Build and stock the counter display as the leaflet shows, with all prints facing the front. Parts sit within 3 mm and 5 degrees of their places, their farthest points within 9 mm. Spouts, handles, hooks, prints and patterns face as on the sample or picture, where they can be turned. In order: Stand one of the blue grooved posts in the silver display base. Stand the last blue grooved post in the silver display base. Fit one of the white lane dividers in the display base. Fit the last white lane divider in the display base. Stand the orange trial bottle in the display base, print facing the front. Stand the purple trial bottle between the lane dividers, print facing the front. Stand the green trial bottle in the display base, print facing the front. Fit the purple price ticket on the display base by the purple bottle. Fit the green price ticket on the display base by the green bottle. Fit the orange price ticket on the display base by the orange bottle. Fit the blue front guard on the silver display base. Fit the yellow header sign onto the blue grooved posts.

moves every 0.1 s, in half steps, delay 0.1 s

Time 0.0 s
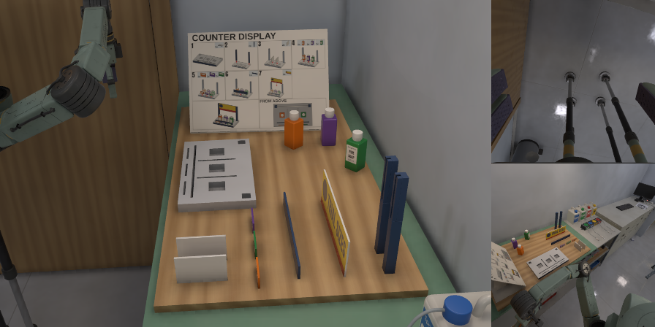C531 R393652618500600500532500405120e399617532

hold
R500494500
R500482500e500482500
R500464500e500464500
R500450500e500452500
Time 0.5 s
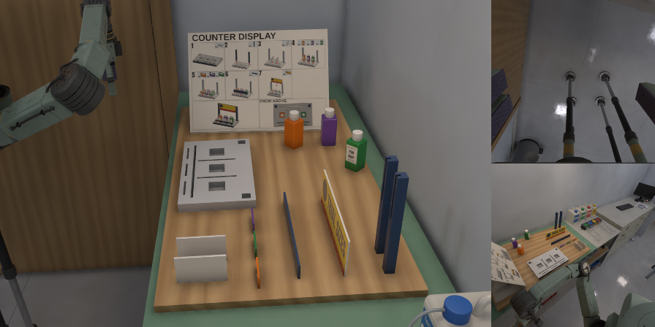C531 R393649618500600500532500405120e399616532

R500446500e500452502
R500450500e500452502
R500458500e500456500
R500468500e500460498
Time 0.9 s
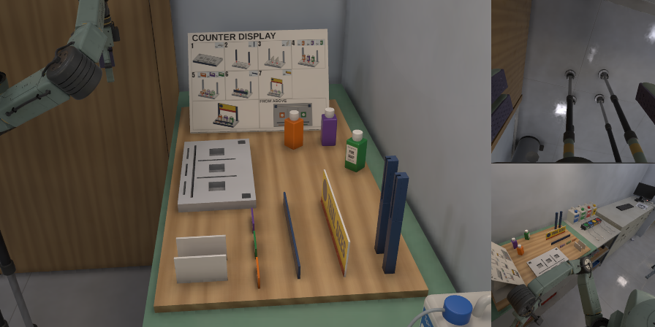C531 R393638618500600500532500405120e399606532

R500484500e500476498
hold
hold
hold
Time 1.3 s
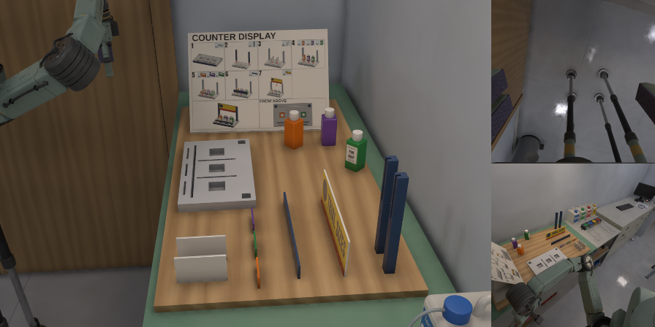C531 R393635618500600500532500405120e399601532

hold
hold
B503498497
B509493493
B516486487
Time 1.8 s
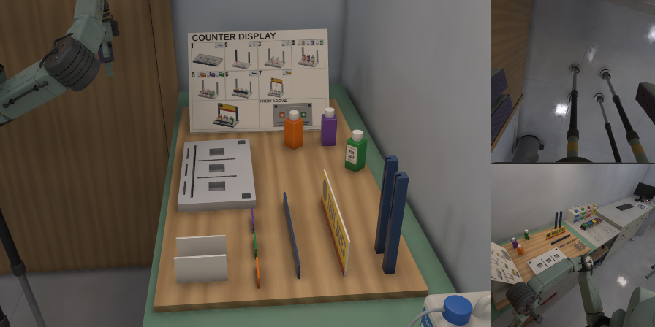C531 R394635617500600500531500405120e399601531

B523480481
B529475475
B534471470
B539466466
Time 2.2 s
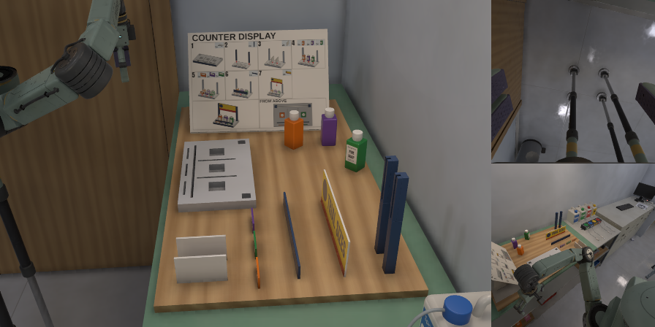C531 R413635602500600500524500403120e413601515

B543462462
B547458459
B549456457
B550455456
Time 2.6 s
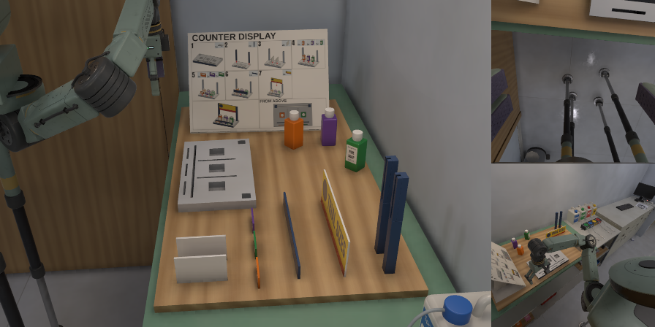C531 R438635578500600500514500401120e427601496

B551454455
B551454455
B550456456
B549457457
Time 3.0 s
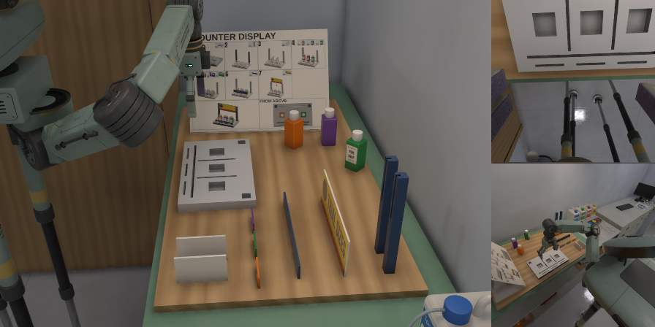C531 R467635544500600501501501400120e445601463

B547459459
B542462463
B538466466
B533472471
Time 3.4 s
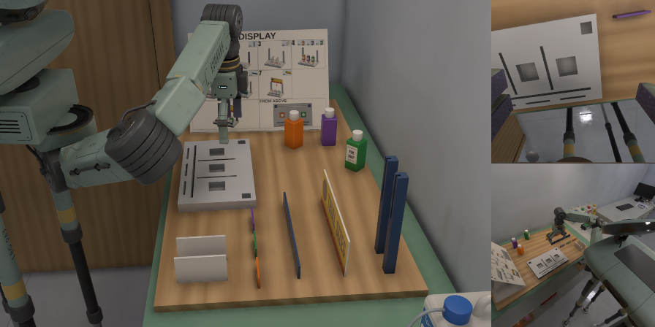C531 R490635507500600501489501401120e460601426

B527477477
B522482482
B514488488
B507494493
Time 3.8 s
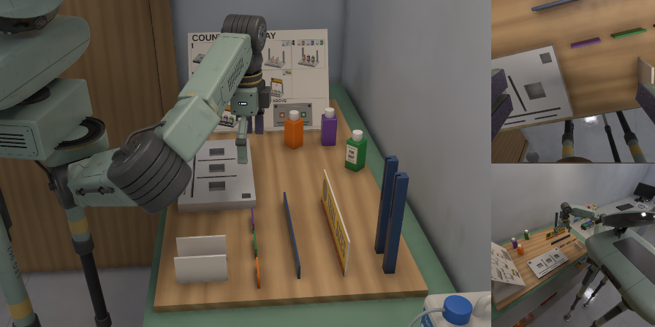C531 R499635491500600501484501401120e464601413

hold
hold
hold
hold
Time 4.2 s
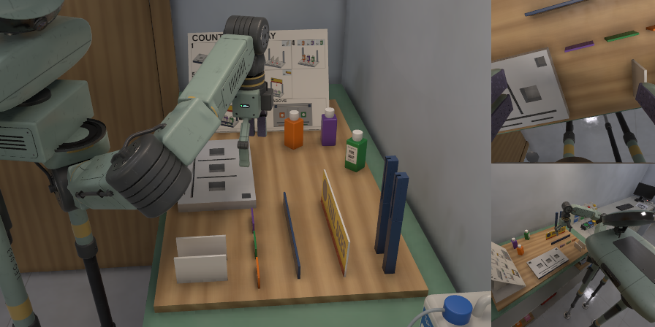C531 R499635489500600500483500401120e464601410

R500500500500502500460
R500496498500510500460
R503492496500518502460
R509490494502528502460
R514490492502536502460
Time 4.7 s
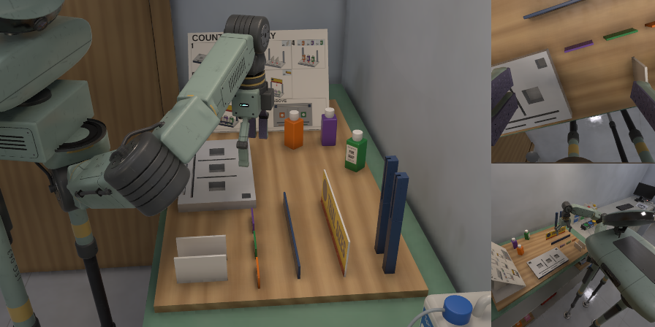C531 R500634489500600500476500403108e463600410

R516492489501540504460
R519492485501538504460
R523492484502540502460e501506496
R524494482502540502500e507514495
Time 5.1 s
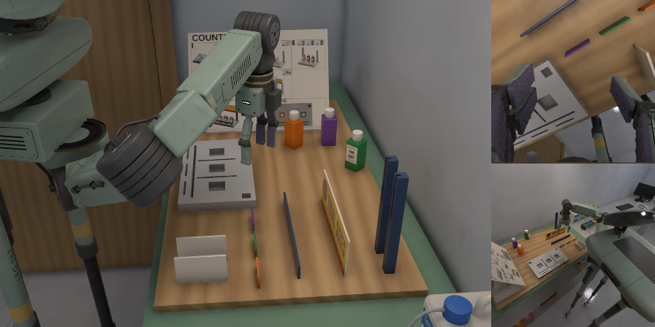C531 R503633487497600502451500413072e461596411

R525496484502540502500
R526496482502538502500
R526494482502540502500
R526494482504540503500
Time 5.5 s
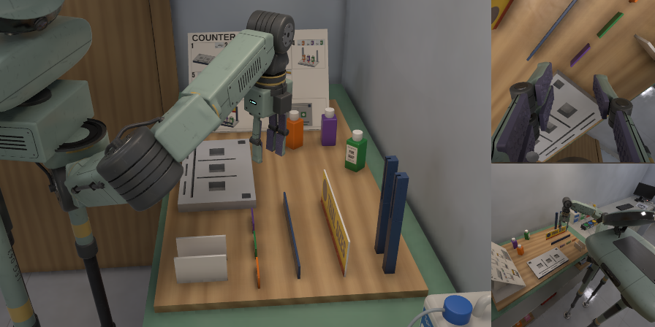C531 R508631483496600504428500430042e461597410

R525496484504540501500e503512494
R527496485504538501500e509520494
R527496485502538500500e503508496
R528492483502540500500e494492501
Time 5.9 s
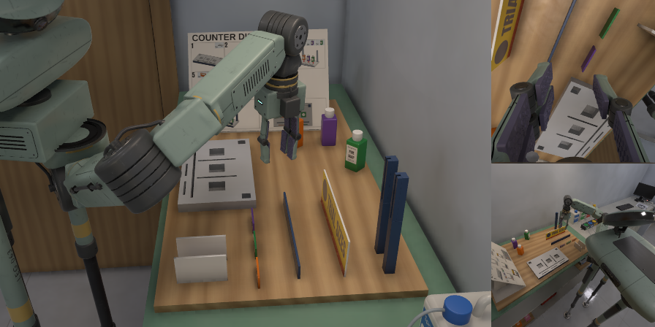C531 R514630480496600508412500453042e461598409

R528492483502540500500
R529494483504540501500
R529494483504540501500e505510497
R529492483504540501500e509516496
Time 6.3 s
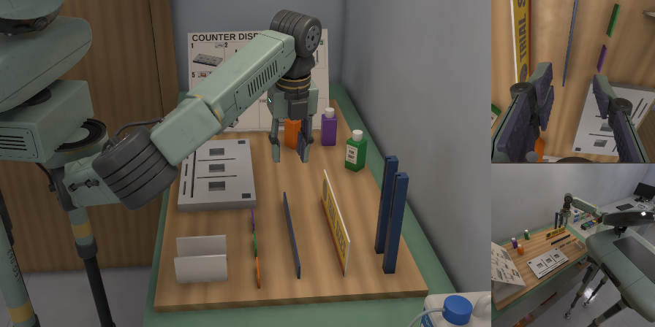C531 R520629476498599511402500480042e460597410

R529492483504540499500e504506499
R529490483502540498500
R531490483502540498500
R534490482502540498500e506502503
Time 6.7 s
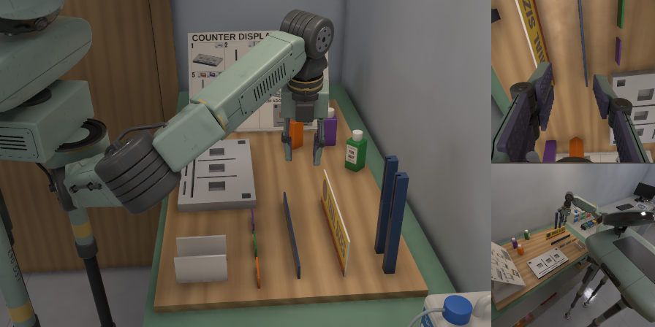C531 R526627473501599513400500509042e460598409

R534490482504538499500e514514501
R534490480504538499500e510508502
R536488480502540498500
R538486480502540498500
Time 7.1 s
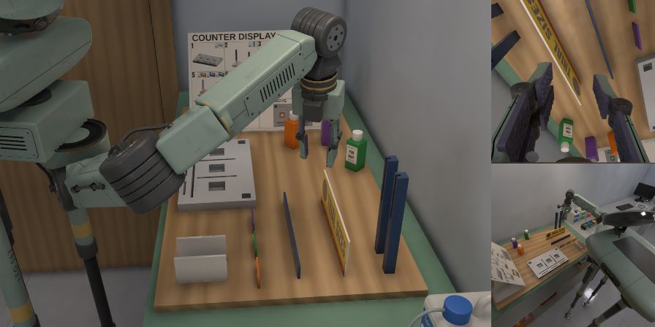C531 R534625468506599515408500540042e462598410

R540486479503540496500e513506506
R541488475503540496500e516514503
R543488475503540496500e515504509
R545486476503540496500
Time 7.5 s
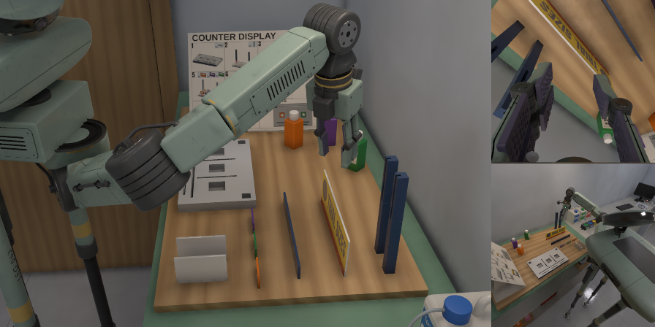C531 R541622464511598515422500562042e464599411

R547486474501540496500
R548486472501540496500
R550488468501540496500e521504516
R550488468503540496500e527512517
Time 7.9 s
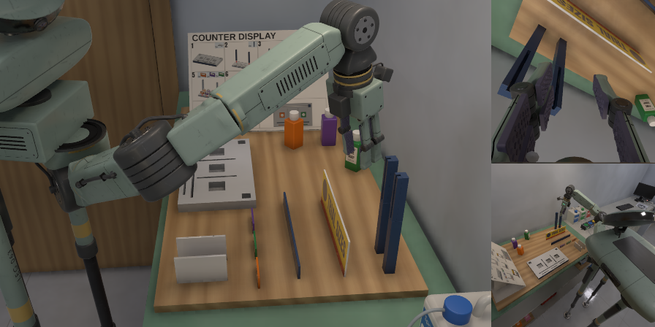C531 R551620459517598512443500582042e466597415

R550492468503540496500e525504521
R550494470501540496500
R546496472499540496500
R539500475499536496500
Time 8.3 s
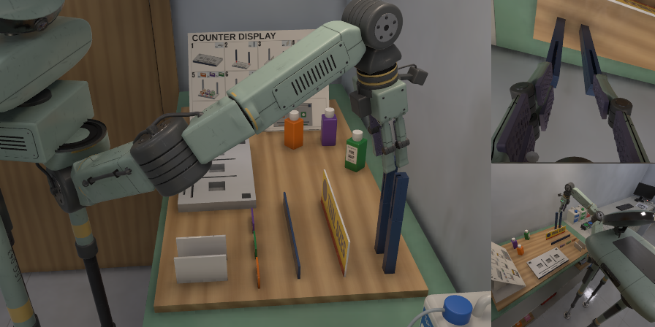C531 R563618452522597507472499596042e473597421

R528504481499530496500
R516508491501524496500
R507506497
hold
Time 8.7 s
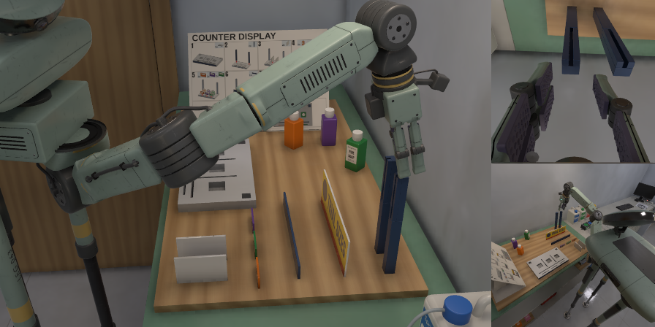C531 R568619449525597502492500600042e474597423

hold
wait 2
R500500500500502500500
R500500502
hold
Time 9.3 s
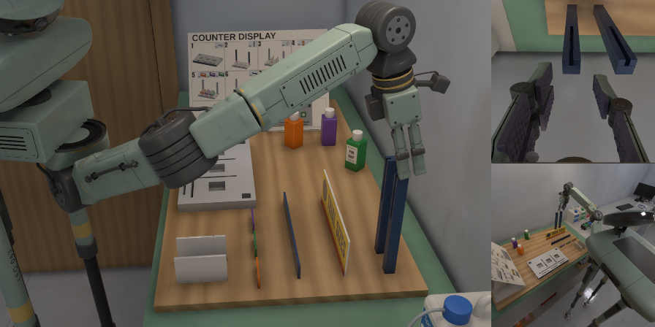C531 R568619448526597502493500600042e474597422

hold
hold
R498518498
R498534498500500500492
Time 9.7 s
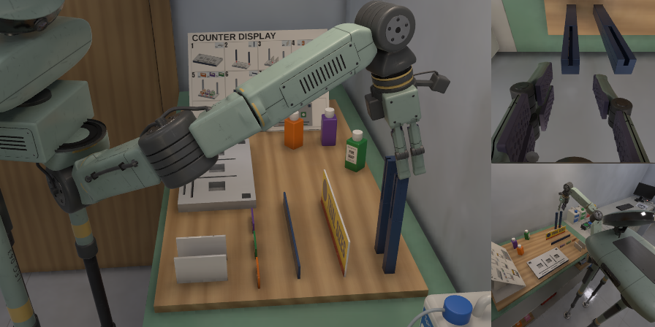C531 R568619449526597502493500600042e474597422

R499546496
R500544498
R500546498
R500544500
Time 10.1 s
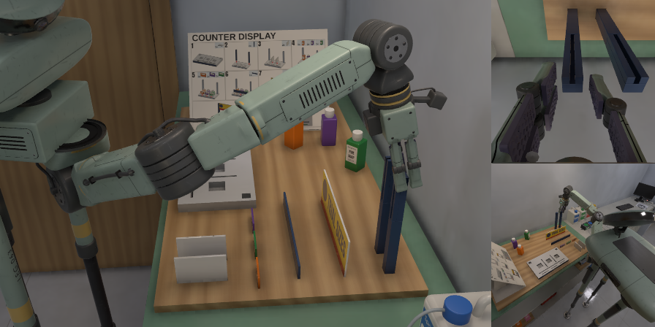C531 R568627448526597502493500600034e472600418

R498546498
R500546500
R500544498
R500538500
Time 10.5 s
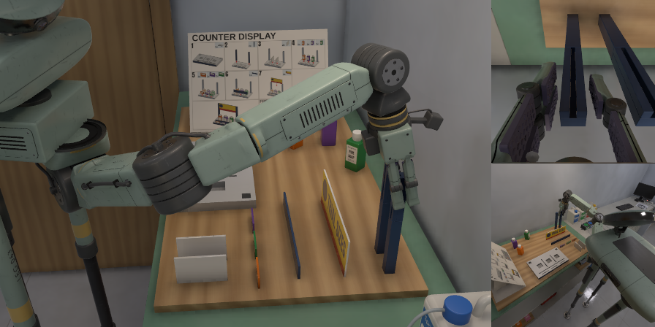C531 R568637448526597502493500600034e472605414

R498522500
R500506500
hold
R500500500500500500466
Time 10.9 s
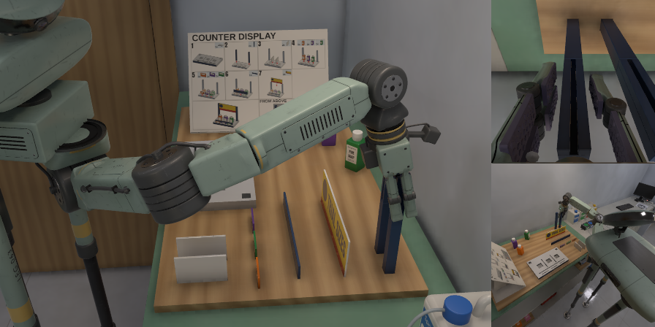C531 R568641448526597502493500600034e471606413

hold
hold
hold
hold
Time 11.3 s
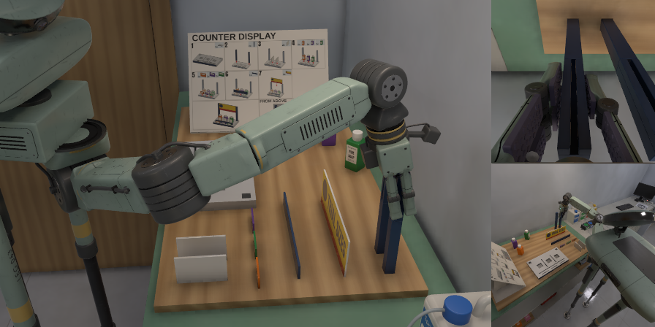C531 R568641448526597502493500600020e471606413

hold
R500496500
R500486500
R500470502
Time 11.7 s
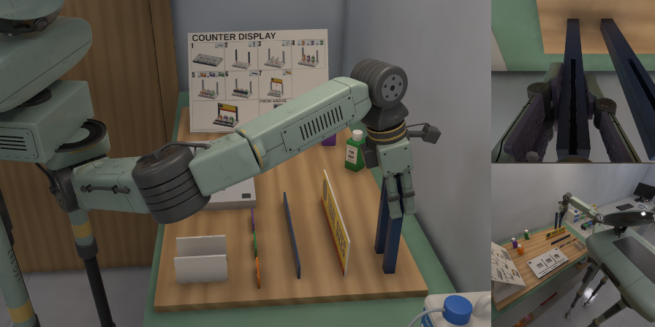C531 R568641448526597502493500600019e471606413

R500452502
R500442500
R500444500
R500454500
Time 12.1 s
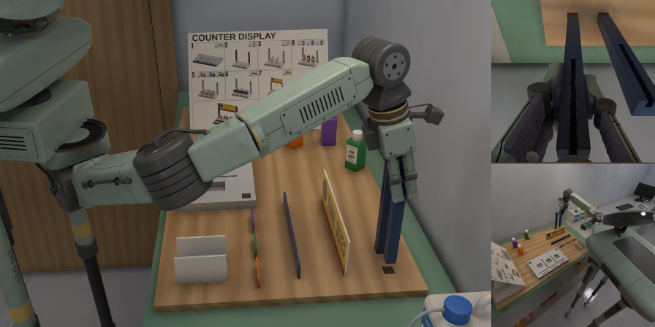C531 R568631448526597502493500600019e472602416

R500472500
R500490500
hold
hold
R496474501500498500500
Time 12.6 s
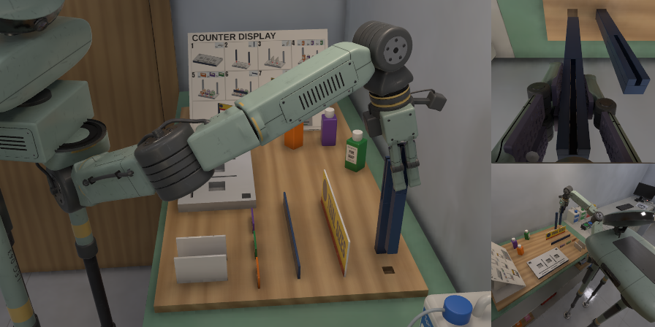C531 R568626448526597502493500600019e472600419

R487450504500494500500
R471436513498488500500
R457440523498482500500
R442448540500474500500
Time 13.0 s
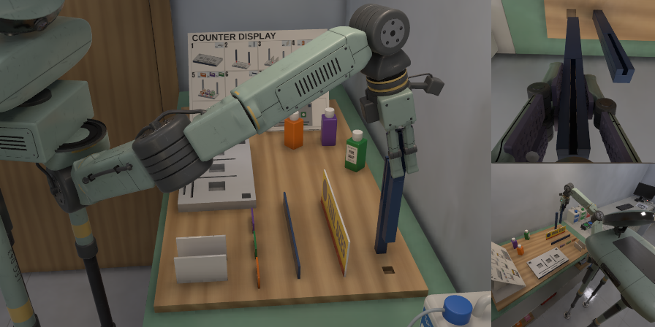C531 R564616450526597503487500599019e470595420

R431462555500468502500
R428476574500464502500
R427488589502462502500
R434498598502460502500
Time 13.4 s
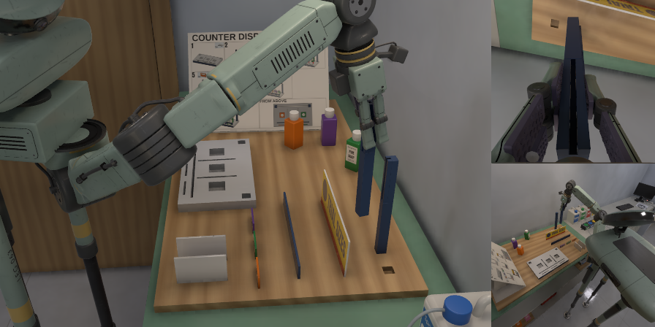C531 R552609460525597507468501595019e465592418

R439506601502462502500e520520500
R446510608500462502500e539532509
R453512605500466502500e539524519
R454512612502466502500
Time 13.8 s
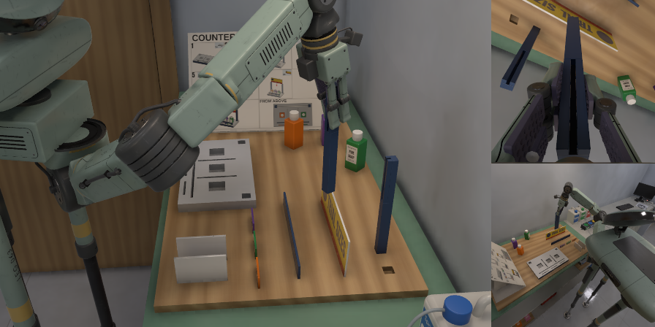C531 R539610480522597514444501583019e468595418

R454512612502466500500
R456514610500466500500
R458514608500468500500
R458514610502470500500
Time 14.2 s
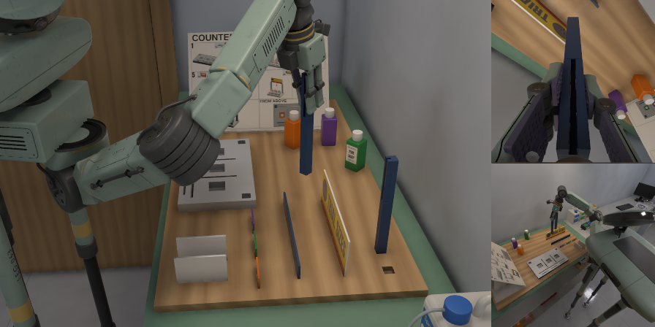C531 R527613506517597519424501565019e477596427

R459514606502470500500
R456512608502470500500e540504560
R454512610500470500500e552522572
R453514605500470500500e548524574
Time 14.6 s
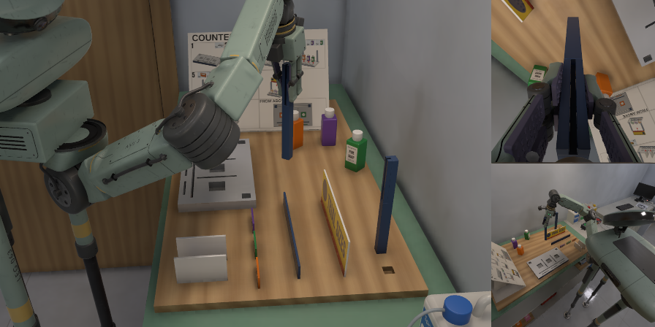C531 R519615526513597522413500549019e483596436

R453516605502470500500e537514576
R451514605502470500500
R447514604502470500500
R445514602500470500500
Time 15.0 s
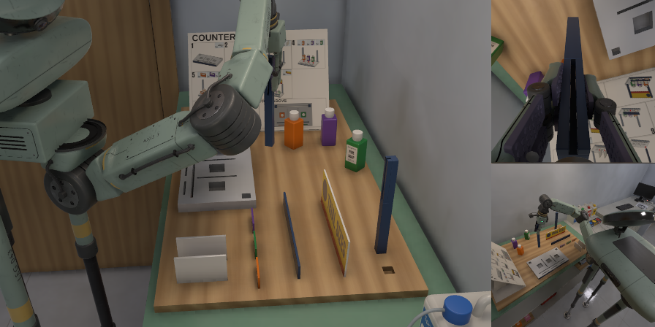C531 R509618547508597524404500529019e491599453

R441516601500470500500
R442520595502470500500
R444522583502470500500
R459522558502474500500
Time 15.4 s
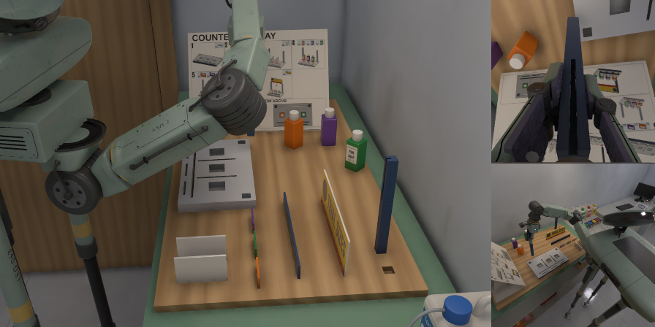C531 R497622568502597525400500507019e493599470

R476520532502482500500
R492514511502490500500
hold
hold
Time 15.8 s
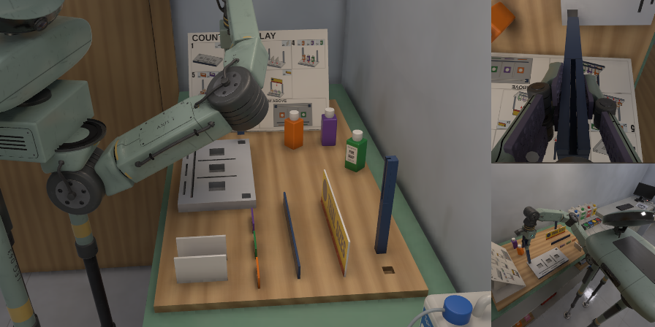C531 R491626577498597526400500493019e494601477

hold
hold
R501512494
R502526490
R501530492
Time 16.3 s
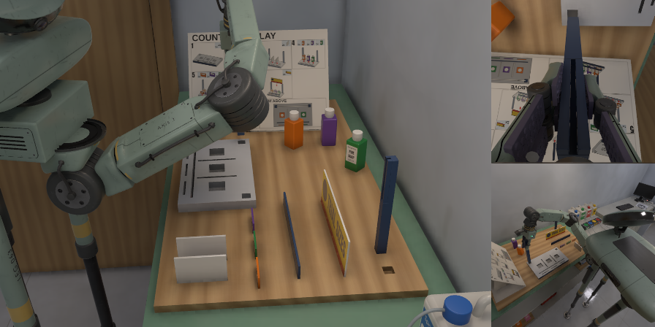C531 R491627576498597526400500493019e495601477

R501524496
R500518498
R500516500
R502516500
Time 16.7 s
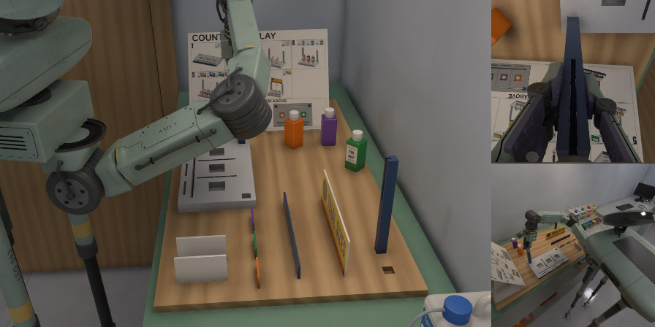C531 R491632575498597526400500493019e496604474

R500518500
R500522500
R500524500
R502526500
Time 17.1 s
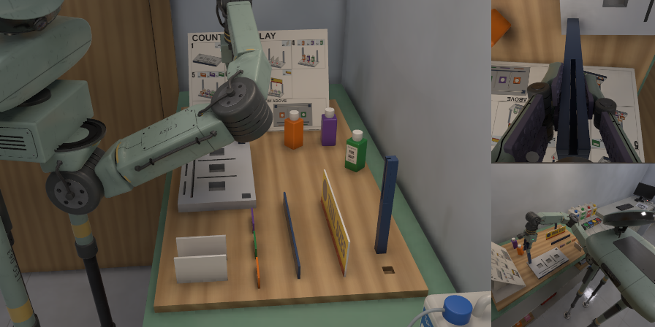C531 R491635575498597526400500493019e496605474

R502524500
R502518500
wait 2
R500510500
R500506500498500500516
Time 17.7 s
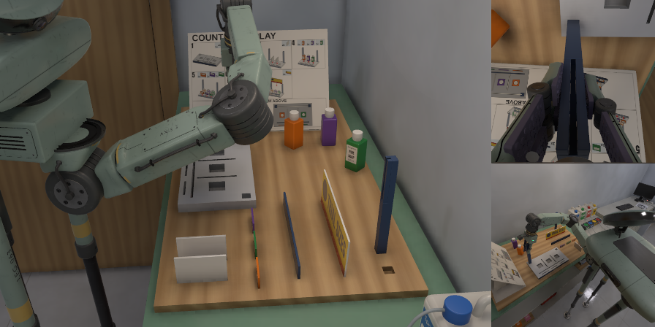C531 R491637575498596526400500493019e497606473

R500504500
hold
hold
hold
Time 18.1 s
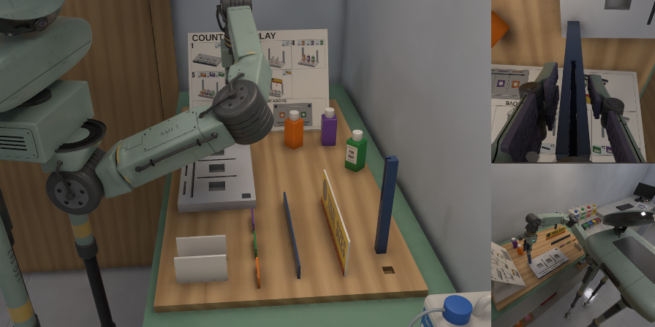C531 R491637575499597526400501493034e497606473

hold
R500496500
R500478500
R500458500
R500444500
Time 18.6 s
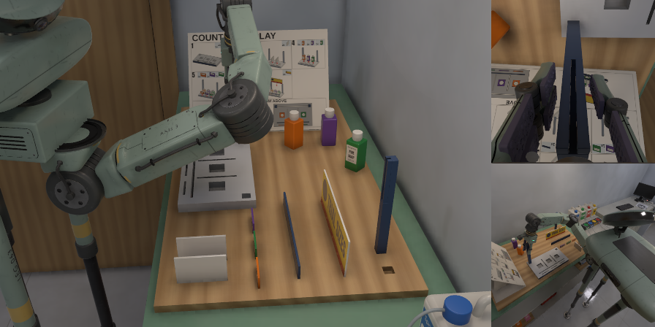C531 R491636575499597526400501493036e496605474

R500440500
R500440500
R500442500
R500446500
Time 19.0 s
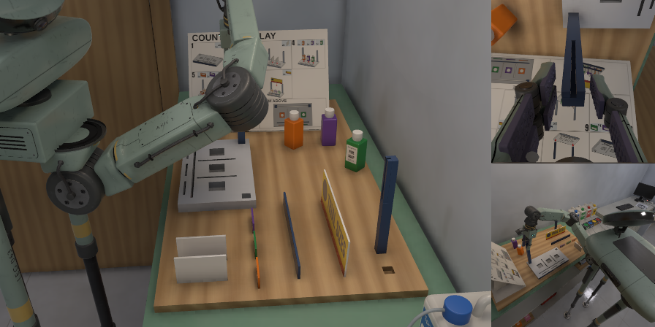C531 R491624575499597526400500493036e494600476

R500456498
R506470489
R514484476498502500500
R529494454e505508470
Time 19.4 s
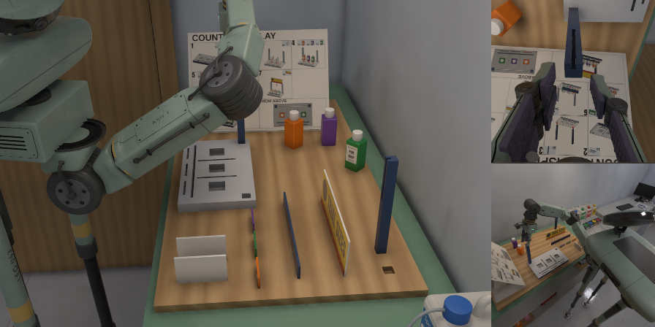C531 R492614574499597525400500493036e491595477

R541496432498500502500
R552496414498500502500
R557498409496500499500
R560500403496500499500
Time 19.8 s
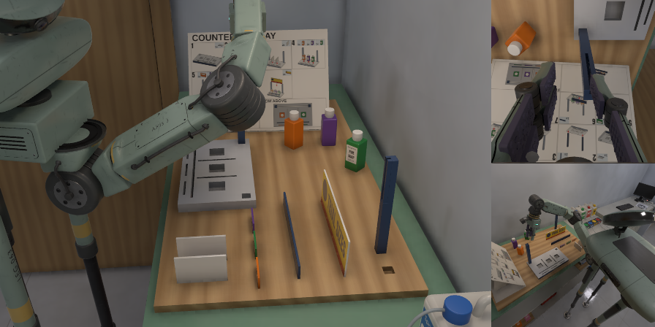C531 R499613562498597524400500493036e493598468

R560502403496500499506
R562502401496500499500
R562502405
R566502404496500501500
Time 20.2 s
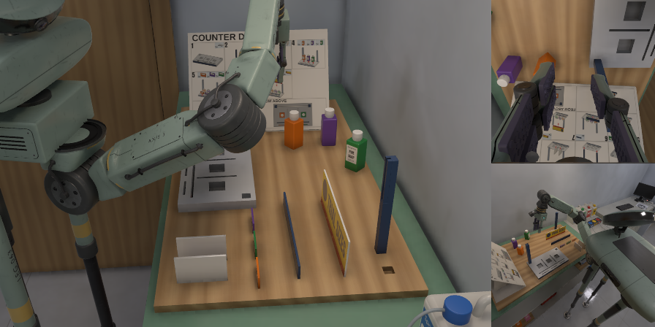C531 R512613542499597522400500493040e492601454

R566502404494500501500
R563504408
R565504408494500499500e481492460
R569504411494500499500e479484470
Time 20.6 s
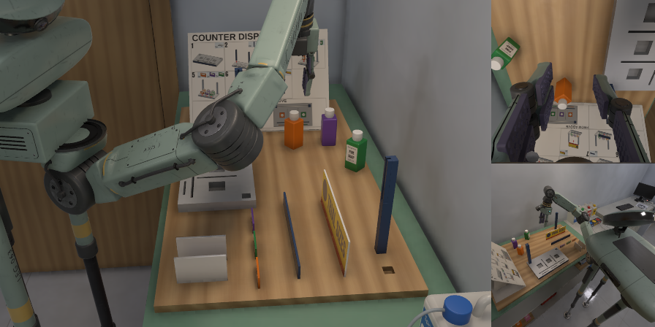C531 R528614520499598520400500493042e489603442

R570502413492500499500
R572504413492500499500
R573504410492500499500
R567506410492500499500e492486497
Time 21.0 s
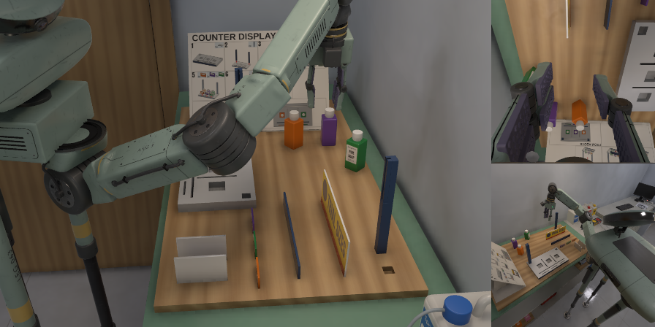C531 R541614504499599515400500493042e488602440

R564506406e489484494
R558506405494500497500e491486496
R557510400e496490499
R554512404496502499500e497494506
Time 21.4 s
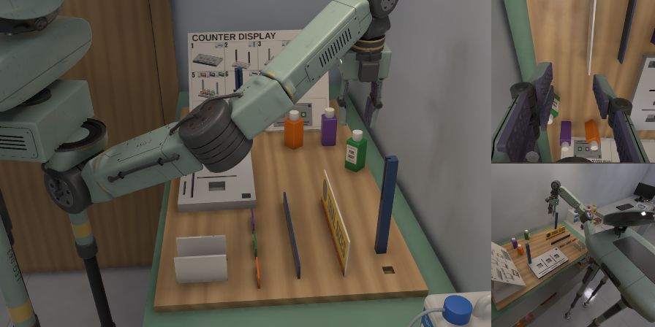C531 R554616484499599512400500493042e486600439

R548514411
R537516431496500497500
R527518454
R514510478
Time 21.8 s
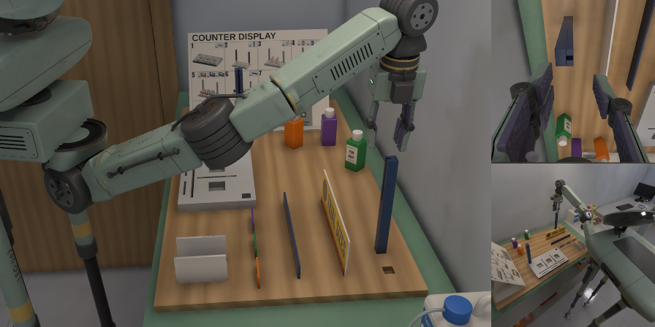C531 R564619466499599510400499494042e487600441

R505504495498500500500
hold
hold
R500516500
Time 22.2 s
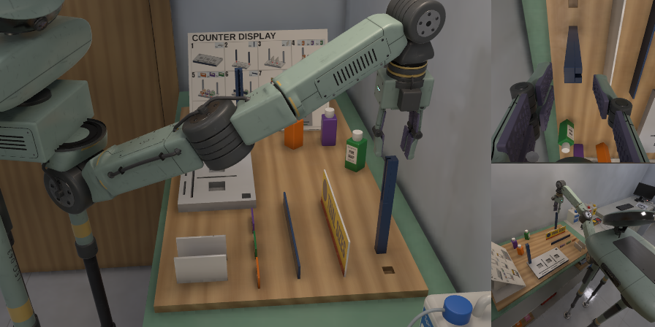C531 R566620463499600509400500493042e488600441

R500532500500500500492
R500542500
R500544500500500500500
R500544500
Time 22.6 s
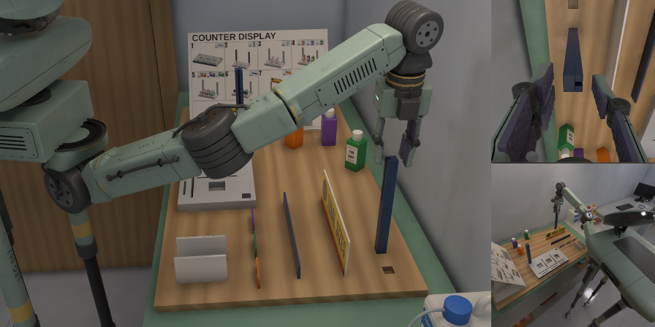C531 R566625463499600509400500493036e487603437

R500542500
R500542500
R500544500
R500540500
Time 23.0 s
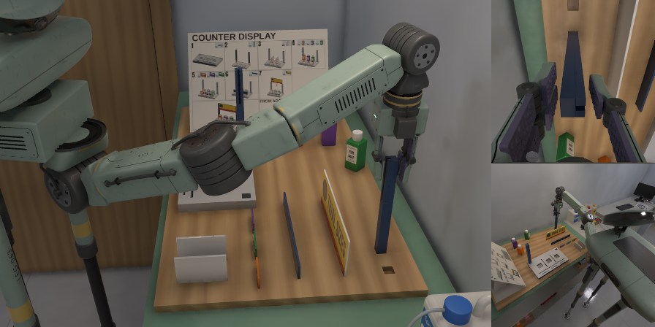C531 R566635463500600509400500493034e486609431

R500536500
R500522500
hold
hold
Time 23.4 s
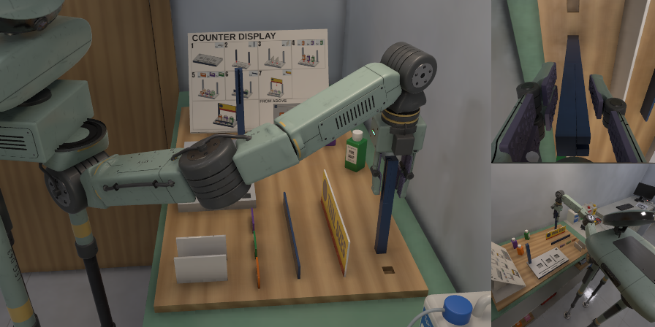C531 R566642463500600509400500493034e486611429

R500498500500500500466
hold
hold
hold
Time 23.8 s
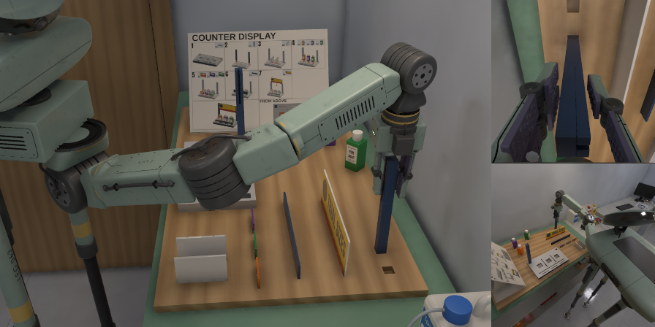C531 R566641463500600509400500493026e486611429

hold
hold
R500498500
R500486500
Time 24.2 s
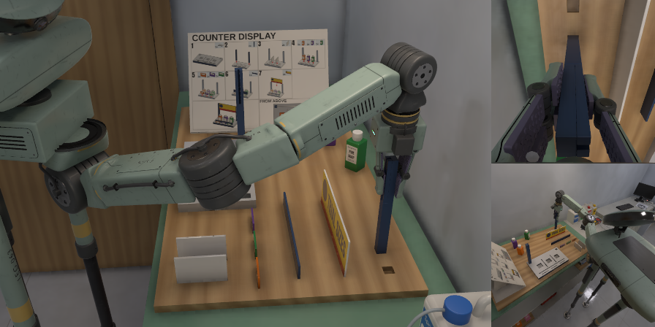C531 R566641463500600509400500493019e486611429

R500472500
R500452500
R500440500
R500442502
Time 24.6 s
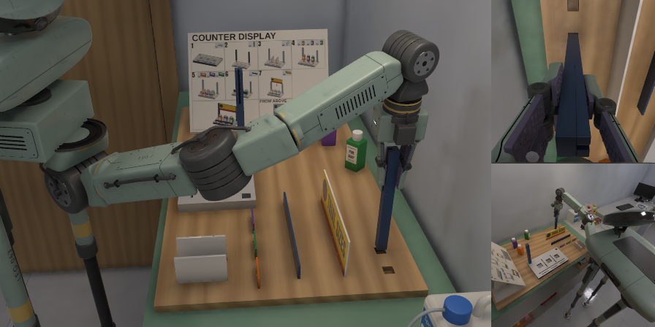C531 R566634463499600509400500493019e486608431

R500454502
R500474500
hold
hold
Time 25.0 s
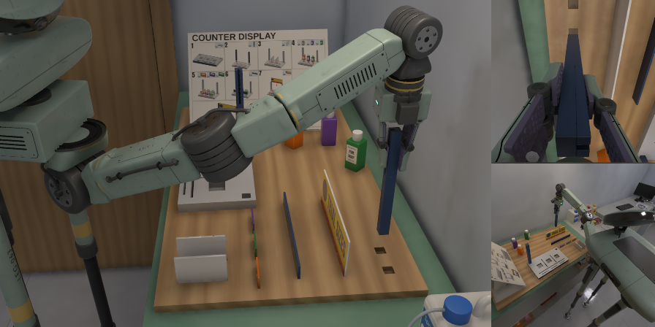C531 R566626463500600509400500493019e487603437

hold
hold
R497486504500508500500
R493474507500518500500
R485462518500528500500
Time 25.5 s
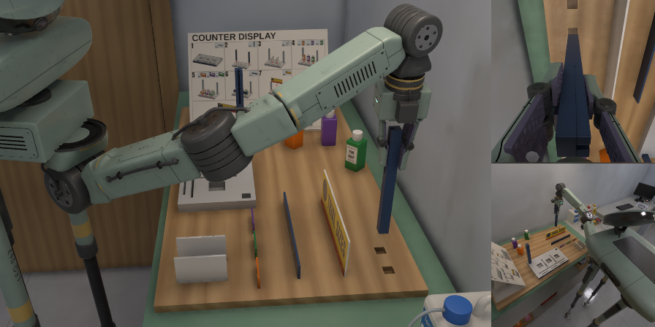C531 R566625464500600509400500497019e487603437

R475458528500536500500
R463456536500540500500
R454460541500540500500
R447466543502538500500
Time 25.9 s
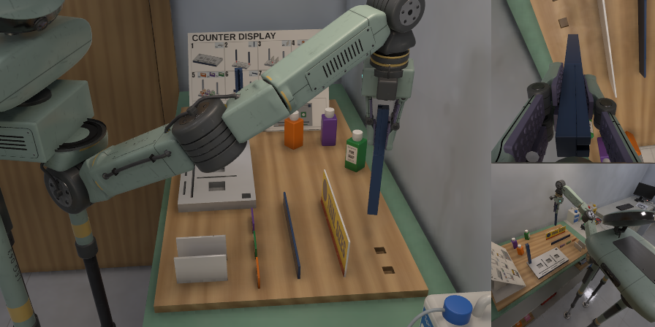C531 R560616470502600508403501523019e484598436

R441470548502540500500
R437476548502540500500
R432480549502538502500
R428486550502540502500
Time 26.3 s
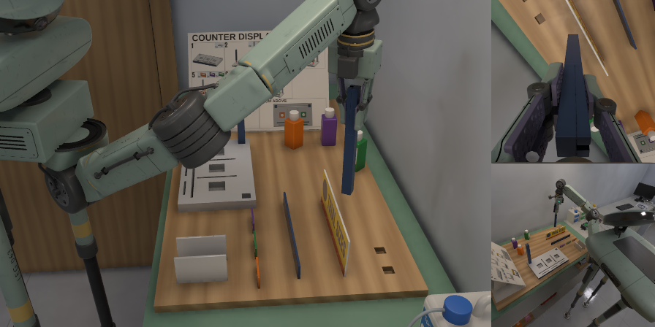C531 R547611479506600508413501549019e478593432

R426490550500540502500e473484483
R422496549500540500500e479492480
R422502547502538500500e481494482
R418510548502540502500e491504484
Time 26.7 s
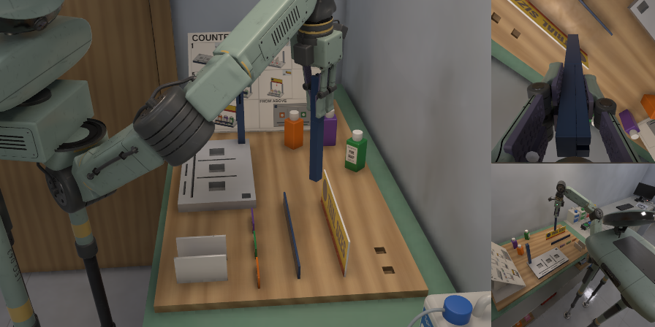C531 R531609489508600506430501572019e472590427

R419514546502540502500e490502488
R419522546500540502500e496504489
R421526543500540502500e497504491
R425532541502538502500e501506494
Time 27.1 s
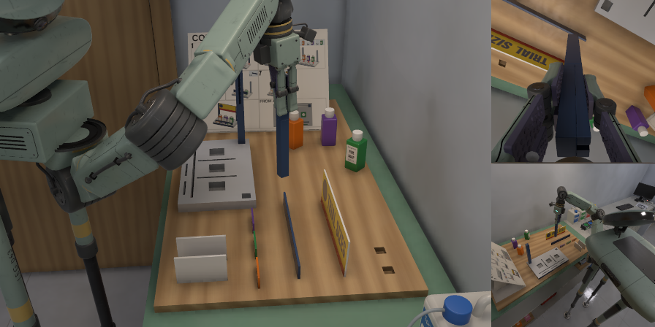C531 R514613499509600504453501588019e469589424

R430538536502540502500e507512497
R439544532500540502500e512516500
R448546527500538502500e518522501
R469540517500530500500e514516501
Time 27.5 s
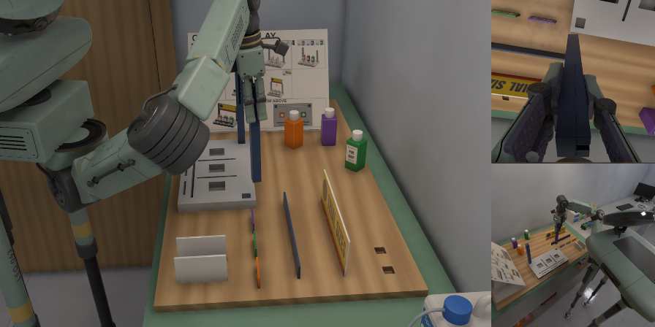C531 R500621506509600501480501598019e470591424

R484530509502522500500
R495516503
hold
R502500500500502500500
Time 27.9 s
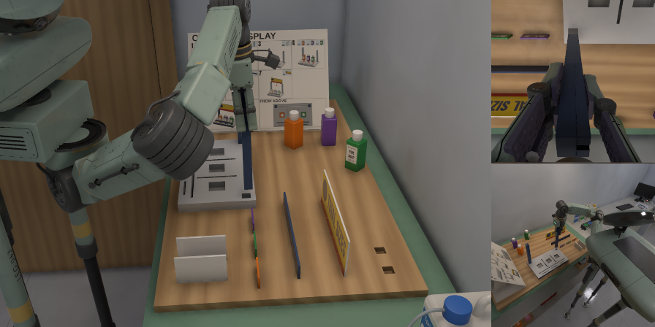C531 R497626507509600501493500600019e472593423

R500498500
hold
hold
hold
R494514499
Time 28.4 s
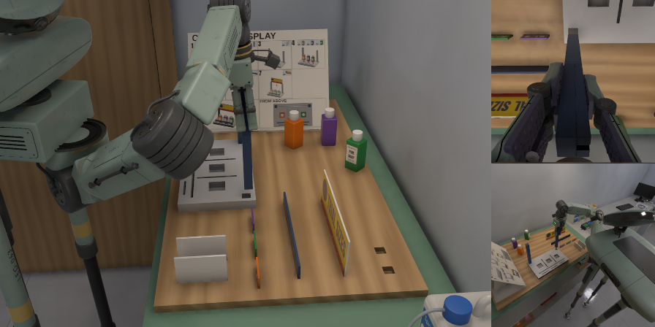C531 R497626507509600501494500600019e472593423

R488526500
R490528500
R498522500
R500518500
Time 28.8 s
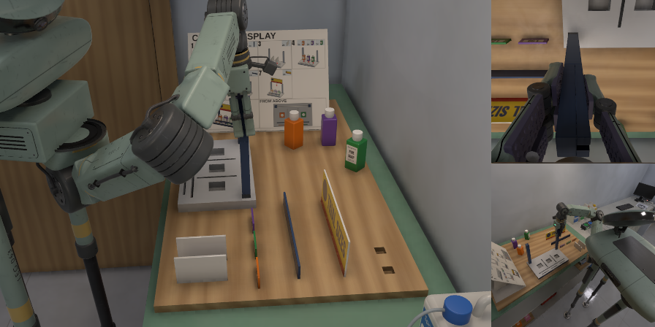C531 R495630507509600501494500600019e472594422

R500516500
R500516500
R500518500
R500522500
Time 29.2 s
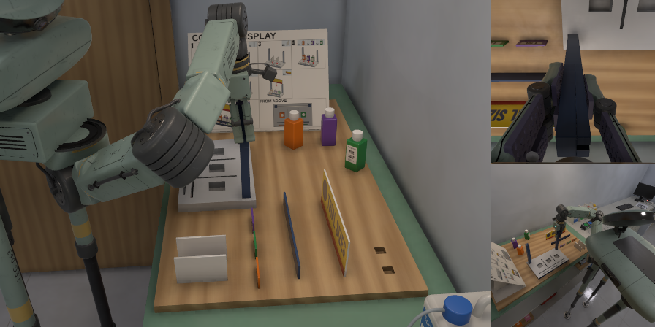C531 R495633507509600501494500600019e472596421

R500524498
R502524498
R502524500
R500518500
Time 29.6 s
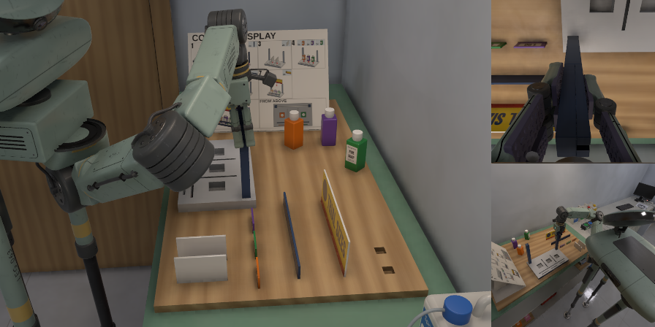C531 R495637507510600501494500600019e472597421

R500518500
hold
hold
R500510500
R500502500500500502516
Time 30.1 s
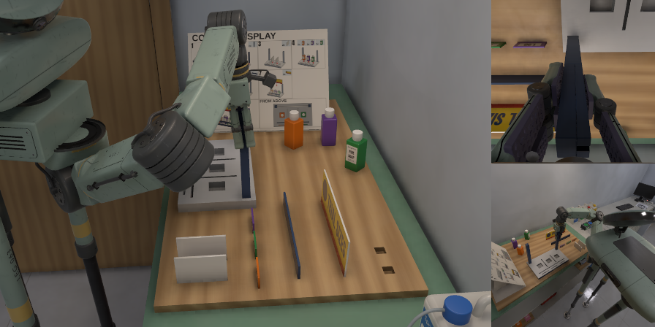C531 R495637507510599501494500600019e472597421

R500500500
hold
hold
hold
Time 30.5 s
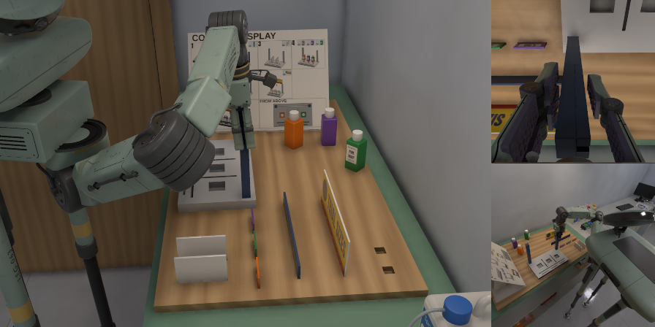C531 R495637507509600501494500600034e472597421

hold
R500496500
R500478500
R500458500
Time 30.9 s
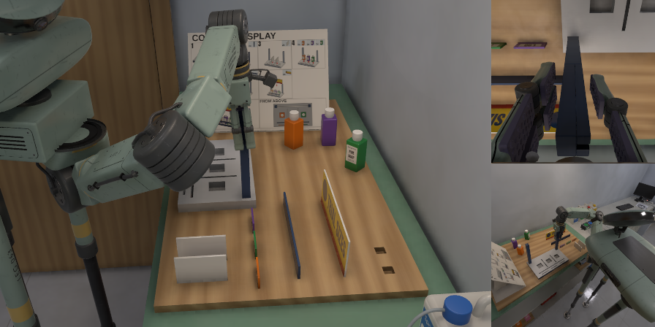C531 R495635507509600501494500600036e472596421

R500446500
R500442500
R500442500
R500440500e499482516
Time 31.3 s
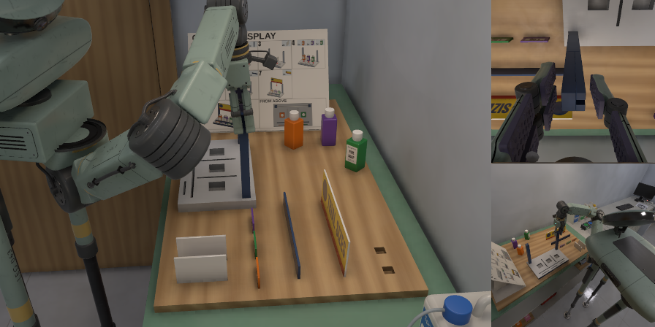C531 R496625507509600501494500600036e471593423

R498448500
R499460496
R495474481
R490484464
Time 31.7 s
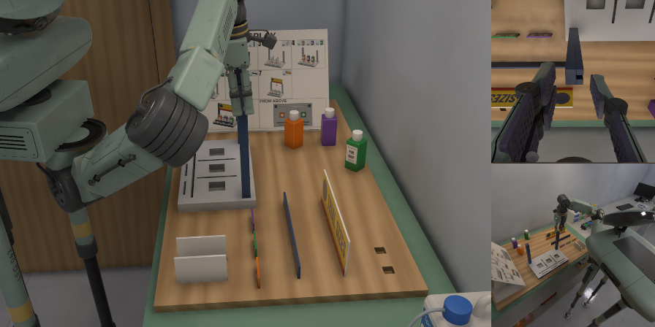C531 R495615507509600501494500600036e470589425

R483494436500502502500
R477496413
R472500395500502502500
R470504393500504502500
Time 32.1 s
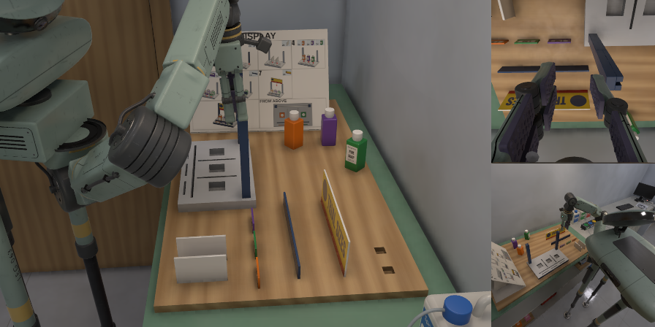C531 R492613492509600501495500600036e464592416

R469512391e430542426
R468520393498504502500e411532431
R467530399497506504500e403530438
R467538401499508504500e400536443
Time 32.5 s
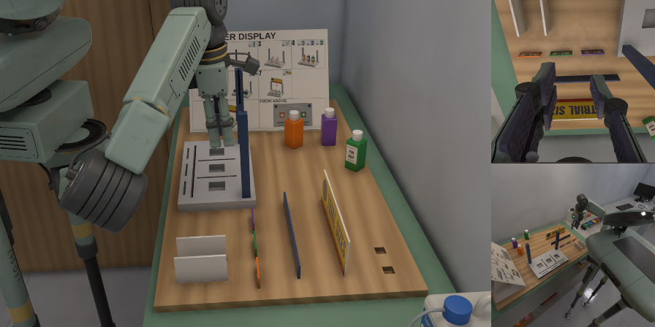C531 R485616470508600501498500600036e450601401

R469540399499506504500e395538451
R470534395500504502500e387534459
R470528395e385528471
R470526395498502502500e385522483
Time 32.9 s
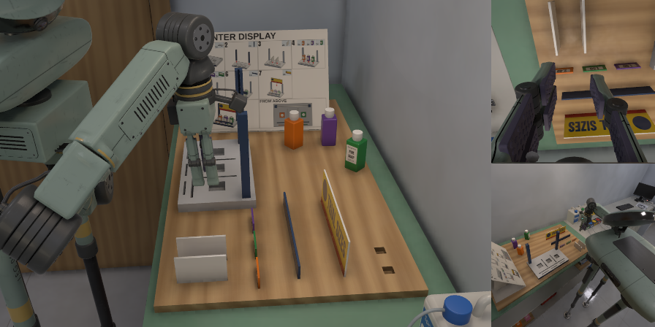C531 R478624446507600501502499600036e422610389

R474528396498502502500e383510497
R475526402e382496509
R479524423e406488516
R486520451e438488515
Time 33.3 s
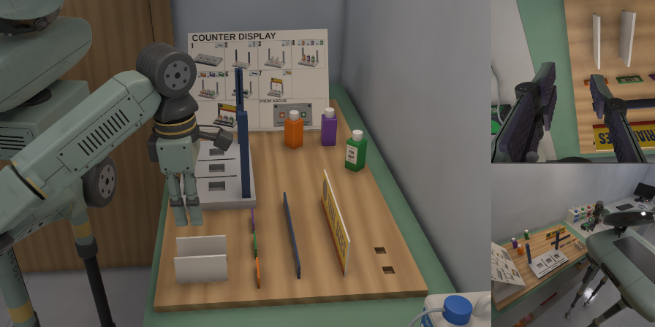C531 R473630426506600500503500600036e399611389

R494514475e468492510
R499504494500502500500
hold
hold
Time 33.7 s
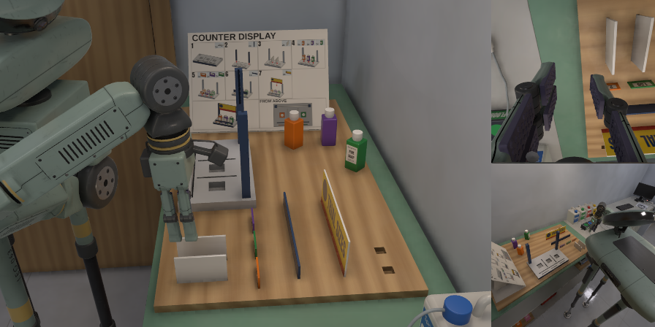C531 R473632423506600500503500600036e395610390

R500500500
B499502501
B498506502
B497511504
B497515506
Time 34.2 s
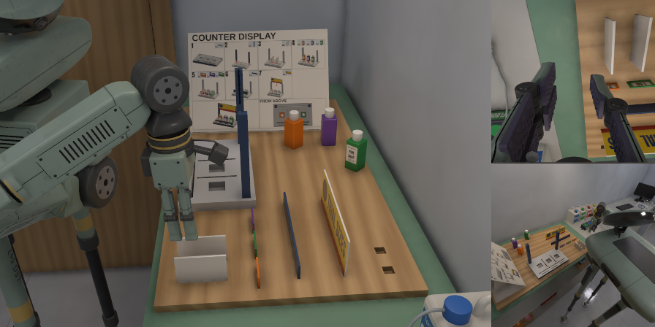C531 R473632424506600500503500600036e395610391

B496519507
B495524509
B493528510
B492531511
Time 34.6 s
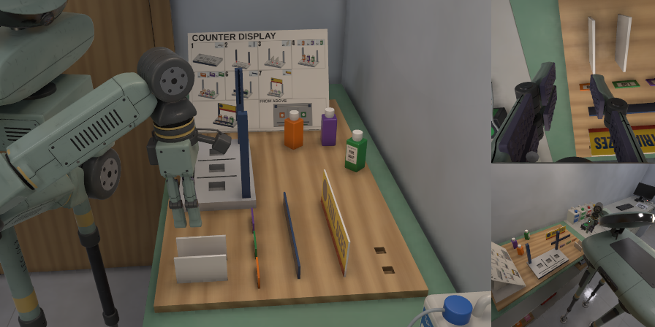C531 R474632434506600500501500600036e397610400

B492533512
B492536514
B491539515
B490542515
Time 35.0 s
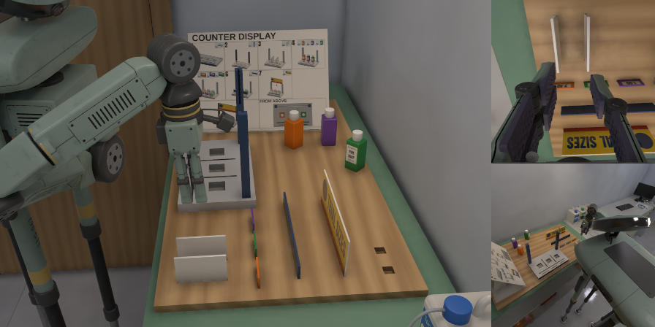C531 R474632452506600501498500600036e399610415

B489543516
R500500500 B489544516
B489545517
B489545517
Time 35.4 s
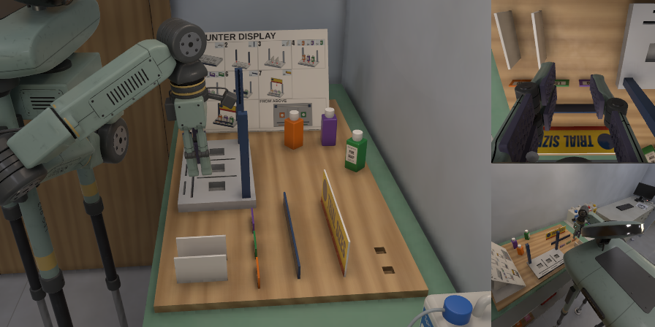C531 R474632479506600501492500600036e401610441

B489546518
B489546517
B489545517
B489543516
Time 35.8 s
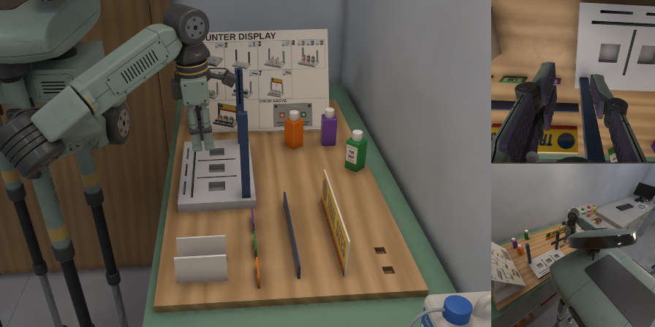C531 R473632502506600501488500599036e402610457

B490541515
B491539514
B491537514
B492534513
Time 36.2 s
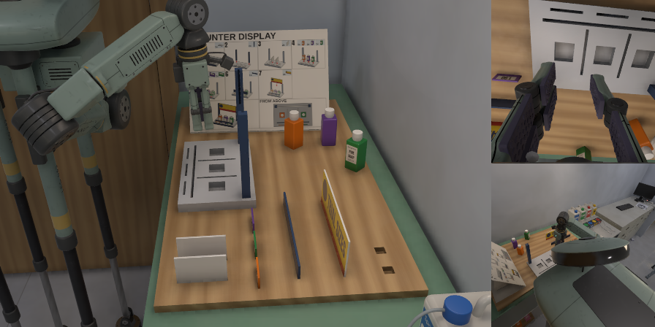C531 R471632527505600501483500599036e401610482

B493530511
B493528510
B494524509
B495520508
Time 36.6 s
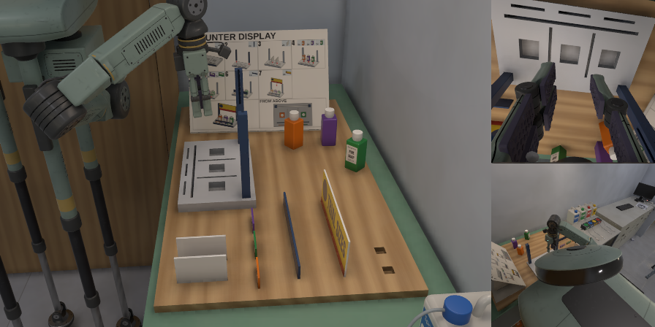C531 R469632542505600501480500598036e401610492

B497515506
B498511504
B499506502
hold
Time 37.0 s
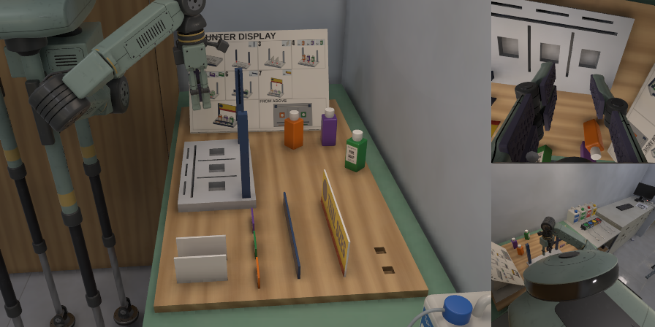C531 R468632551505600501478500598036e400610500

hold
hold
hold
R500498488500500500494e483488505
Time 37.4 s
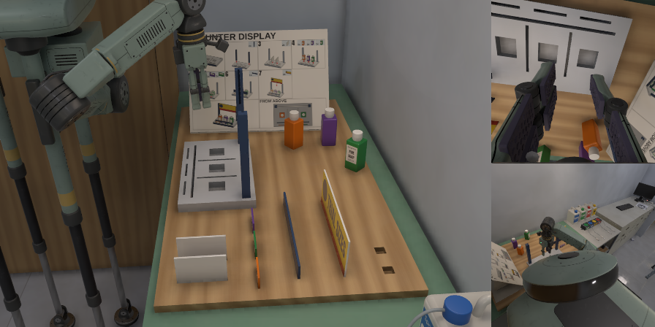C531 R467632552505600502478500598036e400610501

R501498472e462476509
R502502445500502500500e443470514
R504510421e448492507
R506516399500502500500e451502503
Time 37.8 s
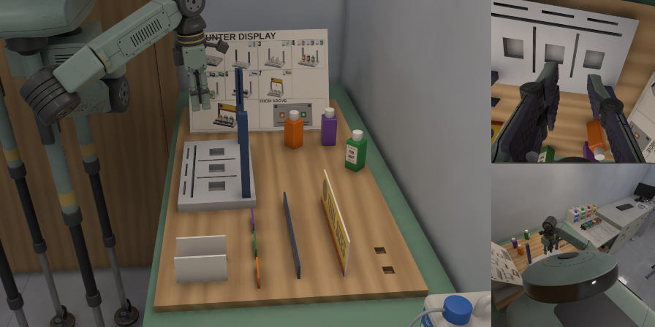C531 R468632544505600501479500598030e391606502

R506522389e457506502
R504522387498502500500e468514498
R504524387498502502500e475508502
R506526385e481498505
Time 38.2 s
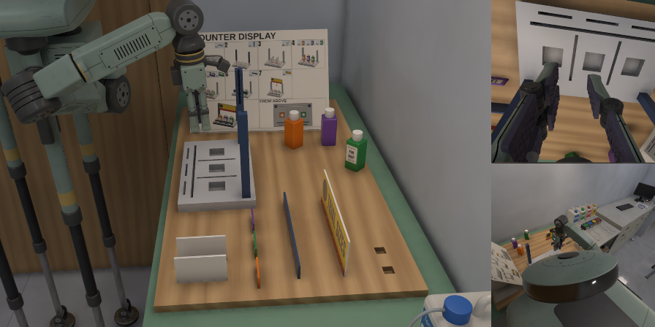C531 R469636521505600502480499598030e384608502

R506526385498502500500e490504500
R506526385498504500500
R508528386
R508528388498502502500
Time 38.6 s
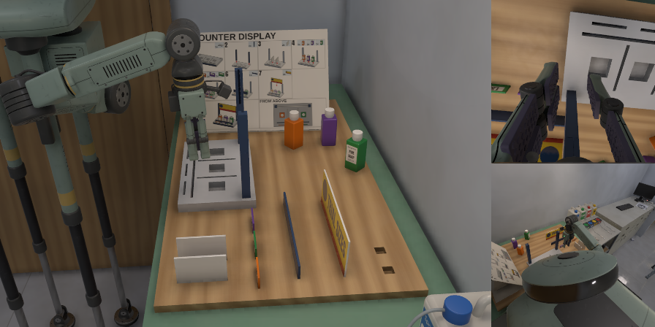C531 R471642497504600502482499598030e384611501

R508526388498504502500
R510526388498506502500
R510528388498508502500
R512532390495510503500
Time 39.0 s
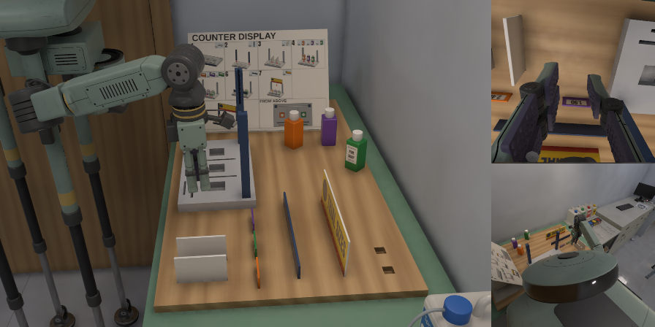C531 R472647477503600502485499599030e388614500

R511534392495512503500
R509538396498510502500
R508540402498506502500
R506538422
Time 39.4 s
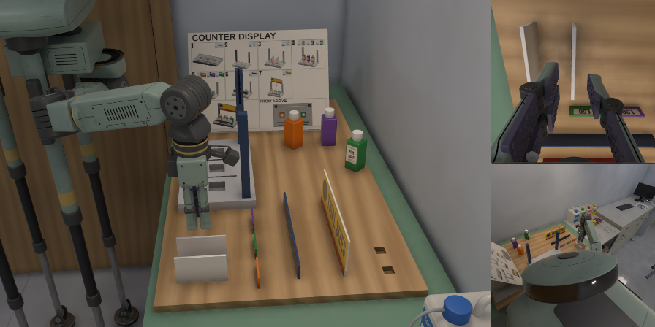C531 R474654454501600501492499600030e399617498

R507532448496502499500
R505518474
R503506492
hold
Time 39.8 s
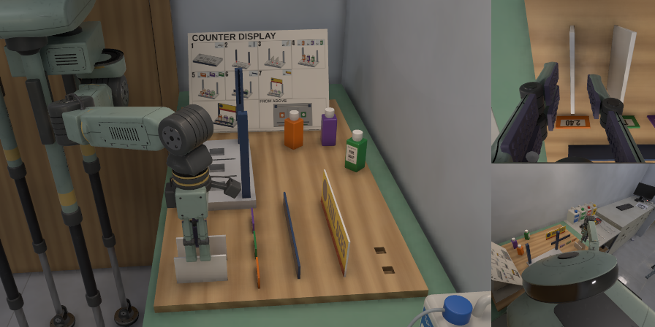C531 R475660442500600500494500600030e407620498

hold
hold
hold
R502500500
R504500499
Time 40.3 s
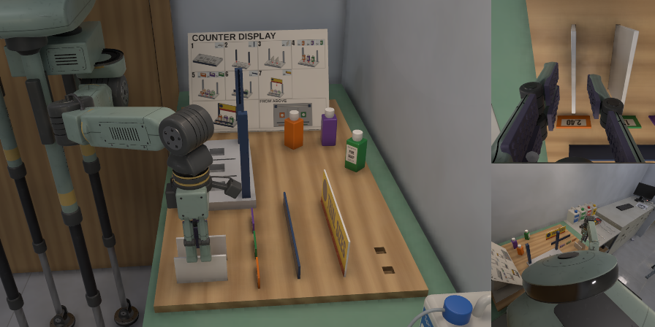C531 R475660442500600500494500600030e407620498

hold
hold
hold
R498516500
R498530502502500500489
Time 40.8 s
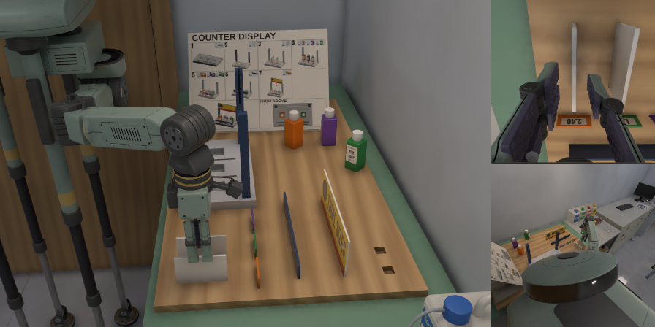C531 R475660442500600500494500600030e407620498

R498540502
R500538500
R498538500
R498534500
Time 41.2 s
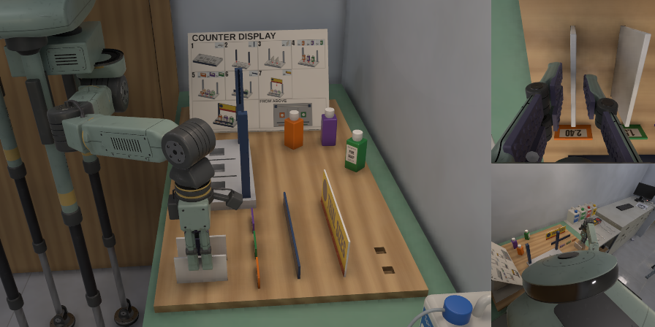C531 R475668442500600500494500600019e405624497

R500520500
hold
hold
R500500500500500500481
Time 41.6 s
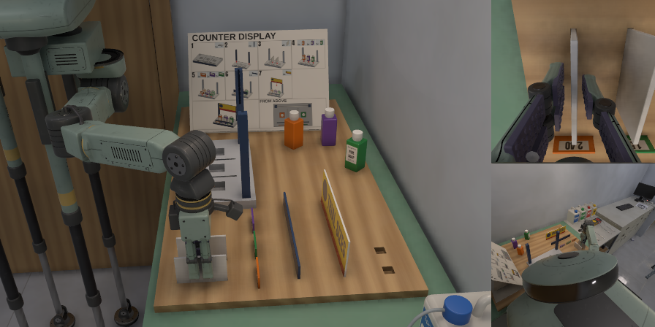C531 R475672442500600500494500600019e405626497

hold
hold
hold
hold
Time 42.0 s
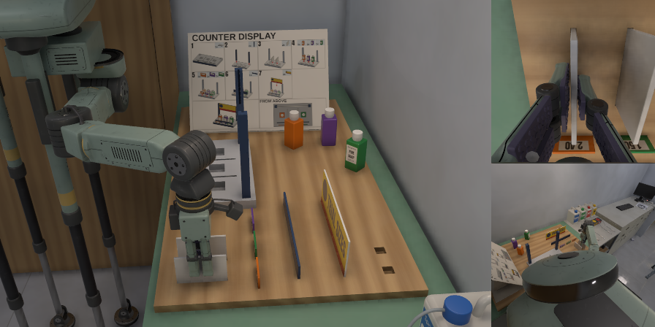C531 R475672442500600500494500600005e405626497

hold
R500498500
R500484502
R500464502
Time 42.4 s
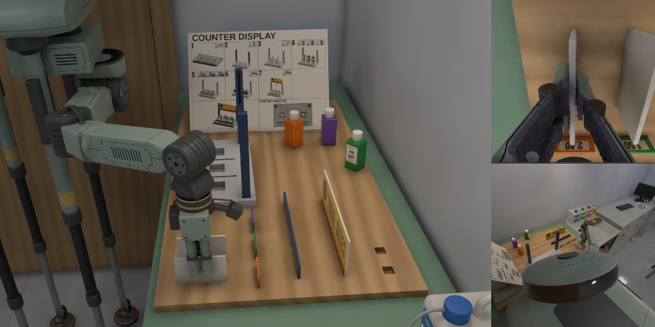C531 R475672442500600500494500600004e405626497

R500440502
R501422504
R499420516
R498422532
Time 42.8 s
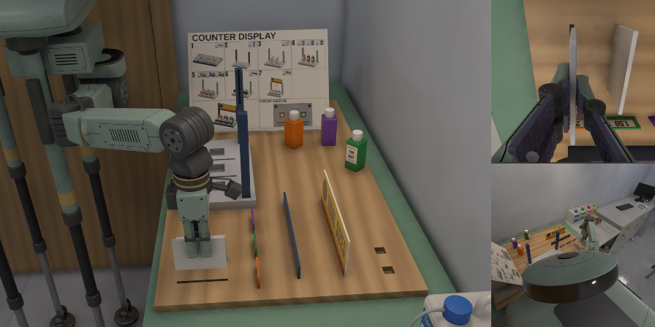C531 R475659443500600500494500600004e407620498

R497434552
R494446568
R489460585
R486470599
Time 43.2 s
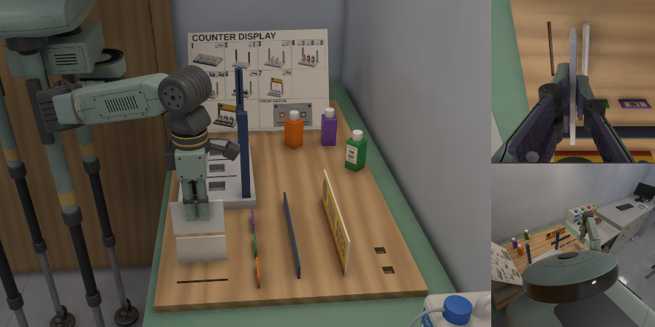C531 R474646454500600500494500600004e402613500

R483482607
R481492608
R478498610
R479500608
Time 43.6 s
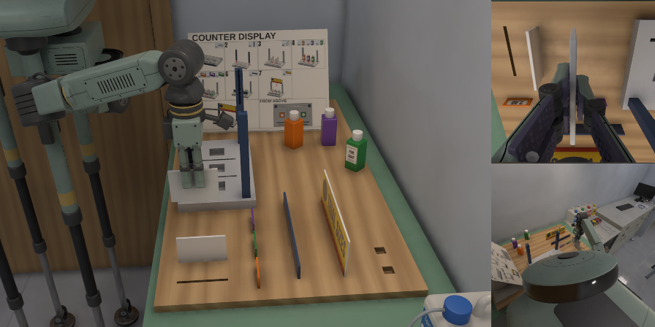C531 R470642476501600499494501600004e389610501

R481504608
R484506609
R490512610502500502500
R501516608
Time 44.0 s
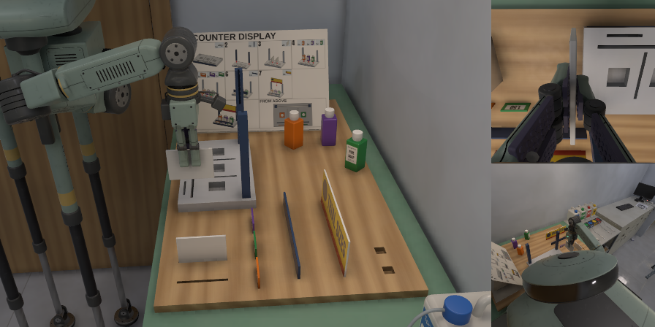C531 R466643501500600499494501600004e379608503

R518522603
R533528597
R547536588
R550542574
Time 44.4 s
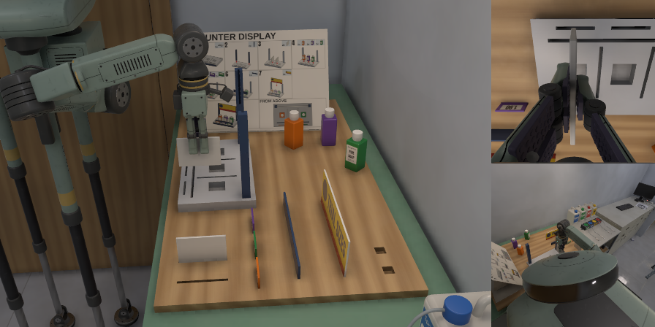C531 R470648520499600499494501600004e382607503

R538540549
R523534529
R510518510
R504508503
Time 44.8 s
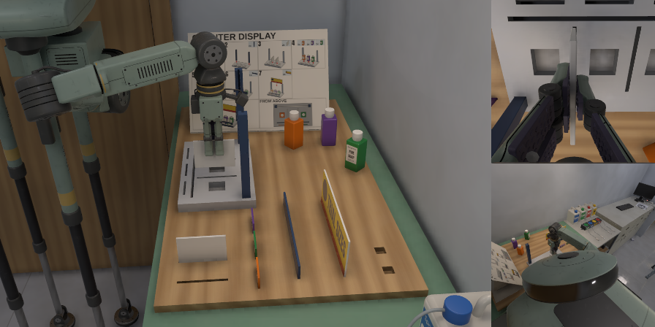C531 R477656529499600500494500600004e391607502

hold
R500500500
R500502500
R500514500
R500528500
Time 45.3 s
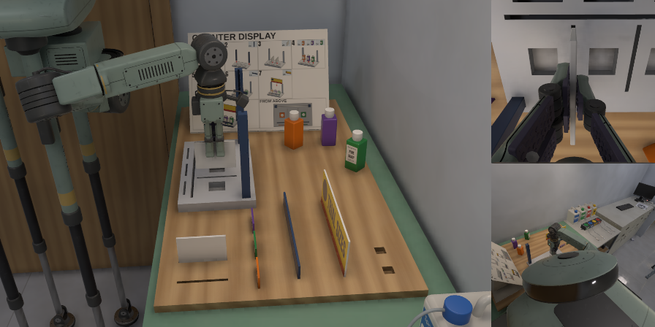C531 R477656529500600500494500600004e392608502

R500532500
R500526500
R500522500
R500518500
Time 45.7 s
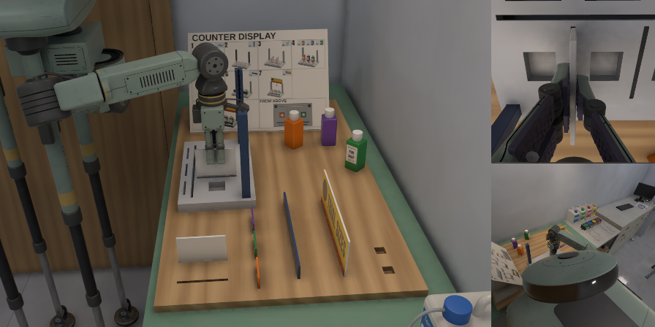C531 R477662529500600500494500600004e392610501

R500516500
R500516500
R500518500
R500518500
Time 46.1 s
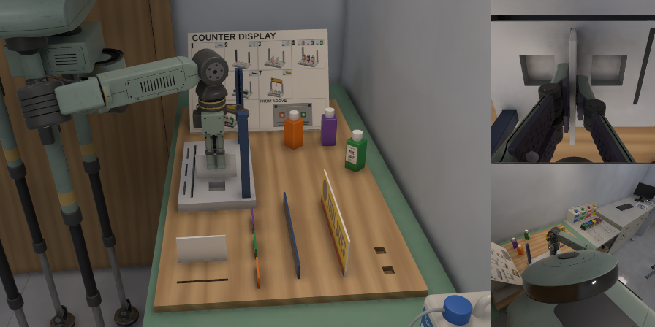C531 R477665529500600500493500600004e392612500

R500518500
R500518500
R500516500
hold
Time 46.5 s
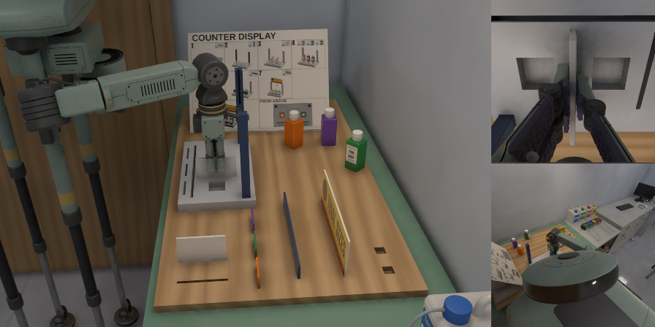C531 R477667529500600500493500600004e392613500

hold
R500508500
R500500500500500500512
R500498500
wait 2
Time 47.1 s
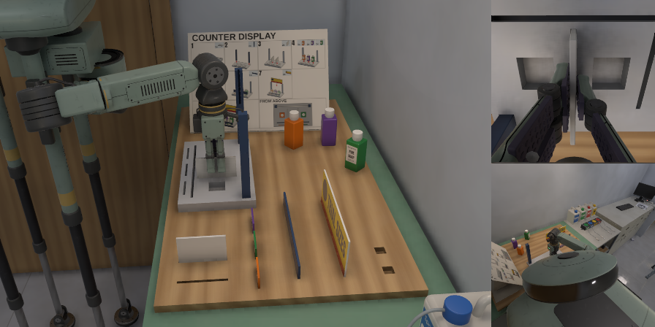C531 R477667529500600500493500600008e391613500

hold
hold
R500496500
R500478500
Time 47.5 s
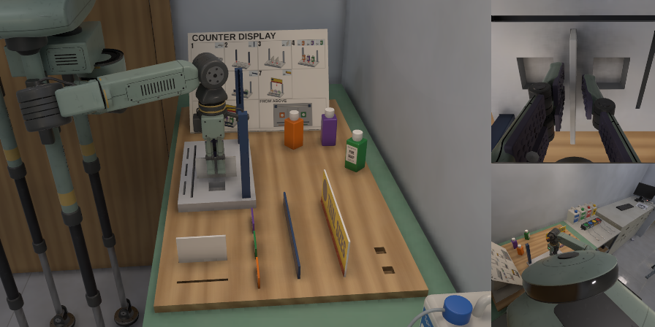C531 R477667529500600500493500600018e391612500

R500458500
R500446500
R498446498
R494460491
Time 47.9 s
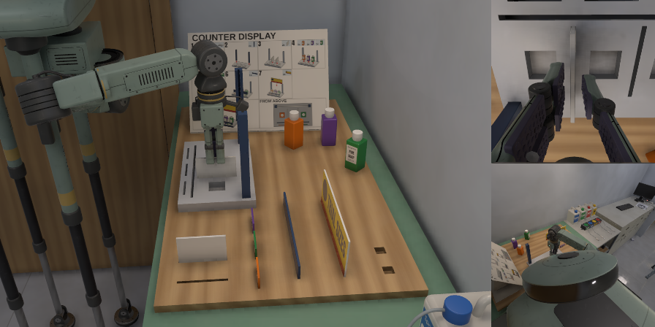C531 R477658529500600500494500600018e391609501

R485472479502500500512
R469482456
R457484431
R455488409
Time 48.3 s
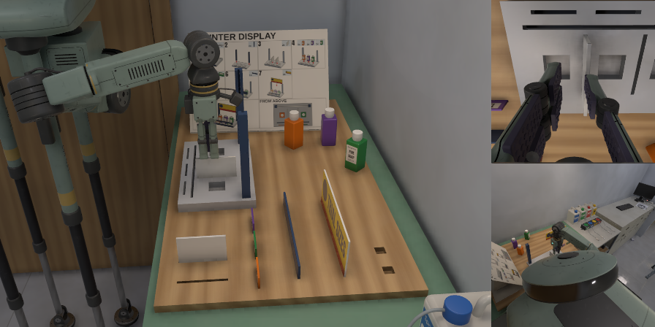C531 R472653522500600501493499600027e387608502

R466494396
R484502387
R504506387498500500500
R521510386
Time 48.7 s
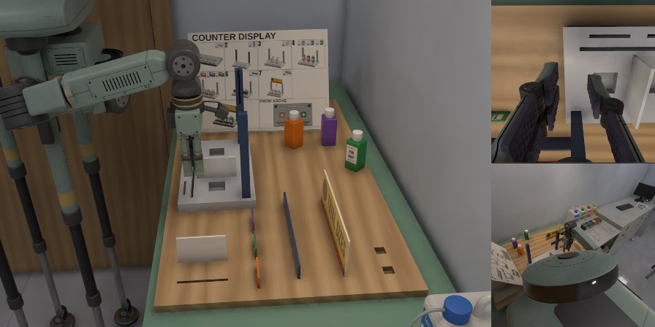C531 R467651501500600501494499600030e379612502

R528512389
R530516390
R526518389
R518520389
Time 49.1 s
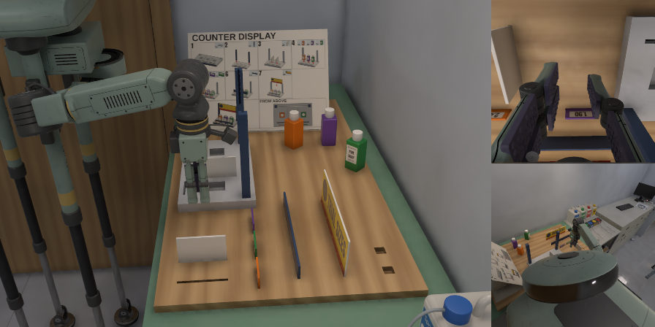C531 R472654477500600501494499600030e386615500

R510522398
R504526421
R501526451
R500516476
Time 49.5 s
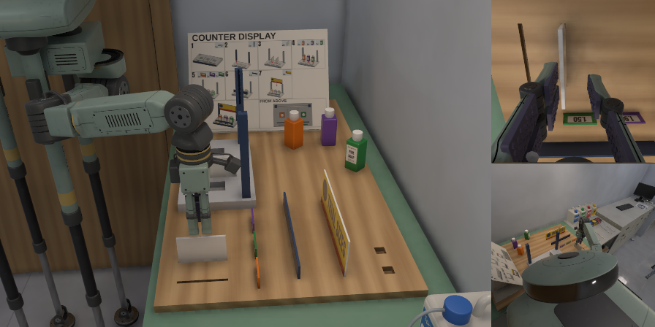C531 R474659459500600501494499600030e395618498

hold
hold
hold
R500514500
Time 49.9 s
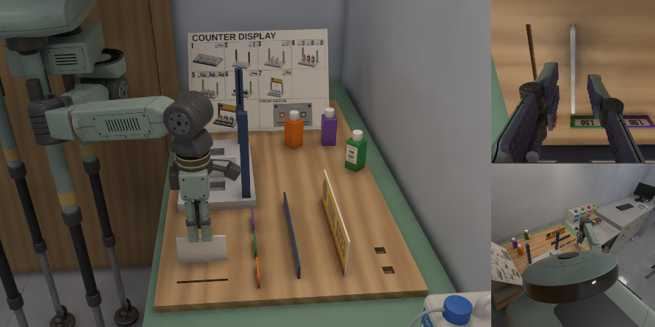C531 R474660457500600500493500600030e396619498

R500530500500500500489
R500540500
R500540500
R500538500
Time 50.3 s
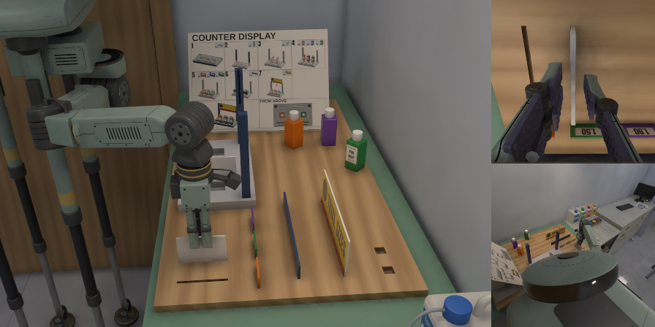C531 R474666457500600500493500600019e395622497

R500532500
R500520500
hold
R500500500
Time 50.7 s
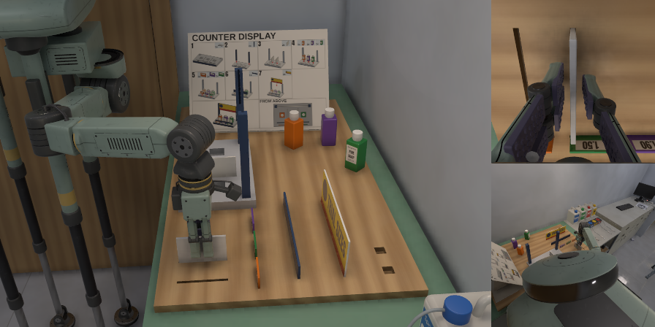C531 R474672457500600500493500600019e394625497

R500500500500500500481
hold
hold
hold
hold
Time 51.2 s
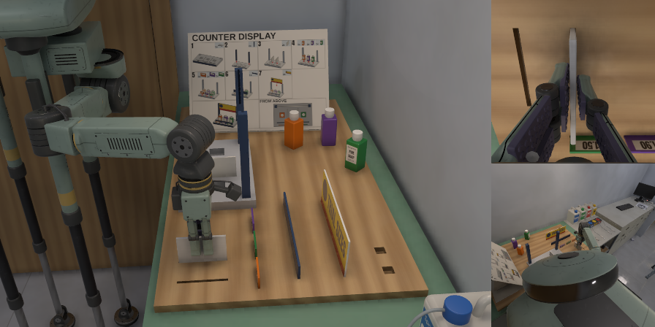C531 R474672457500600500493500600005e394625497

hold
R500498500
R500482500
R500464500
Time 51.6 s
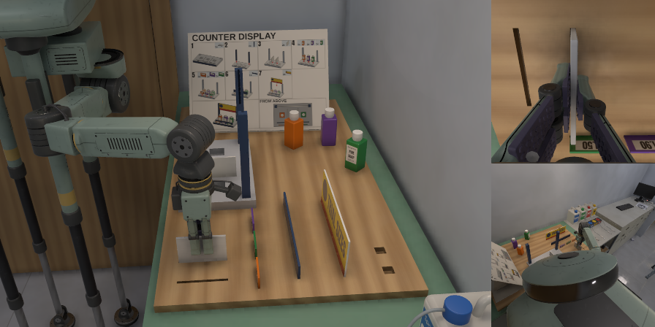C531 R474671457500600500493500600004e394624497

R500454502
R499454504
R497462518
R491466537
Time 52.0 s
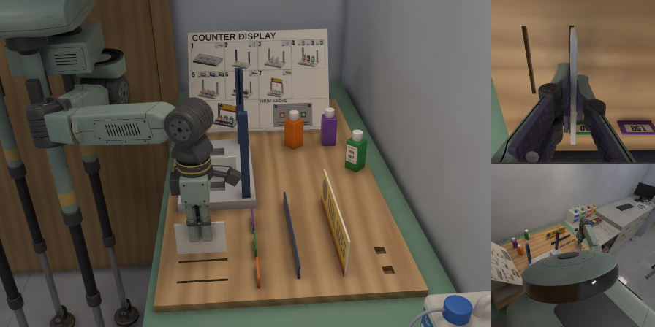C531 R474661459500600500493500600004e394620498

R486468565
R482462586
R480460600
R481460604
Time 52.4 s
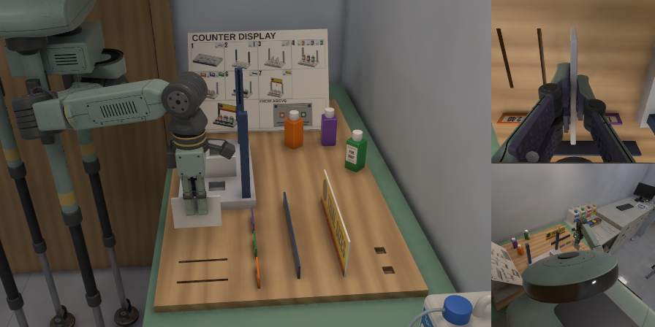C531 R471655472501600499493501600004e388616499

R483458607
R484458609
R489460608
R494460611502500502500
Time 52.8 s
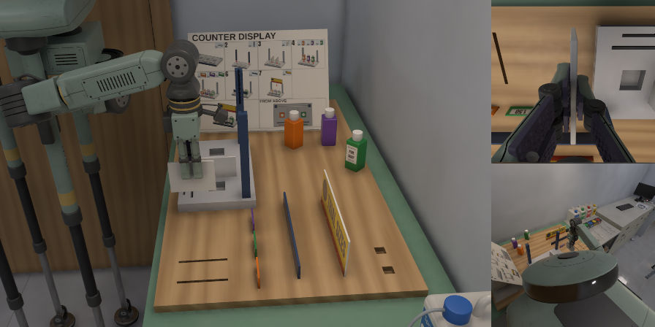C531 R467647494501600499493501600004e380611502

R501466610e509476508
R506474613e520488502
R514488612e531494497
R523502612e544498494
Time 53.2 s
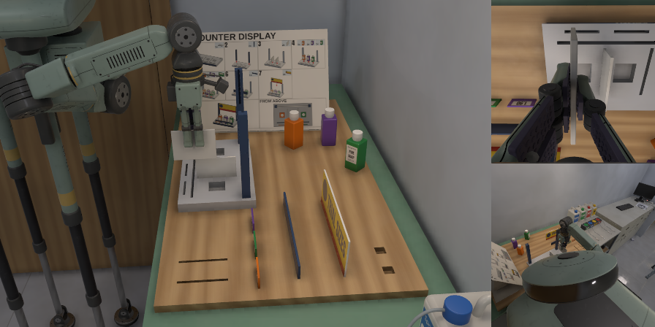C531 R467640517500600499494501600004e381606504

R529520609
R530536603
R529550597
R525556586
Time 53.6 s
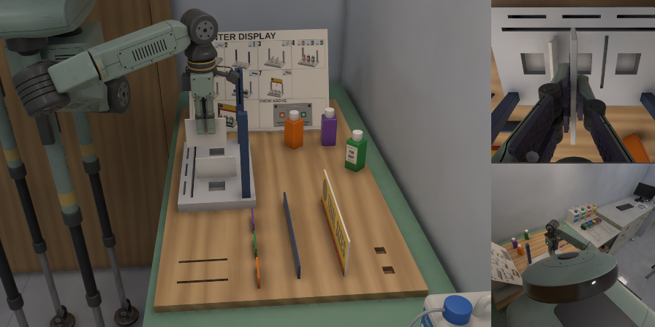C531 R472645539499600499493501600004e391604503

R519554562
R512542537
R505524515
hold
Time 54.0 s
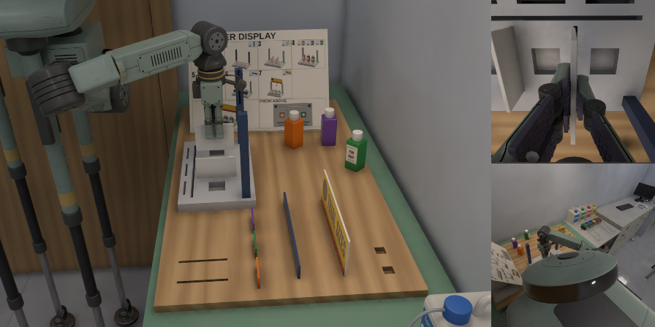C531 R475655550500600500493500600004e399604503

R502500500
hold
R500502500
R500516500
R500528500
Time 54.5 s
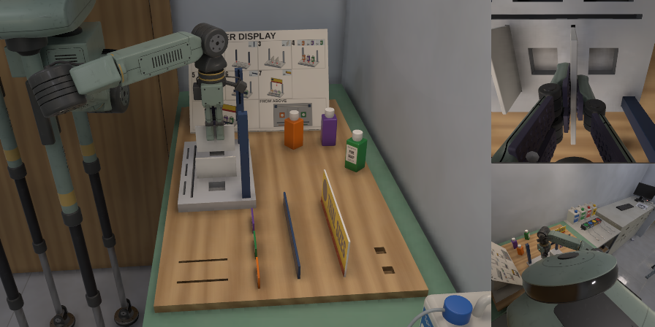C531 R476657551500600500493500600004e399605503

R502532500
R500526500
R500520500
R500518500
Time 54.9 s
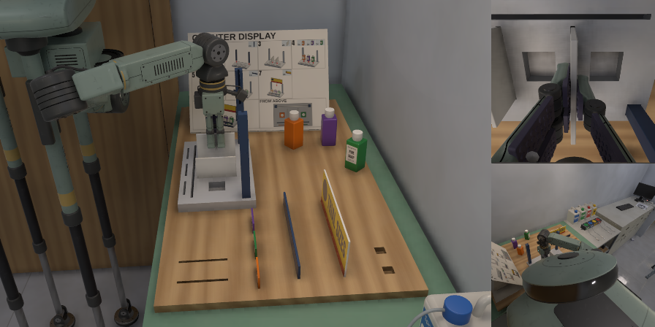C531 R476662551500600500493500600004e400607502

R500516500
R500516500
R500518500
R500518500
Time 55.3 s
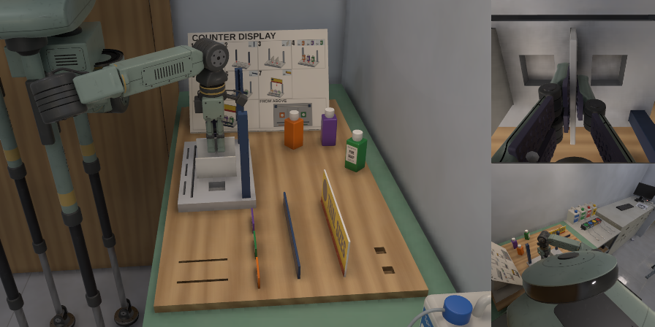C531 R476666551500600500493500600004e400608501

R500520500
R500518500
R500514500
hold
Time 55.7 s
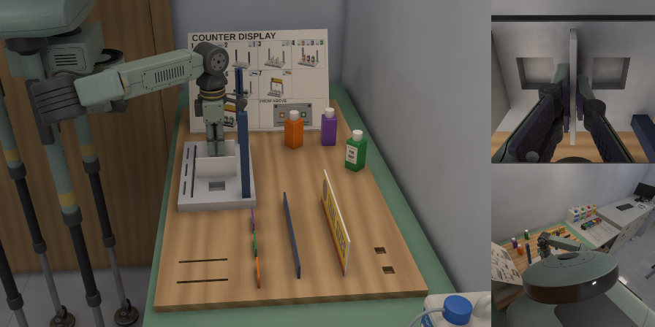C531 R476667551500600500493500600004e400609501

hold
R500506500
R500500500500500500512
hold
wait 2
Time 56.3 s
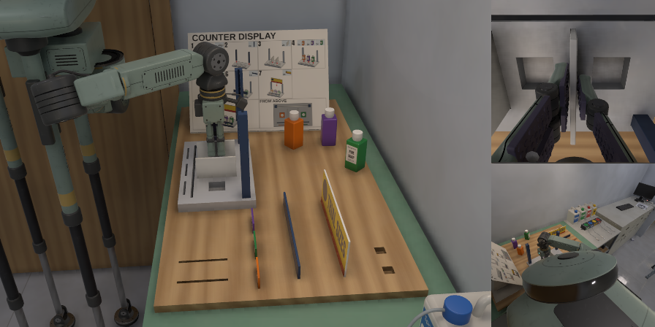C531 R476667551500600500493500600012e400609501

hold
hold
R500496500
R500478500
R500458500
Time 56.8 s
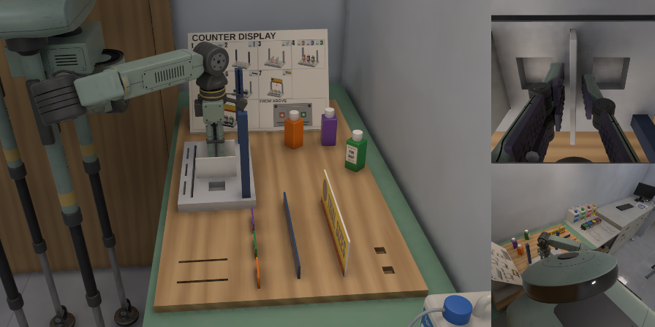C531 R476667551500600500493500600018e400609501

R502446500
R502446500
R512454500500496500500
R524466500500492500540
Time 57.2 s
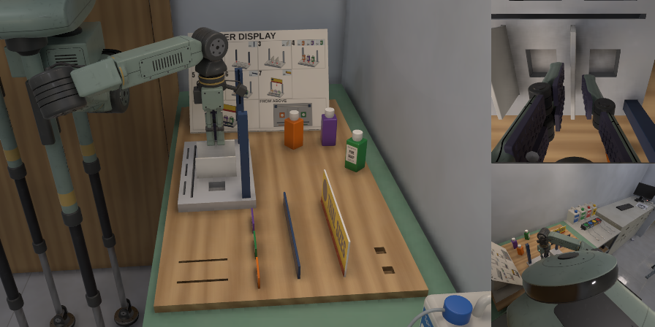C531 R476657551500600500493500600018e399605503

R552472503500486500540e566520496
R580472508500482500540e596524499
R599480514500476502540
R606484519500470500539
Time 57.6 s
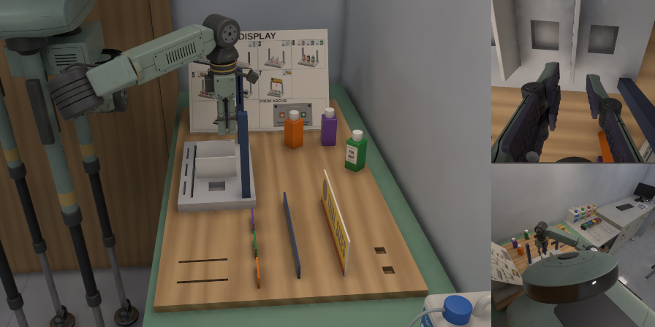C531 R486650551500600500484500599031e411607503

R603490535500466500500
R601494549498462498500
R594496564498464498500
R589496573500466498500
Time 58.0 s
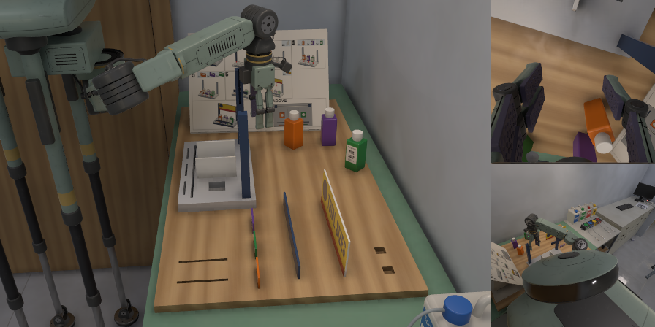C531 R507648558499600500462499592067e434607510

R582494576500468498500
R577498571499470496500
R558506553499476496500
R536510535500480498500
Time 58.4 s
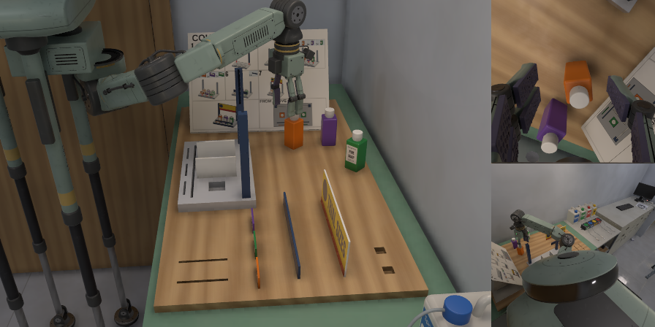C531 R524647573499600500442500581070e453607522

R518510515
R506504503500496498500
hold
R500500500
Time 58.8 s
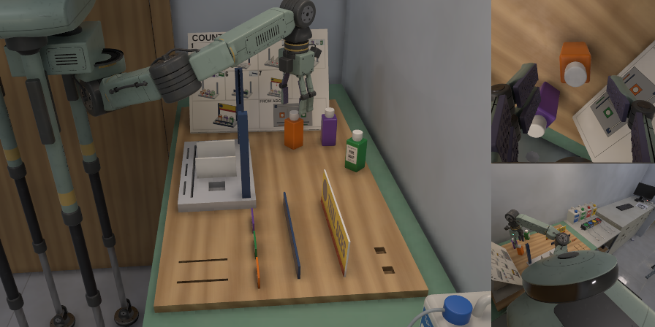C531 R529648578500600500435500576070e457608526

hold
R500514502
R498528502500500500490
R498538502
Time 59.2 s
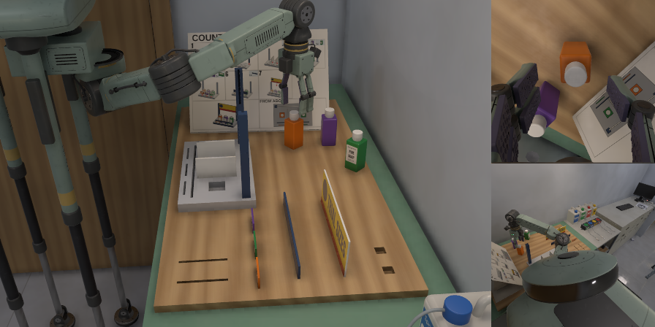C531 R529650578500600500434500576070e457609526

R500542502
R500540500
R500540500
R498536500
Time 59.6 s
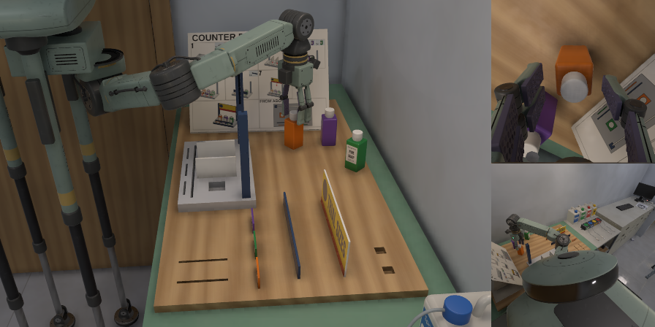C531 R528657578500600500434500576060e458612524

R500532500
R500520500
hold
hold
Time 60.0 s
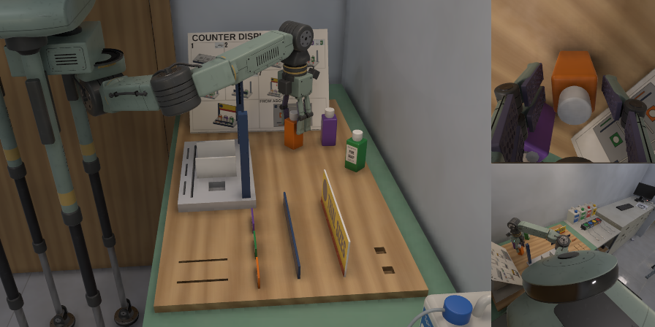C531 R528664578500600500434500576060e458615523

R500498500500500500475
hold
hold
hold
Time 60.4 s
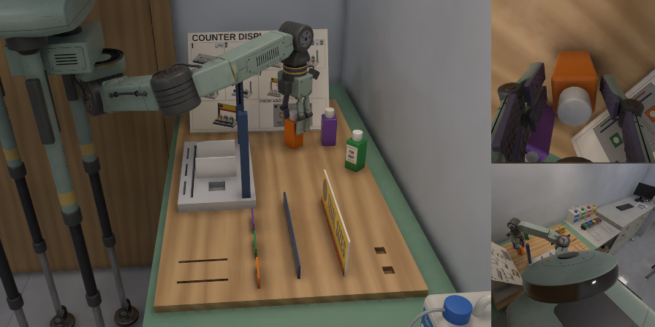C531 R528664578500600500434500576049e458615523

hold
hold
R500498500
R500484500
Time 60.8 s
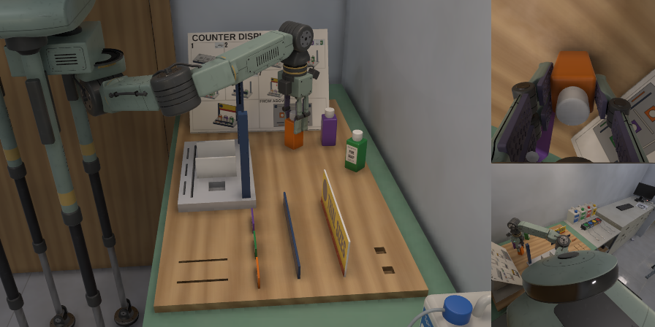C531 R528664578500600500434500576039e458615523

R500464500500500500496
R498446498500494500500
R497442493500488500500
R491448480500478500500
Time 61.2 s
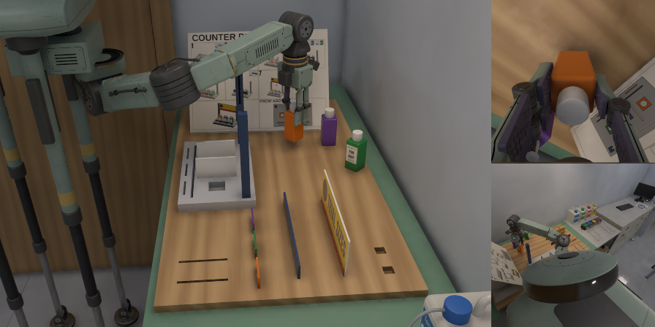C531 R528656578500600500432500574039e457612524

R486456465500470500500
R480464454500464500500
R475468449500460500500
R472472450500460500500
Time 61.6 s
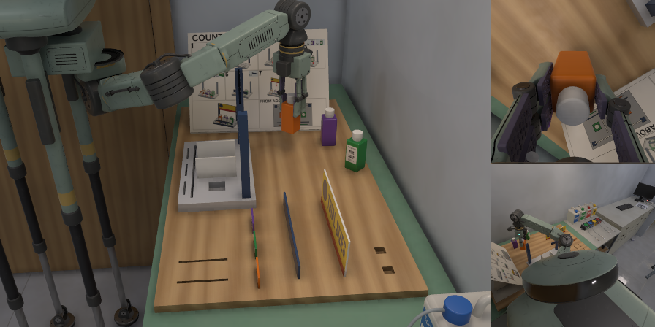C531 R525647571501600500418500557039e453609522

R470476450500460500500
R468480454500460500500
R465482457500460502500e460494476
R462482461500460502500e455482480
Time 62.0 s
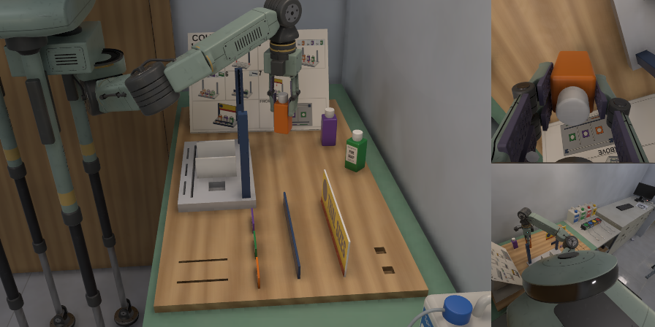C531 R519642560501600501405501531039e446610516

R462484465500460500500e457488480
R463486471500460500500
R462490475500460502500
R461490479500460502500e460490485
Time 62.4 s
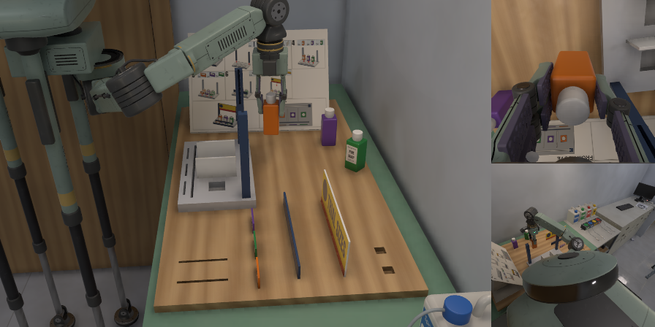C531 R511639554501600501400501503039e437609511

R458490482500460500500e454484486
R457490488500462500500e462492487
R459492493502462502500e468504486
R458494495502460502500e463490491
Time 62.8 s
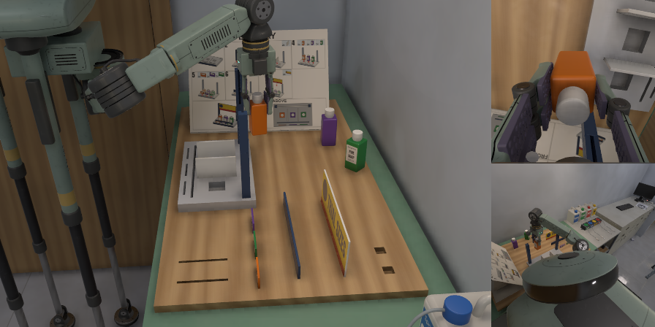C531 R501637550500600501404501471039e428608507

R458494498500460502500e463486493
R457494502500460500500e469498490
R460496507500460500500e478512488
R462498509500460500500e477506492
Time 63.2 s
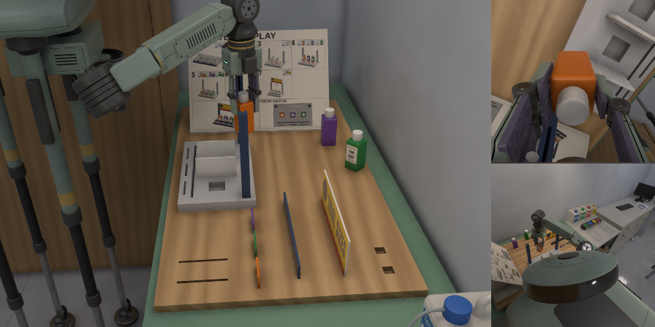C531 R493636550500600501417501444039e421607505

R461496513500460502500e470486499
R460496517500460502500e472486499
R462496520500462500500
R464498520500460500500e487508494
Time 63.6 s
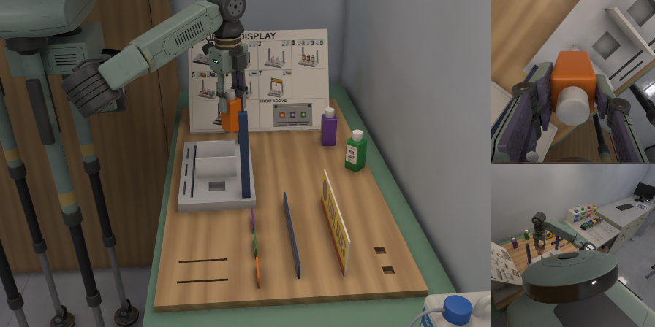C531 R485636553500600500434500425039e416605505

R466498520500460502500e480490500
R469498523500460502500e484490501
R471500523500460500500e494504497
R476502522502460500500e505518493
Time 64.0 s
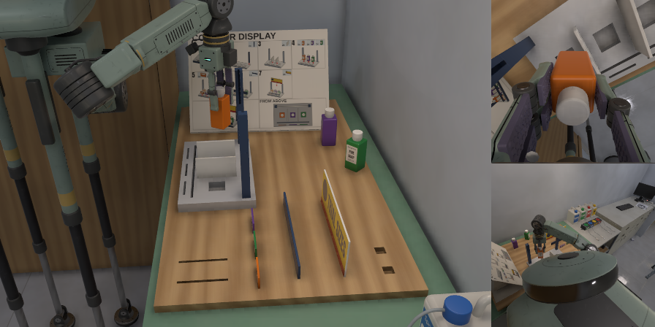C531 R479636557500600500458500409039e413605504

R478504520502460500500e496504497
R485508518500460500500e489492502
R489516514498460500500e496500499
R497536506500464500500e501520492
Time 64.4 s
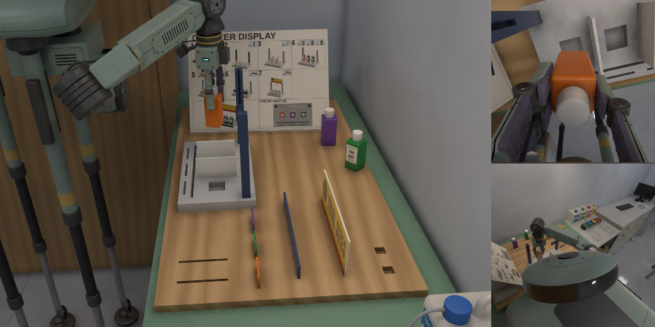C531 R474638562500600499489499401039e412606503

R502556498502466500500e490518490
R503564496502478500500e485516491
R502558498500490500500e492520490
R502536498e497516493
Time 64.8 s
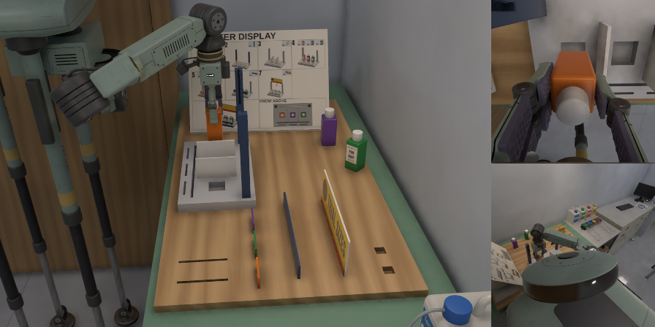C531 R475648561500600500506500400039e411609502

R500512498
hold
hold
hold
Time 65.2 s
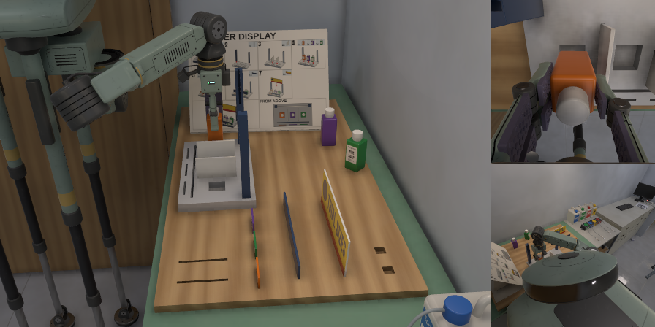C531 R475652561500600500506500400039e410611501

hold
R500514502
R502528502
R502530502
R500520500
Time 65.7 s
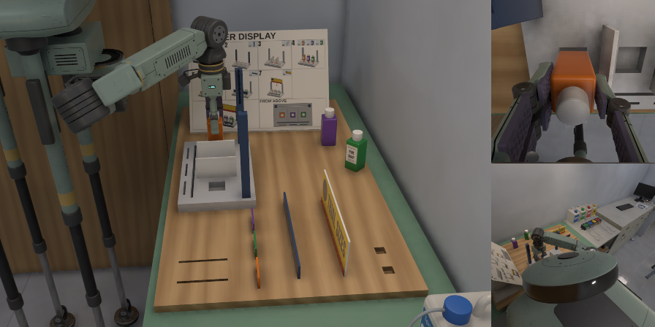C531 R475655561500600500506500400039e411613501

R500514500
R500516500
R500518500
R500516500
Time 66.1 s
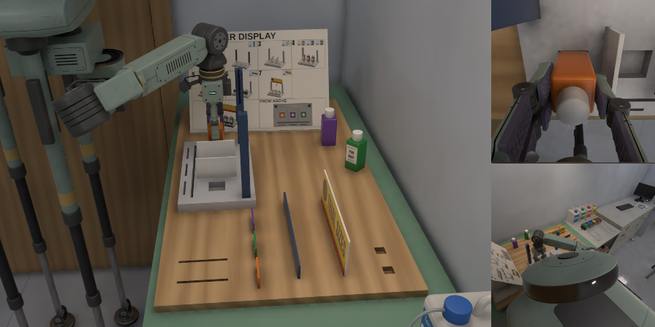C531 R475659561500600500506500400039e411615500

R500516500
R500516500
hold
hold
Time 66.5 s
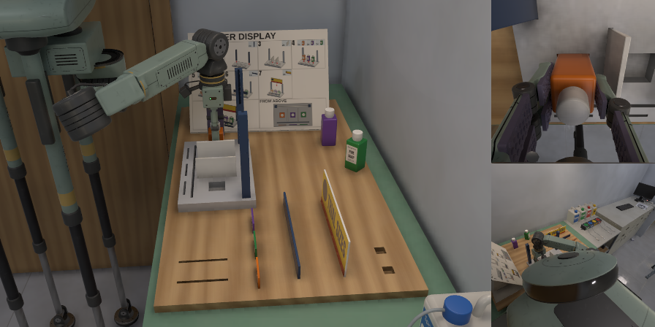C531 R475662561500600500506500400039e411617500

hold
R500502500500498500510
hold
R500502500500500500500
hold
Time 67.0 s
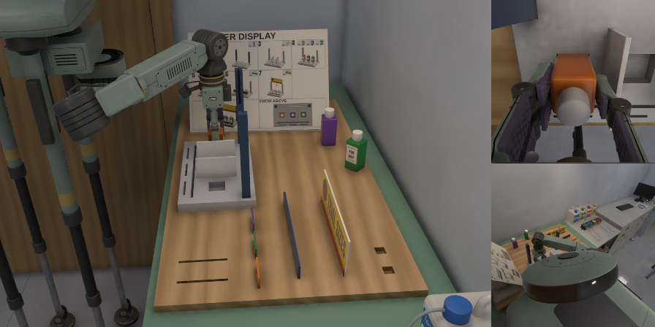C531 R475662561500600500507500400043e411617499

hold
hold
R500488500
R500468500
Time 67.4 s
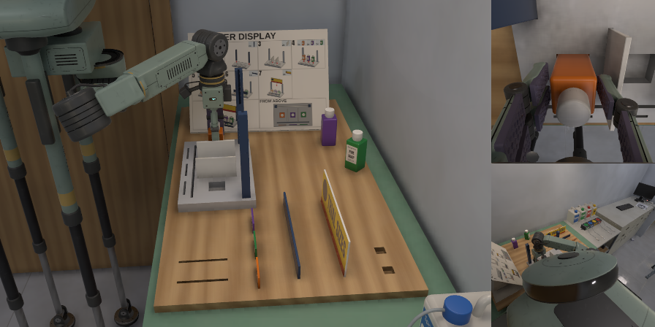C531 R475662561500600500507500400049e411617499

R500450500
R500440502e498468510
R500442500500502500500e498468510
R503450494500508500500e496472509
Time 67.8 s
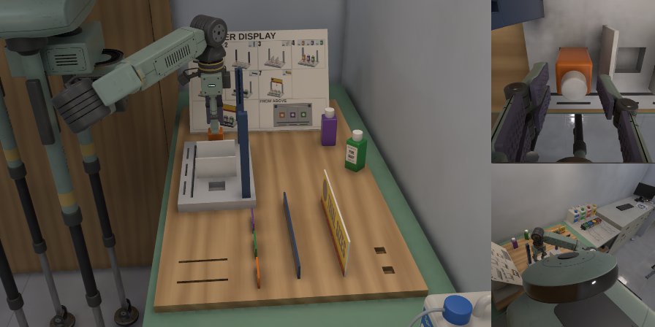C531 R475652562500600500507500400049e411613501

R513458482500516500500e497476508
R529462465500526500500e496476509
R547464456500534500521
R562470458500538500500
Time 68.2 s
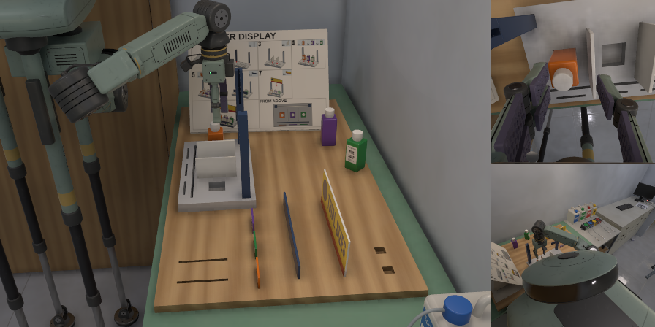C531 R480642555500600500489500401050e410606503

R578478473500540500500e550482517
R587486491498542500500e569488521
R595494513498540500500e584492527
R600498530498540498500e589488536
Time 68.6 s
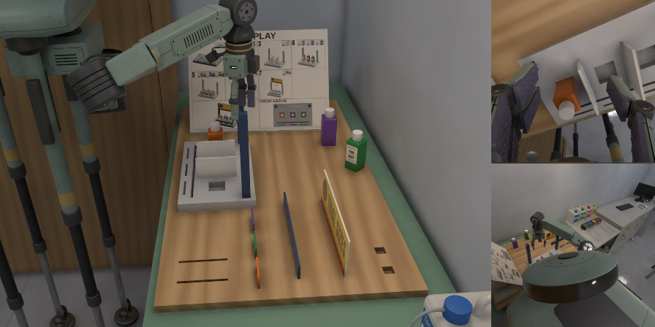C531 R495639552499600500464500407070e419603506

R602502545498538498500e589482547
R602506553498538498500
R599512558498536498500
R599514562500536498500
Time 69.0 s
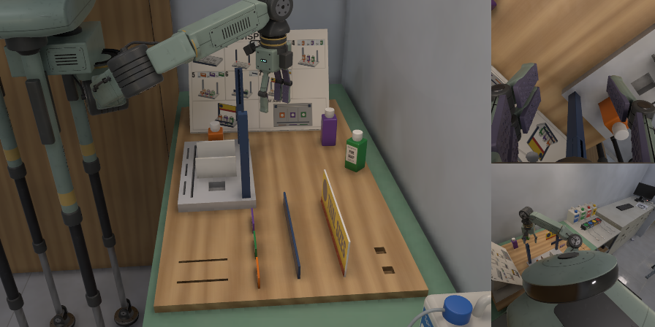C531 R516639562499600500440499420070e438600516

R598516564500536498500
R598518564499536496500
R595524562499538496500
R584528554500538498500
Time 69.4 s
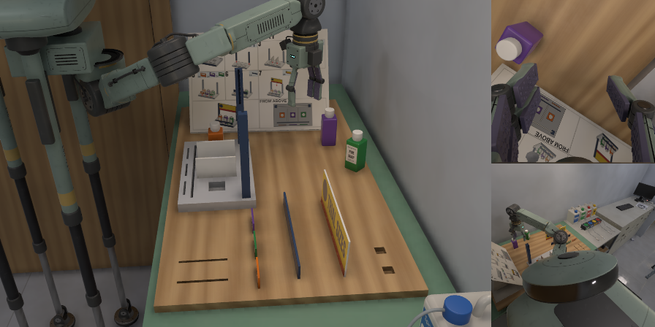C531 R536642575500600500421499439070e457600531

R566528540500534498500
R542526524498528498500
R520520512498520498500
R508510503
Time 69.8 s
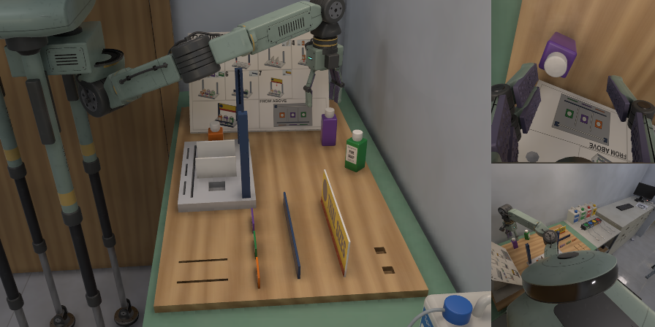C531 R548648582499600499409499458070e468604543

hold
hold
hold
hold
R502500500500508500500
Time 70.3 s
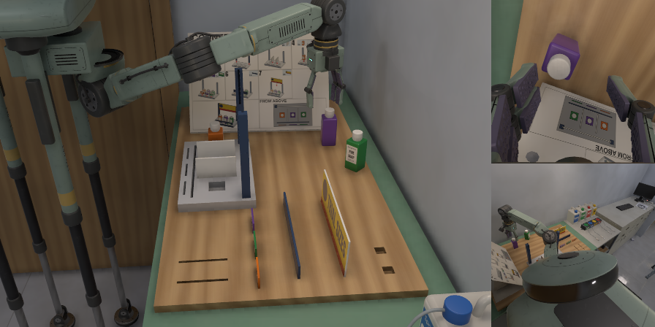C531 R548648582500600499408500460070e468604543

R506502499500518500500
R513506498500528500500
R514514499500534498500
R514524499500536498500
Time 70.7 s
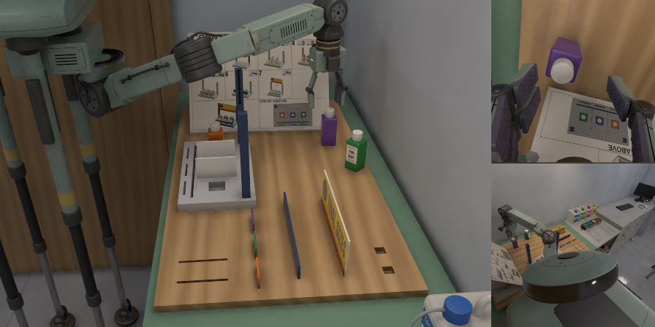C531 R551650582500600499403500477070e469604545

R514536499500534500490
R513544498502526500500
R506548499500518500500
R502546498500510500500
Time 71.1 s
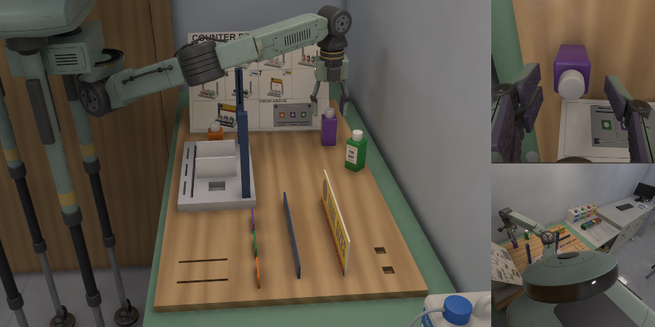C531 R553657582500600500400500496062e471607545

R502540500500504500500
R502526500
hold
hold
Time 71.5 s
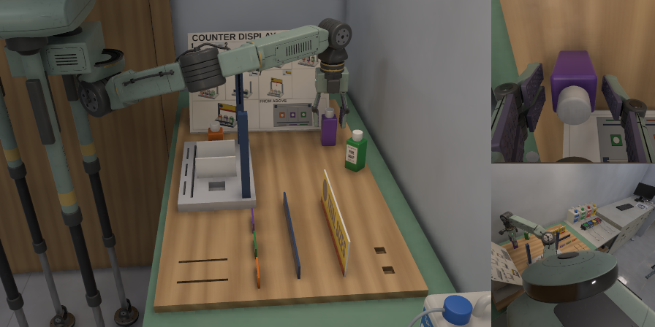C531 R553664582500600500400500499060e471610543

R500500500500500500475
hold
hold
hold
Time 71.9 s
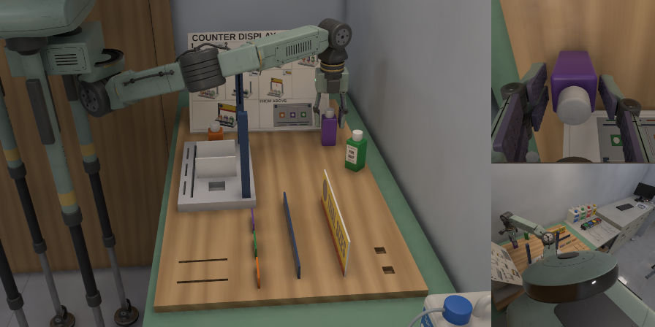C531 R553664582500600500400500499049e471610543

hold
hold
R500496500
R500482500500500500496
R498464500
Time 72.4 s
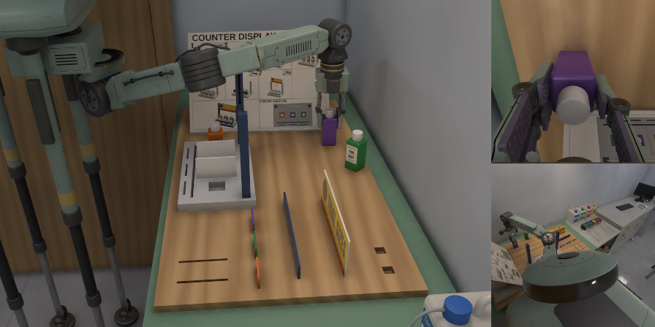C531 R553664582500600500400500499039e471610543

R496452499500498500500
R492448497500492500500
R477452490500482500500
R459458480498472500500
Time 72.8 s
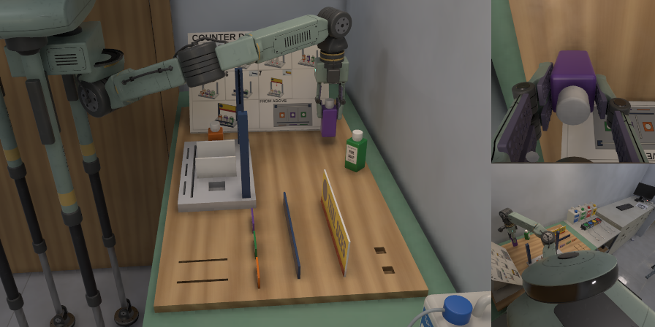C531 R552655581500600500400500497039e471607545

R438464473498464500500
R427464467498462500500e448486440
R420464461498462502500e443494435
R418466459498460502500
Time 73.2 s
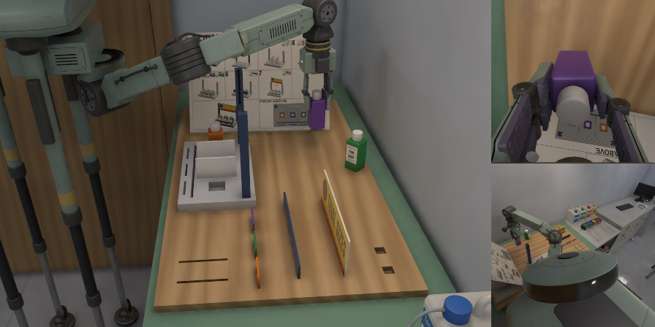C531 R539646575502600498404501470039e459602532

R414468458498460502500
R414472458498460502500
R416474457498460502500
R416474457500460502500
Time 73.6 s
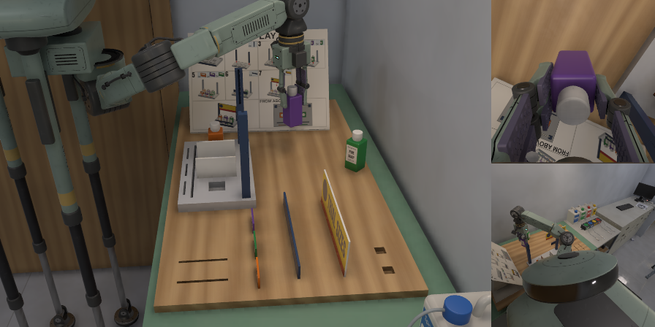C531 R522640566503600497417501445039e444600520

R417476455500460502500
R419478455500460502500
R424480458500460502500e427504465
R426480460500462502500e426500470
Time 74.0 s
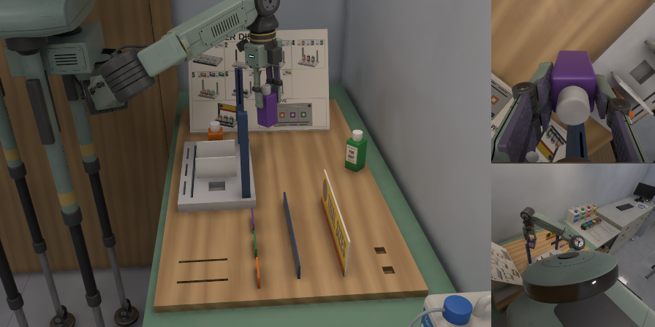C531 R507635558504600497433501425039e433602512

R428482461500460502500e432510472
R432486461502460502500e440522473
R436488460502460502500e441520477
R440492463501460504500e442512483
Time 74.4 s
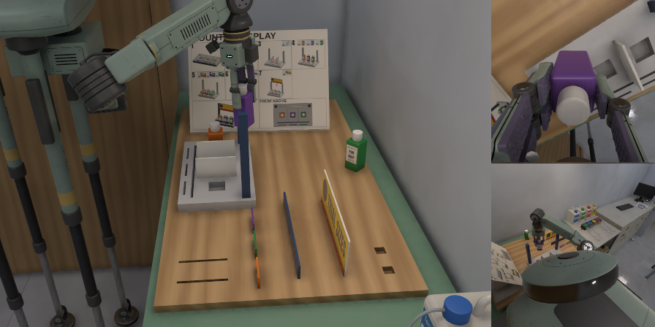C531 R492632550505600498457500410039e418604506

R446498470499460504500e441498491
R452504473499460504500e446502492
R461518479501464504500e461518489
R471534483501466504500e465520490
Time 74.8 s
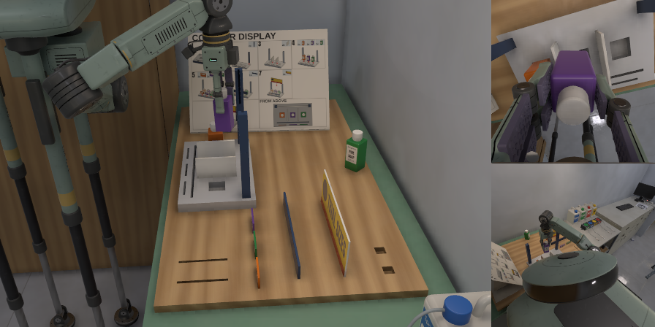C531 R480632542503600499488499401039e404607502

R482562489501474504500e467516492
R489580494499480504500e476528488
R494580497500488502500e488538486
R498562498
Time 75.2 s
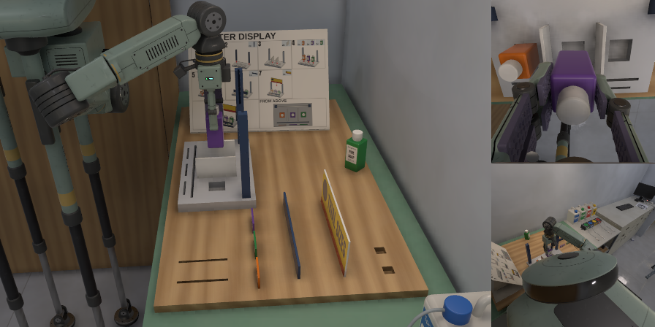C531 R476643540500600500504500400039e400610501

R500534500
R498512500
R500500500
hold
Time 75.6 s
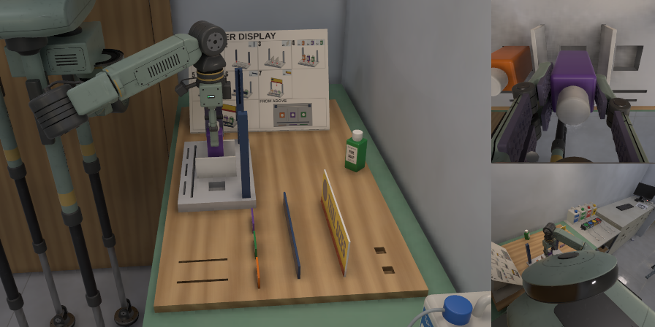C531 R476652540500600500507500400039e399615499

R500500500
R498514500
R498528500
R500528500
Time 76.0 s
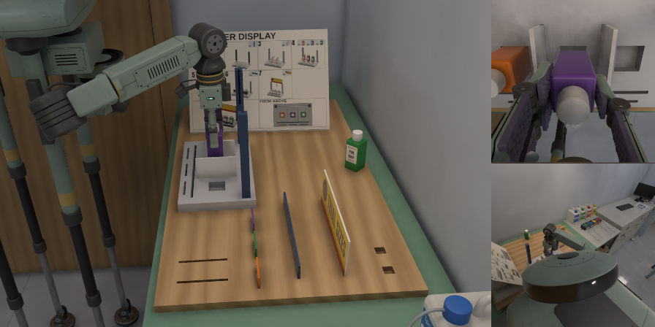C531 R476654540500600500506500400039e399615499

R500520500
R500514500
R500516500
R500518500
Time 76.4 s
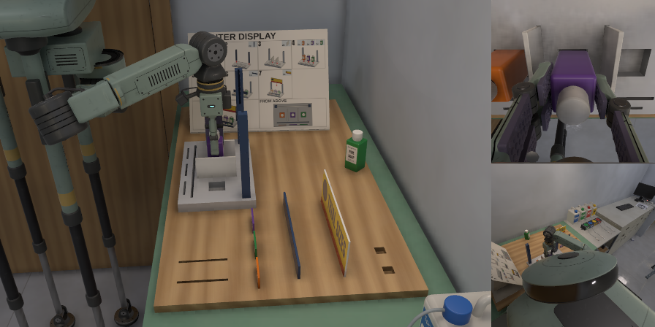C531 R476658540500600500506500400039e398618498

R500518500500500500505
R500516500
R500514500
hold
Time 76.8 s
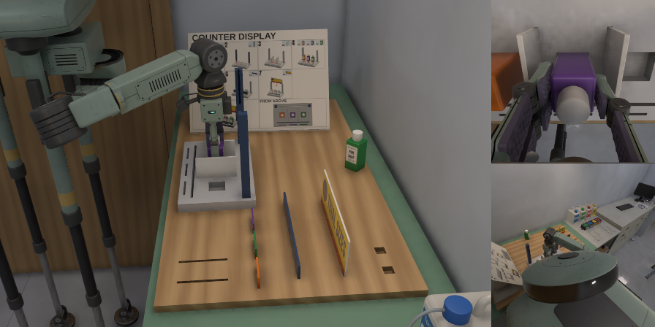C531 R476662540501600500506500400039e398620498

hold
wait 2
R500504500500500500510
hold
hold
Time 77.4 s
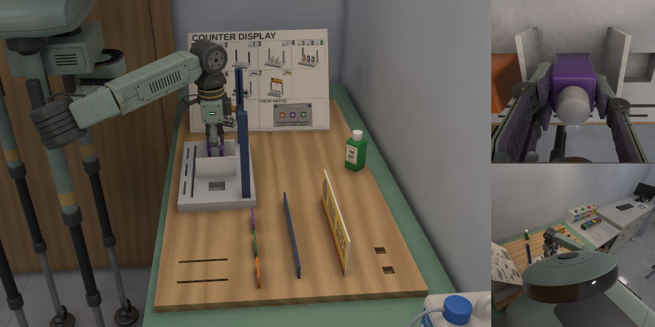C531 R476663540501600500506500400042e398621497

hold
R500488500
R500468500
R500450500
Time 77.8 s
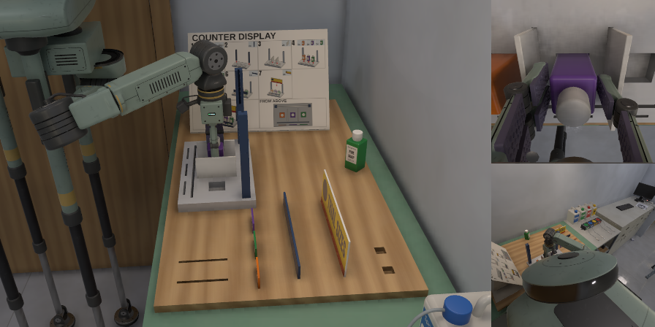C531 R476662540501600500506500400049e398621497

R500442500e503466509
R500446500e502464511
R504456501500502500500
R516466501500506498500
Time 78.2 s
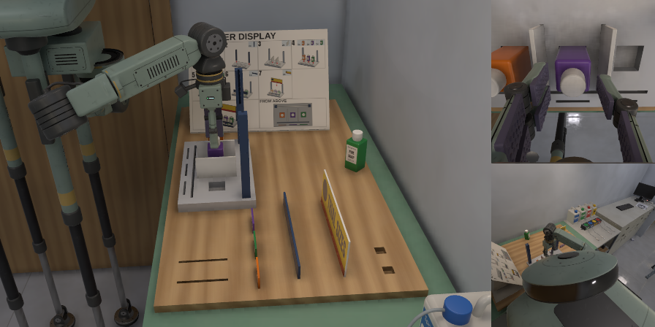C531 R476651540501600500506500400049e399614499

R534474502500510498500
R560480503501512496521
R586484505499516494500
R606488507499520494500
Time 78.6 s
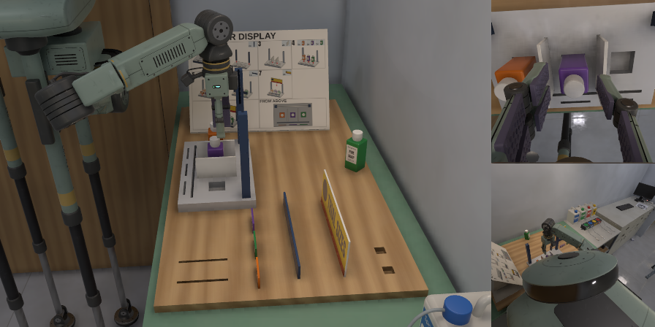C531 R483645540502600500500500400050e404610501

R610494508499524492500
R614500508498528489500e580480529
R612506508498532489500e576482532
R612508508496534489500
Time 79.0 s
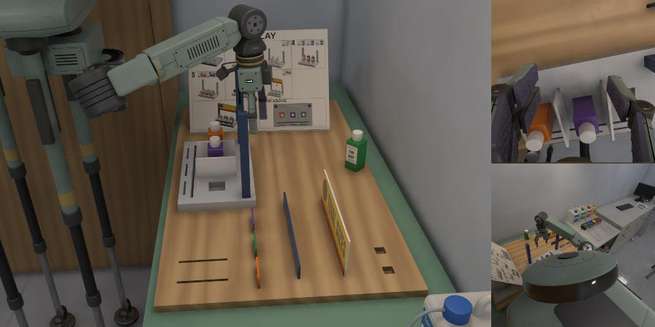C531 R505644542507600499484500401070e422606506

R612510508496534487500
R615508506494534487500
R613506506494532487500
R613504506496530489500
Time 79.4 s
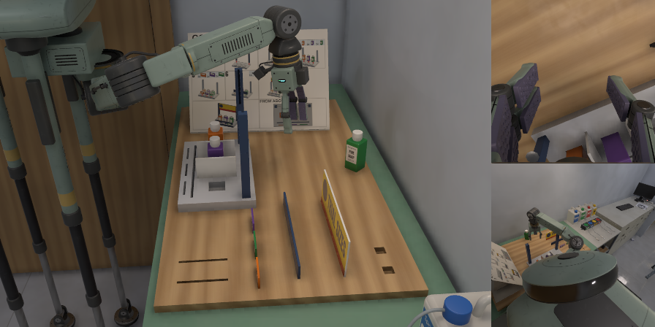C531 R528645544512599494460500408070e439604514

R613504506496528491500
R615504506496526491500
R613504506494526491500
R597508503494524491500
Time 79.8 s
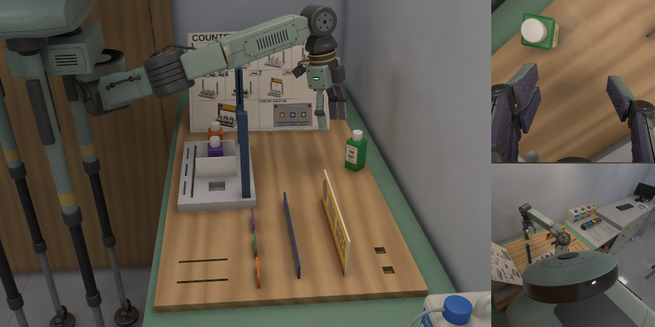C531 R551646545516598489443500418070e457605528

R571512503494522491500
R540512501495516493500
hold
hold
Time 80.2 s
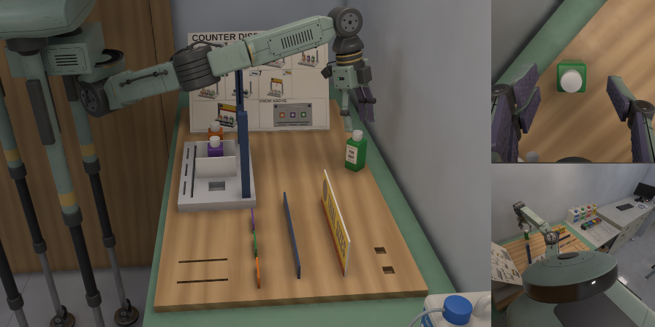C531 R567648547518597483430500428070e469608541

hold
hold
R500516500
R500532498500500500490
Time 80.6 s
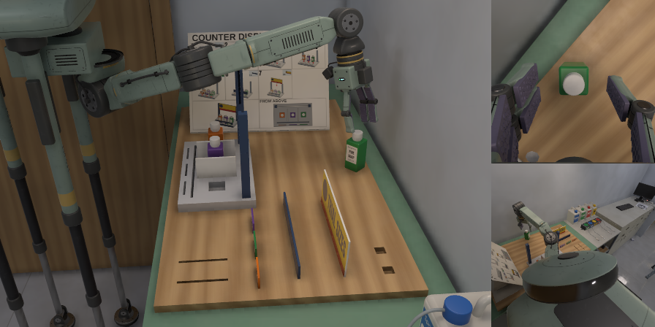C531 R567648546519597482430500428070e469609540

R500542498500502500500
R500540500
R498540500
R498540500
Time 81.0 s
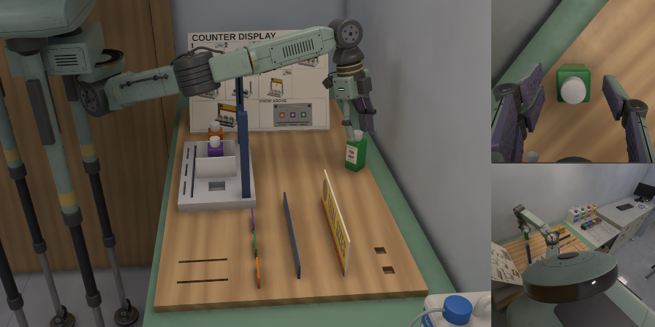C531 R567655546519597482430500429060e468611538

R500540498
R500534500
R500520500
hold
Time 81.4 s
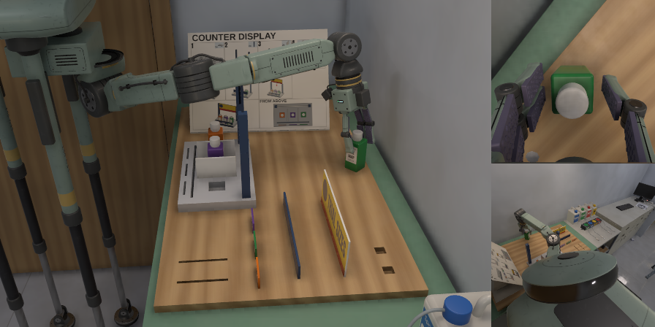C531 R567663546519597482430500429060e468615536

R500500500
R500500500500500500475
hold
hold
hold
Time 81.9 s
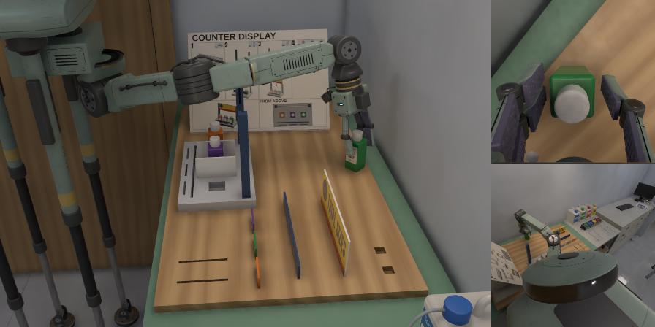C531 R567664546519597482430500429056e468615535

hold
hold
hold
hold
R500490500
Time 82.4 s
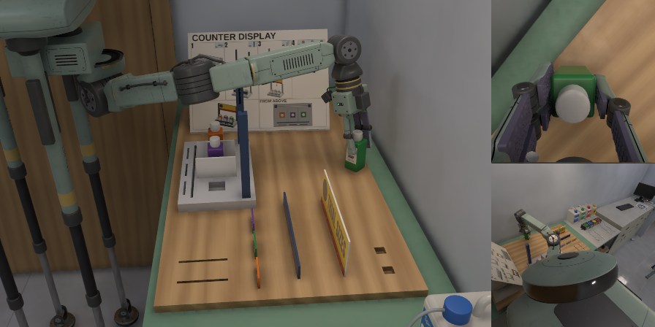C531 R567664546519597482430500429039e468615536

R500474500
R500456502
R498448502
R486450501498502500500
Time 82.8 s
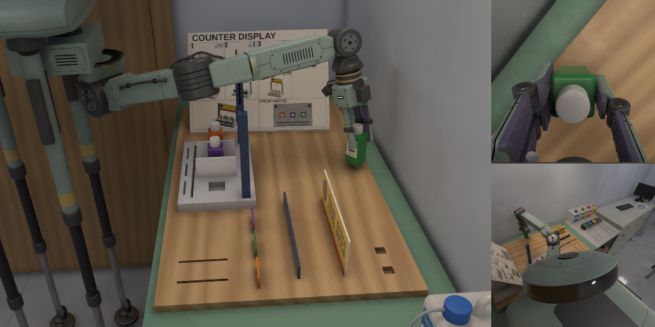C531 R567658546519597482430501429039e468613537

R467456500498506500500
R441462500498510500500
R416466495500512500500e437474442
R399472488500514500500e427486430
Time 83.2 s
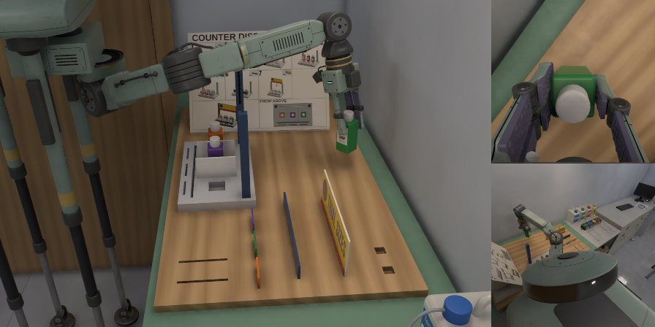C531 R558649546519596480426500432039e463607534

R390476480500516500500
R389480474500516500500
R388482470500518502500
R389484464500520502500
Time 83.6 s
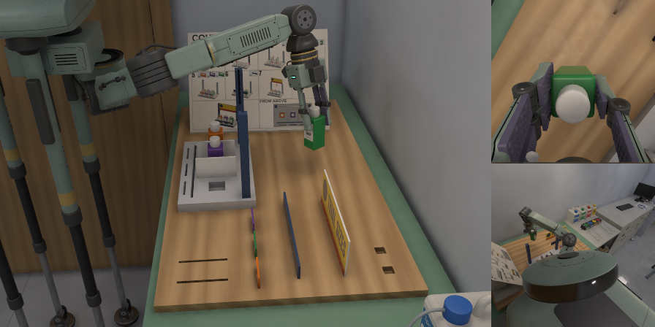C531 R536645542518596477420501441039e446603520

R391484460500520502500e410490459
R392484458502520502500e417514455
R394482457502522502500e424524458
R396480455502524502500e425520466
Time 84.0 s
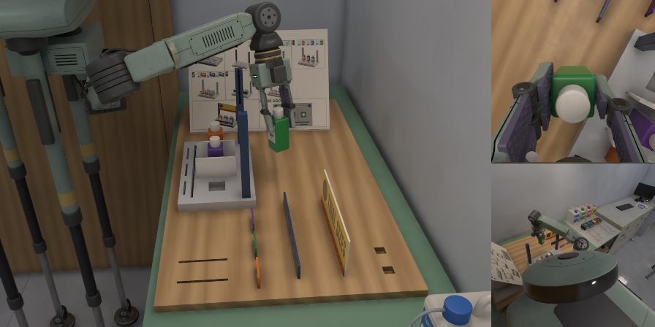C531 R511641532514596475411501454039e424603508

R395476453502526502500e415510475
R397478453502528502500
R398482455504530503500
R411494462504530503500
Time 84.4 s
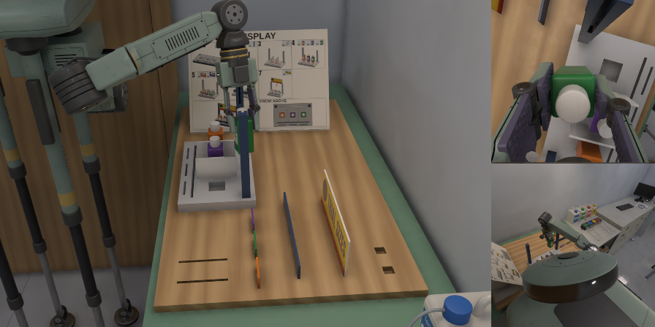C531 R490636523509596474404501472039e405604504

R430510471504526503500
R453532481502522502500
R470554488502520502500
R481564493500516502500
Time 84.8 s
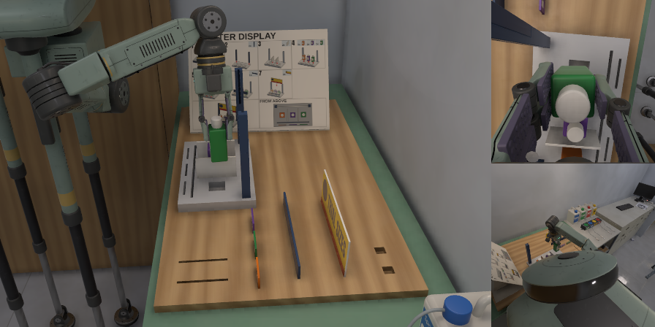C531 R479642518503597474401500489039e395607502

R491564496500510500500
R496548499
R498522500502502500500
hold
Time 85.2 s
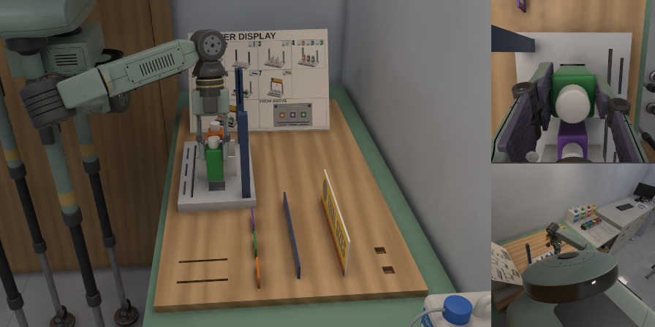C531 R477652518502597474400500493039e394611500

hold
hold
R502516500
R502530500
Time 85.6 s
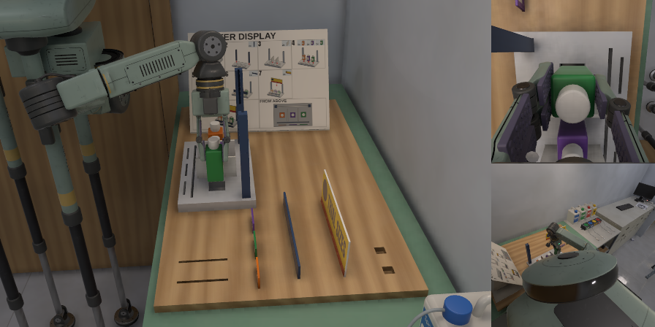C531 R477652518502597474400500493039e394611500

R502528500
R500516500
R500514500
R500516500
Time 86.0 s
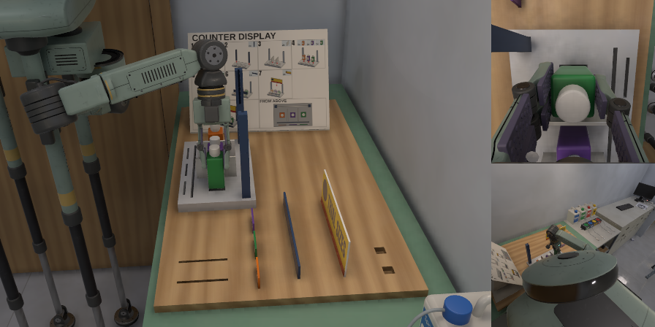C531 R478657518502597474400500493039e394613500

R500518500
R500516500
R500516500
R500516500
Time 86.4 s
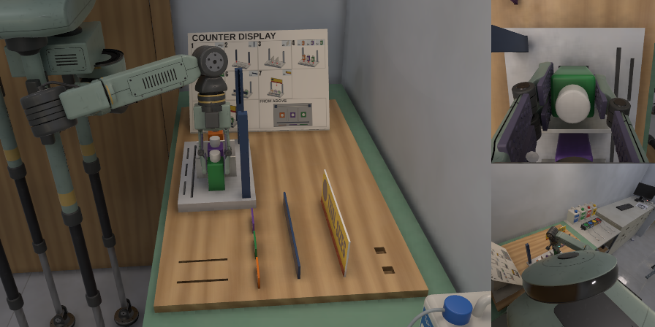C531 R478661518502597474400500493039e394615499

hold
hold
R500504500500500500510
hold
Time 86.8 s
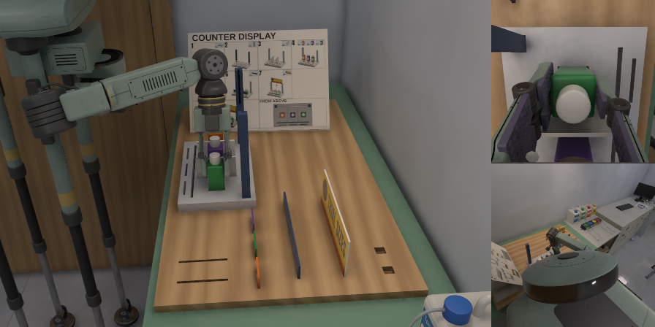C531 R478662518502597474400500493039e394615499

hold
hold
R500496500
R500478500
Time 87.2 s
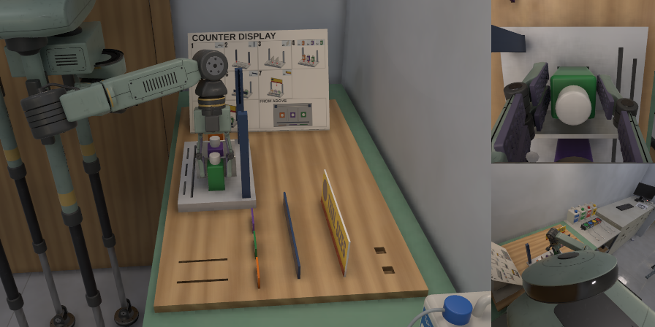C531 R478663518502597474400500493049e394616499

R500456500
R500442500
R500440500
R500446500504500501500
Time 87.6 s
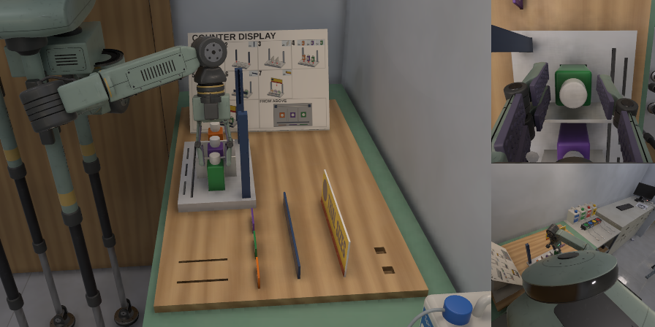C531 R478652518502597474400500493049e394611500

R499452494508500499500
R494468477516500501500e483488505
R490484454524500502481e471492505
R493502424530500501500e476516496
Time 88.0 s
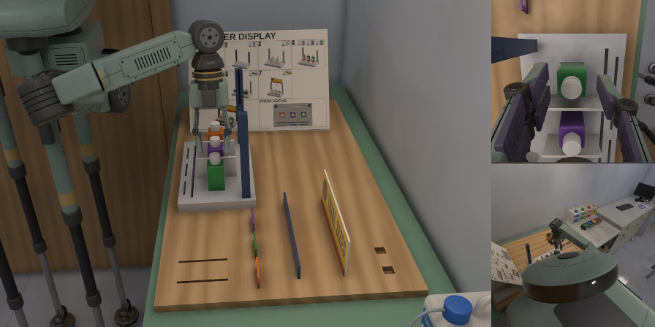C531 R477645513501599485400500493049e391608501

R501518403532500502500e489520494
R516530399530500501500e514518492
R531536408526500501500e534524490
R547544429520500500500
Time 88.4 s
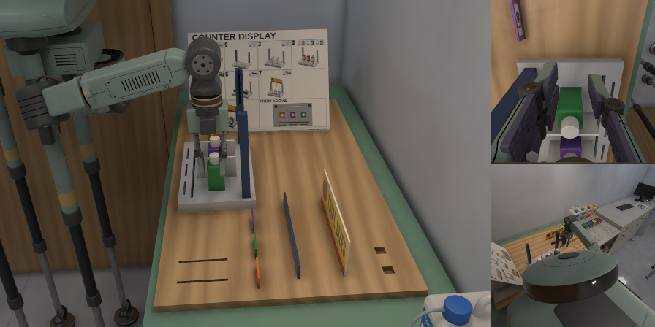C531 R479649495500600505400500493030e391611500

R561550446514500501500
R574558471508500499500
R581564488506500499500
R567562502
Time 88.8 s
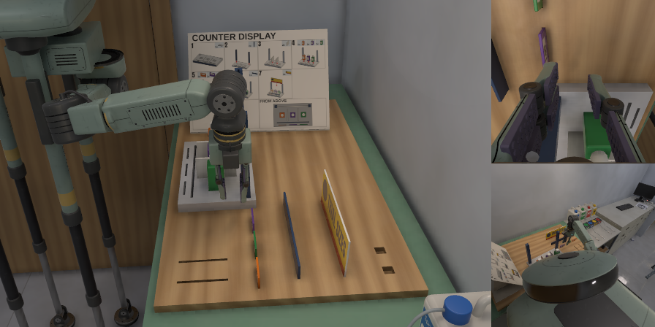C531 R492660486499599517400501493030e405619498

R545552508
R523530506
hold
hold
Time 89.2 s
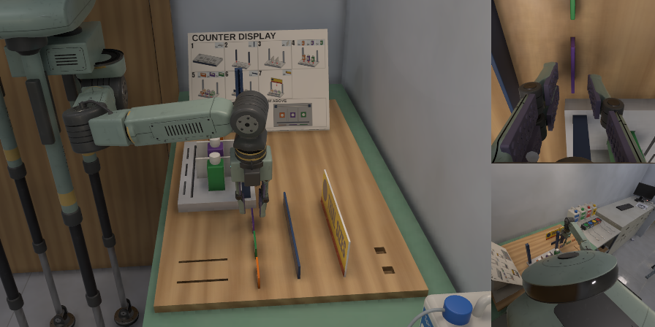C531 R500669487499599517400500493030e414624498

hold
hold
R500512500500500500488
R500524500
R500528500
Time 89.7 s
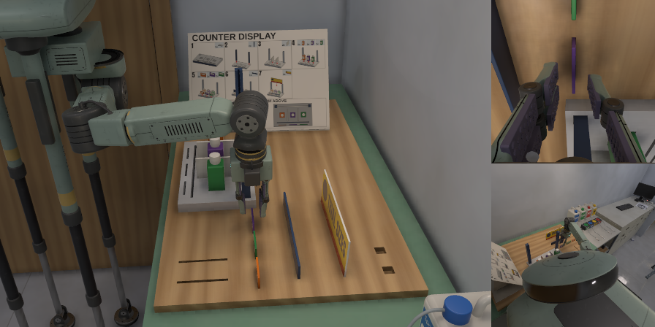C531 R500669487500599517400501493029e413624498

R500524500
R500516500
hold
R500500500
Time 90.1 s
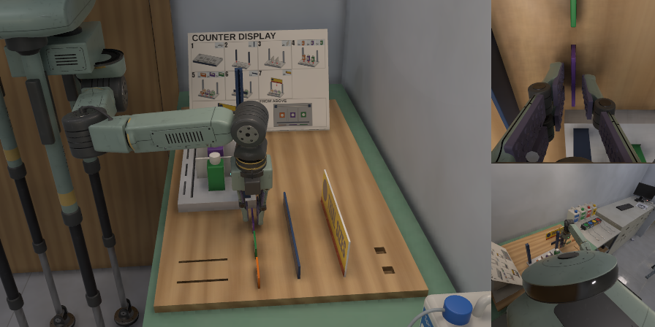C531 R500674487499599517400501493018e413627498

R500500500500500500482
hold
R500500500
hold
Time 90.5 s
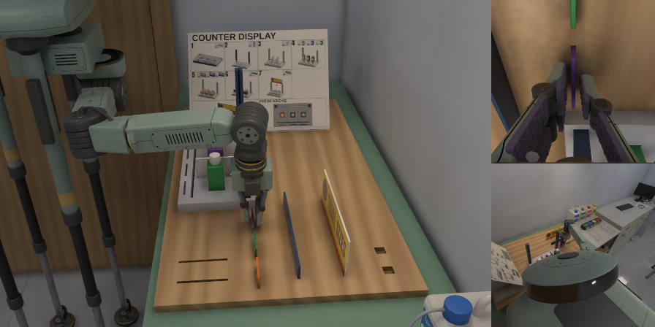C531 R500674486499599517400501493010e413627498

hold
hold
R500496500
R500484500
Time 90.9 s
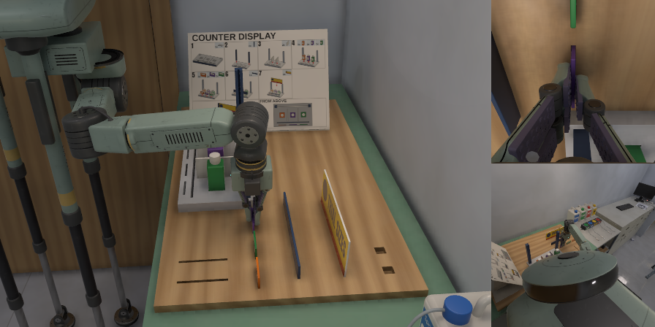C531 R500674487499599517400501493003e413627498

R500468500
R500456500
R496452499
R486458498
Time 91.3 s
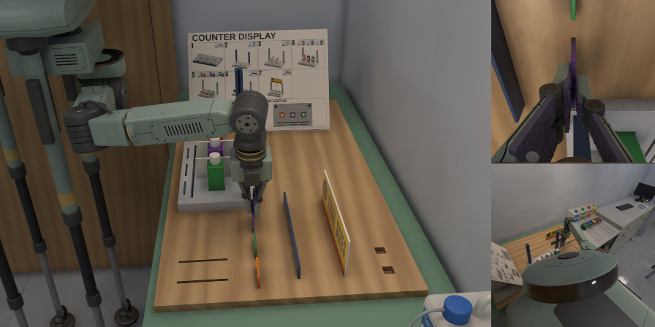C531 R499667487500599517400501493003e413624498

R470466497
R443466498e447460503
R422462504e424452505
R409460518502500500500e409462506
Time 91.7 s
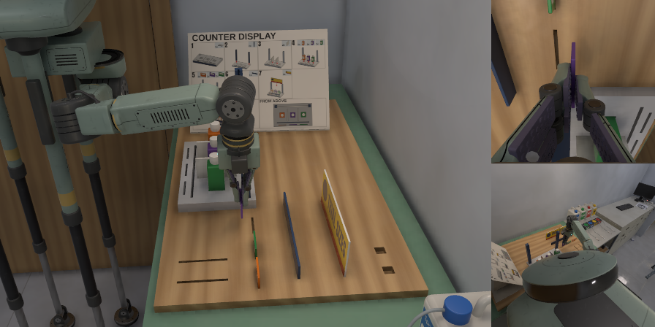C531 R491660486500599516400501493003e408619499

R408464534
R414468552
R423470567502500502500
R435476582
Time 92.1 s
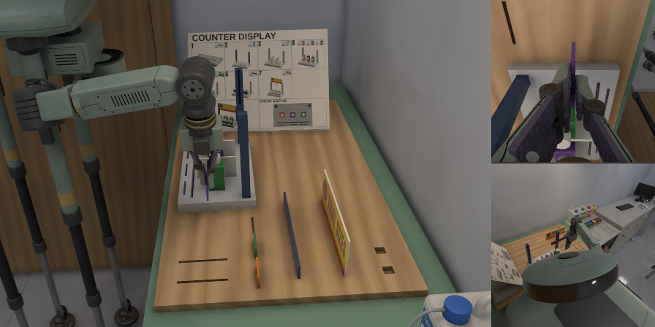C531 R471651496500599517400501493003e384612501

R445482592
R454492597
R463500603e458488517
R473512603e472494511
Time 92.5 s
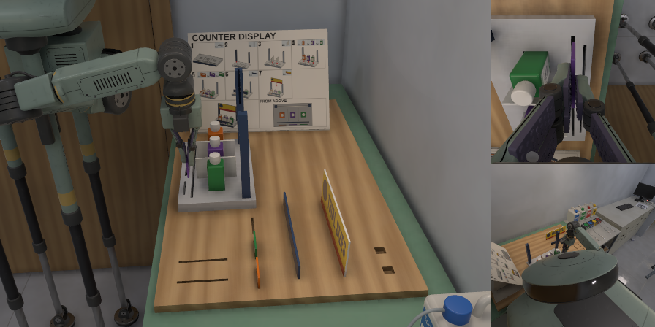C531 R462649513500599516400501493003e375610504

R478522602e484512501
R483534596
R487544581
R492546557
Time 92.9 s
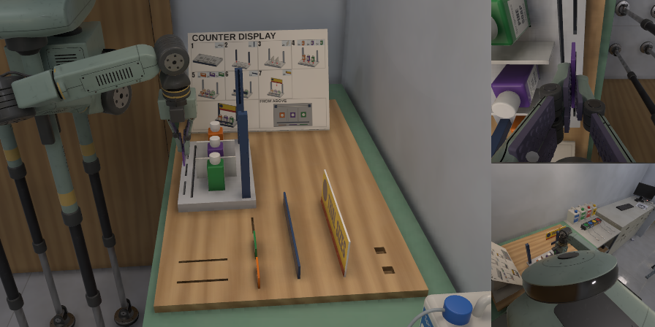C531 R457656534499599517400500493003e370611505

R496542534
R499526514
hold
hold
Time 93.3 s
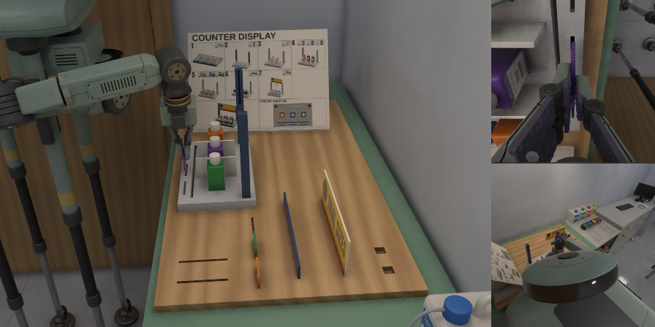C531 R456661539499598517400500493003e370613504

hold
R500510500
R500520500
R500522500
R502518498
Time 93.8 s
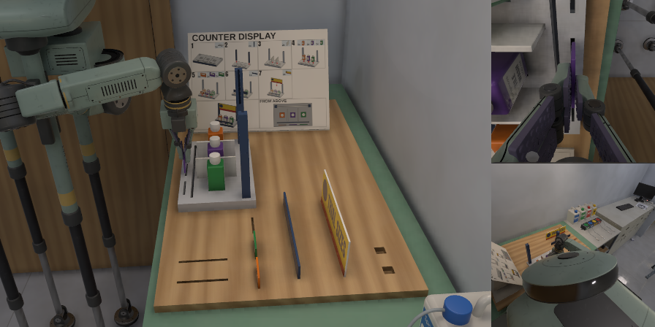C531 R456664539499598518400500493003e370614503

R500516500
R500518500
R500518500
R500516500e498498502
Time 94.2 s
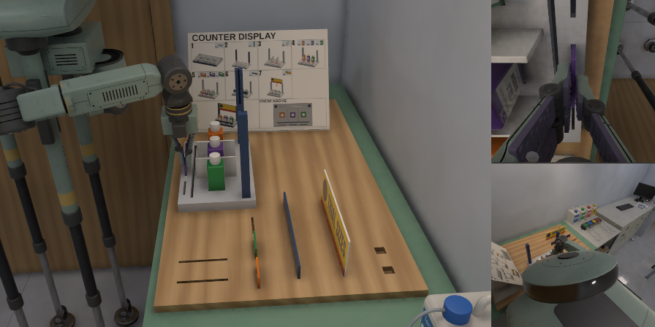C531 R456668539499598518400500493003e370617503

R500516500e498498502
R500516500e498502500
R500512500e500506498
Re500506498
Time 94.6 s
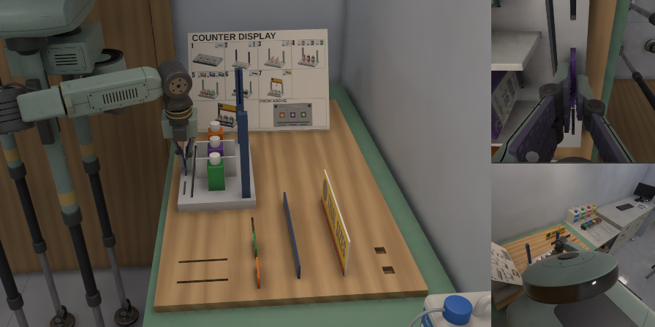C531 R456670539500598518400501493003e370616503

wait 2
R500506500
R500500500500500502510
hold
R500498500
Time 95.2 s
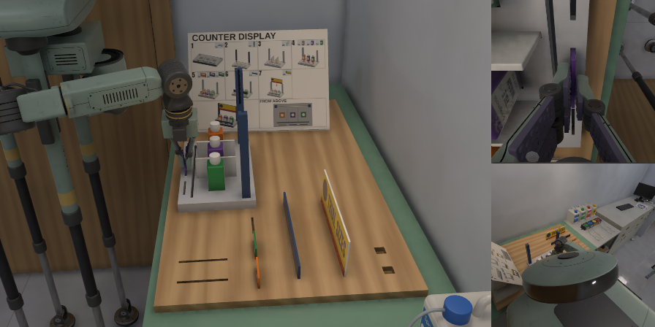C531 R456670539499598517400500493005e370616503

hold
R500496500
R500480500
R500458500
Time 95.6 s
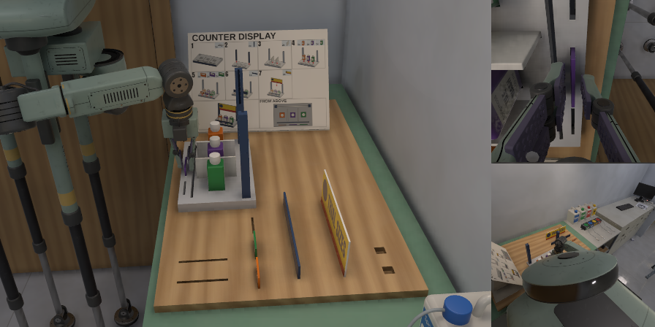C531 R456669539499598517400500493016e370616503

R502438500498498500500
R506428501496496499500
R514422502494492499500
R521420506492488499500e541472499
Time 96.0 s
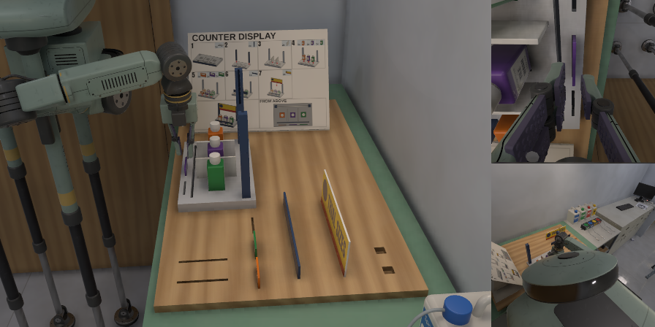C531 R457658539499599516400500492016e371611504

R534424512492486501500e565480491
R545432518492486501500e576476493
R553440522494490499500e580480494
R549454519496494499500e574492493
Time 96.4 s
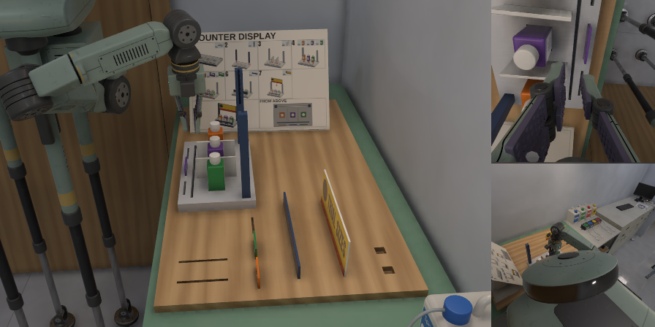C531 R465640542498600510402500482016e387604503

R537476511498496500500e556498496
R521496506498496500500e529502497
R508502501
hold
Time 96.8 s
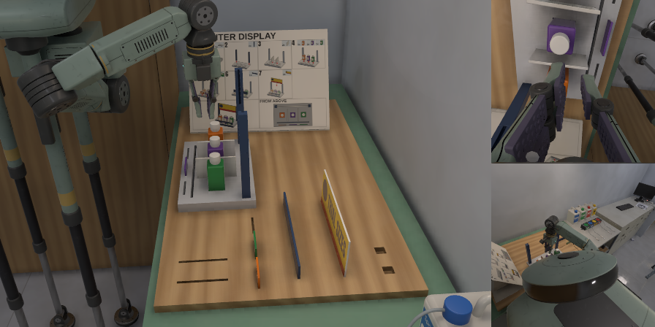C531 R471636544498600508402500479016e394604503

hold
hold
Re505508497
Re514524490
hold
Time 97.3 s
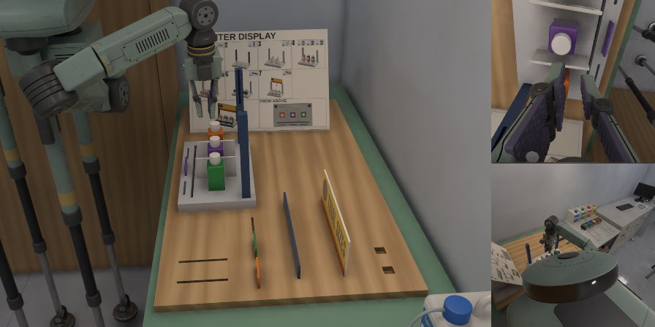C531 R471636544499600508402500479016e395605503

Re509514494
hold
hold
hold
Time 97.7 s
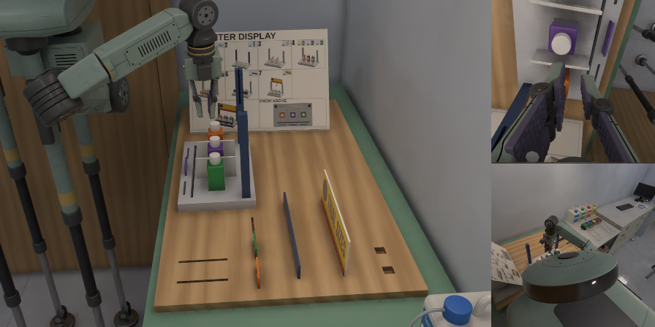C531 R471636544499600508402500479016e397608501

B500499499
B499494495
B498487487
B497479479
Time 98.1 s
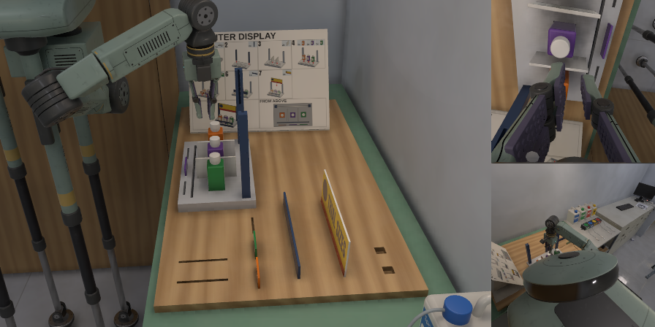C531 R470636540499600508402500481016e396608498

B496472472
B496467467
B495463462
B494460460
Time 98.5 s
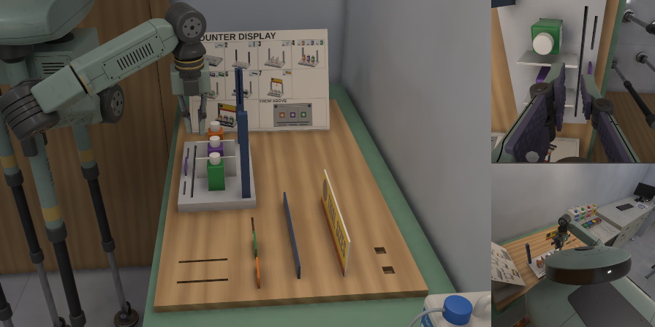C531 R465636515499600508401500490016e387608480

B494460460
B494462462
B494465464
B495471470
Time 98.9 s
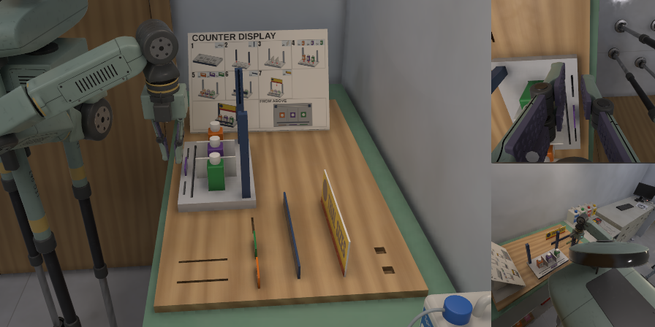C531 R456636488500600508400500500016e377608464

R500500502 B497477476
B498484484
hold
hold
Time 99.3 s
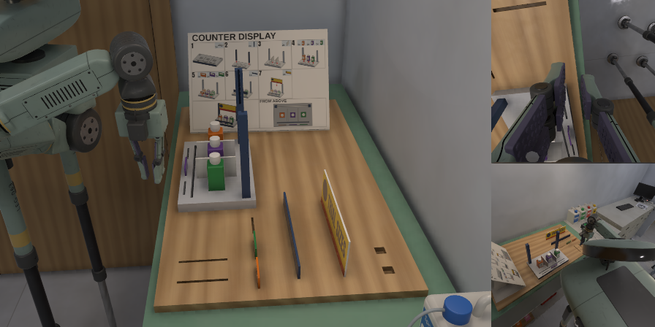C531 R450636472501600508400500506016e367608452

hold
hold
hold
hold
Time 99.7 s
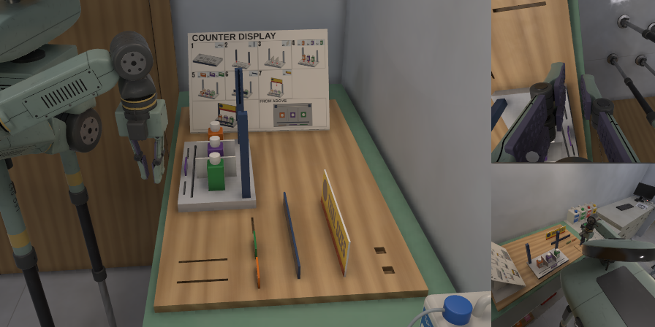C531 R450636473501600508400500506016e367608451

hold
R508500499500500500514
R517500497
R538510495500498500500
R558524492498498500500
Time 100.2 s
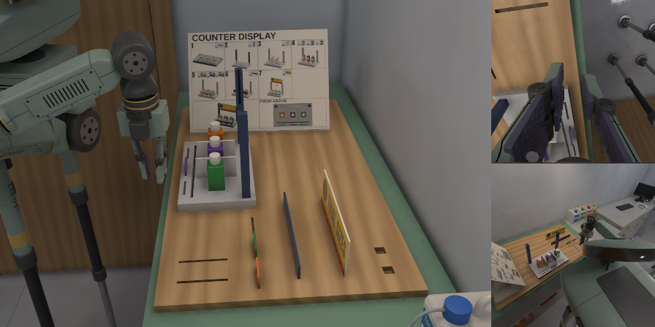C531 R451636473501600508400500506022e368608451

R579540490498498500500
R590552488498498500500
R594558486498496500500
R596560487496496499500
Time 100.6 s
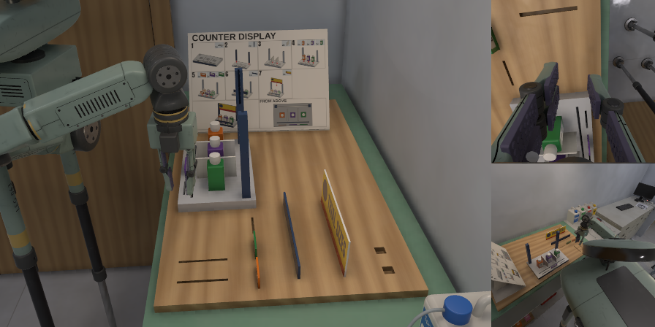C531 R469645470500600507400500504030e386610447

R596560487494492499500
R596562485490488498500e583514501
R592564484490488498500
R588564485492492499500
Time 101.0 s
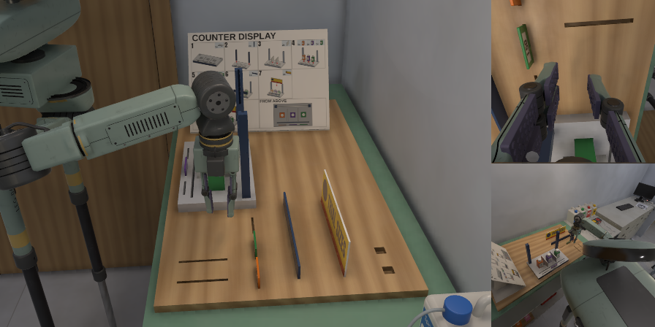C531 R486656468499600504400499498030e400613447

R569556490496494497500
R546546494496496497500
R519526495
hold
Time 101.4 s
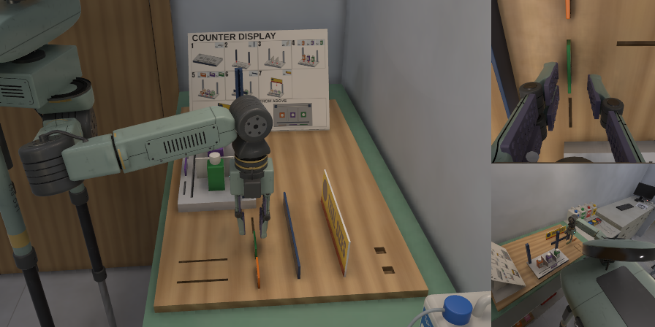C531 R500668466499600500400499494030e413618448

hold
hold
hold
hold
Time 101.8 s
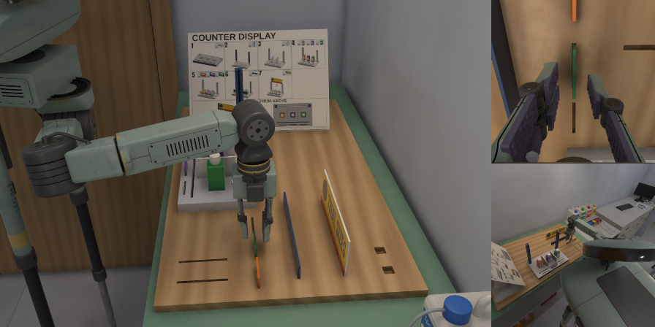C531 R501669466500600500400500493030e413618448

R500500502
hold
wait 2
R498512498500500500488
R499524496
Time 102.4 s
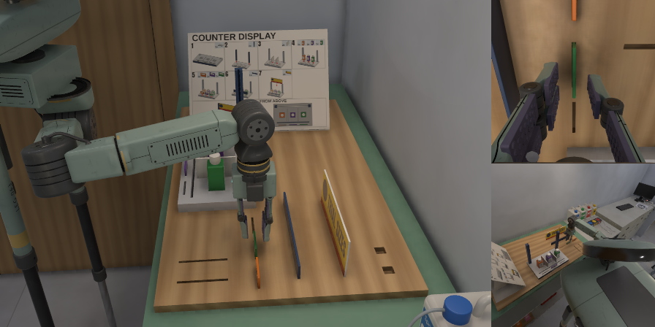C531 R501669466500600500400500493030e413618448

R499530494
R501526496
R500516498
hold
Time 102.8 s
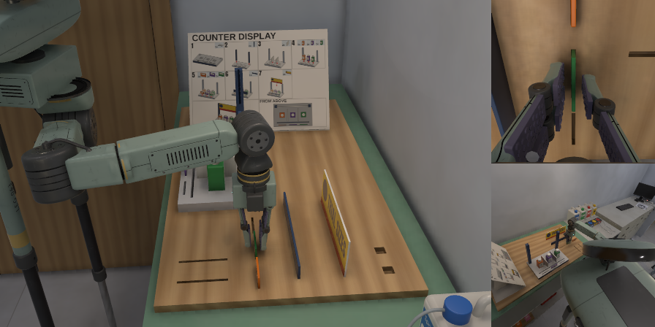C531 R501675465500600500400500493018e413621447

hold
R500500500502500500482
hold
R500500500500500500500
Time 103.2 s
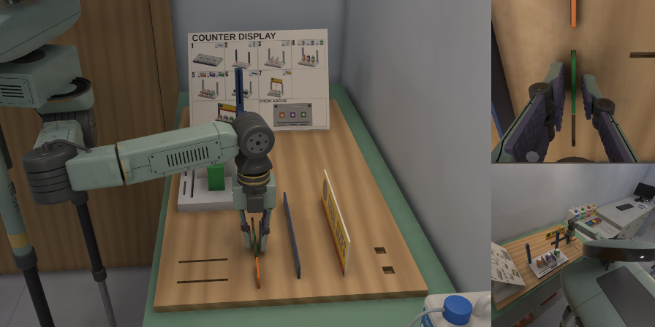C531 R501675465500600500400500494015e412621447

hold
hold
hold
R500498500
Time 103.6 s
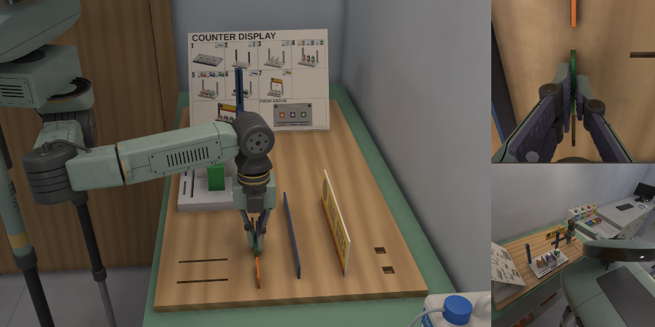C531 R501675465500600500400500493003e412621447

R500484500
R500468500
R500456500
R498454502
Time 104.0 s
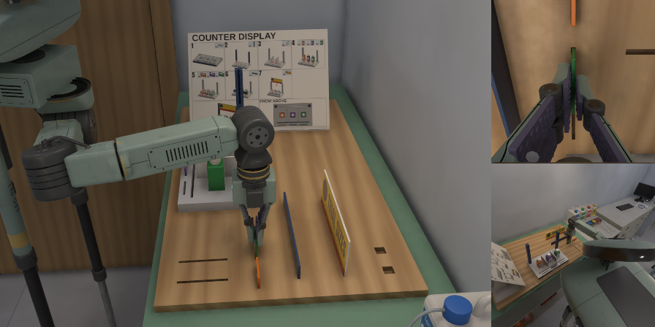C531 R501669465500600500400500494003e413619448

R492464511
R484474521
R466480541
R449480558
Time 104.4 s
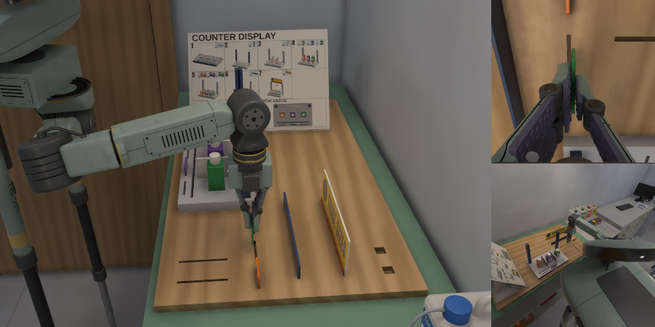C531 R497663470500600500400500493003e410615448

R437480570
R430482575
R425482576
R424484574
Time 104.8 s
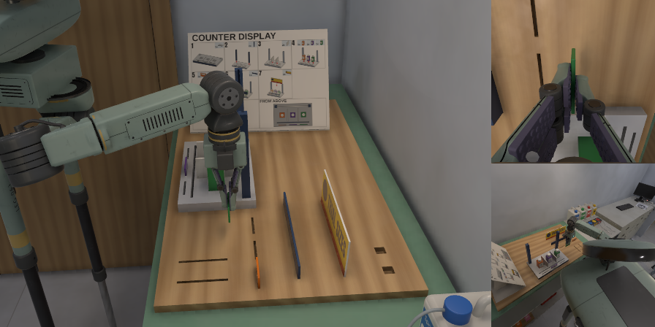C531 R485660483501600499400501493003e403612448

R423490578
R426496582
R433500588
R442504587
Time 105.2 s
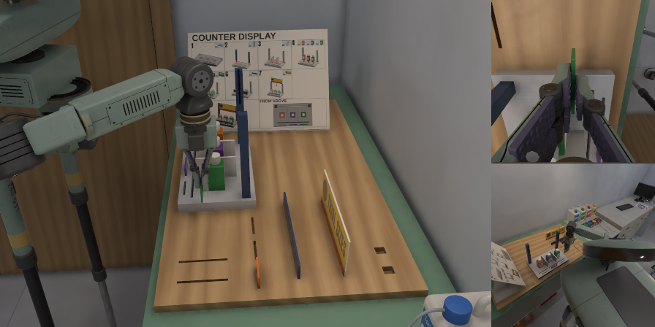C531 R468658501501600499400501493003e395608448

R448510584
R456516577e520496504
R470518554e525514496
R484518532e524524492
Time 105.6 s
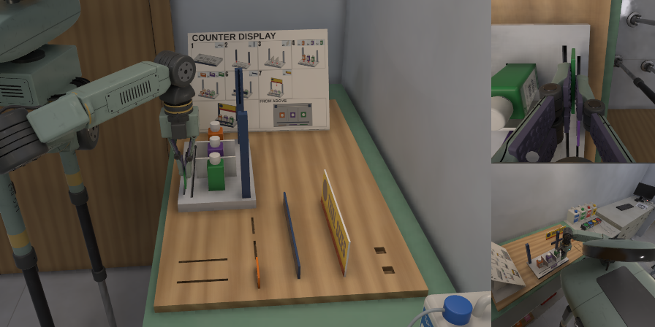C531 R459660515500600499400500493003e397606449

R494512513e513518494
hold
hold
hold
R500512500
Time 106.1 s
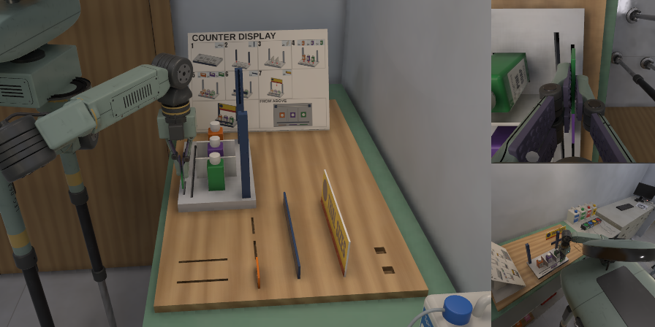C531 R458662517500600500400500493003e400609448

R500522500
R500524500
R500520500
R500516500
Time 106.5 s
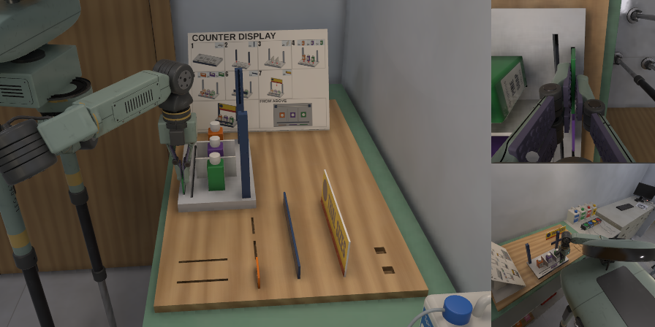C531 R458666517500600500400500493003e400610448

R500516500
R500516500
R500516500
R500518500
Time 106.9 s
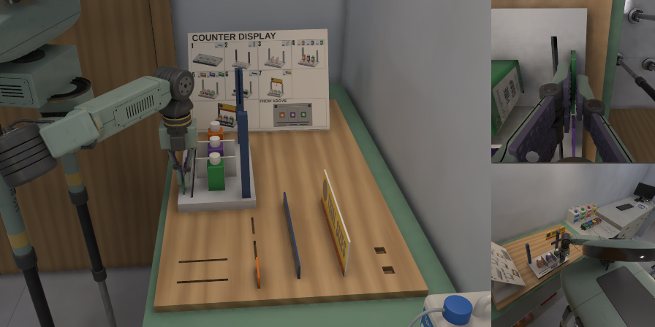C531 R458669517500600500400500493003e400612447

R500516500
R500512500
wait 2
R500504500
R500498500500500500510
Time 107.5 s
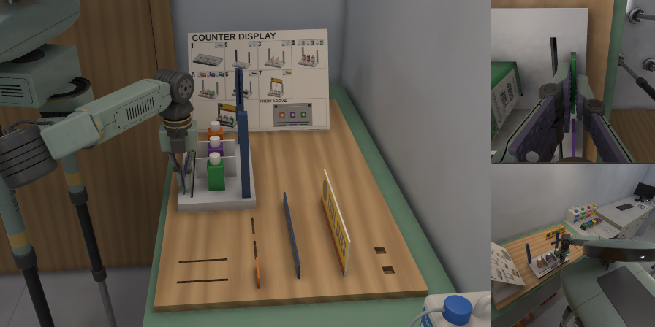C531 R458670517500600500400500493003e400612447

hold
hold
hold
R500496500
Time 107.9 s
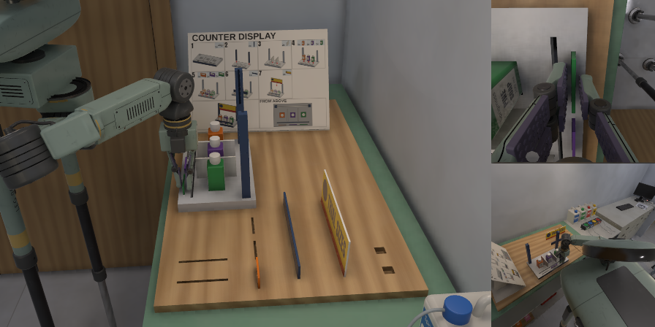C531 R458670517500600500400500493015e400612447

R500478500
R500460500
R501460492
R502472480
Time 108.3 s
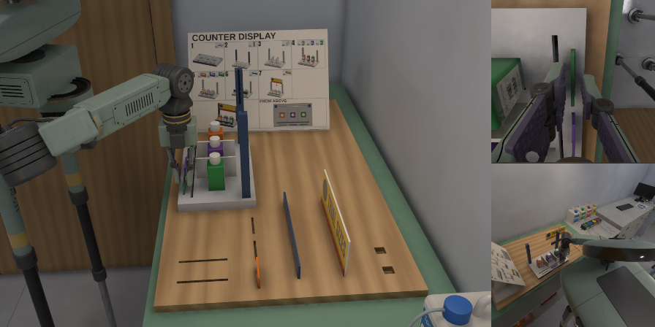C531 R458666517500600500400500493016e400611448

R507478452
R513480425500500500514
R525486405
R537492395
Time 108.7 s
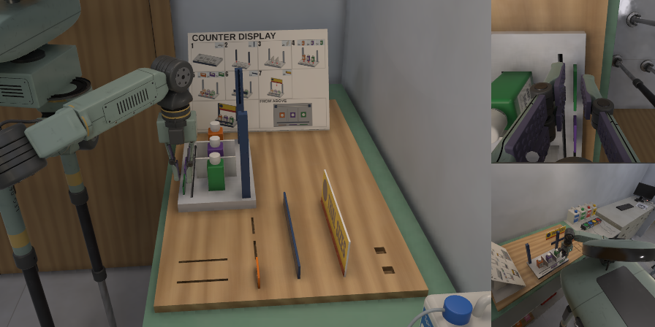C531 R459661509500600500400500493016e394613447

R555498400
R570504407
R581510413
R582514417
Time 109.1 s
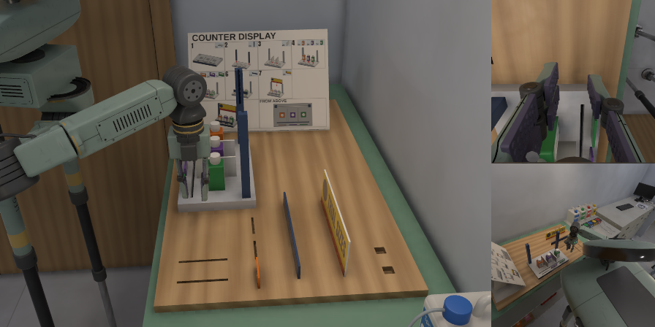C531 R470660488500600501400500494030e392618445

R580516415498500500500e542500503
R577516410e537474511
R572514407e535478510
R566512404
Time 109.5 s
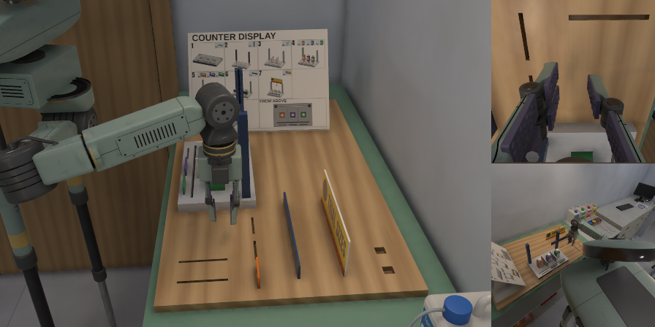C531 R486663470499600501400499494030e401618446

R560518403
R553520406
R540522426
R525520450
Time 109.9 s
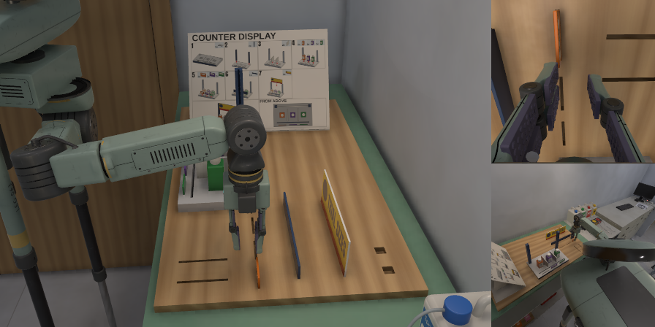C531 R499666451499600501400499494030e410619447

R514514476
hold
R502500500
hold
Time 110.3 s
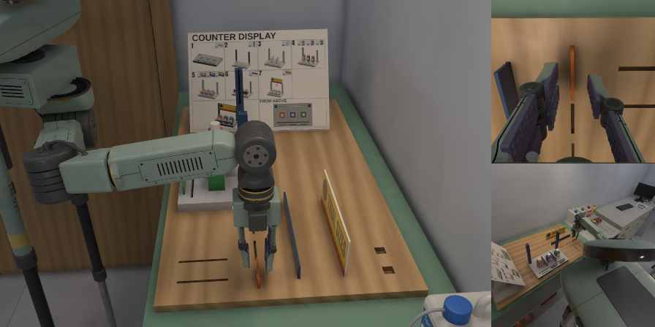C531 R502669444499600501400499494030e413621447

R500502500500500498488
R502512500
R502524500
R500530500
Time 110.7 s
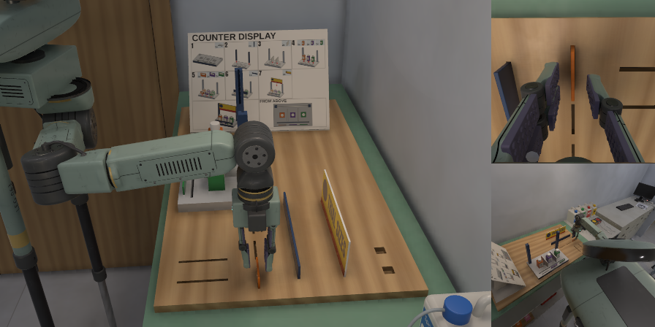C531 R502671444500600500400500494022e412622447

R500528500
R500516500
hold
hold
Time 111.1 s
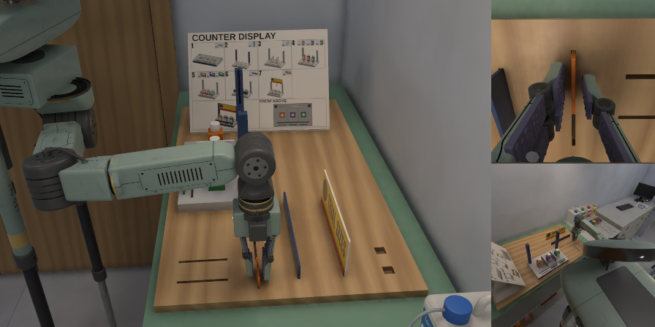C531 R502675444500600500400500494018e412624447

R500500500498500500482
hold
hold
hold
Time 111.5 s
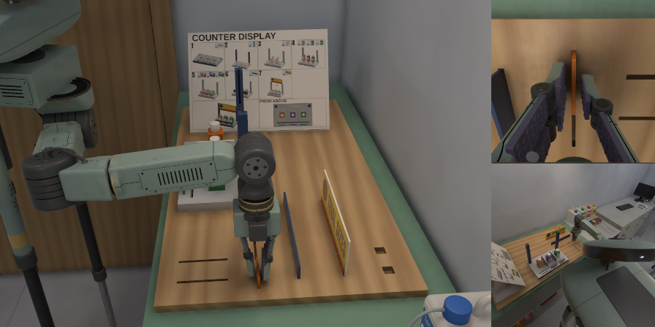C531 R502675444501600500400501493011e412624447

hold
hold
R500496500
R500482500
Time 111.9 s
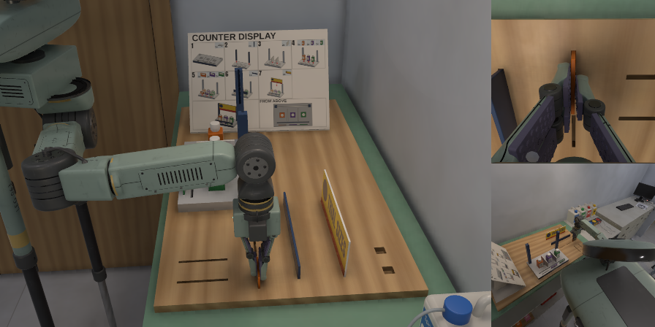C531 R502675444501600500400501494003e412624447

R500466500
R500456500
R497454504
R492466513
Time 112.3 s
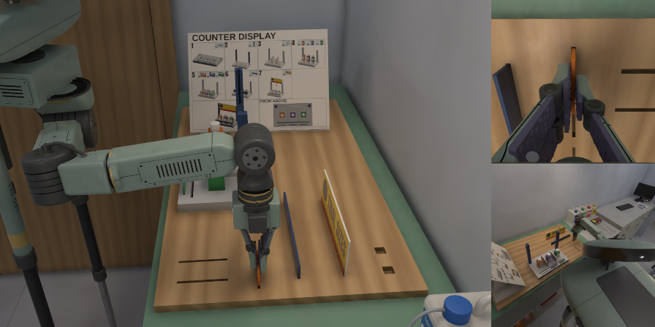C531 R502669444501600500400501494003e412621447

R483476525
R469482549
R455480569
R444480583
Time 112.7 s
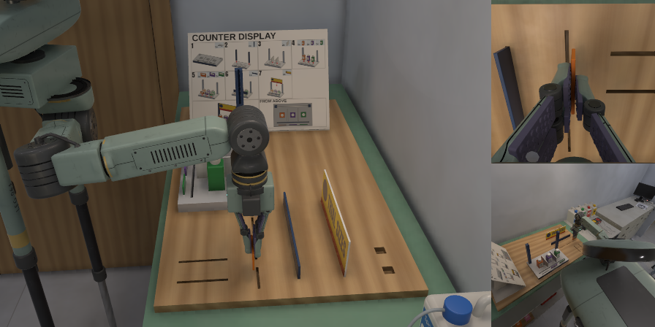C531 R499663449501600499400501494003e409618447

R441480591
R441480593
R441480593
R440478597
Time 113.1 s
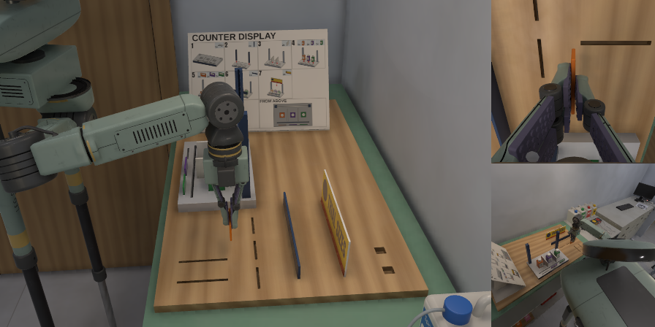C531 R487659467501600499400501494003e399614447

R442478595
R444478596
R446478598
R448478598
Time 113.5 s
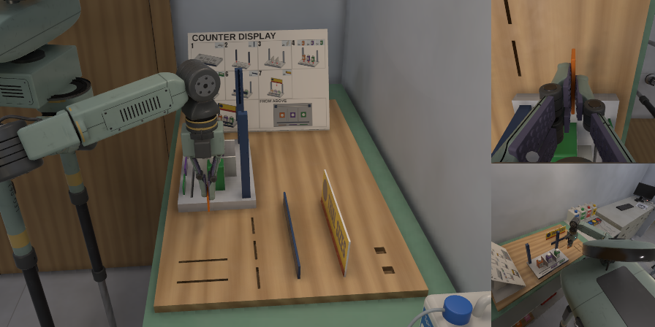C531 R475655486501600499400501494003e394609448

R452480599
R455482602
R459482606502500502500e543484510
R464486607e561492509
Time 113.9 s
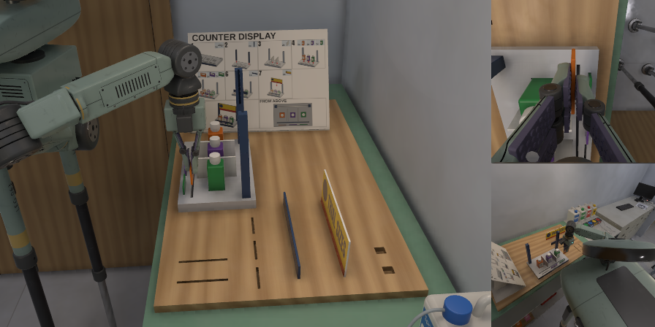C531 R464650507501600499400501494003e394603451

R470492608e581500511
R476500611e589490522
R484506611e607500527
R488518610e625516537
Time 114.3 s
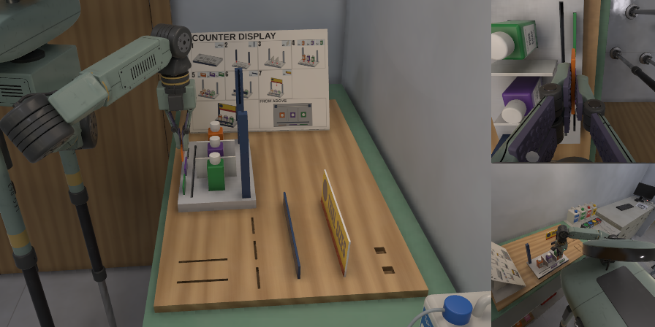C531 R457649532500600499400500494003e415601456

R493528608e634524546
R496540603e620518556
R500546591e604518557
R501548563e580532543
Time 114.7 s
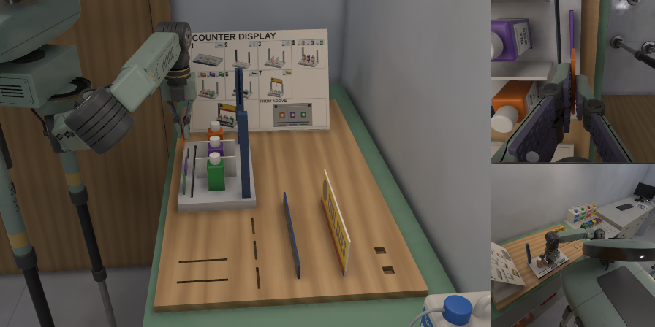C531 R455654551500600499400500494003e435603464

R501540537e549530523
R501524514e519516507
Re506506501
hold
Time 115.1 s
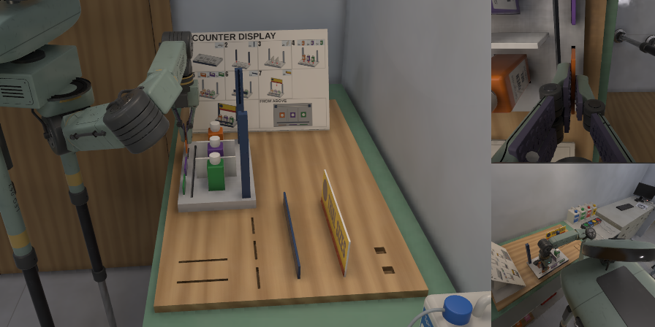C531 R455662560500600500400500494003e447608471

R500500500
R500502500
R500512500
R500520500
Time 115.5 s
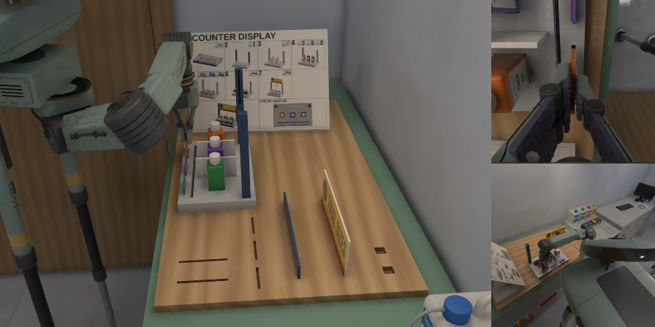C531 R455662560500600500400500494003e447608470

R500522500
R500518500
R500518500
R500518500
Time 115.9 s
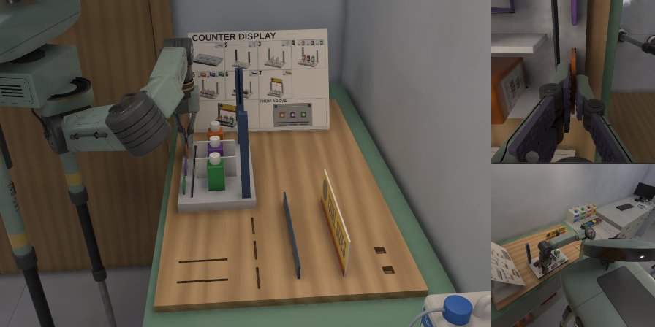C531 R455666560500600500400500494003e447610470

R500518500
R500516500
R500516500
R500514500
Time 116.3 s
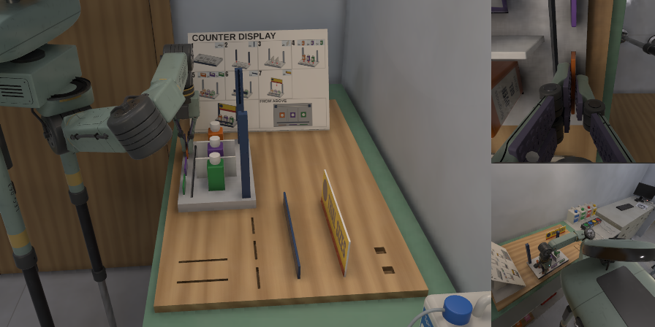C531 R455670560500600500400500493003e448611470

R500512500
hold
hold
R500506500
R500500500500500500510
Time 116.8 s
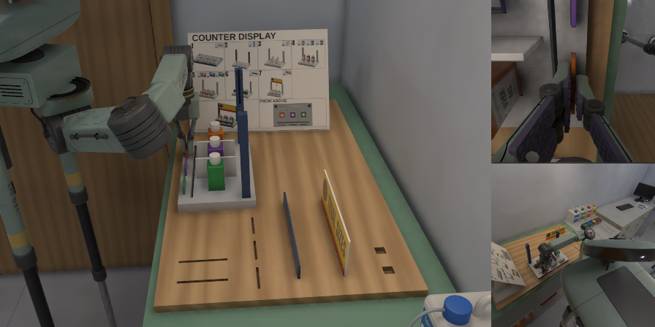C531 R455671560500600500400500493003e448611470

R500498500
hold
hold
R500496500
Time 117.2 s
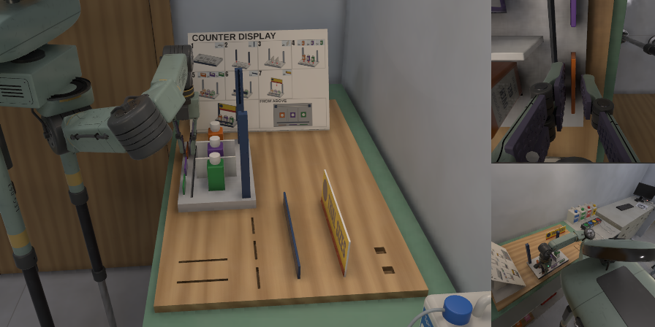C531 R455670560500600500400500493016e448611470

R500480500
R500458500
R503436496
R505422493
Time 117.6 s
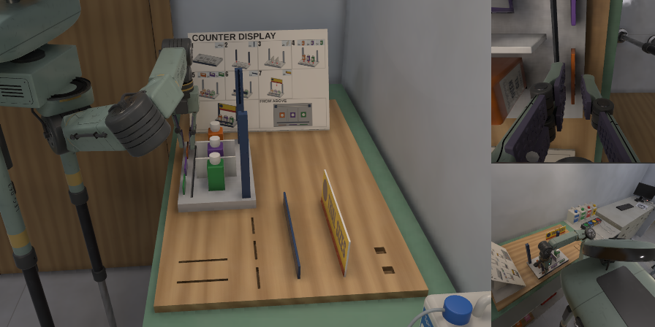C531 R455664560500600500400500494016e447610470

R516414480
R526416468500500500514
R543426455
R558440449
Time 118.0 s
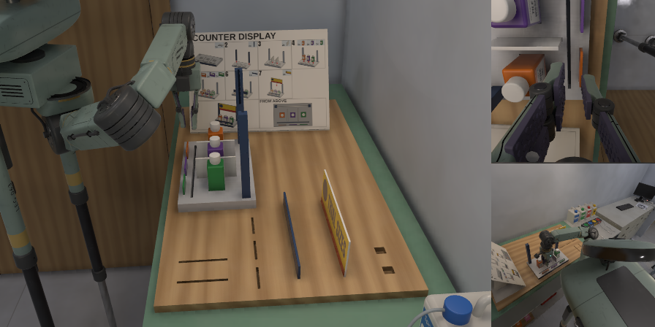C531 R459647555501600500400501493019e443605469

R575456444
R588470443
R596484442
R597496446e494490501
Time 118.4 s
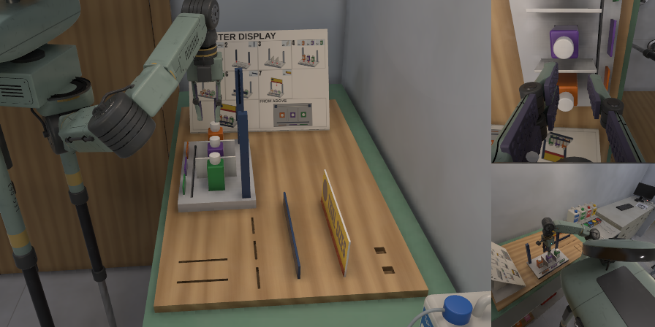C531 R475639544500600501400500494030e441607466

R599504447e493484503
R597510444e505498505
R598520442
R592528439
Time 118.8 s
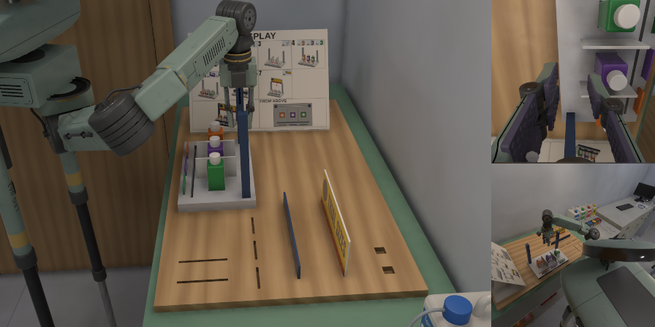C531 R497640532500600500400500494030e442608467

R585532432
R576536426e496500497
R566542416e489498492
R553540410e488512486
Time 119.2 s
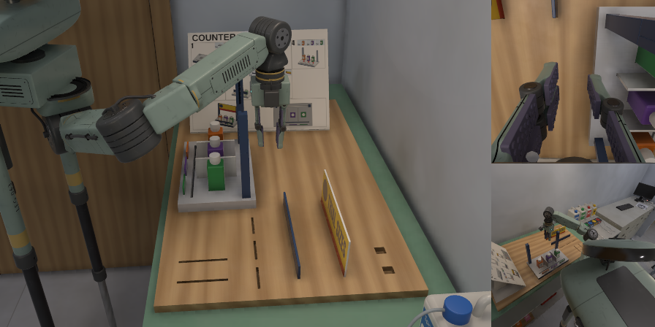C531 R512646519499600500400499494030e443611467

R542544402e487528479
R530546400e484528477
R520546400
R512548399
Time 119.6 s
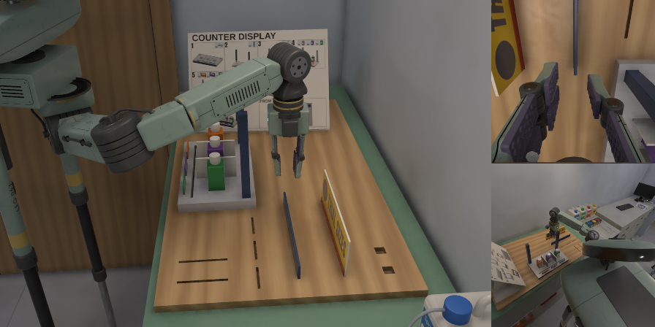C531 R520655500500600500400500493030e441615463

R504548401
R496546408
R494538430
R494532452
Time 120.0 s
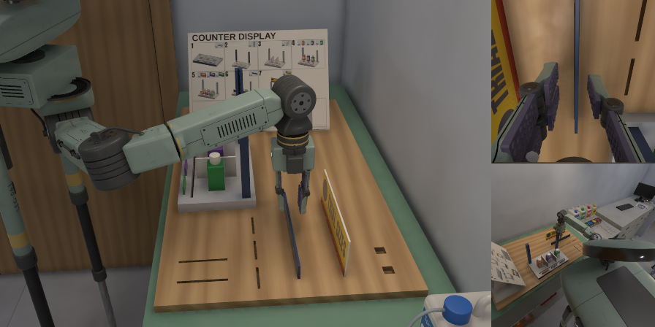C531 R521665480500600500400500494030e435620457

R498518477
hold
hold
hold
R500510500500500500489
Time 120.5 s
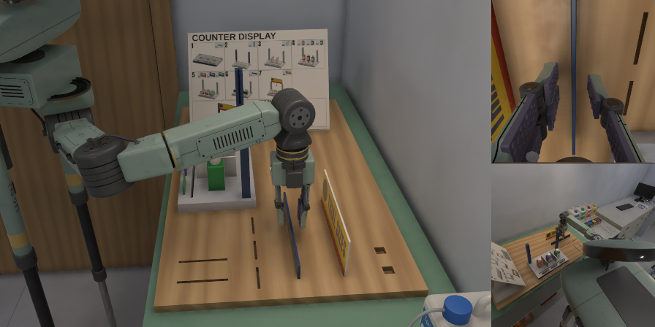C531 R520668475500600500400500493030e433623455

R500522500
R500528500
R500524500
hold
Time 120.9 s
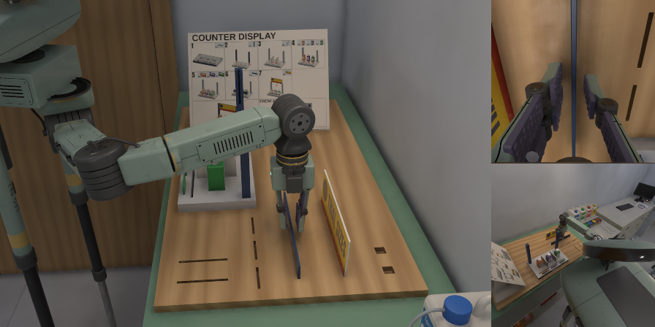C531 R520671475500600500400500493019e433625455

R500504500
hold
R500500500500500500481
hold
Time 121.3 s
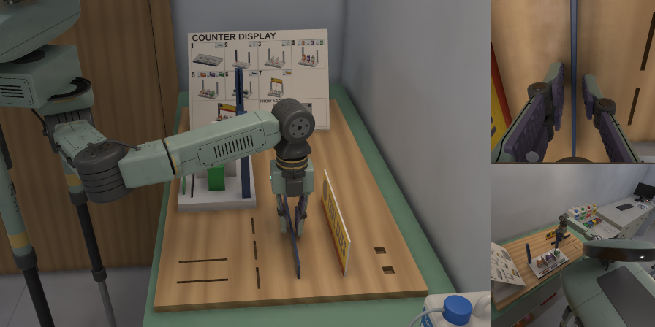C531 R520673475500600500400500493017e433625455

hold
hold
hold
hold
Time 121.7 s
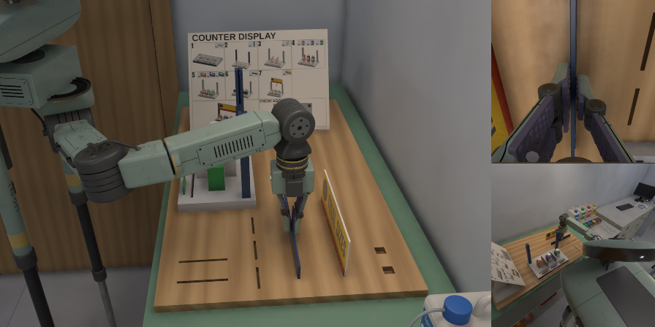C531 R520673475500600500400500493004e433625455

R500492500
R500474500
R500458500
R498450500
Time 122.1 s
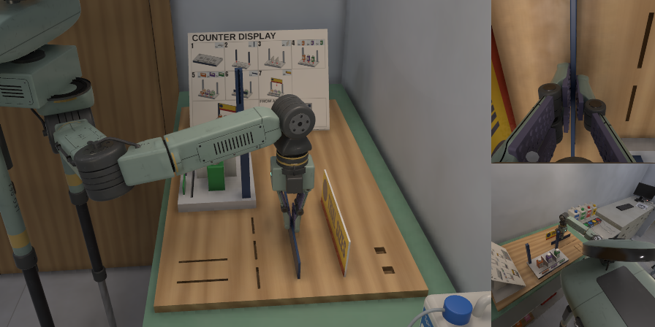C531 R520670475500600500400500493004e433624455

R491454494
R478462486
R454464473
R429464465e429464477
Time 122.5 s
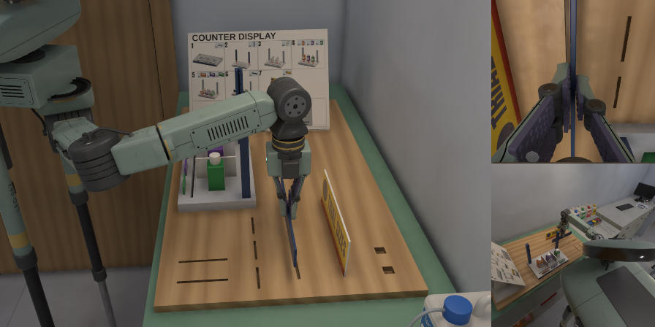C531 R517661473501600500400501493004e431620455

R409462465e407456475
R399462474
R395466487500500502500
R394470499
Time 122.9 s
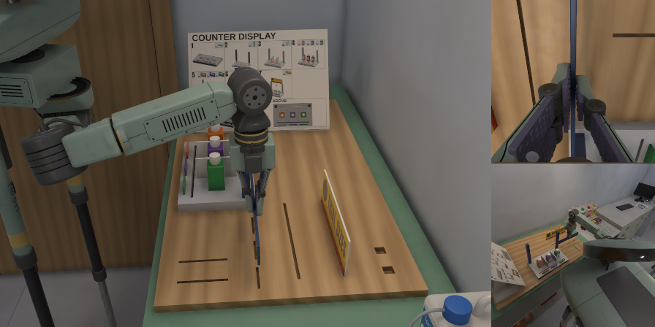C531 R496652467501600499400501493004e409612449

R395472520
R398474538
R409478557
R420484573
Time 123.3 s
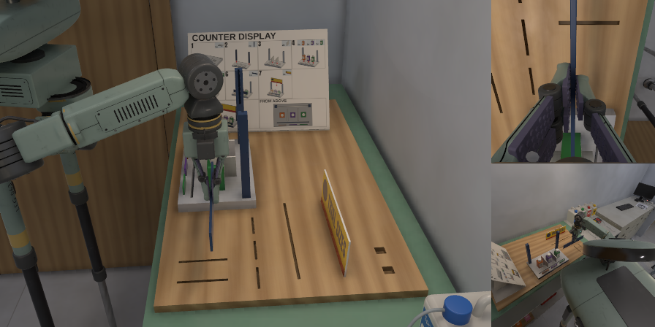C531 R477647471501600499400501494004e394610447

R431490587
R444496598
R457502606e498474512
R468508610e523482506
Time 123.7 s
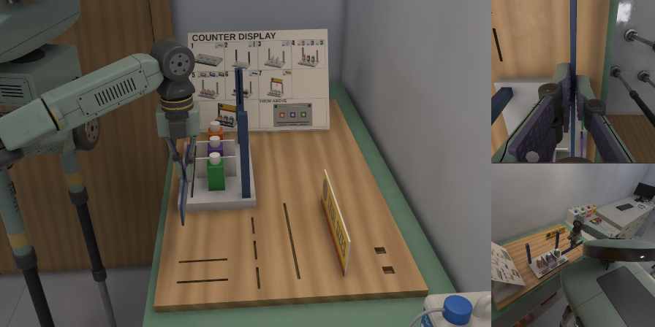C531 R463646490501600498400501494004e386608449

R478514612e544486506
R488518614
R496522613e573480513
R502526614e599498512
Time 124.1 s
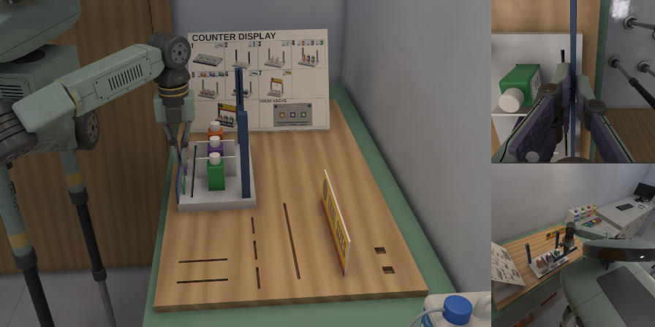C531 R459649512500600499400500494004e392603451

R509534609e616514511
R514540602e627526517
R514538580e600520520
R510536555e570520517
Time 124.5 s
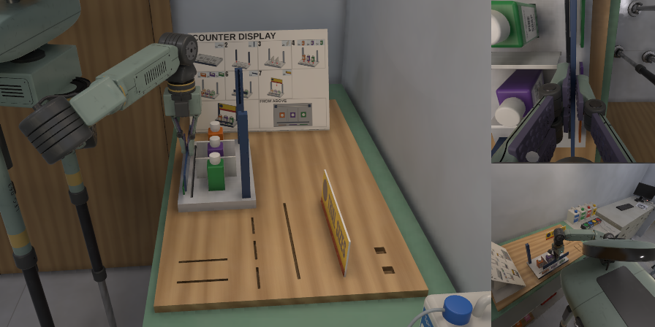C531 R460656534500600499400500493004e415603454

R505526527e539522507
R502512511
hold
hold
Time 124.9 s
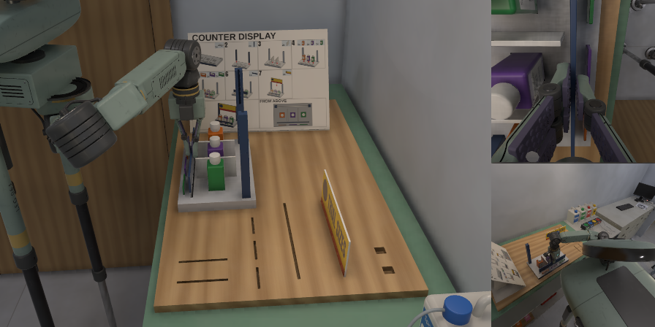C531 R461660539500600500400500494004e425607457

R502510502
R502520502502498498500
R502524502
R500520500
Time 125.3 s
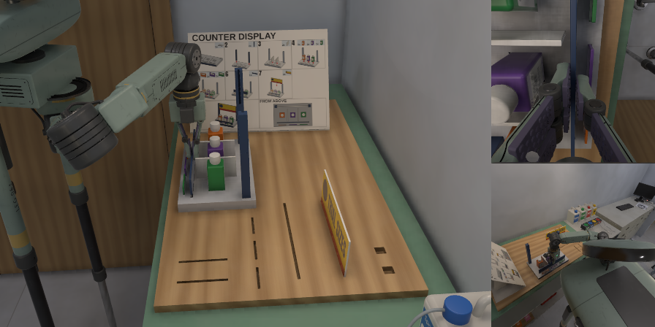C531 R461663539501600501400501493004e425608456

R500518500
R500520500
R500522502
R500524502
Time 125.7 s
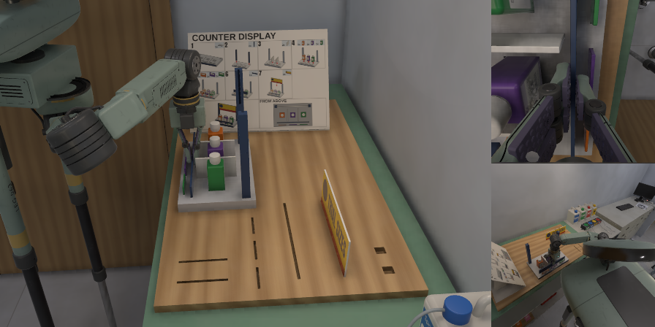C531 R461666539501600501400501493005e425610455

R500526502
R502534502
R502534502500500502500
hold
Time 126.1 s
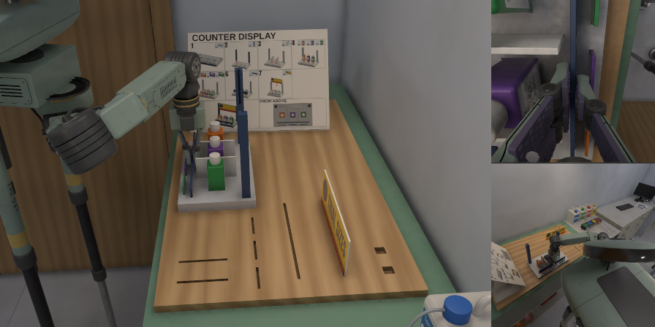C531 R461668539501600500400501493005e425610455

R500522502
hold
hold
R502524502
R502528502
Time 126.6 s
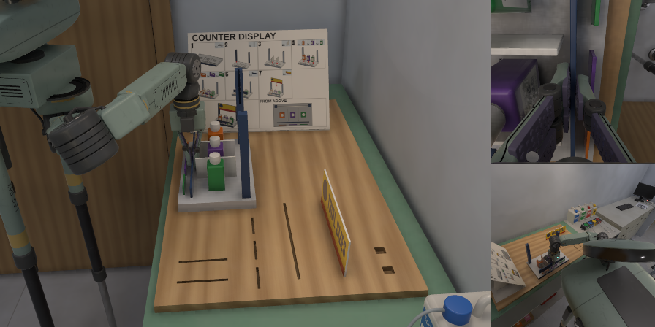C531 R461668539501600500400501493004e426610456

R500530502
R500530500
hold
hold
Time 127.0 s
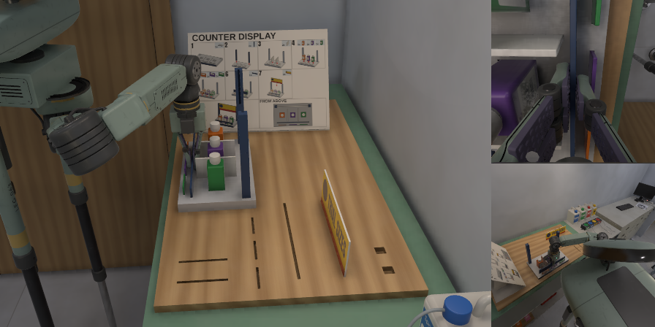C531 R461669539501600500400501493005e426611455

R502520500
hold
hold
R502504498
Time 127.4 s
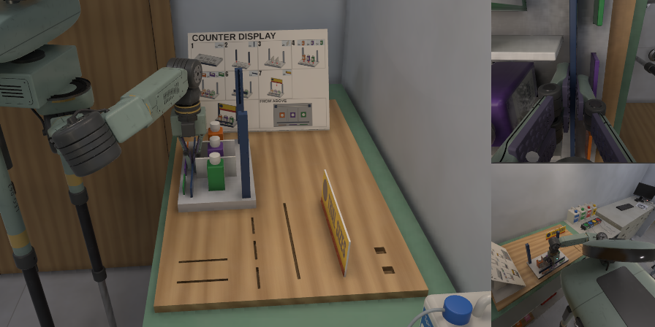C531 R461672539501600500400501493004e427611456

R502502498502500500510
R502502498502500500503
R502498498
R500480500
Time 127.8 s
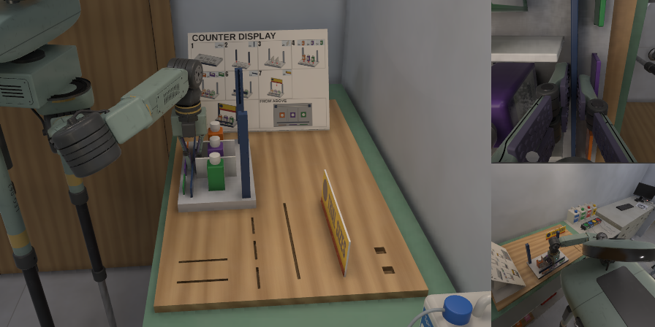C531 R461672539500600500400500493008e427612455

R500460500
R500446500
R500438498
R504426491
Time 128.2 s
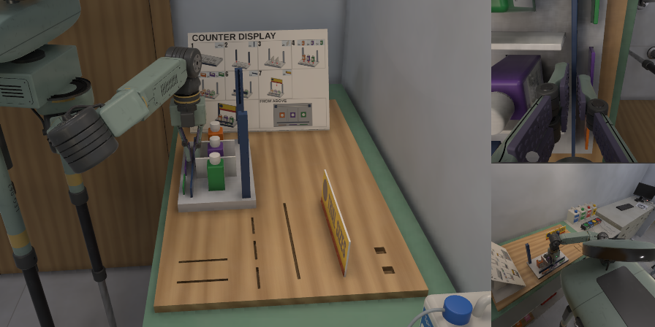C531 R461663539501600501400501493008e425609456

R507418481500500500522
R517424473502500500500
R528436466504500501500
R549450466504500501500
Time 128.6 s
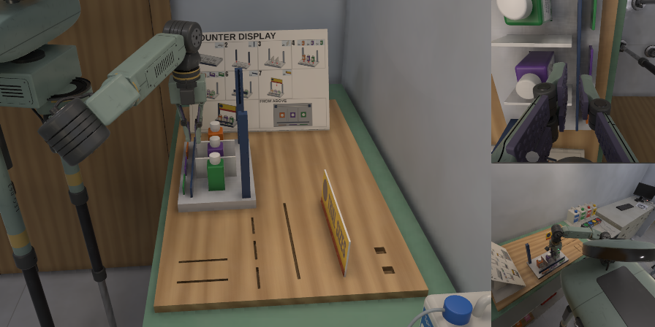C531 R465646534501600502400501493019e421606456

R569462468504500501500
R587472471504500501500
R598480473504500501500
R605486472504500499500
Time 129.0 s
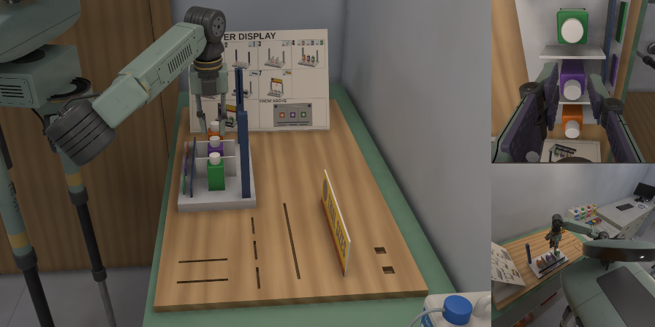C531 R479639528500600506400500493030e425606457

R607492470504500499500
R606496466504500499500
R604500462504500499500
R600506453504502499500
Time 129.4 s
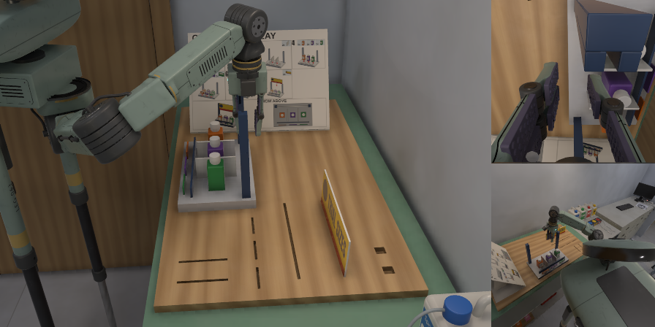C531 R501637522499600509400500493030e435608462

R593510446504502499500
R589512437504500499500
R585516432505500497500
R578522427505500497500
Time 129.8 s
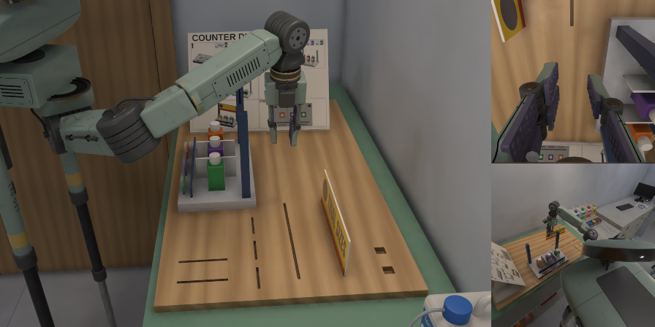C531 R520639511498599513400499493030e444611466

R571526421504500499500
R564530416502500498500
R558532413502500498500
R550536412504500499500
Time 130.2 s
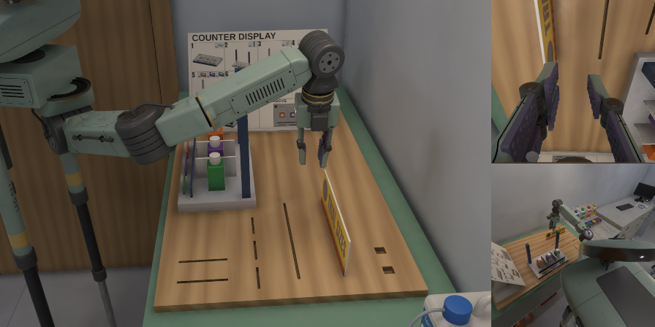C531 R536645492498598518400499493030e452616472

R544540414504502499500
R530538434502502498500
R518530455502500498500
R510518477
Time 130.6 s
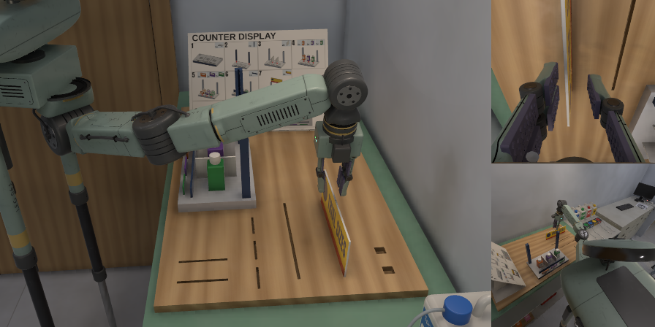C531 R542652479498598521400499494030e457618476

hold
hold
hold
R500520500
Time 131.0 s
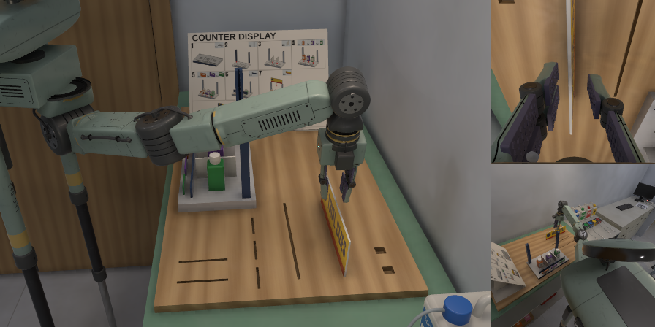C531 R543653477499598521400500493030e458619477

R500540498500500500488
R500552498
R500550498
R498552500
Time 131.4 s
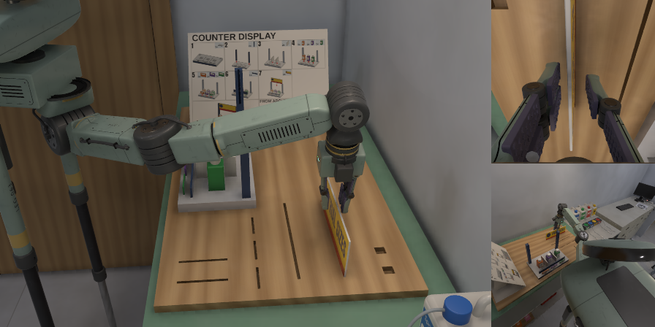C531 R543661477498598521400500493023e457623475

R500554498
R500550500
R500544500498500500500
R500526500
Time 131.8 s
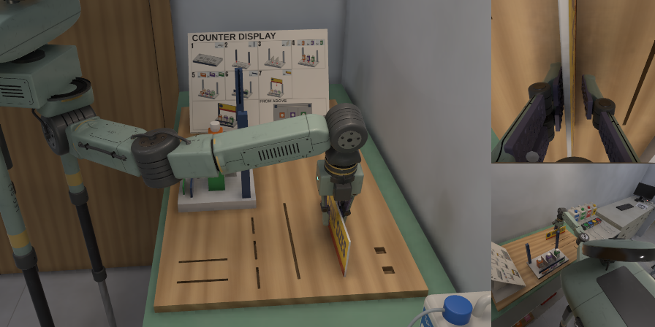C531 R543672477498598521400500493018e455628472

hold
R500500500
R500500500500500500482
hold
hold
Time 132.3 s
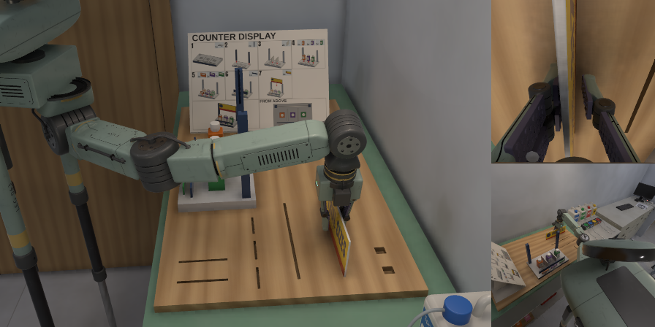C531 R543674477499598520400500493018e455630471

hold
hold
hold
R500498500
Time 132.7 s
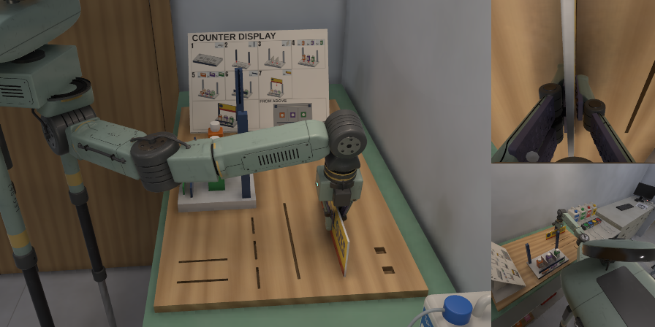C531 R543674477499598520400500493003e455630471

R500486500
R500470500
R500452500
R500442500
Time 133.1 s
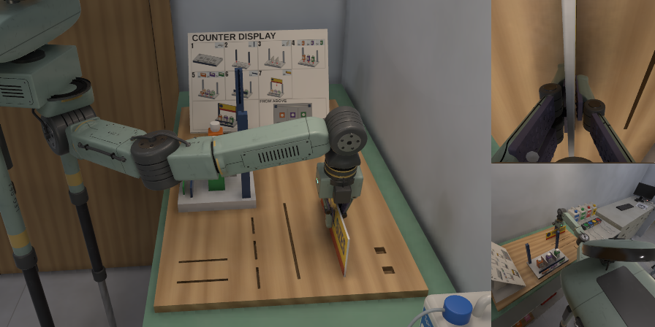C531 R543671477499598520400500493003e455629471

R500444500
R500454500
R500472500
hold
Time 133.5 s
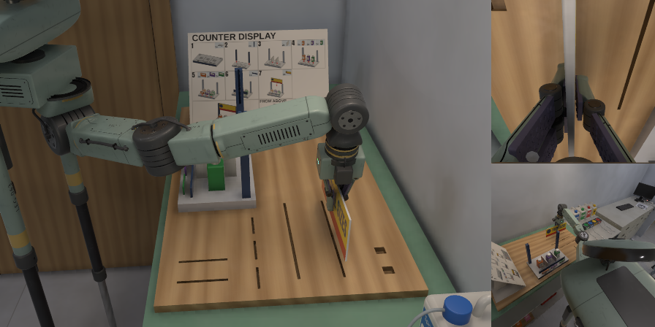C531 R543660477499598520400500493003e457623475

hold
hold
hold
R492486509
R482468521
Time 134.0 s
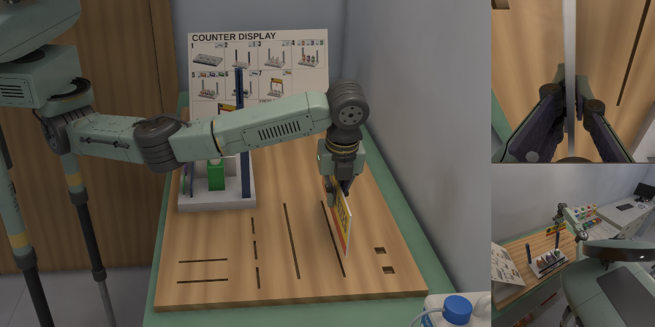C531 R543659477499598520400500494003e456622475

R469448539
R458438555
R451432566
R448428572502500500500
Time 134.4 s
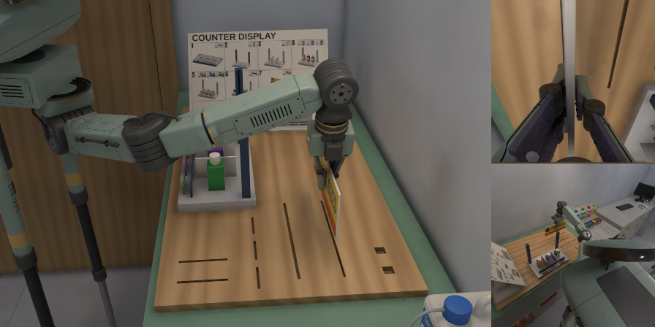C531 R536648486499598520400500494003e450617470

R450424576
R454424577502500500500
R456426575
R456426577
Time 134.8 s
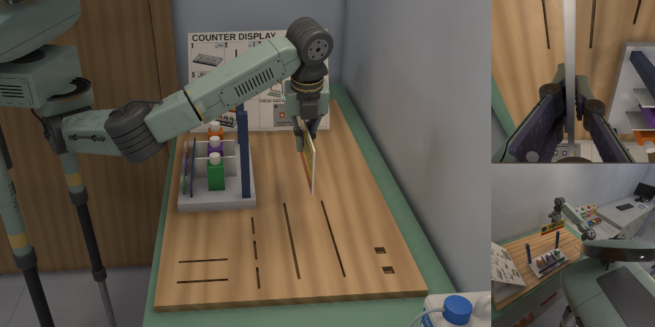C531 R527635499500598520400501494003e446611469

R452432577502498500500
R449436580
R441440581
R437446578
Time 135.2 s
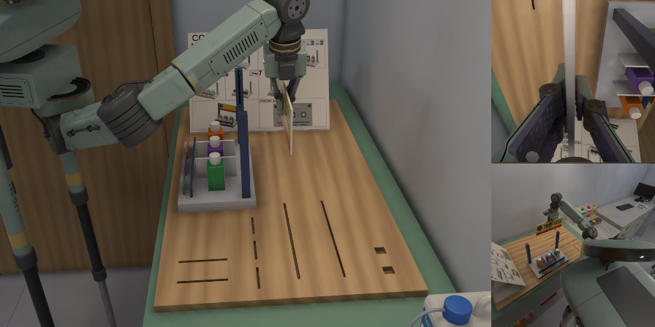C531 R516620515500598520400502493003e444604471

R433450579e480462509
R431456577
R434466573
R442478565
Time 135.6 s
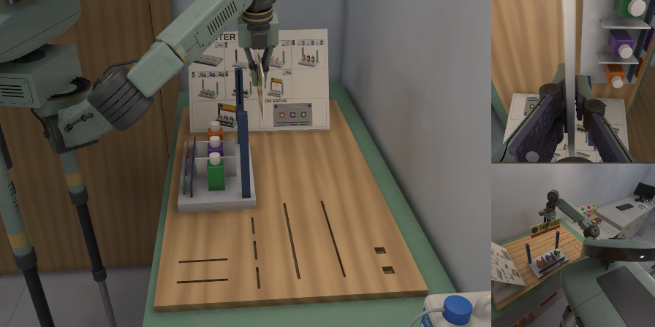C531 R503610531500598520400502493003e440596472

R460492544502500500500
R477502524
R492506509
hold
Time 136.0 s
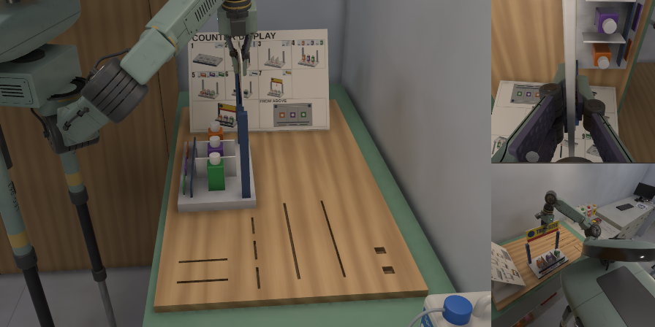C531 R493607541500598521400502493003e438593473

hold
hold
R502506498
R502512498
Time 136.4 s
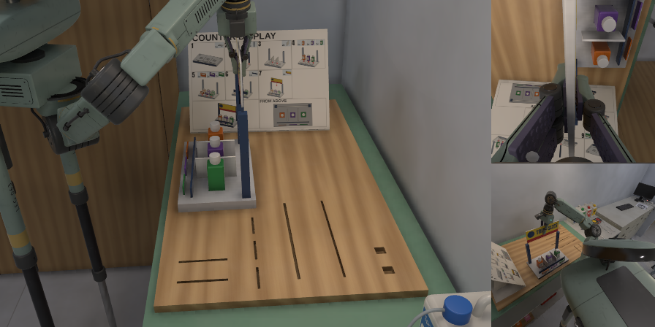C531 R493608542500598521400502493003e438594473

R502514500
R500514500
R500514500
R500514500
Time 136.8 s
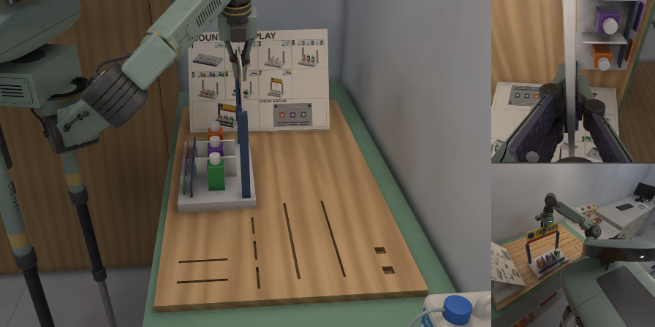C531 R493611541500598521400502493003e438595472

R500514500
R500512500
hold
R500502500
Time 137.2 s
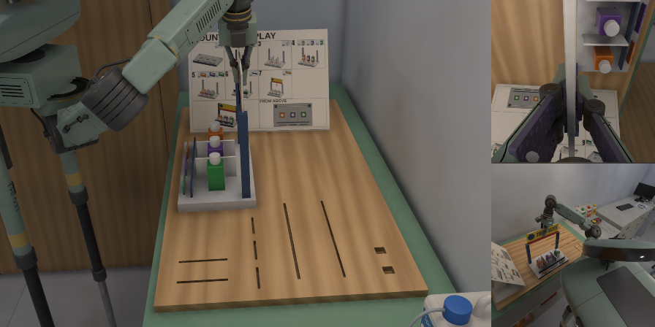C531 R493614542500598521400502493003e438596471

hold
hold
R500518500
R500536500
R500546498
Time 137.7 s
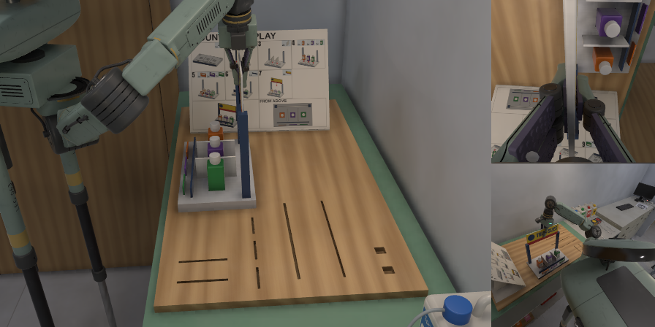C531 R493616542500598521400502493003e438597470

R500544498
R500546500
R500544500
R500542500
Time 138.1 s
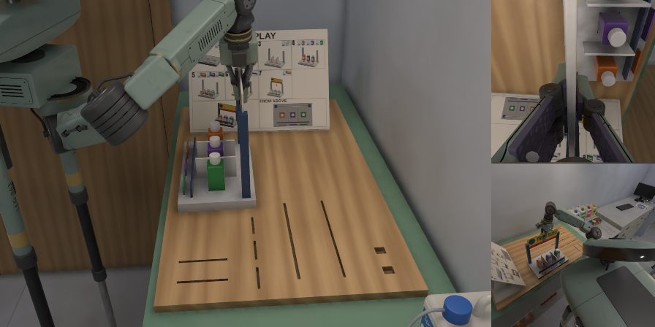C531 R493626541500598521400502493003e438602467

R500540500
R500530500
R500520500
R500512500
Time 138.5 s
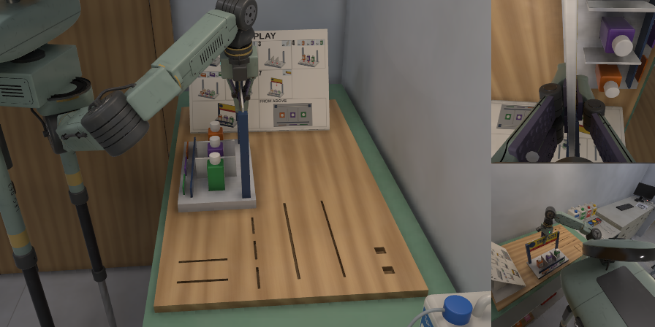C531 R493633541500598521400502493003e438606465

R500510500
R500506500
R500504500500500500516
hold
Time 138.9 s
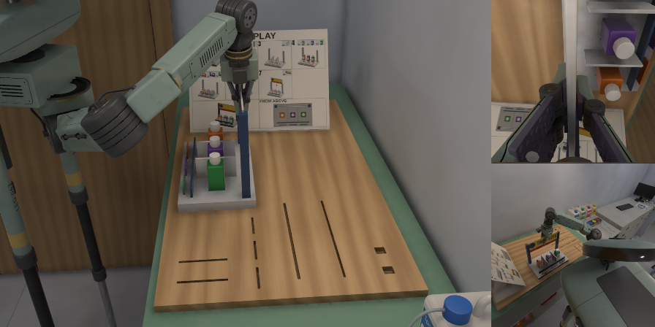C531 R493634541501598521400502493003e438607464

hold
hold
hold
R500500500
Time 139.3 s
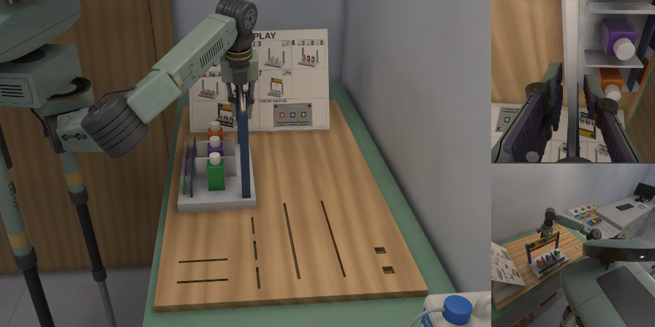C531 R493635541500598521400502493022e438607464

R500498500
R500480500
R500460500
R500448500
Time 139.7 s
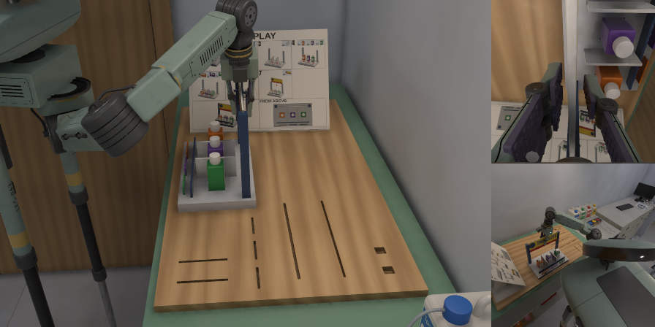C531 R493631541500598521400502493022e438605465

R500444500
R500440500
R500440500500500500540
R500440502500500500540
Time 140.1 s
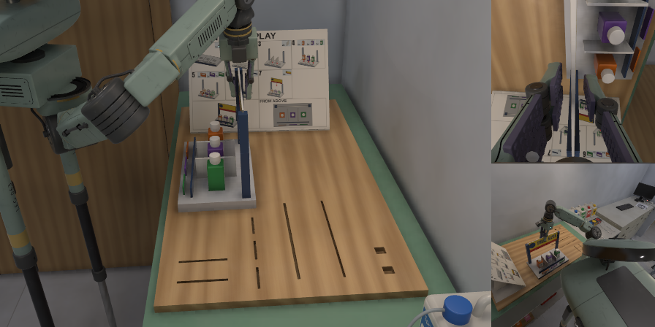C531 R493620541500598521400502493022e439601468

R499438504500500500540e500464524
R504434513502500500540e503462531
R506432521502500500540
R509448528502500500540
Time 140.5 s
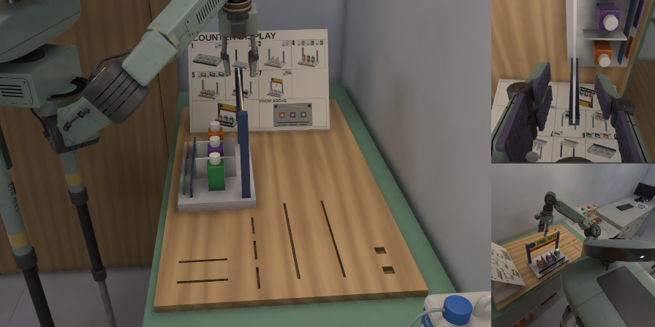C531 R494607543500598522400502493050e439594473

R509464530504498501535
R507484519
R503494507
hold
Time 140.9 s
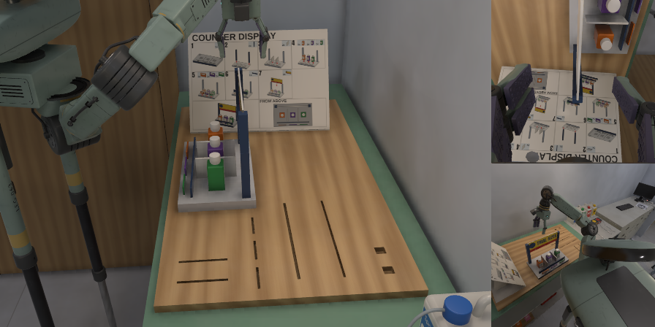C531 R495600548499597524400501492086e442590479

hold
hold
hold
hold
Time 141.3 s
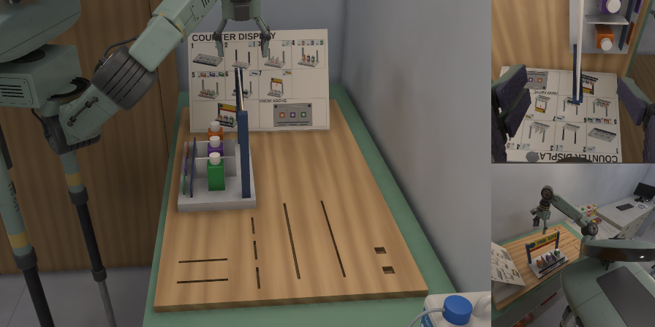C531 R495600548500597524400501492089e442590479

hold
hold
hold
hold
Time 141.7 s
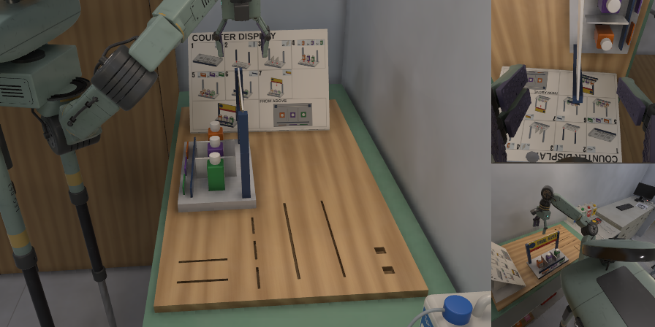C531 R495600548500597524400501492089e442590479

done
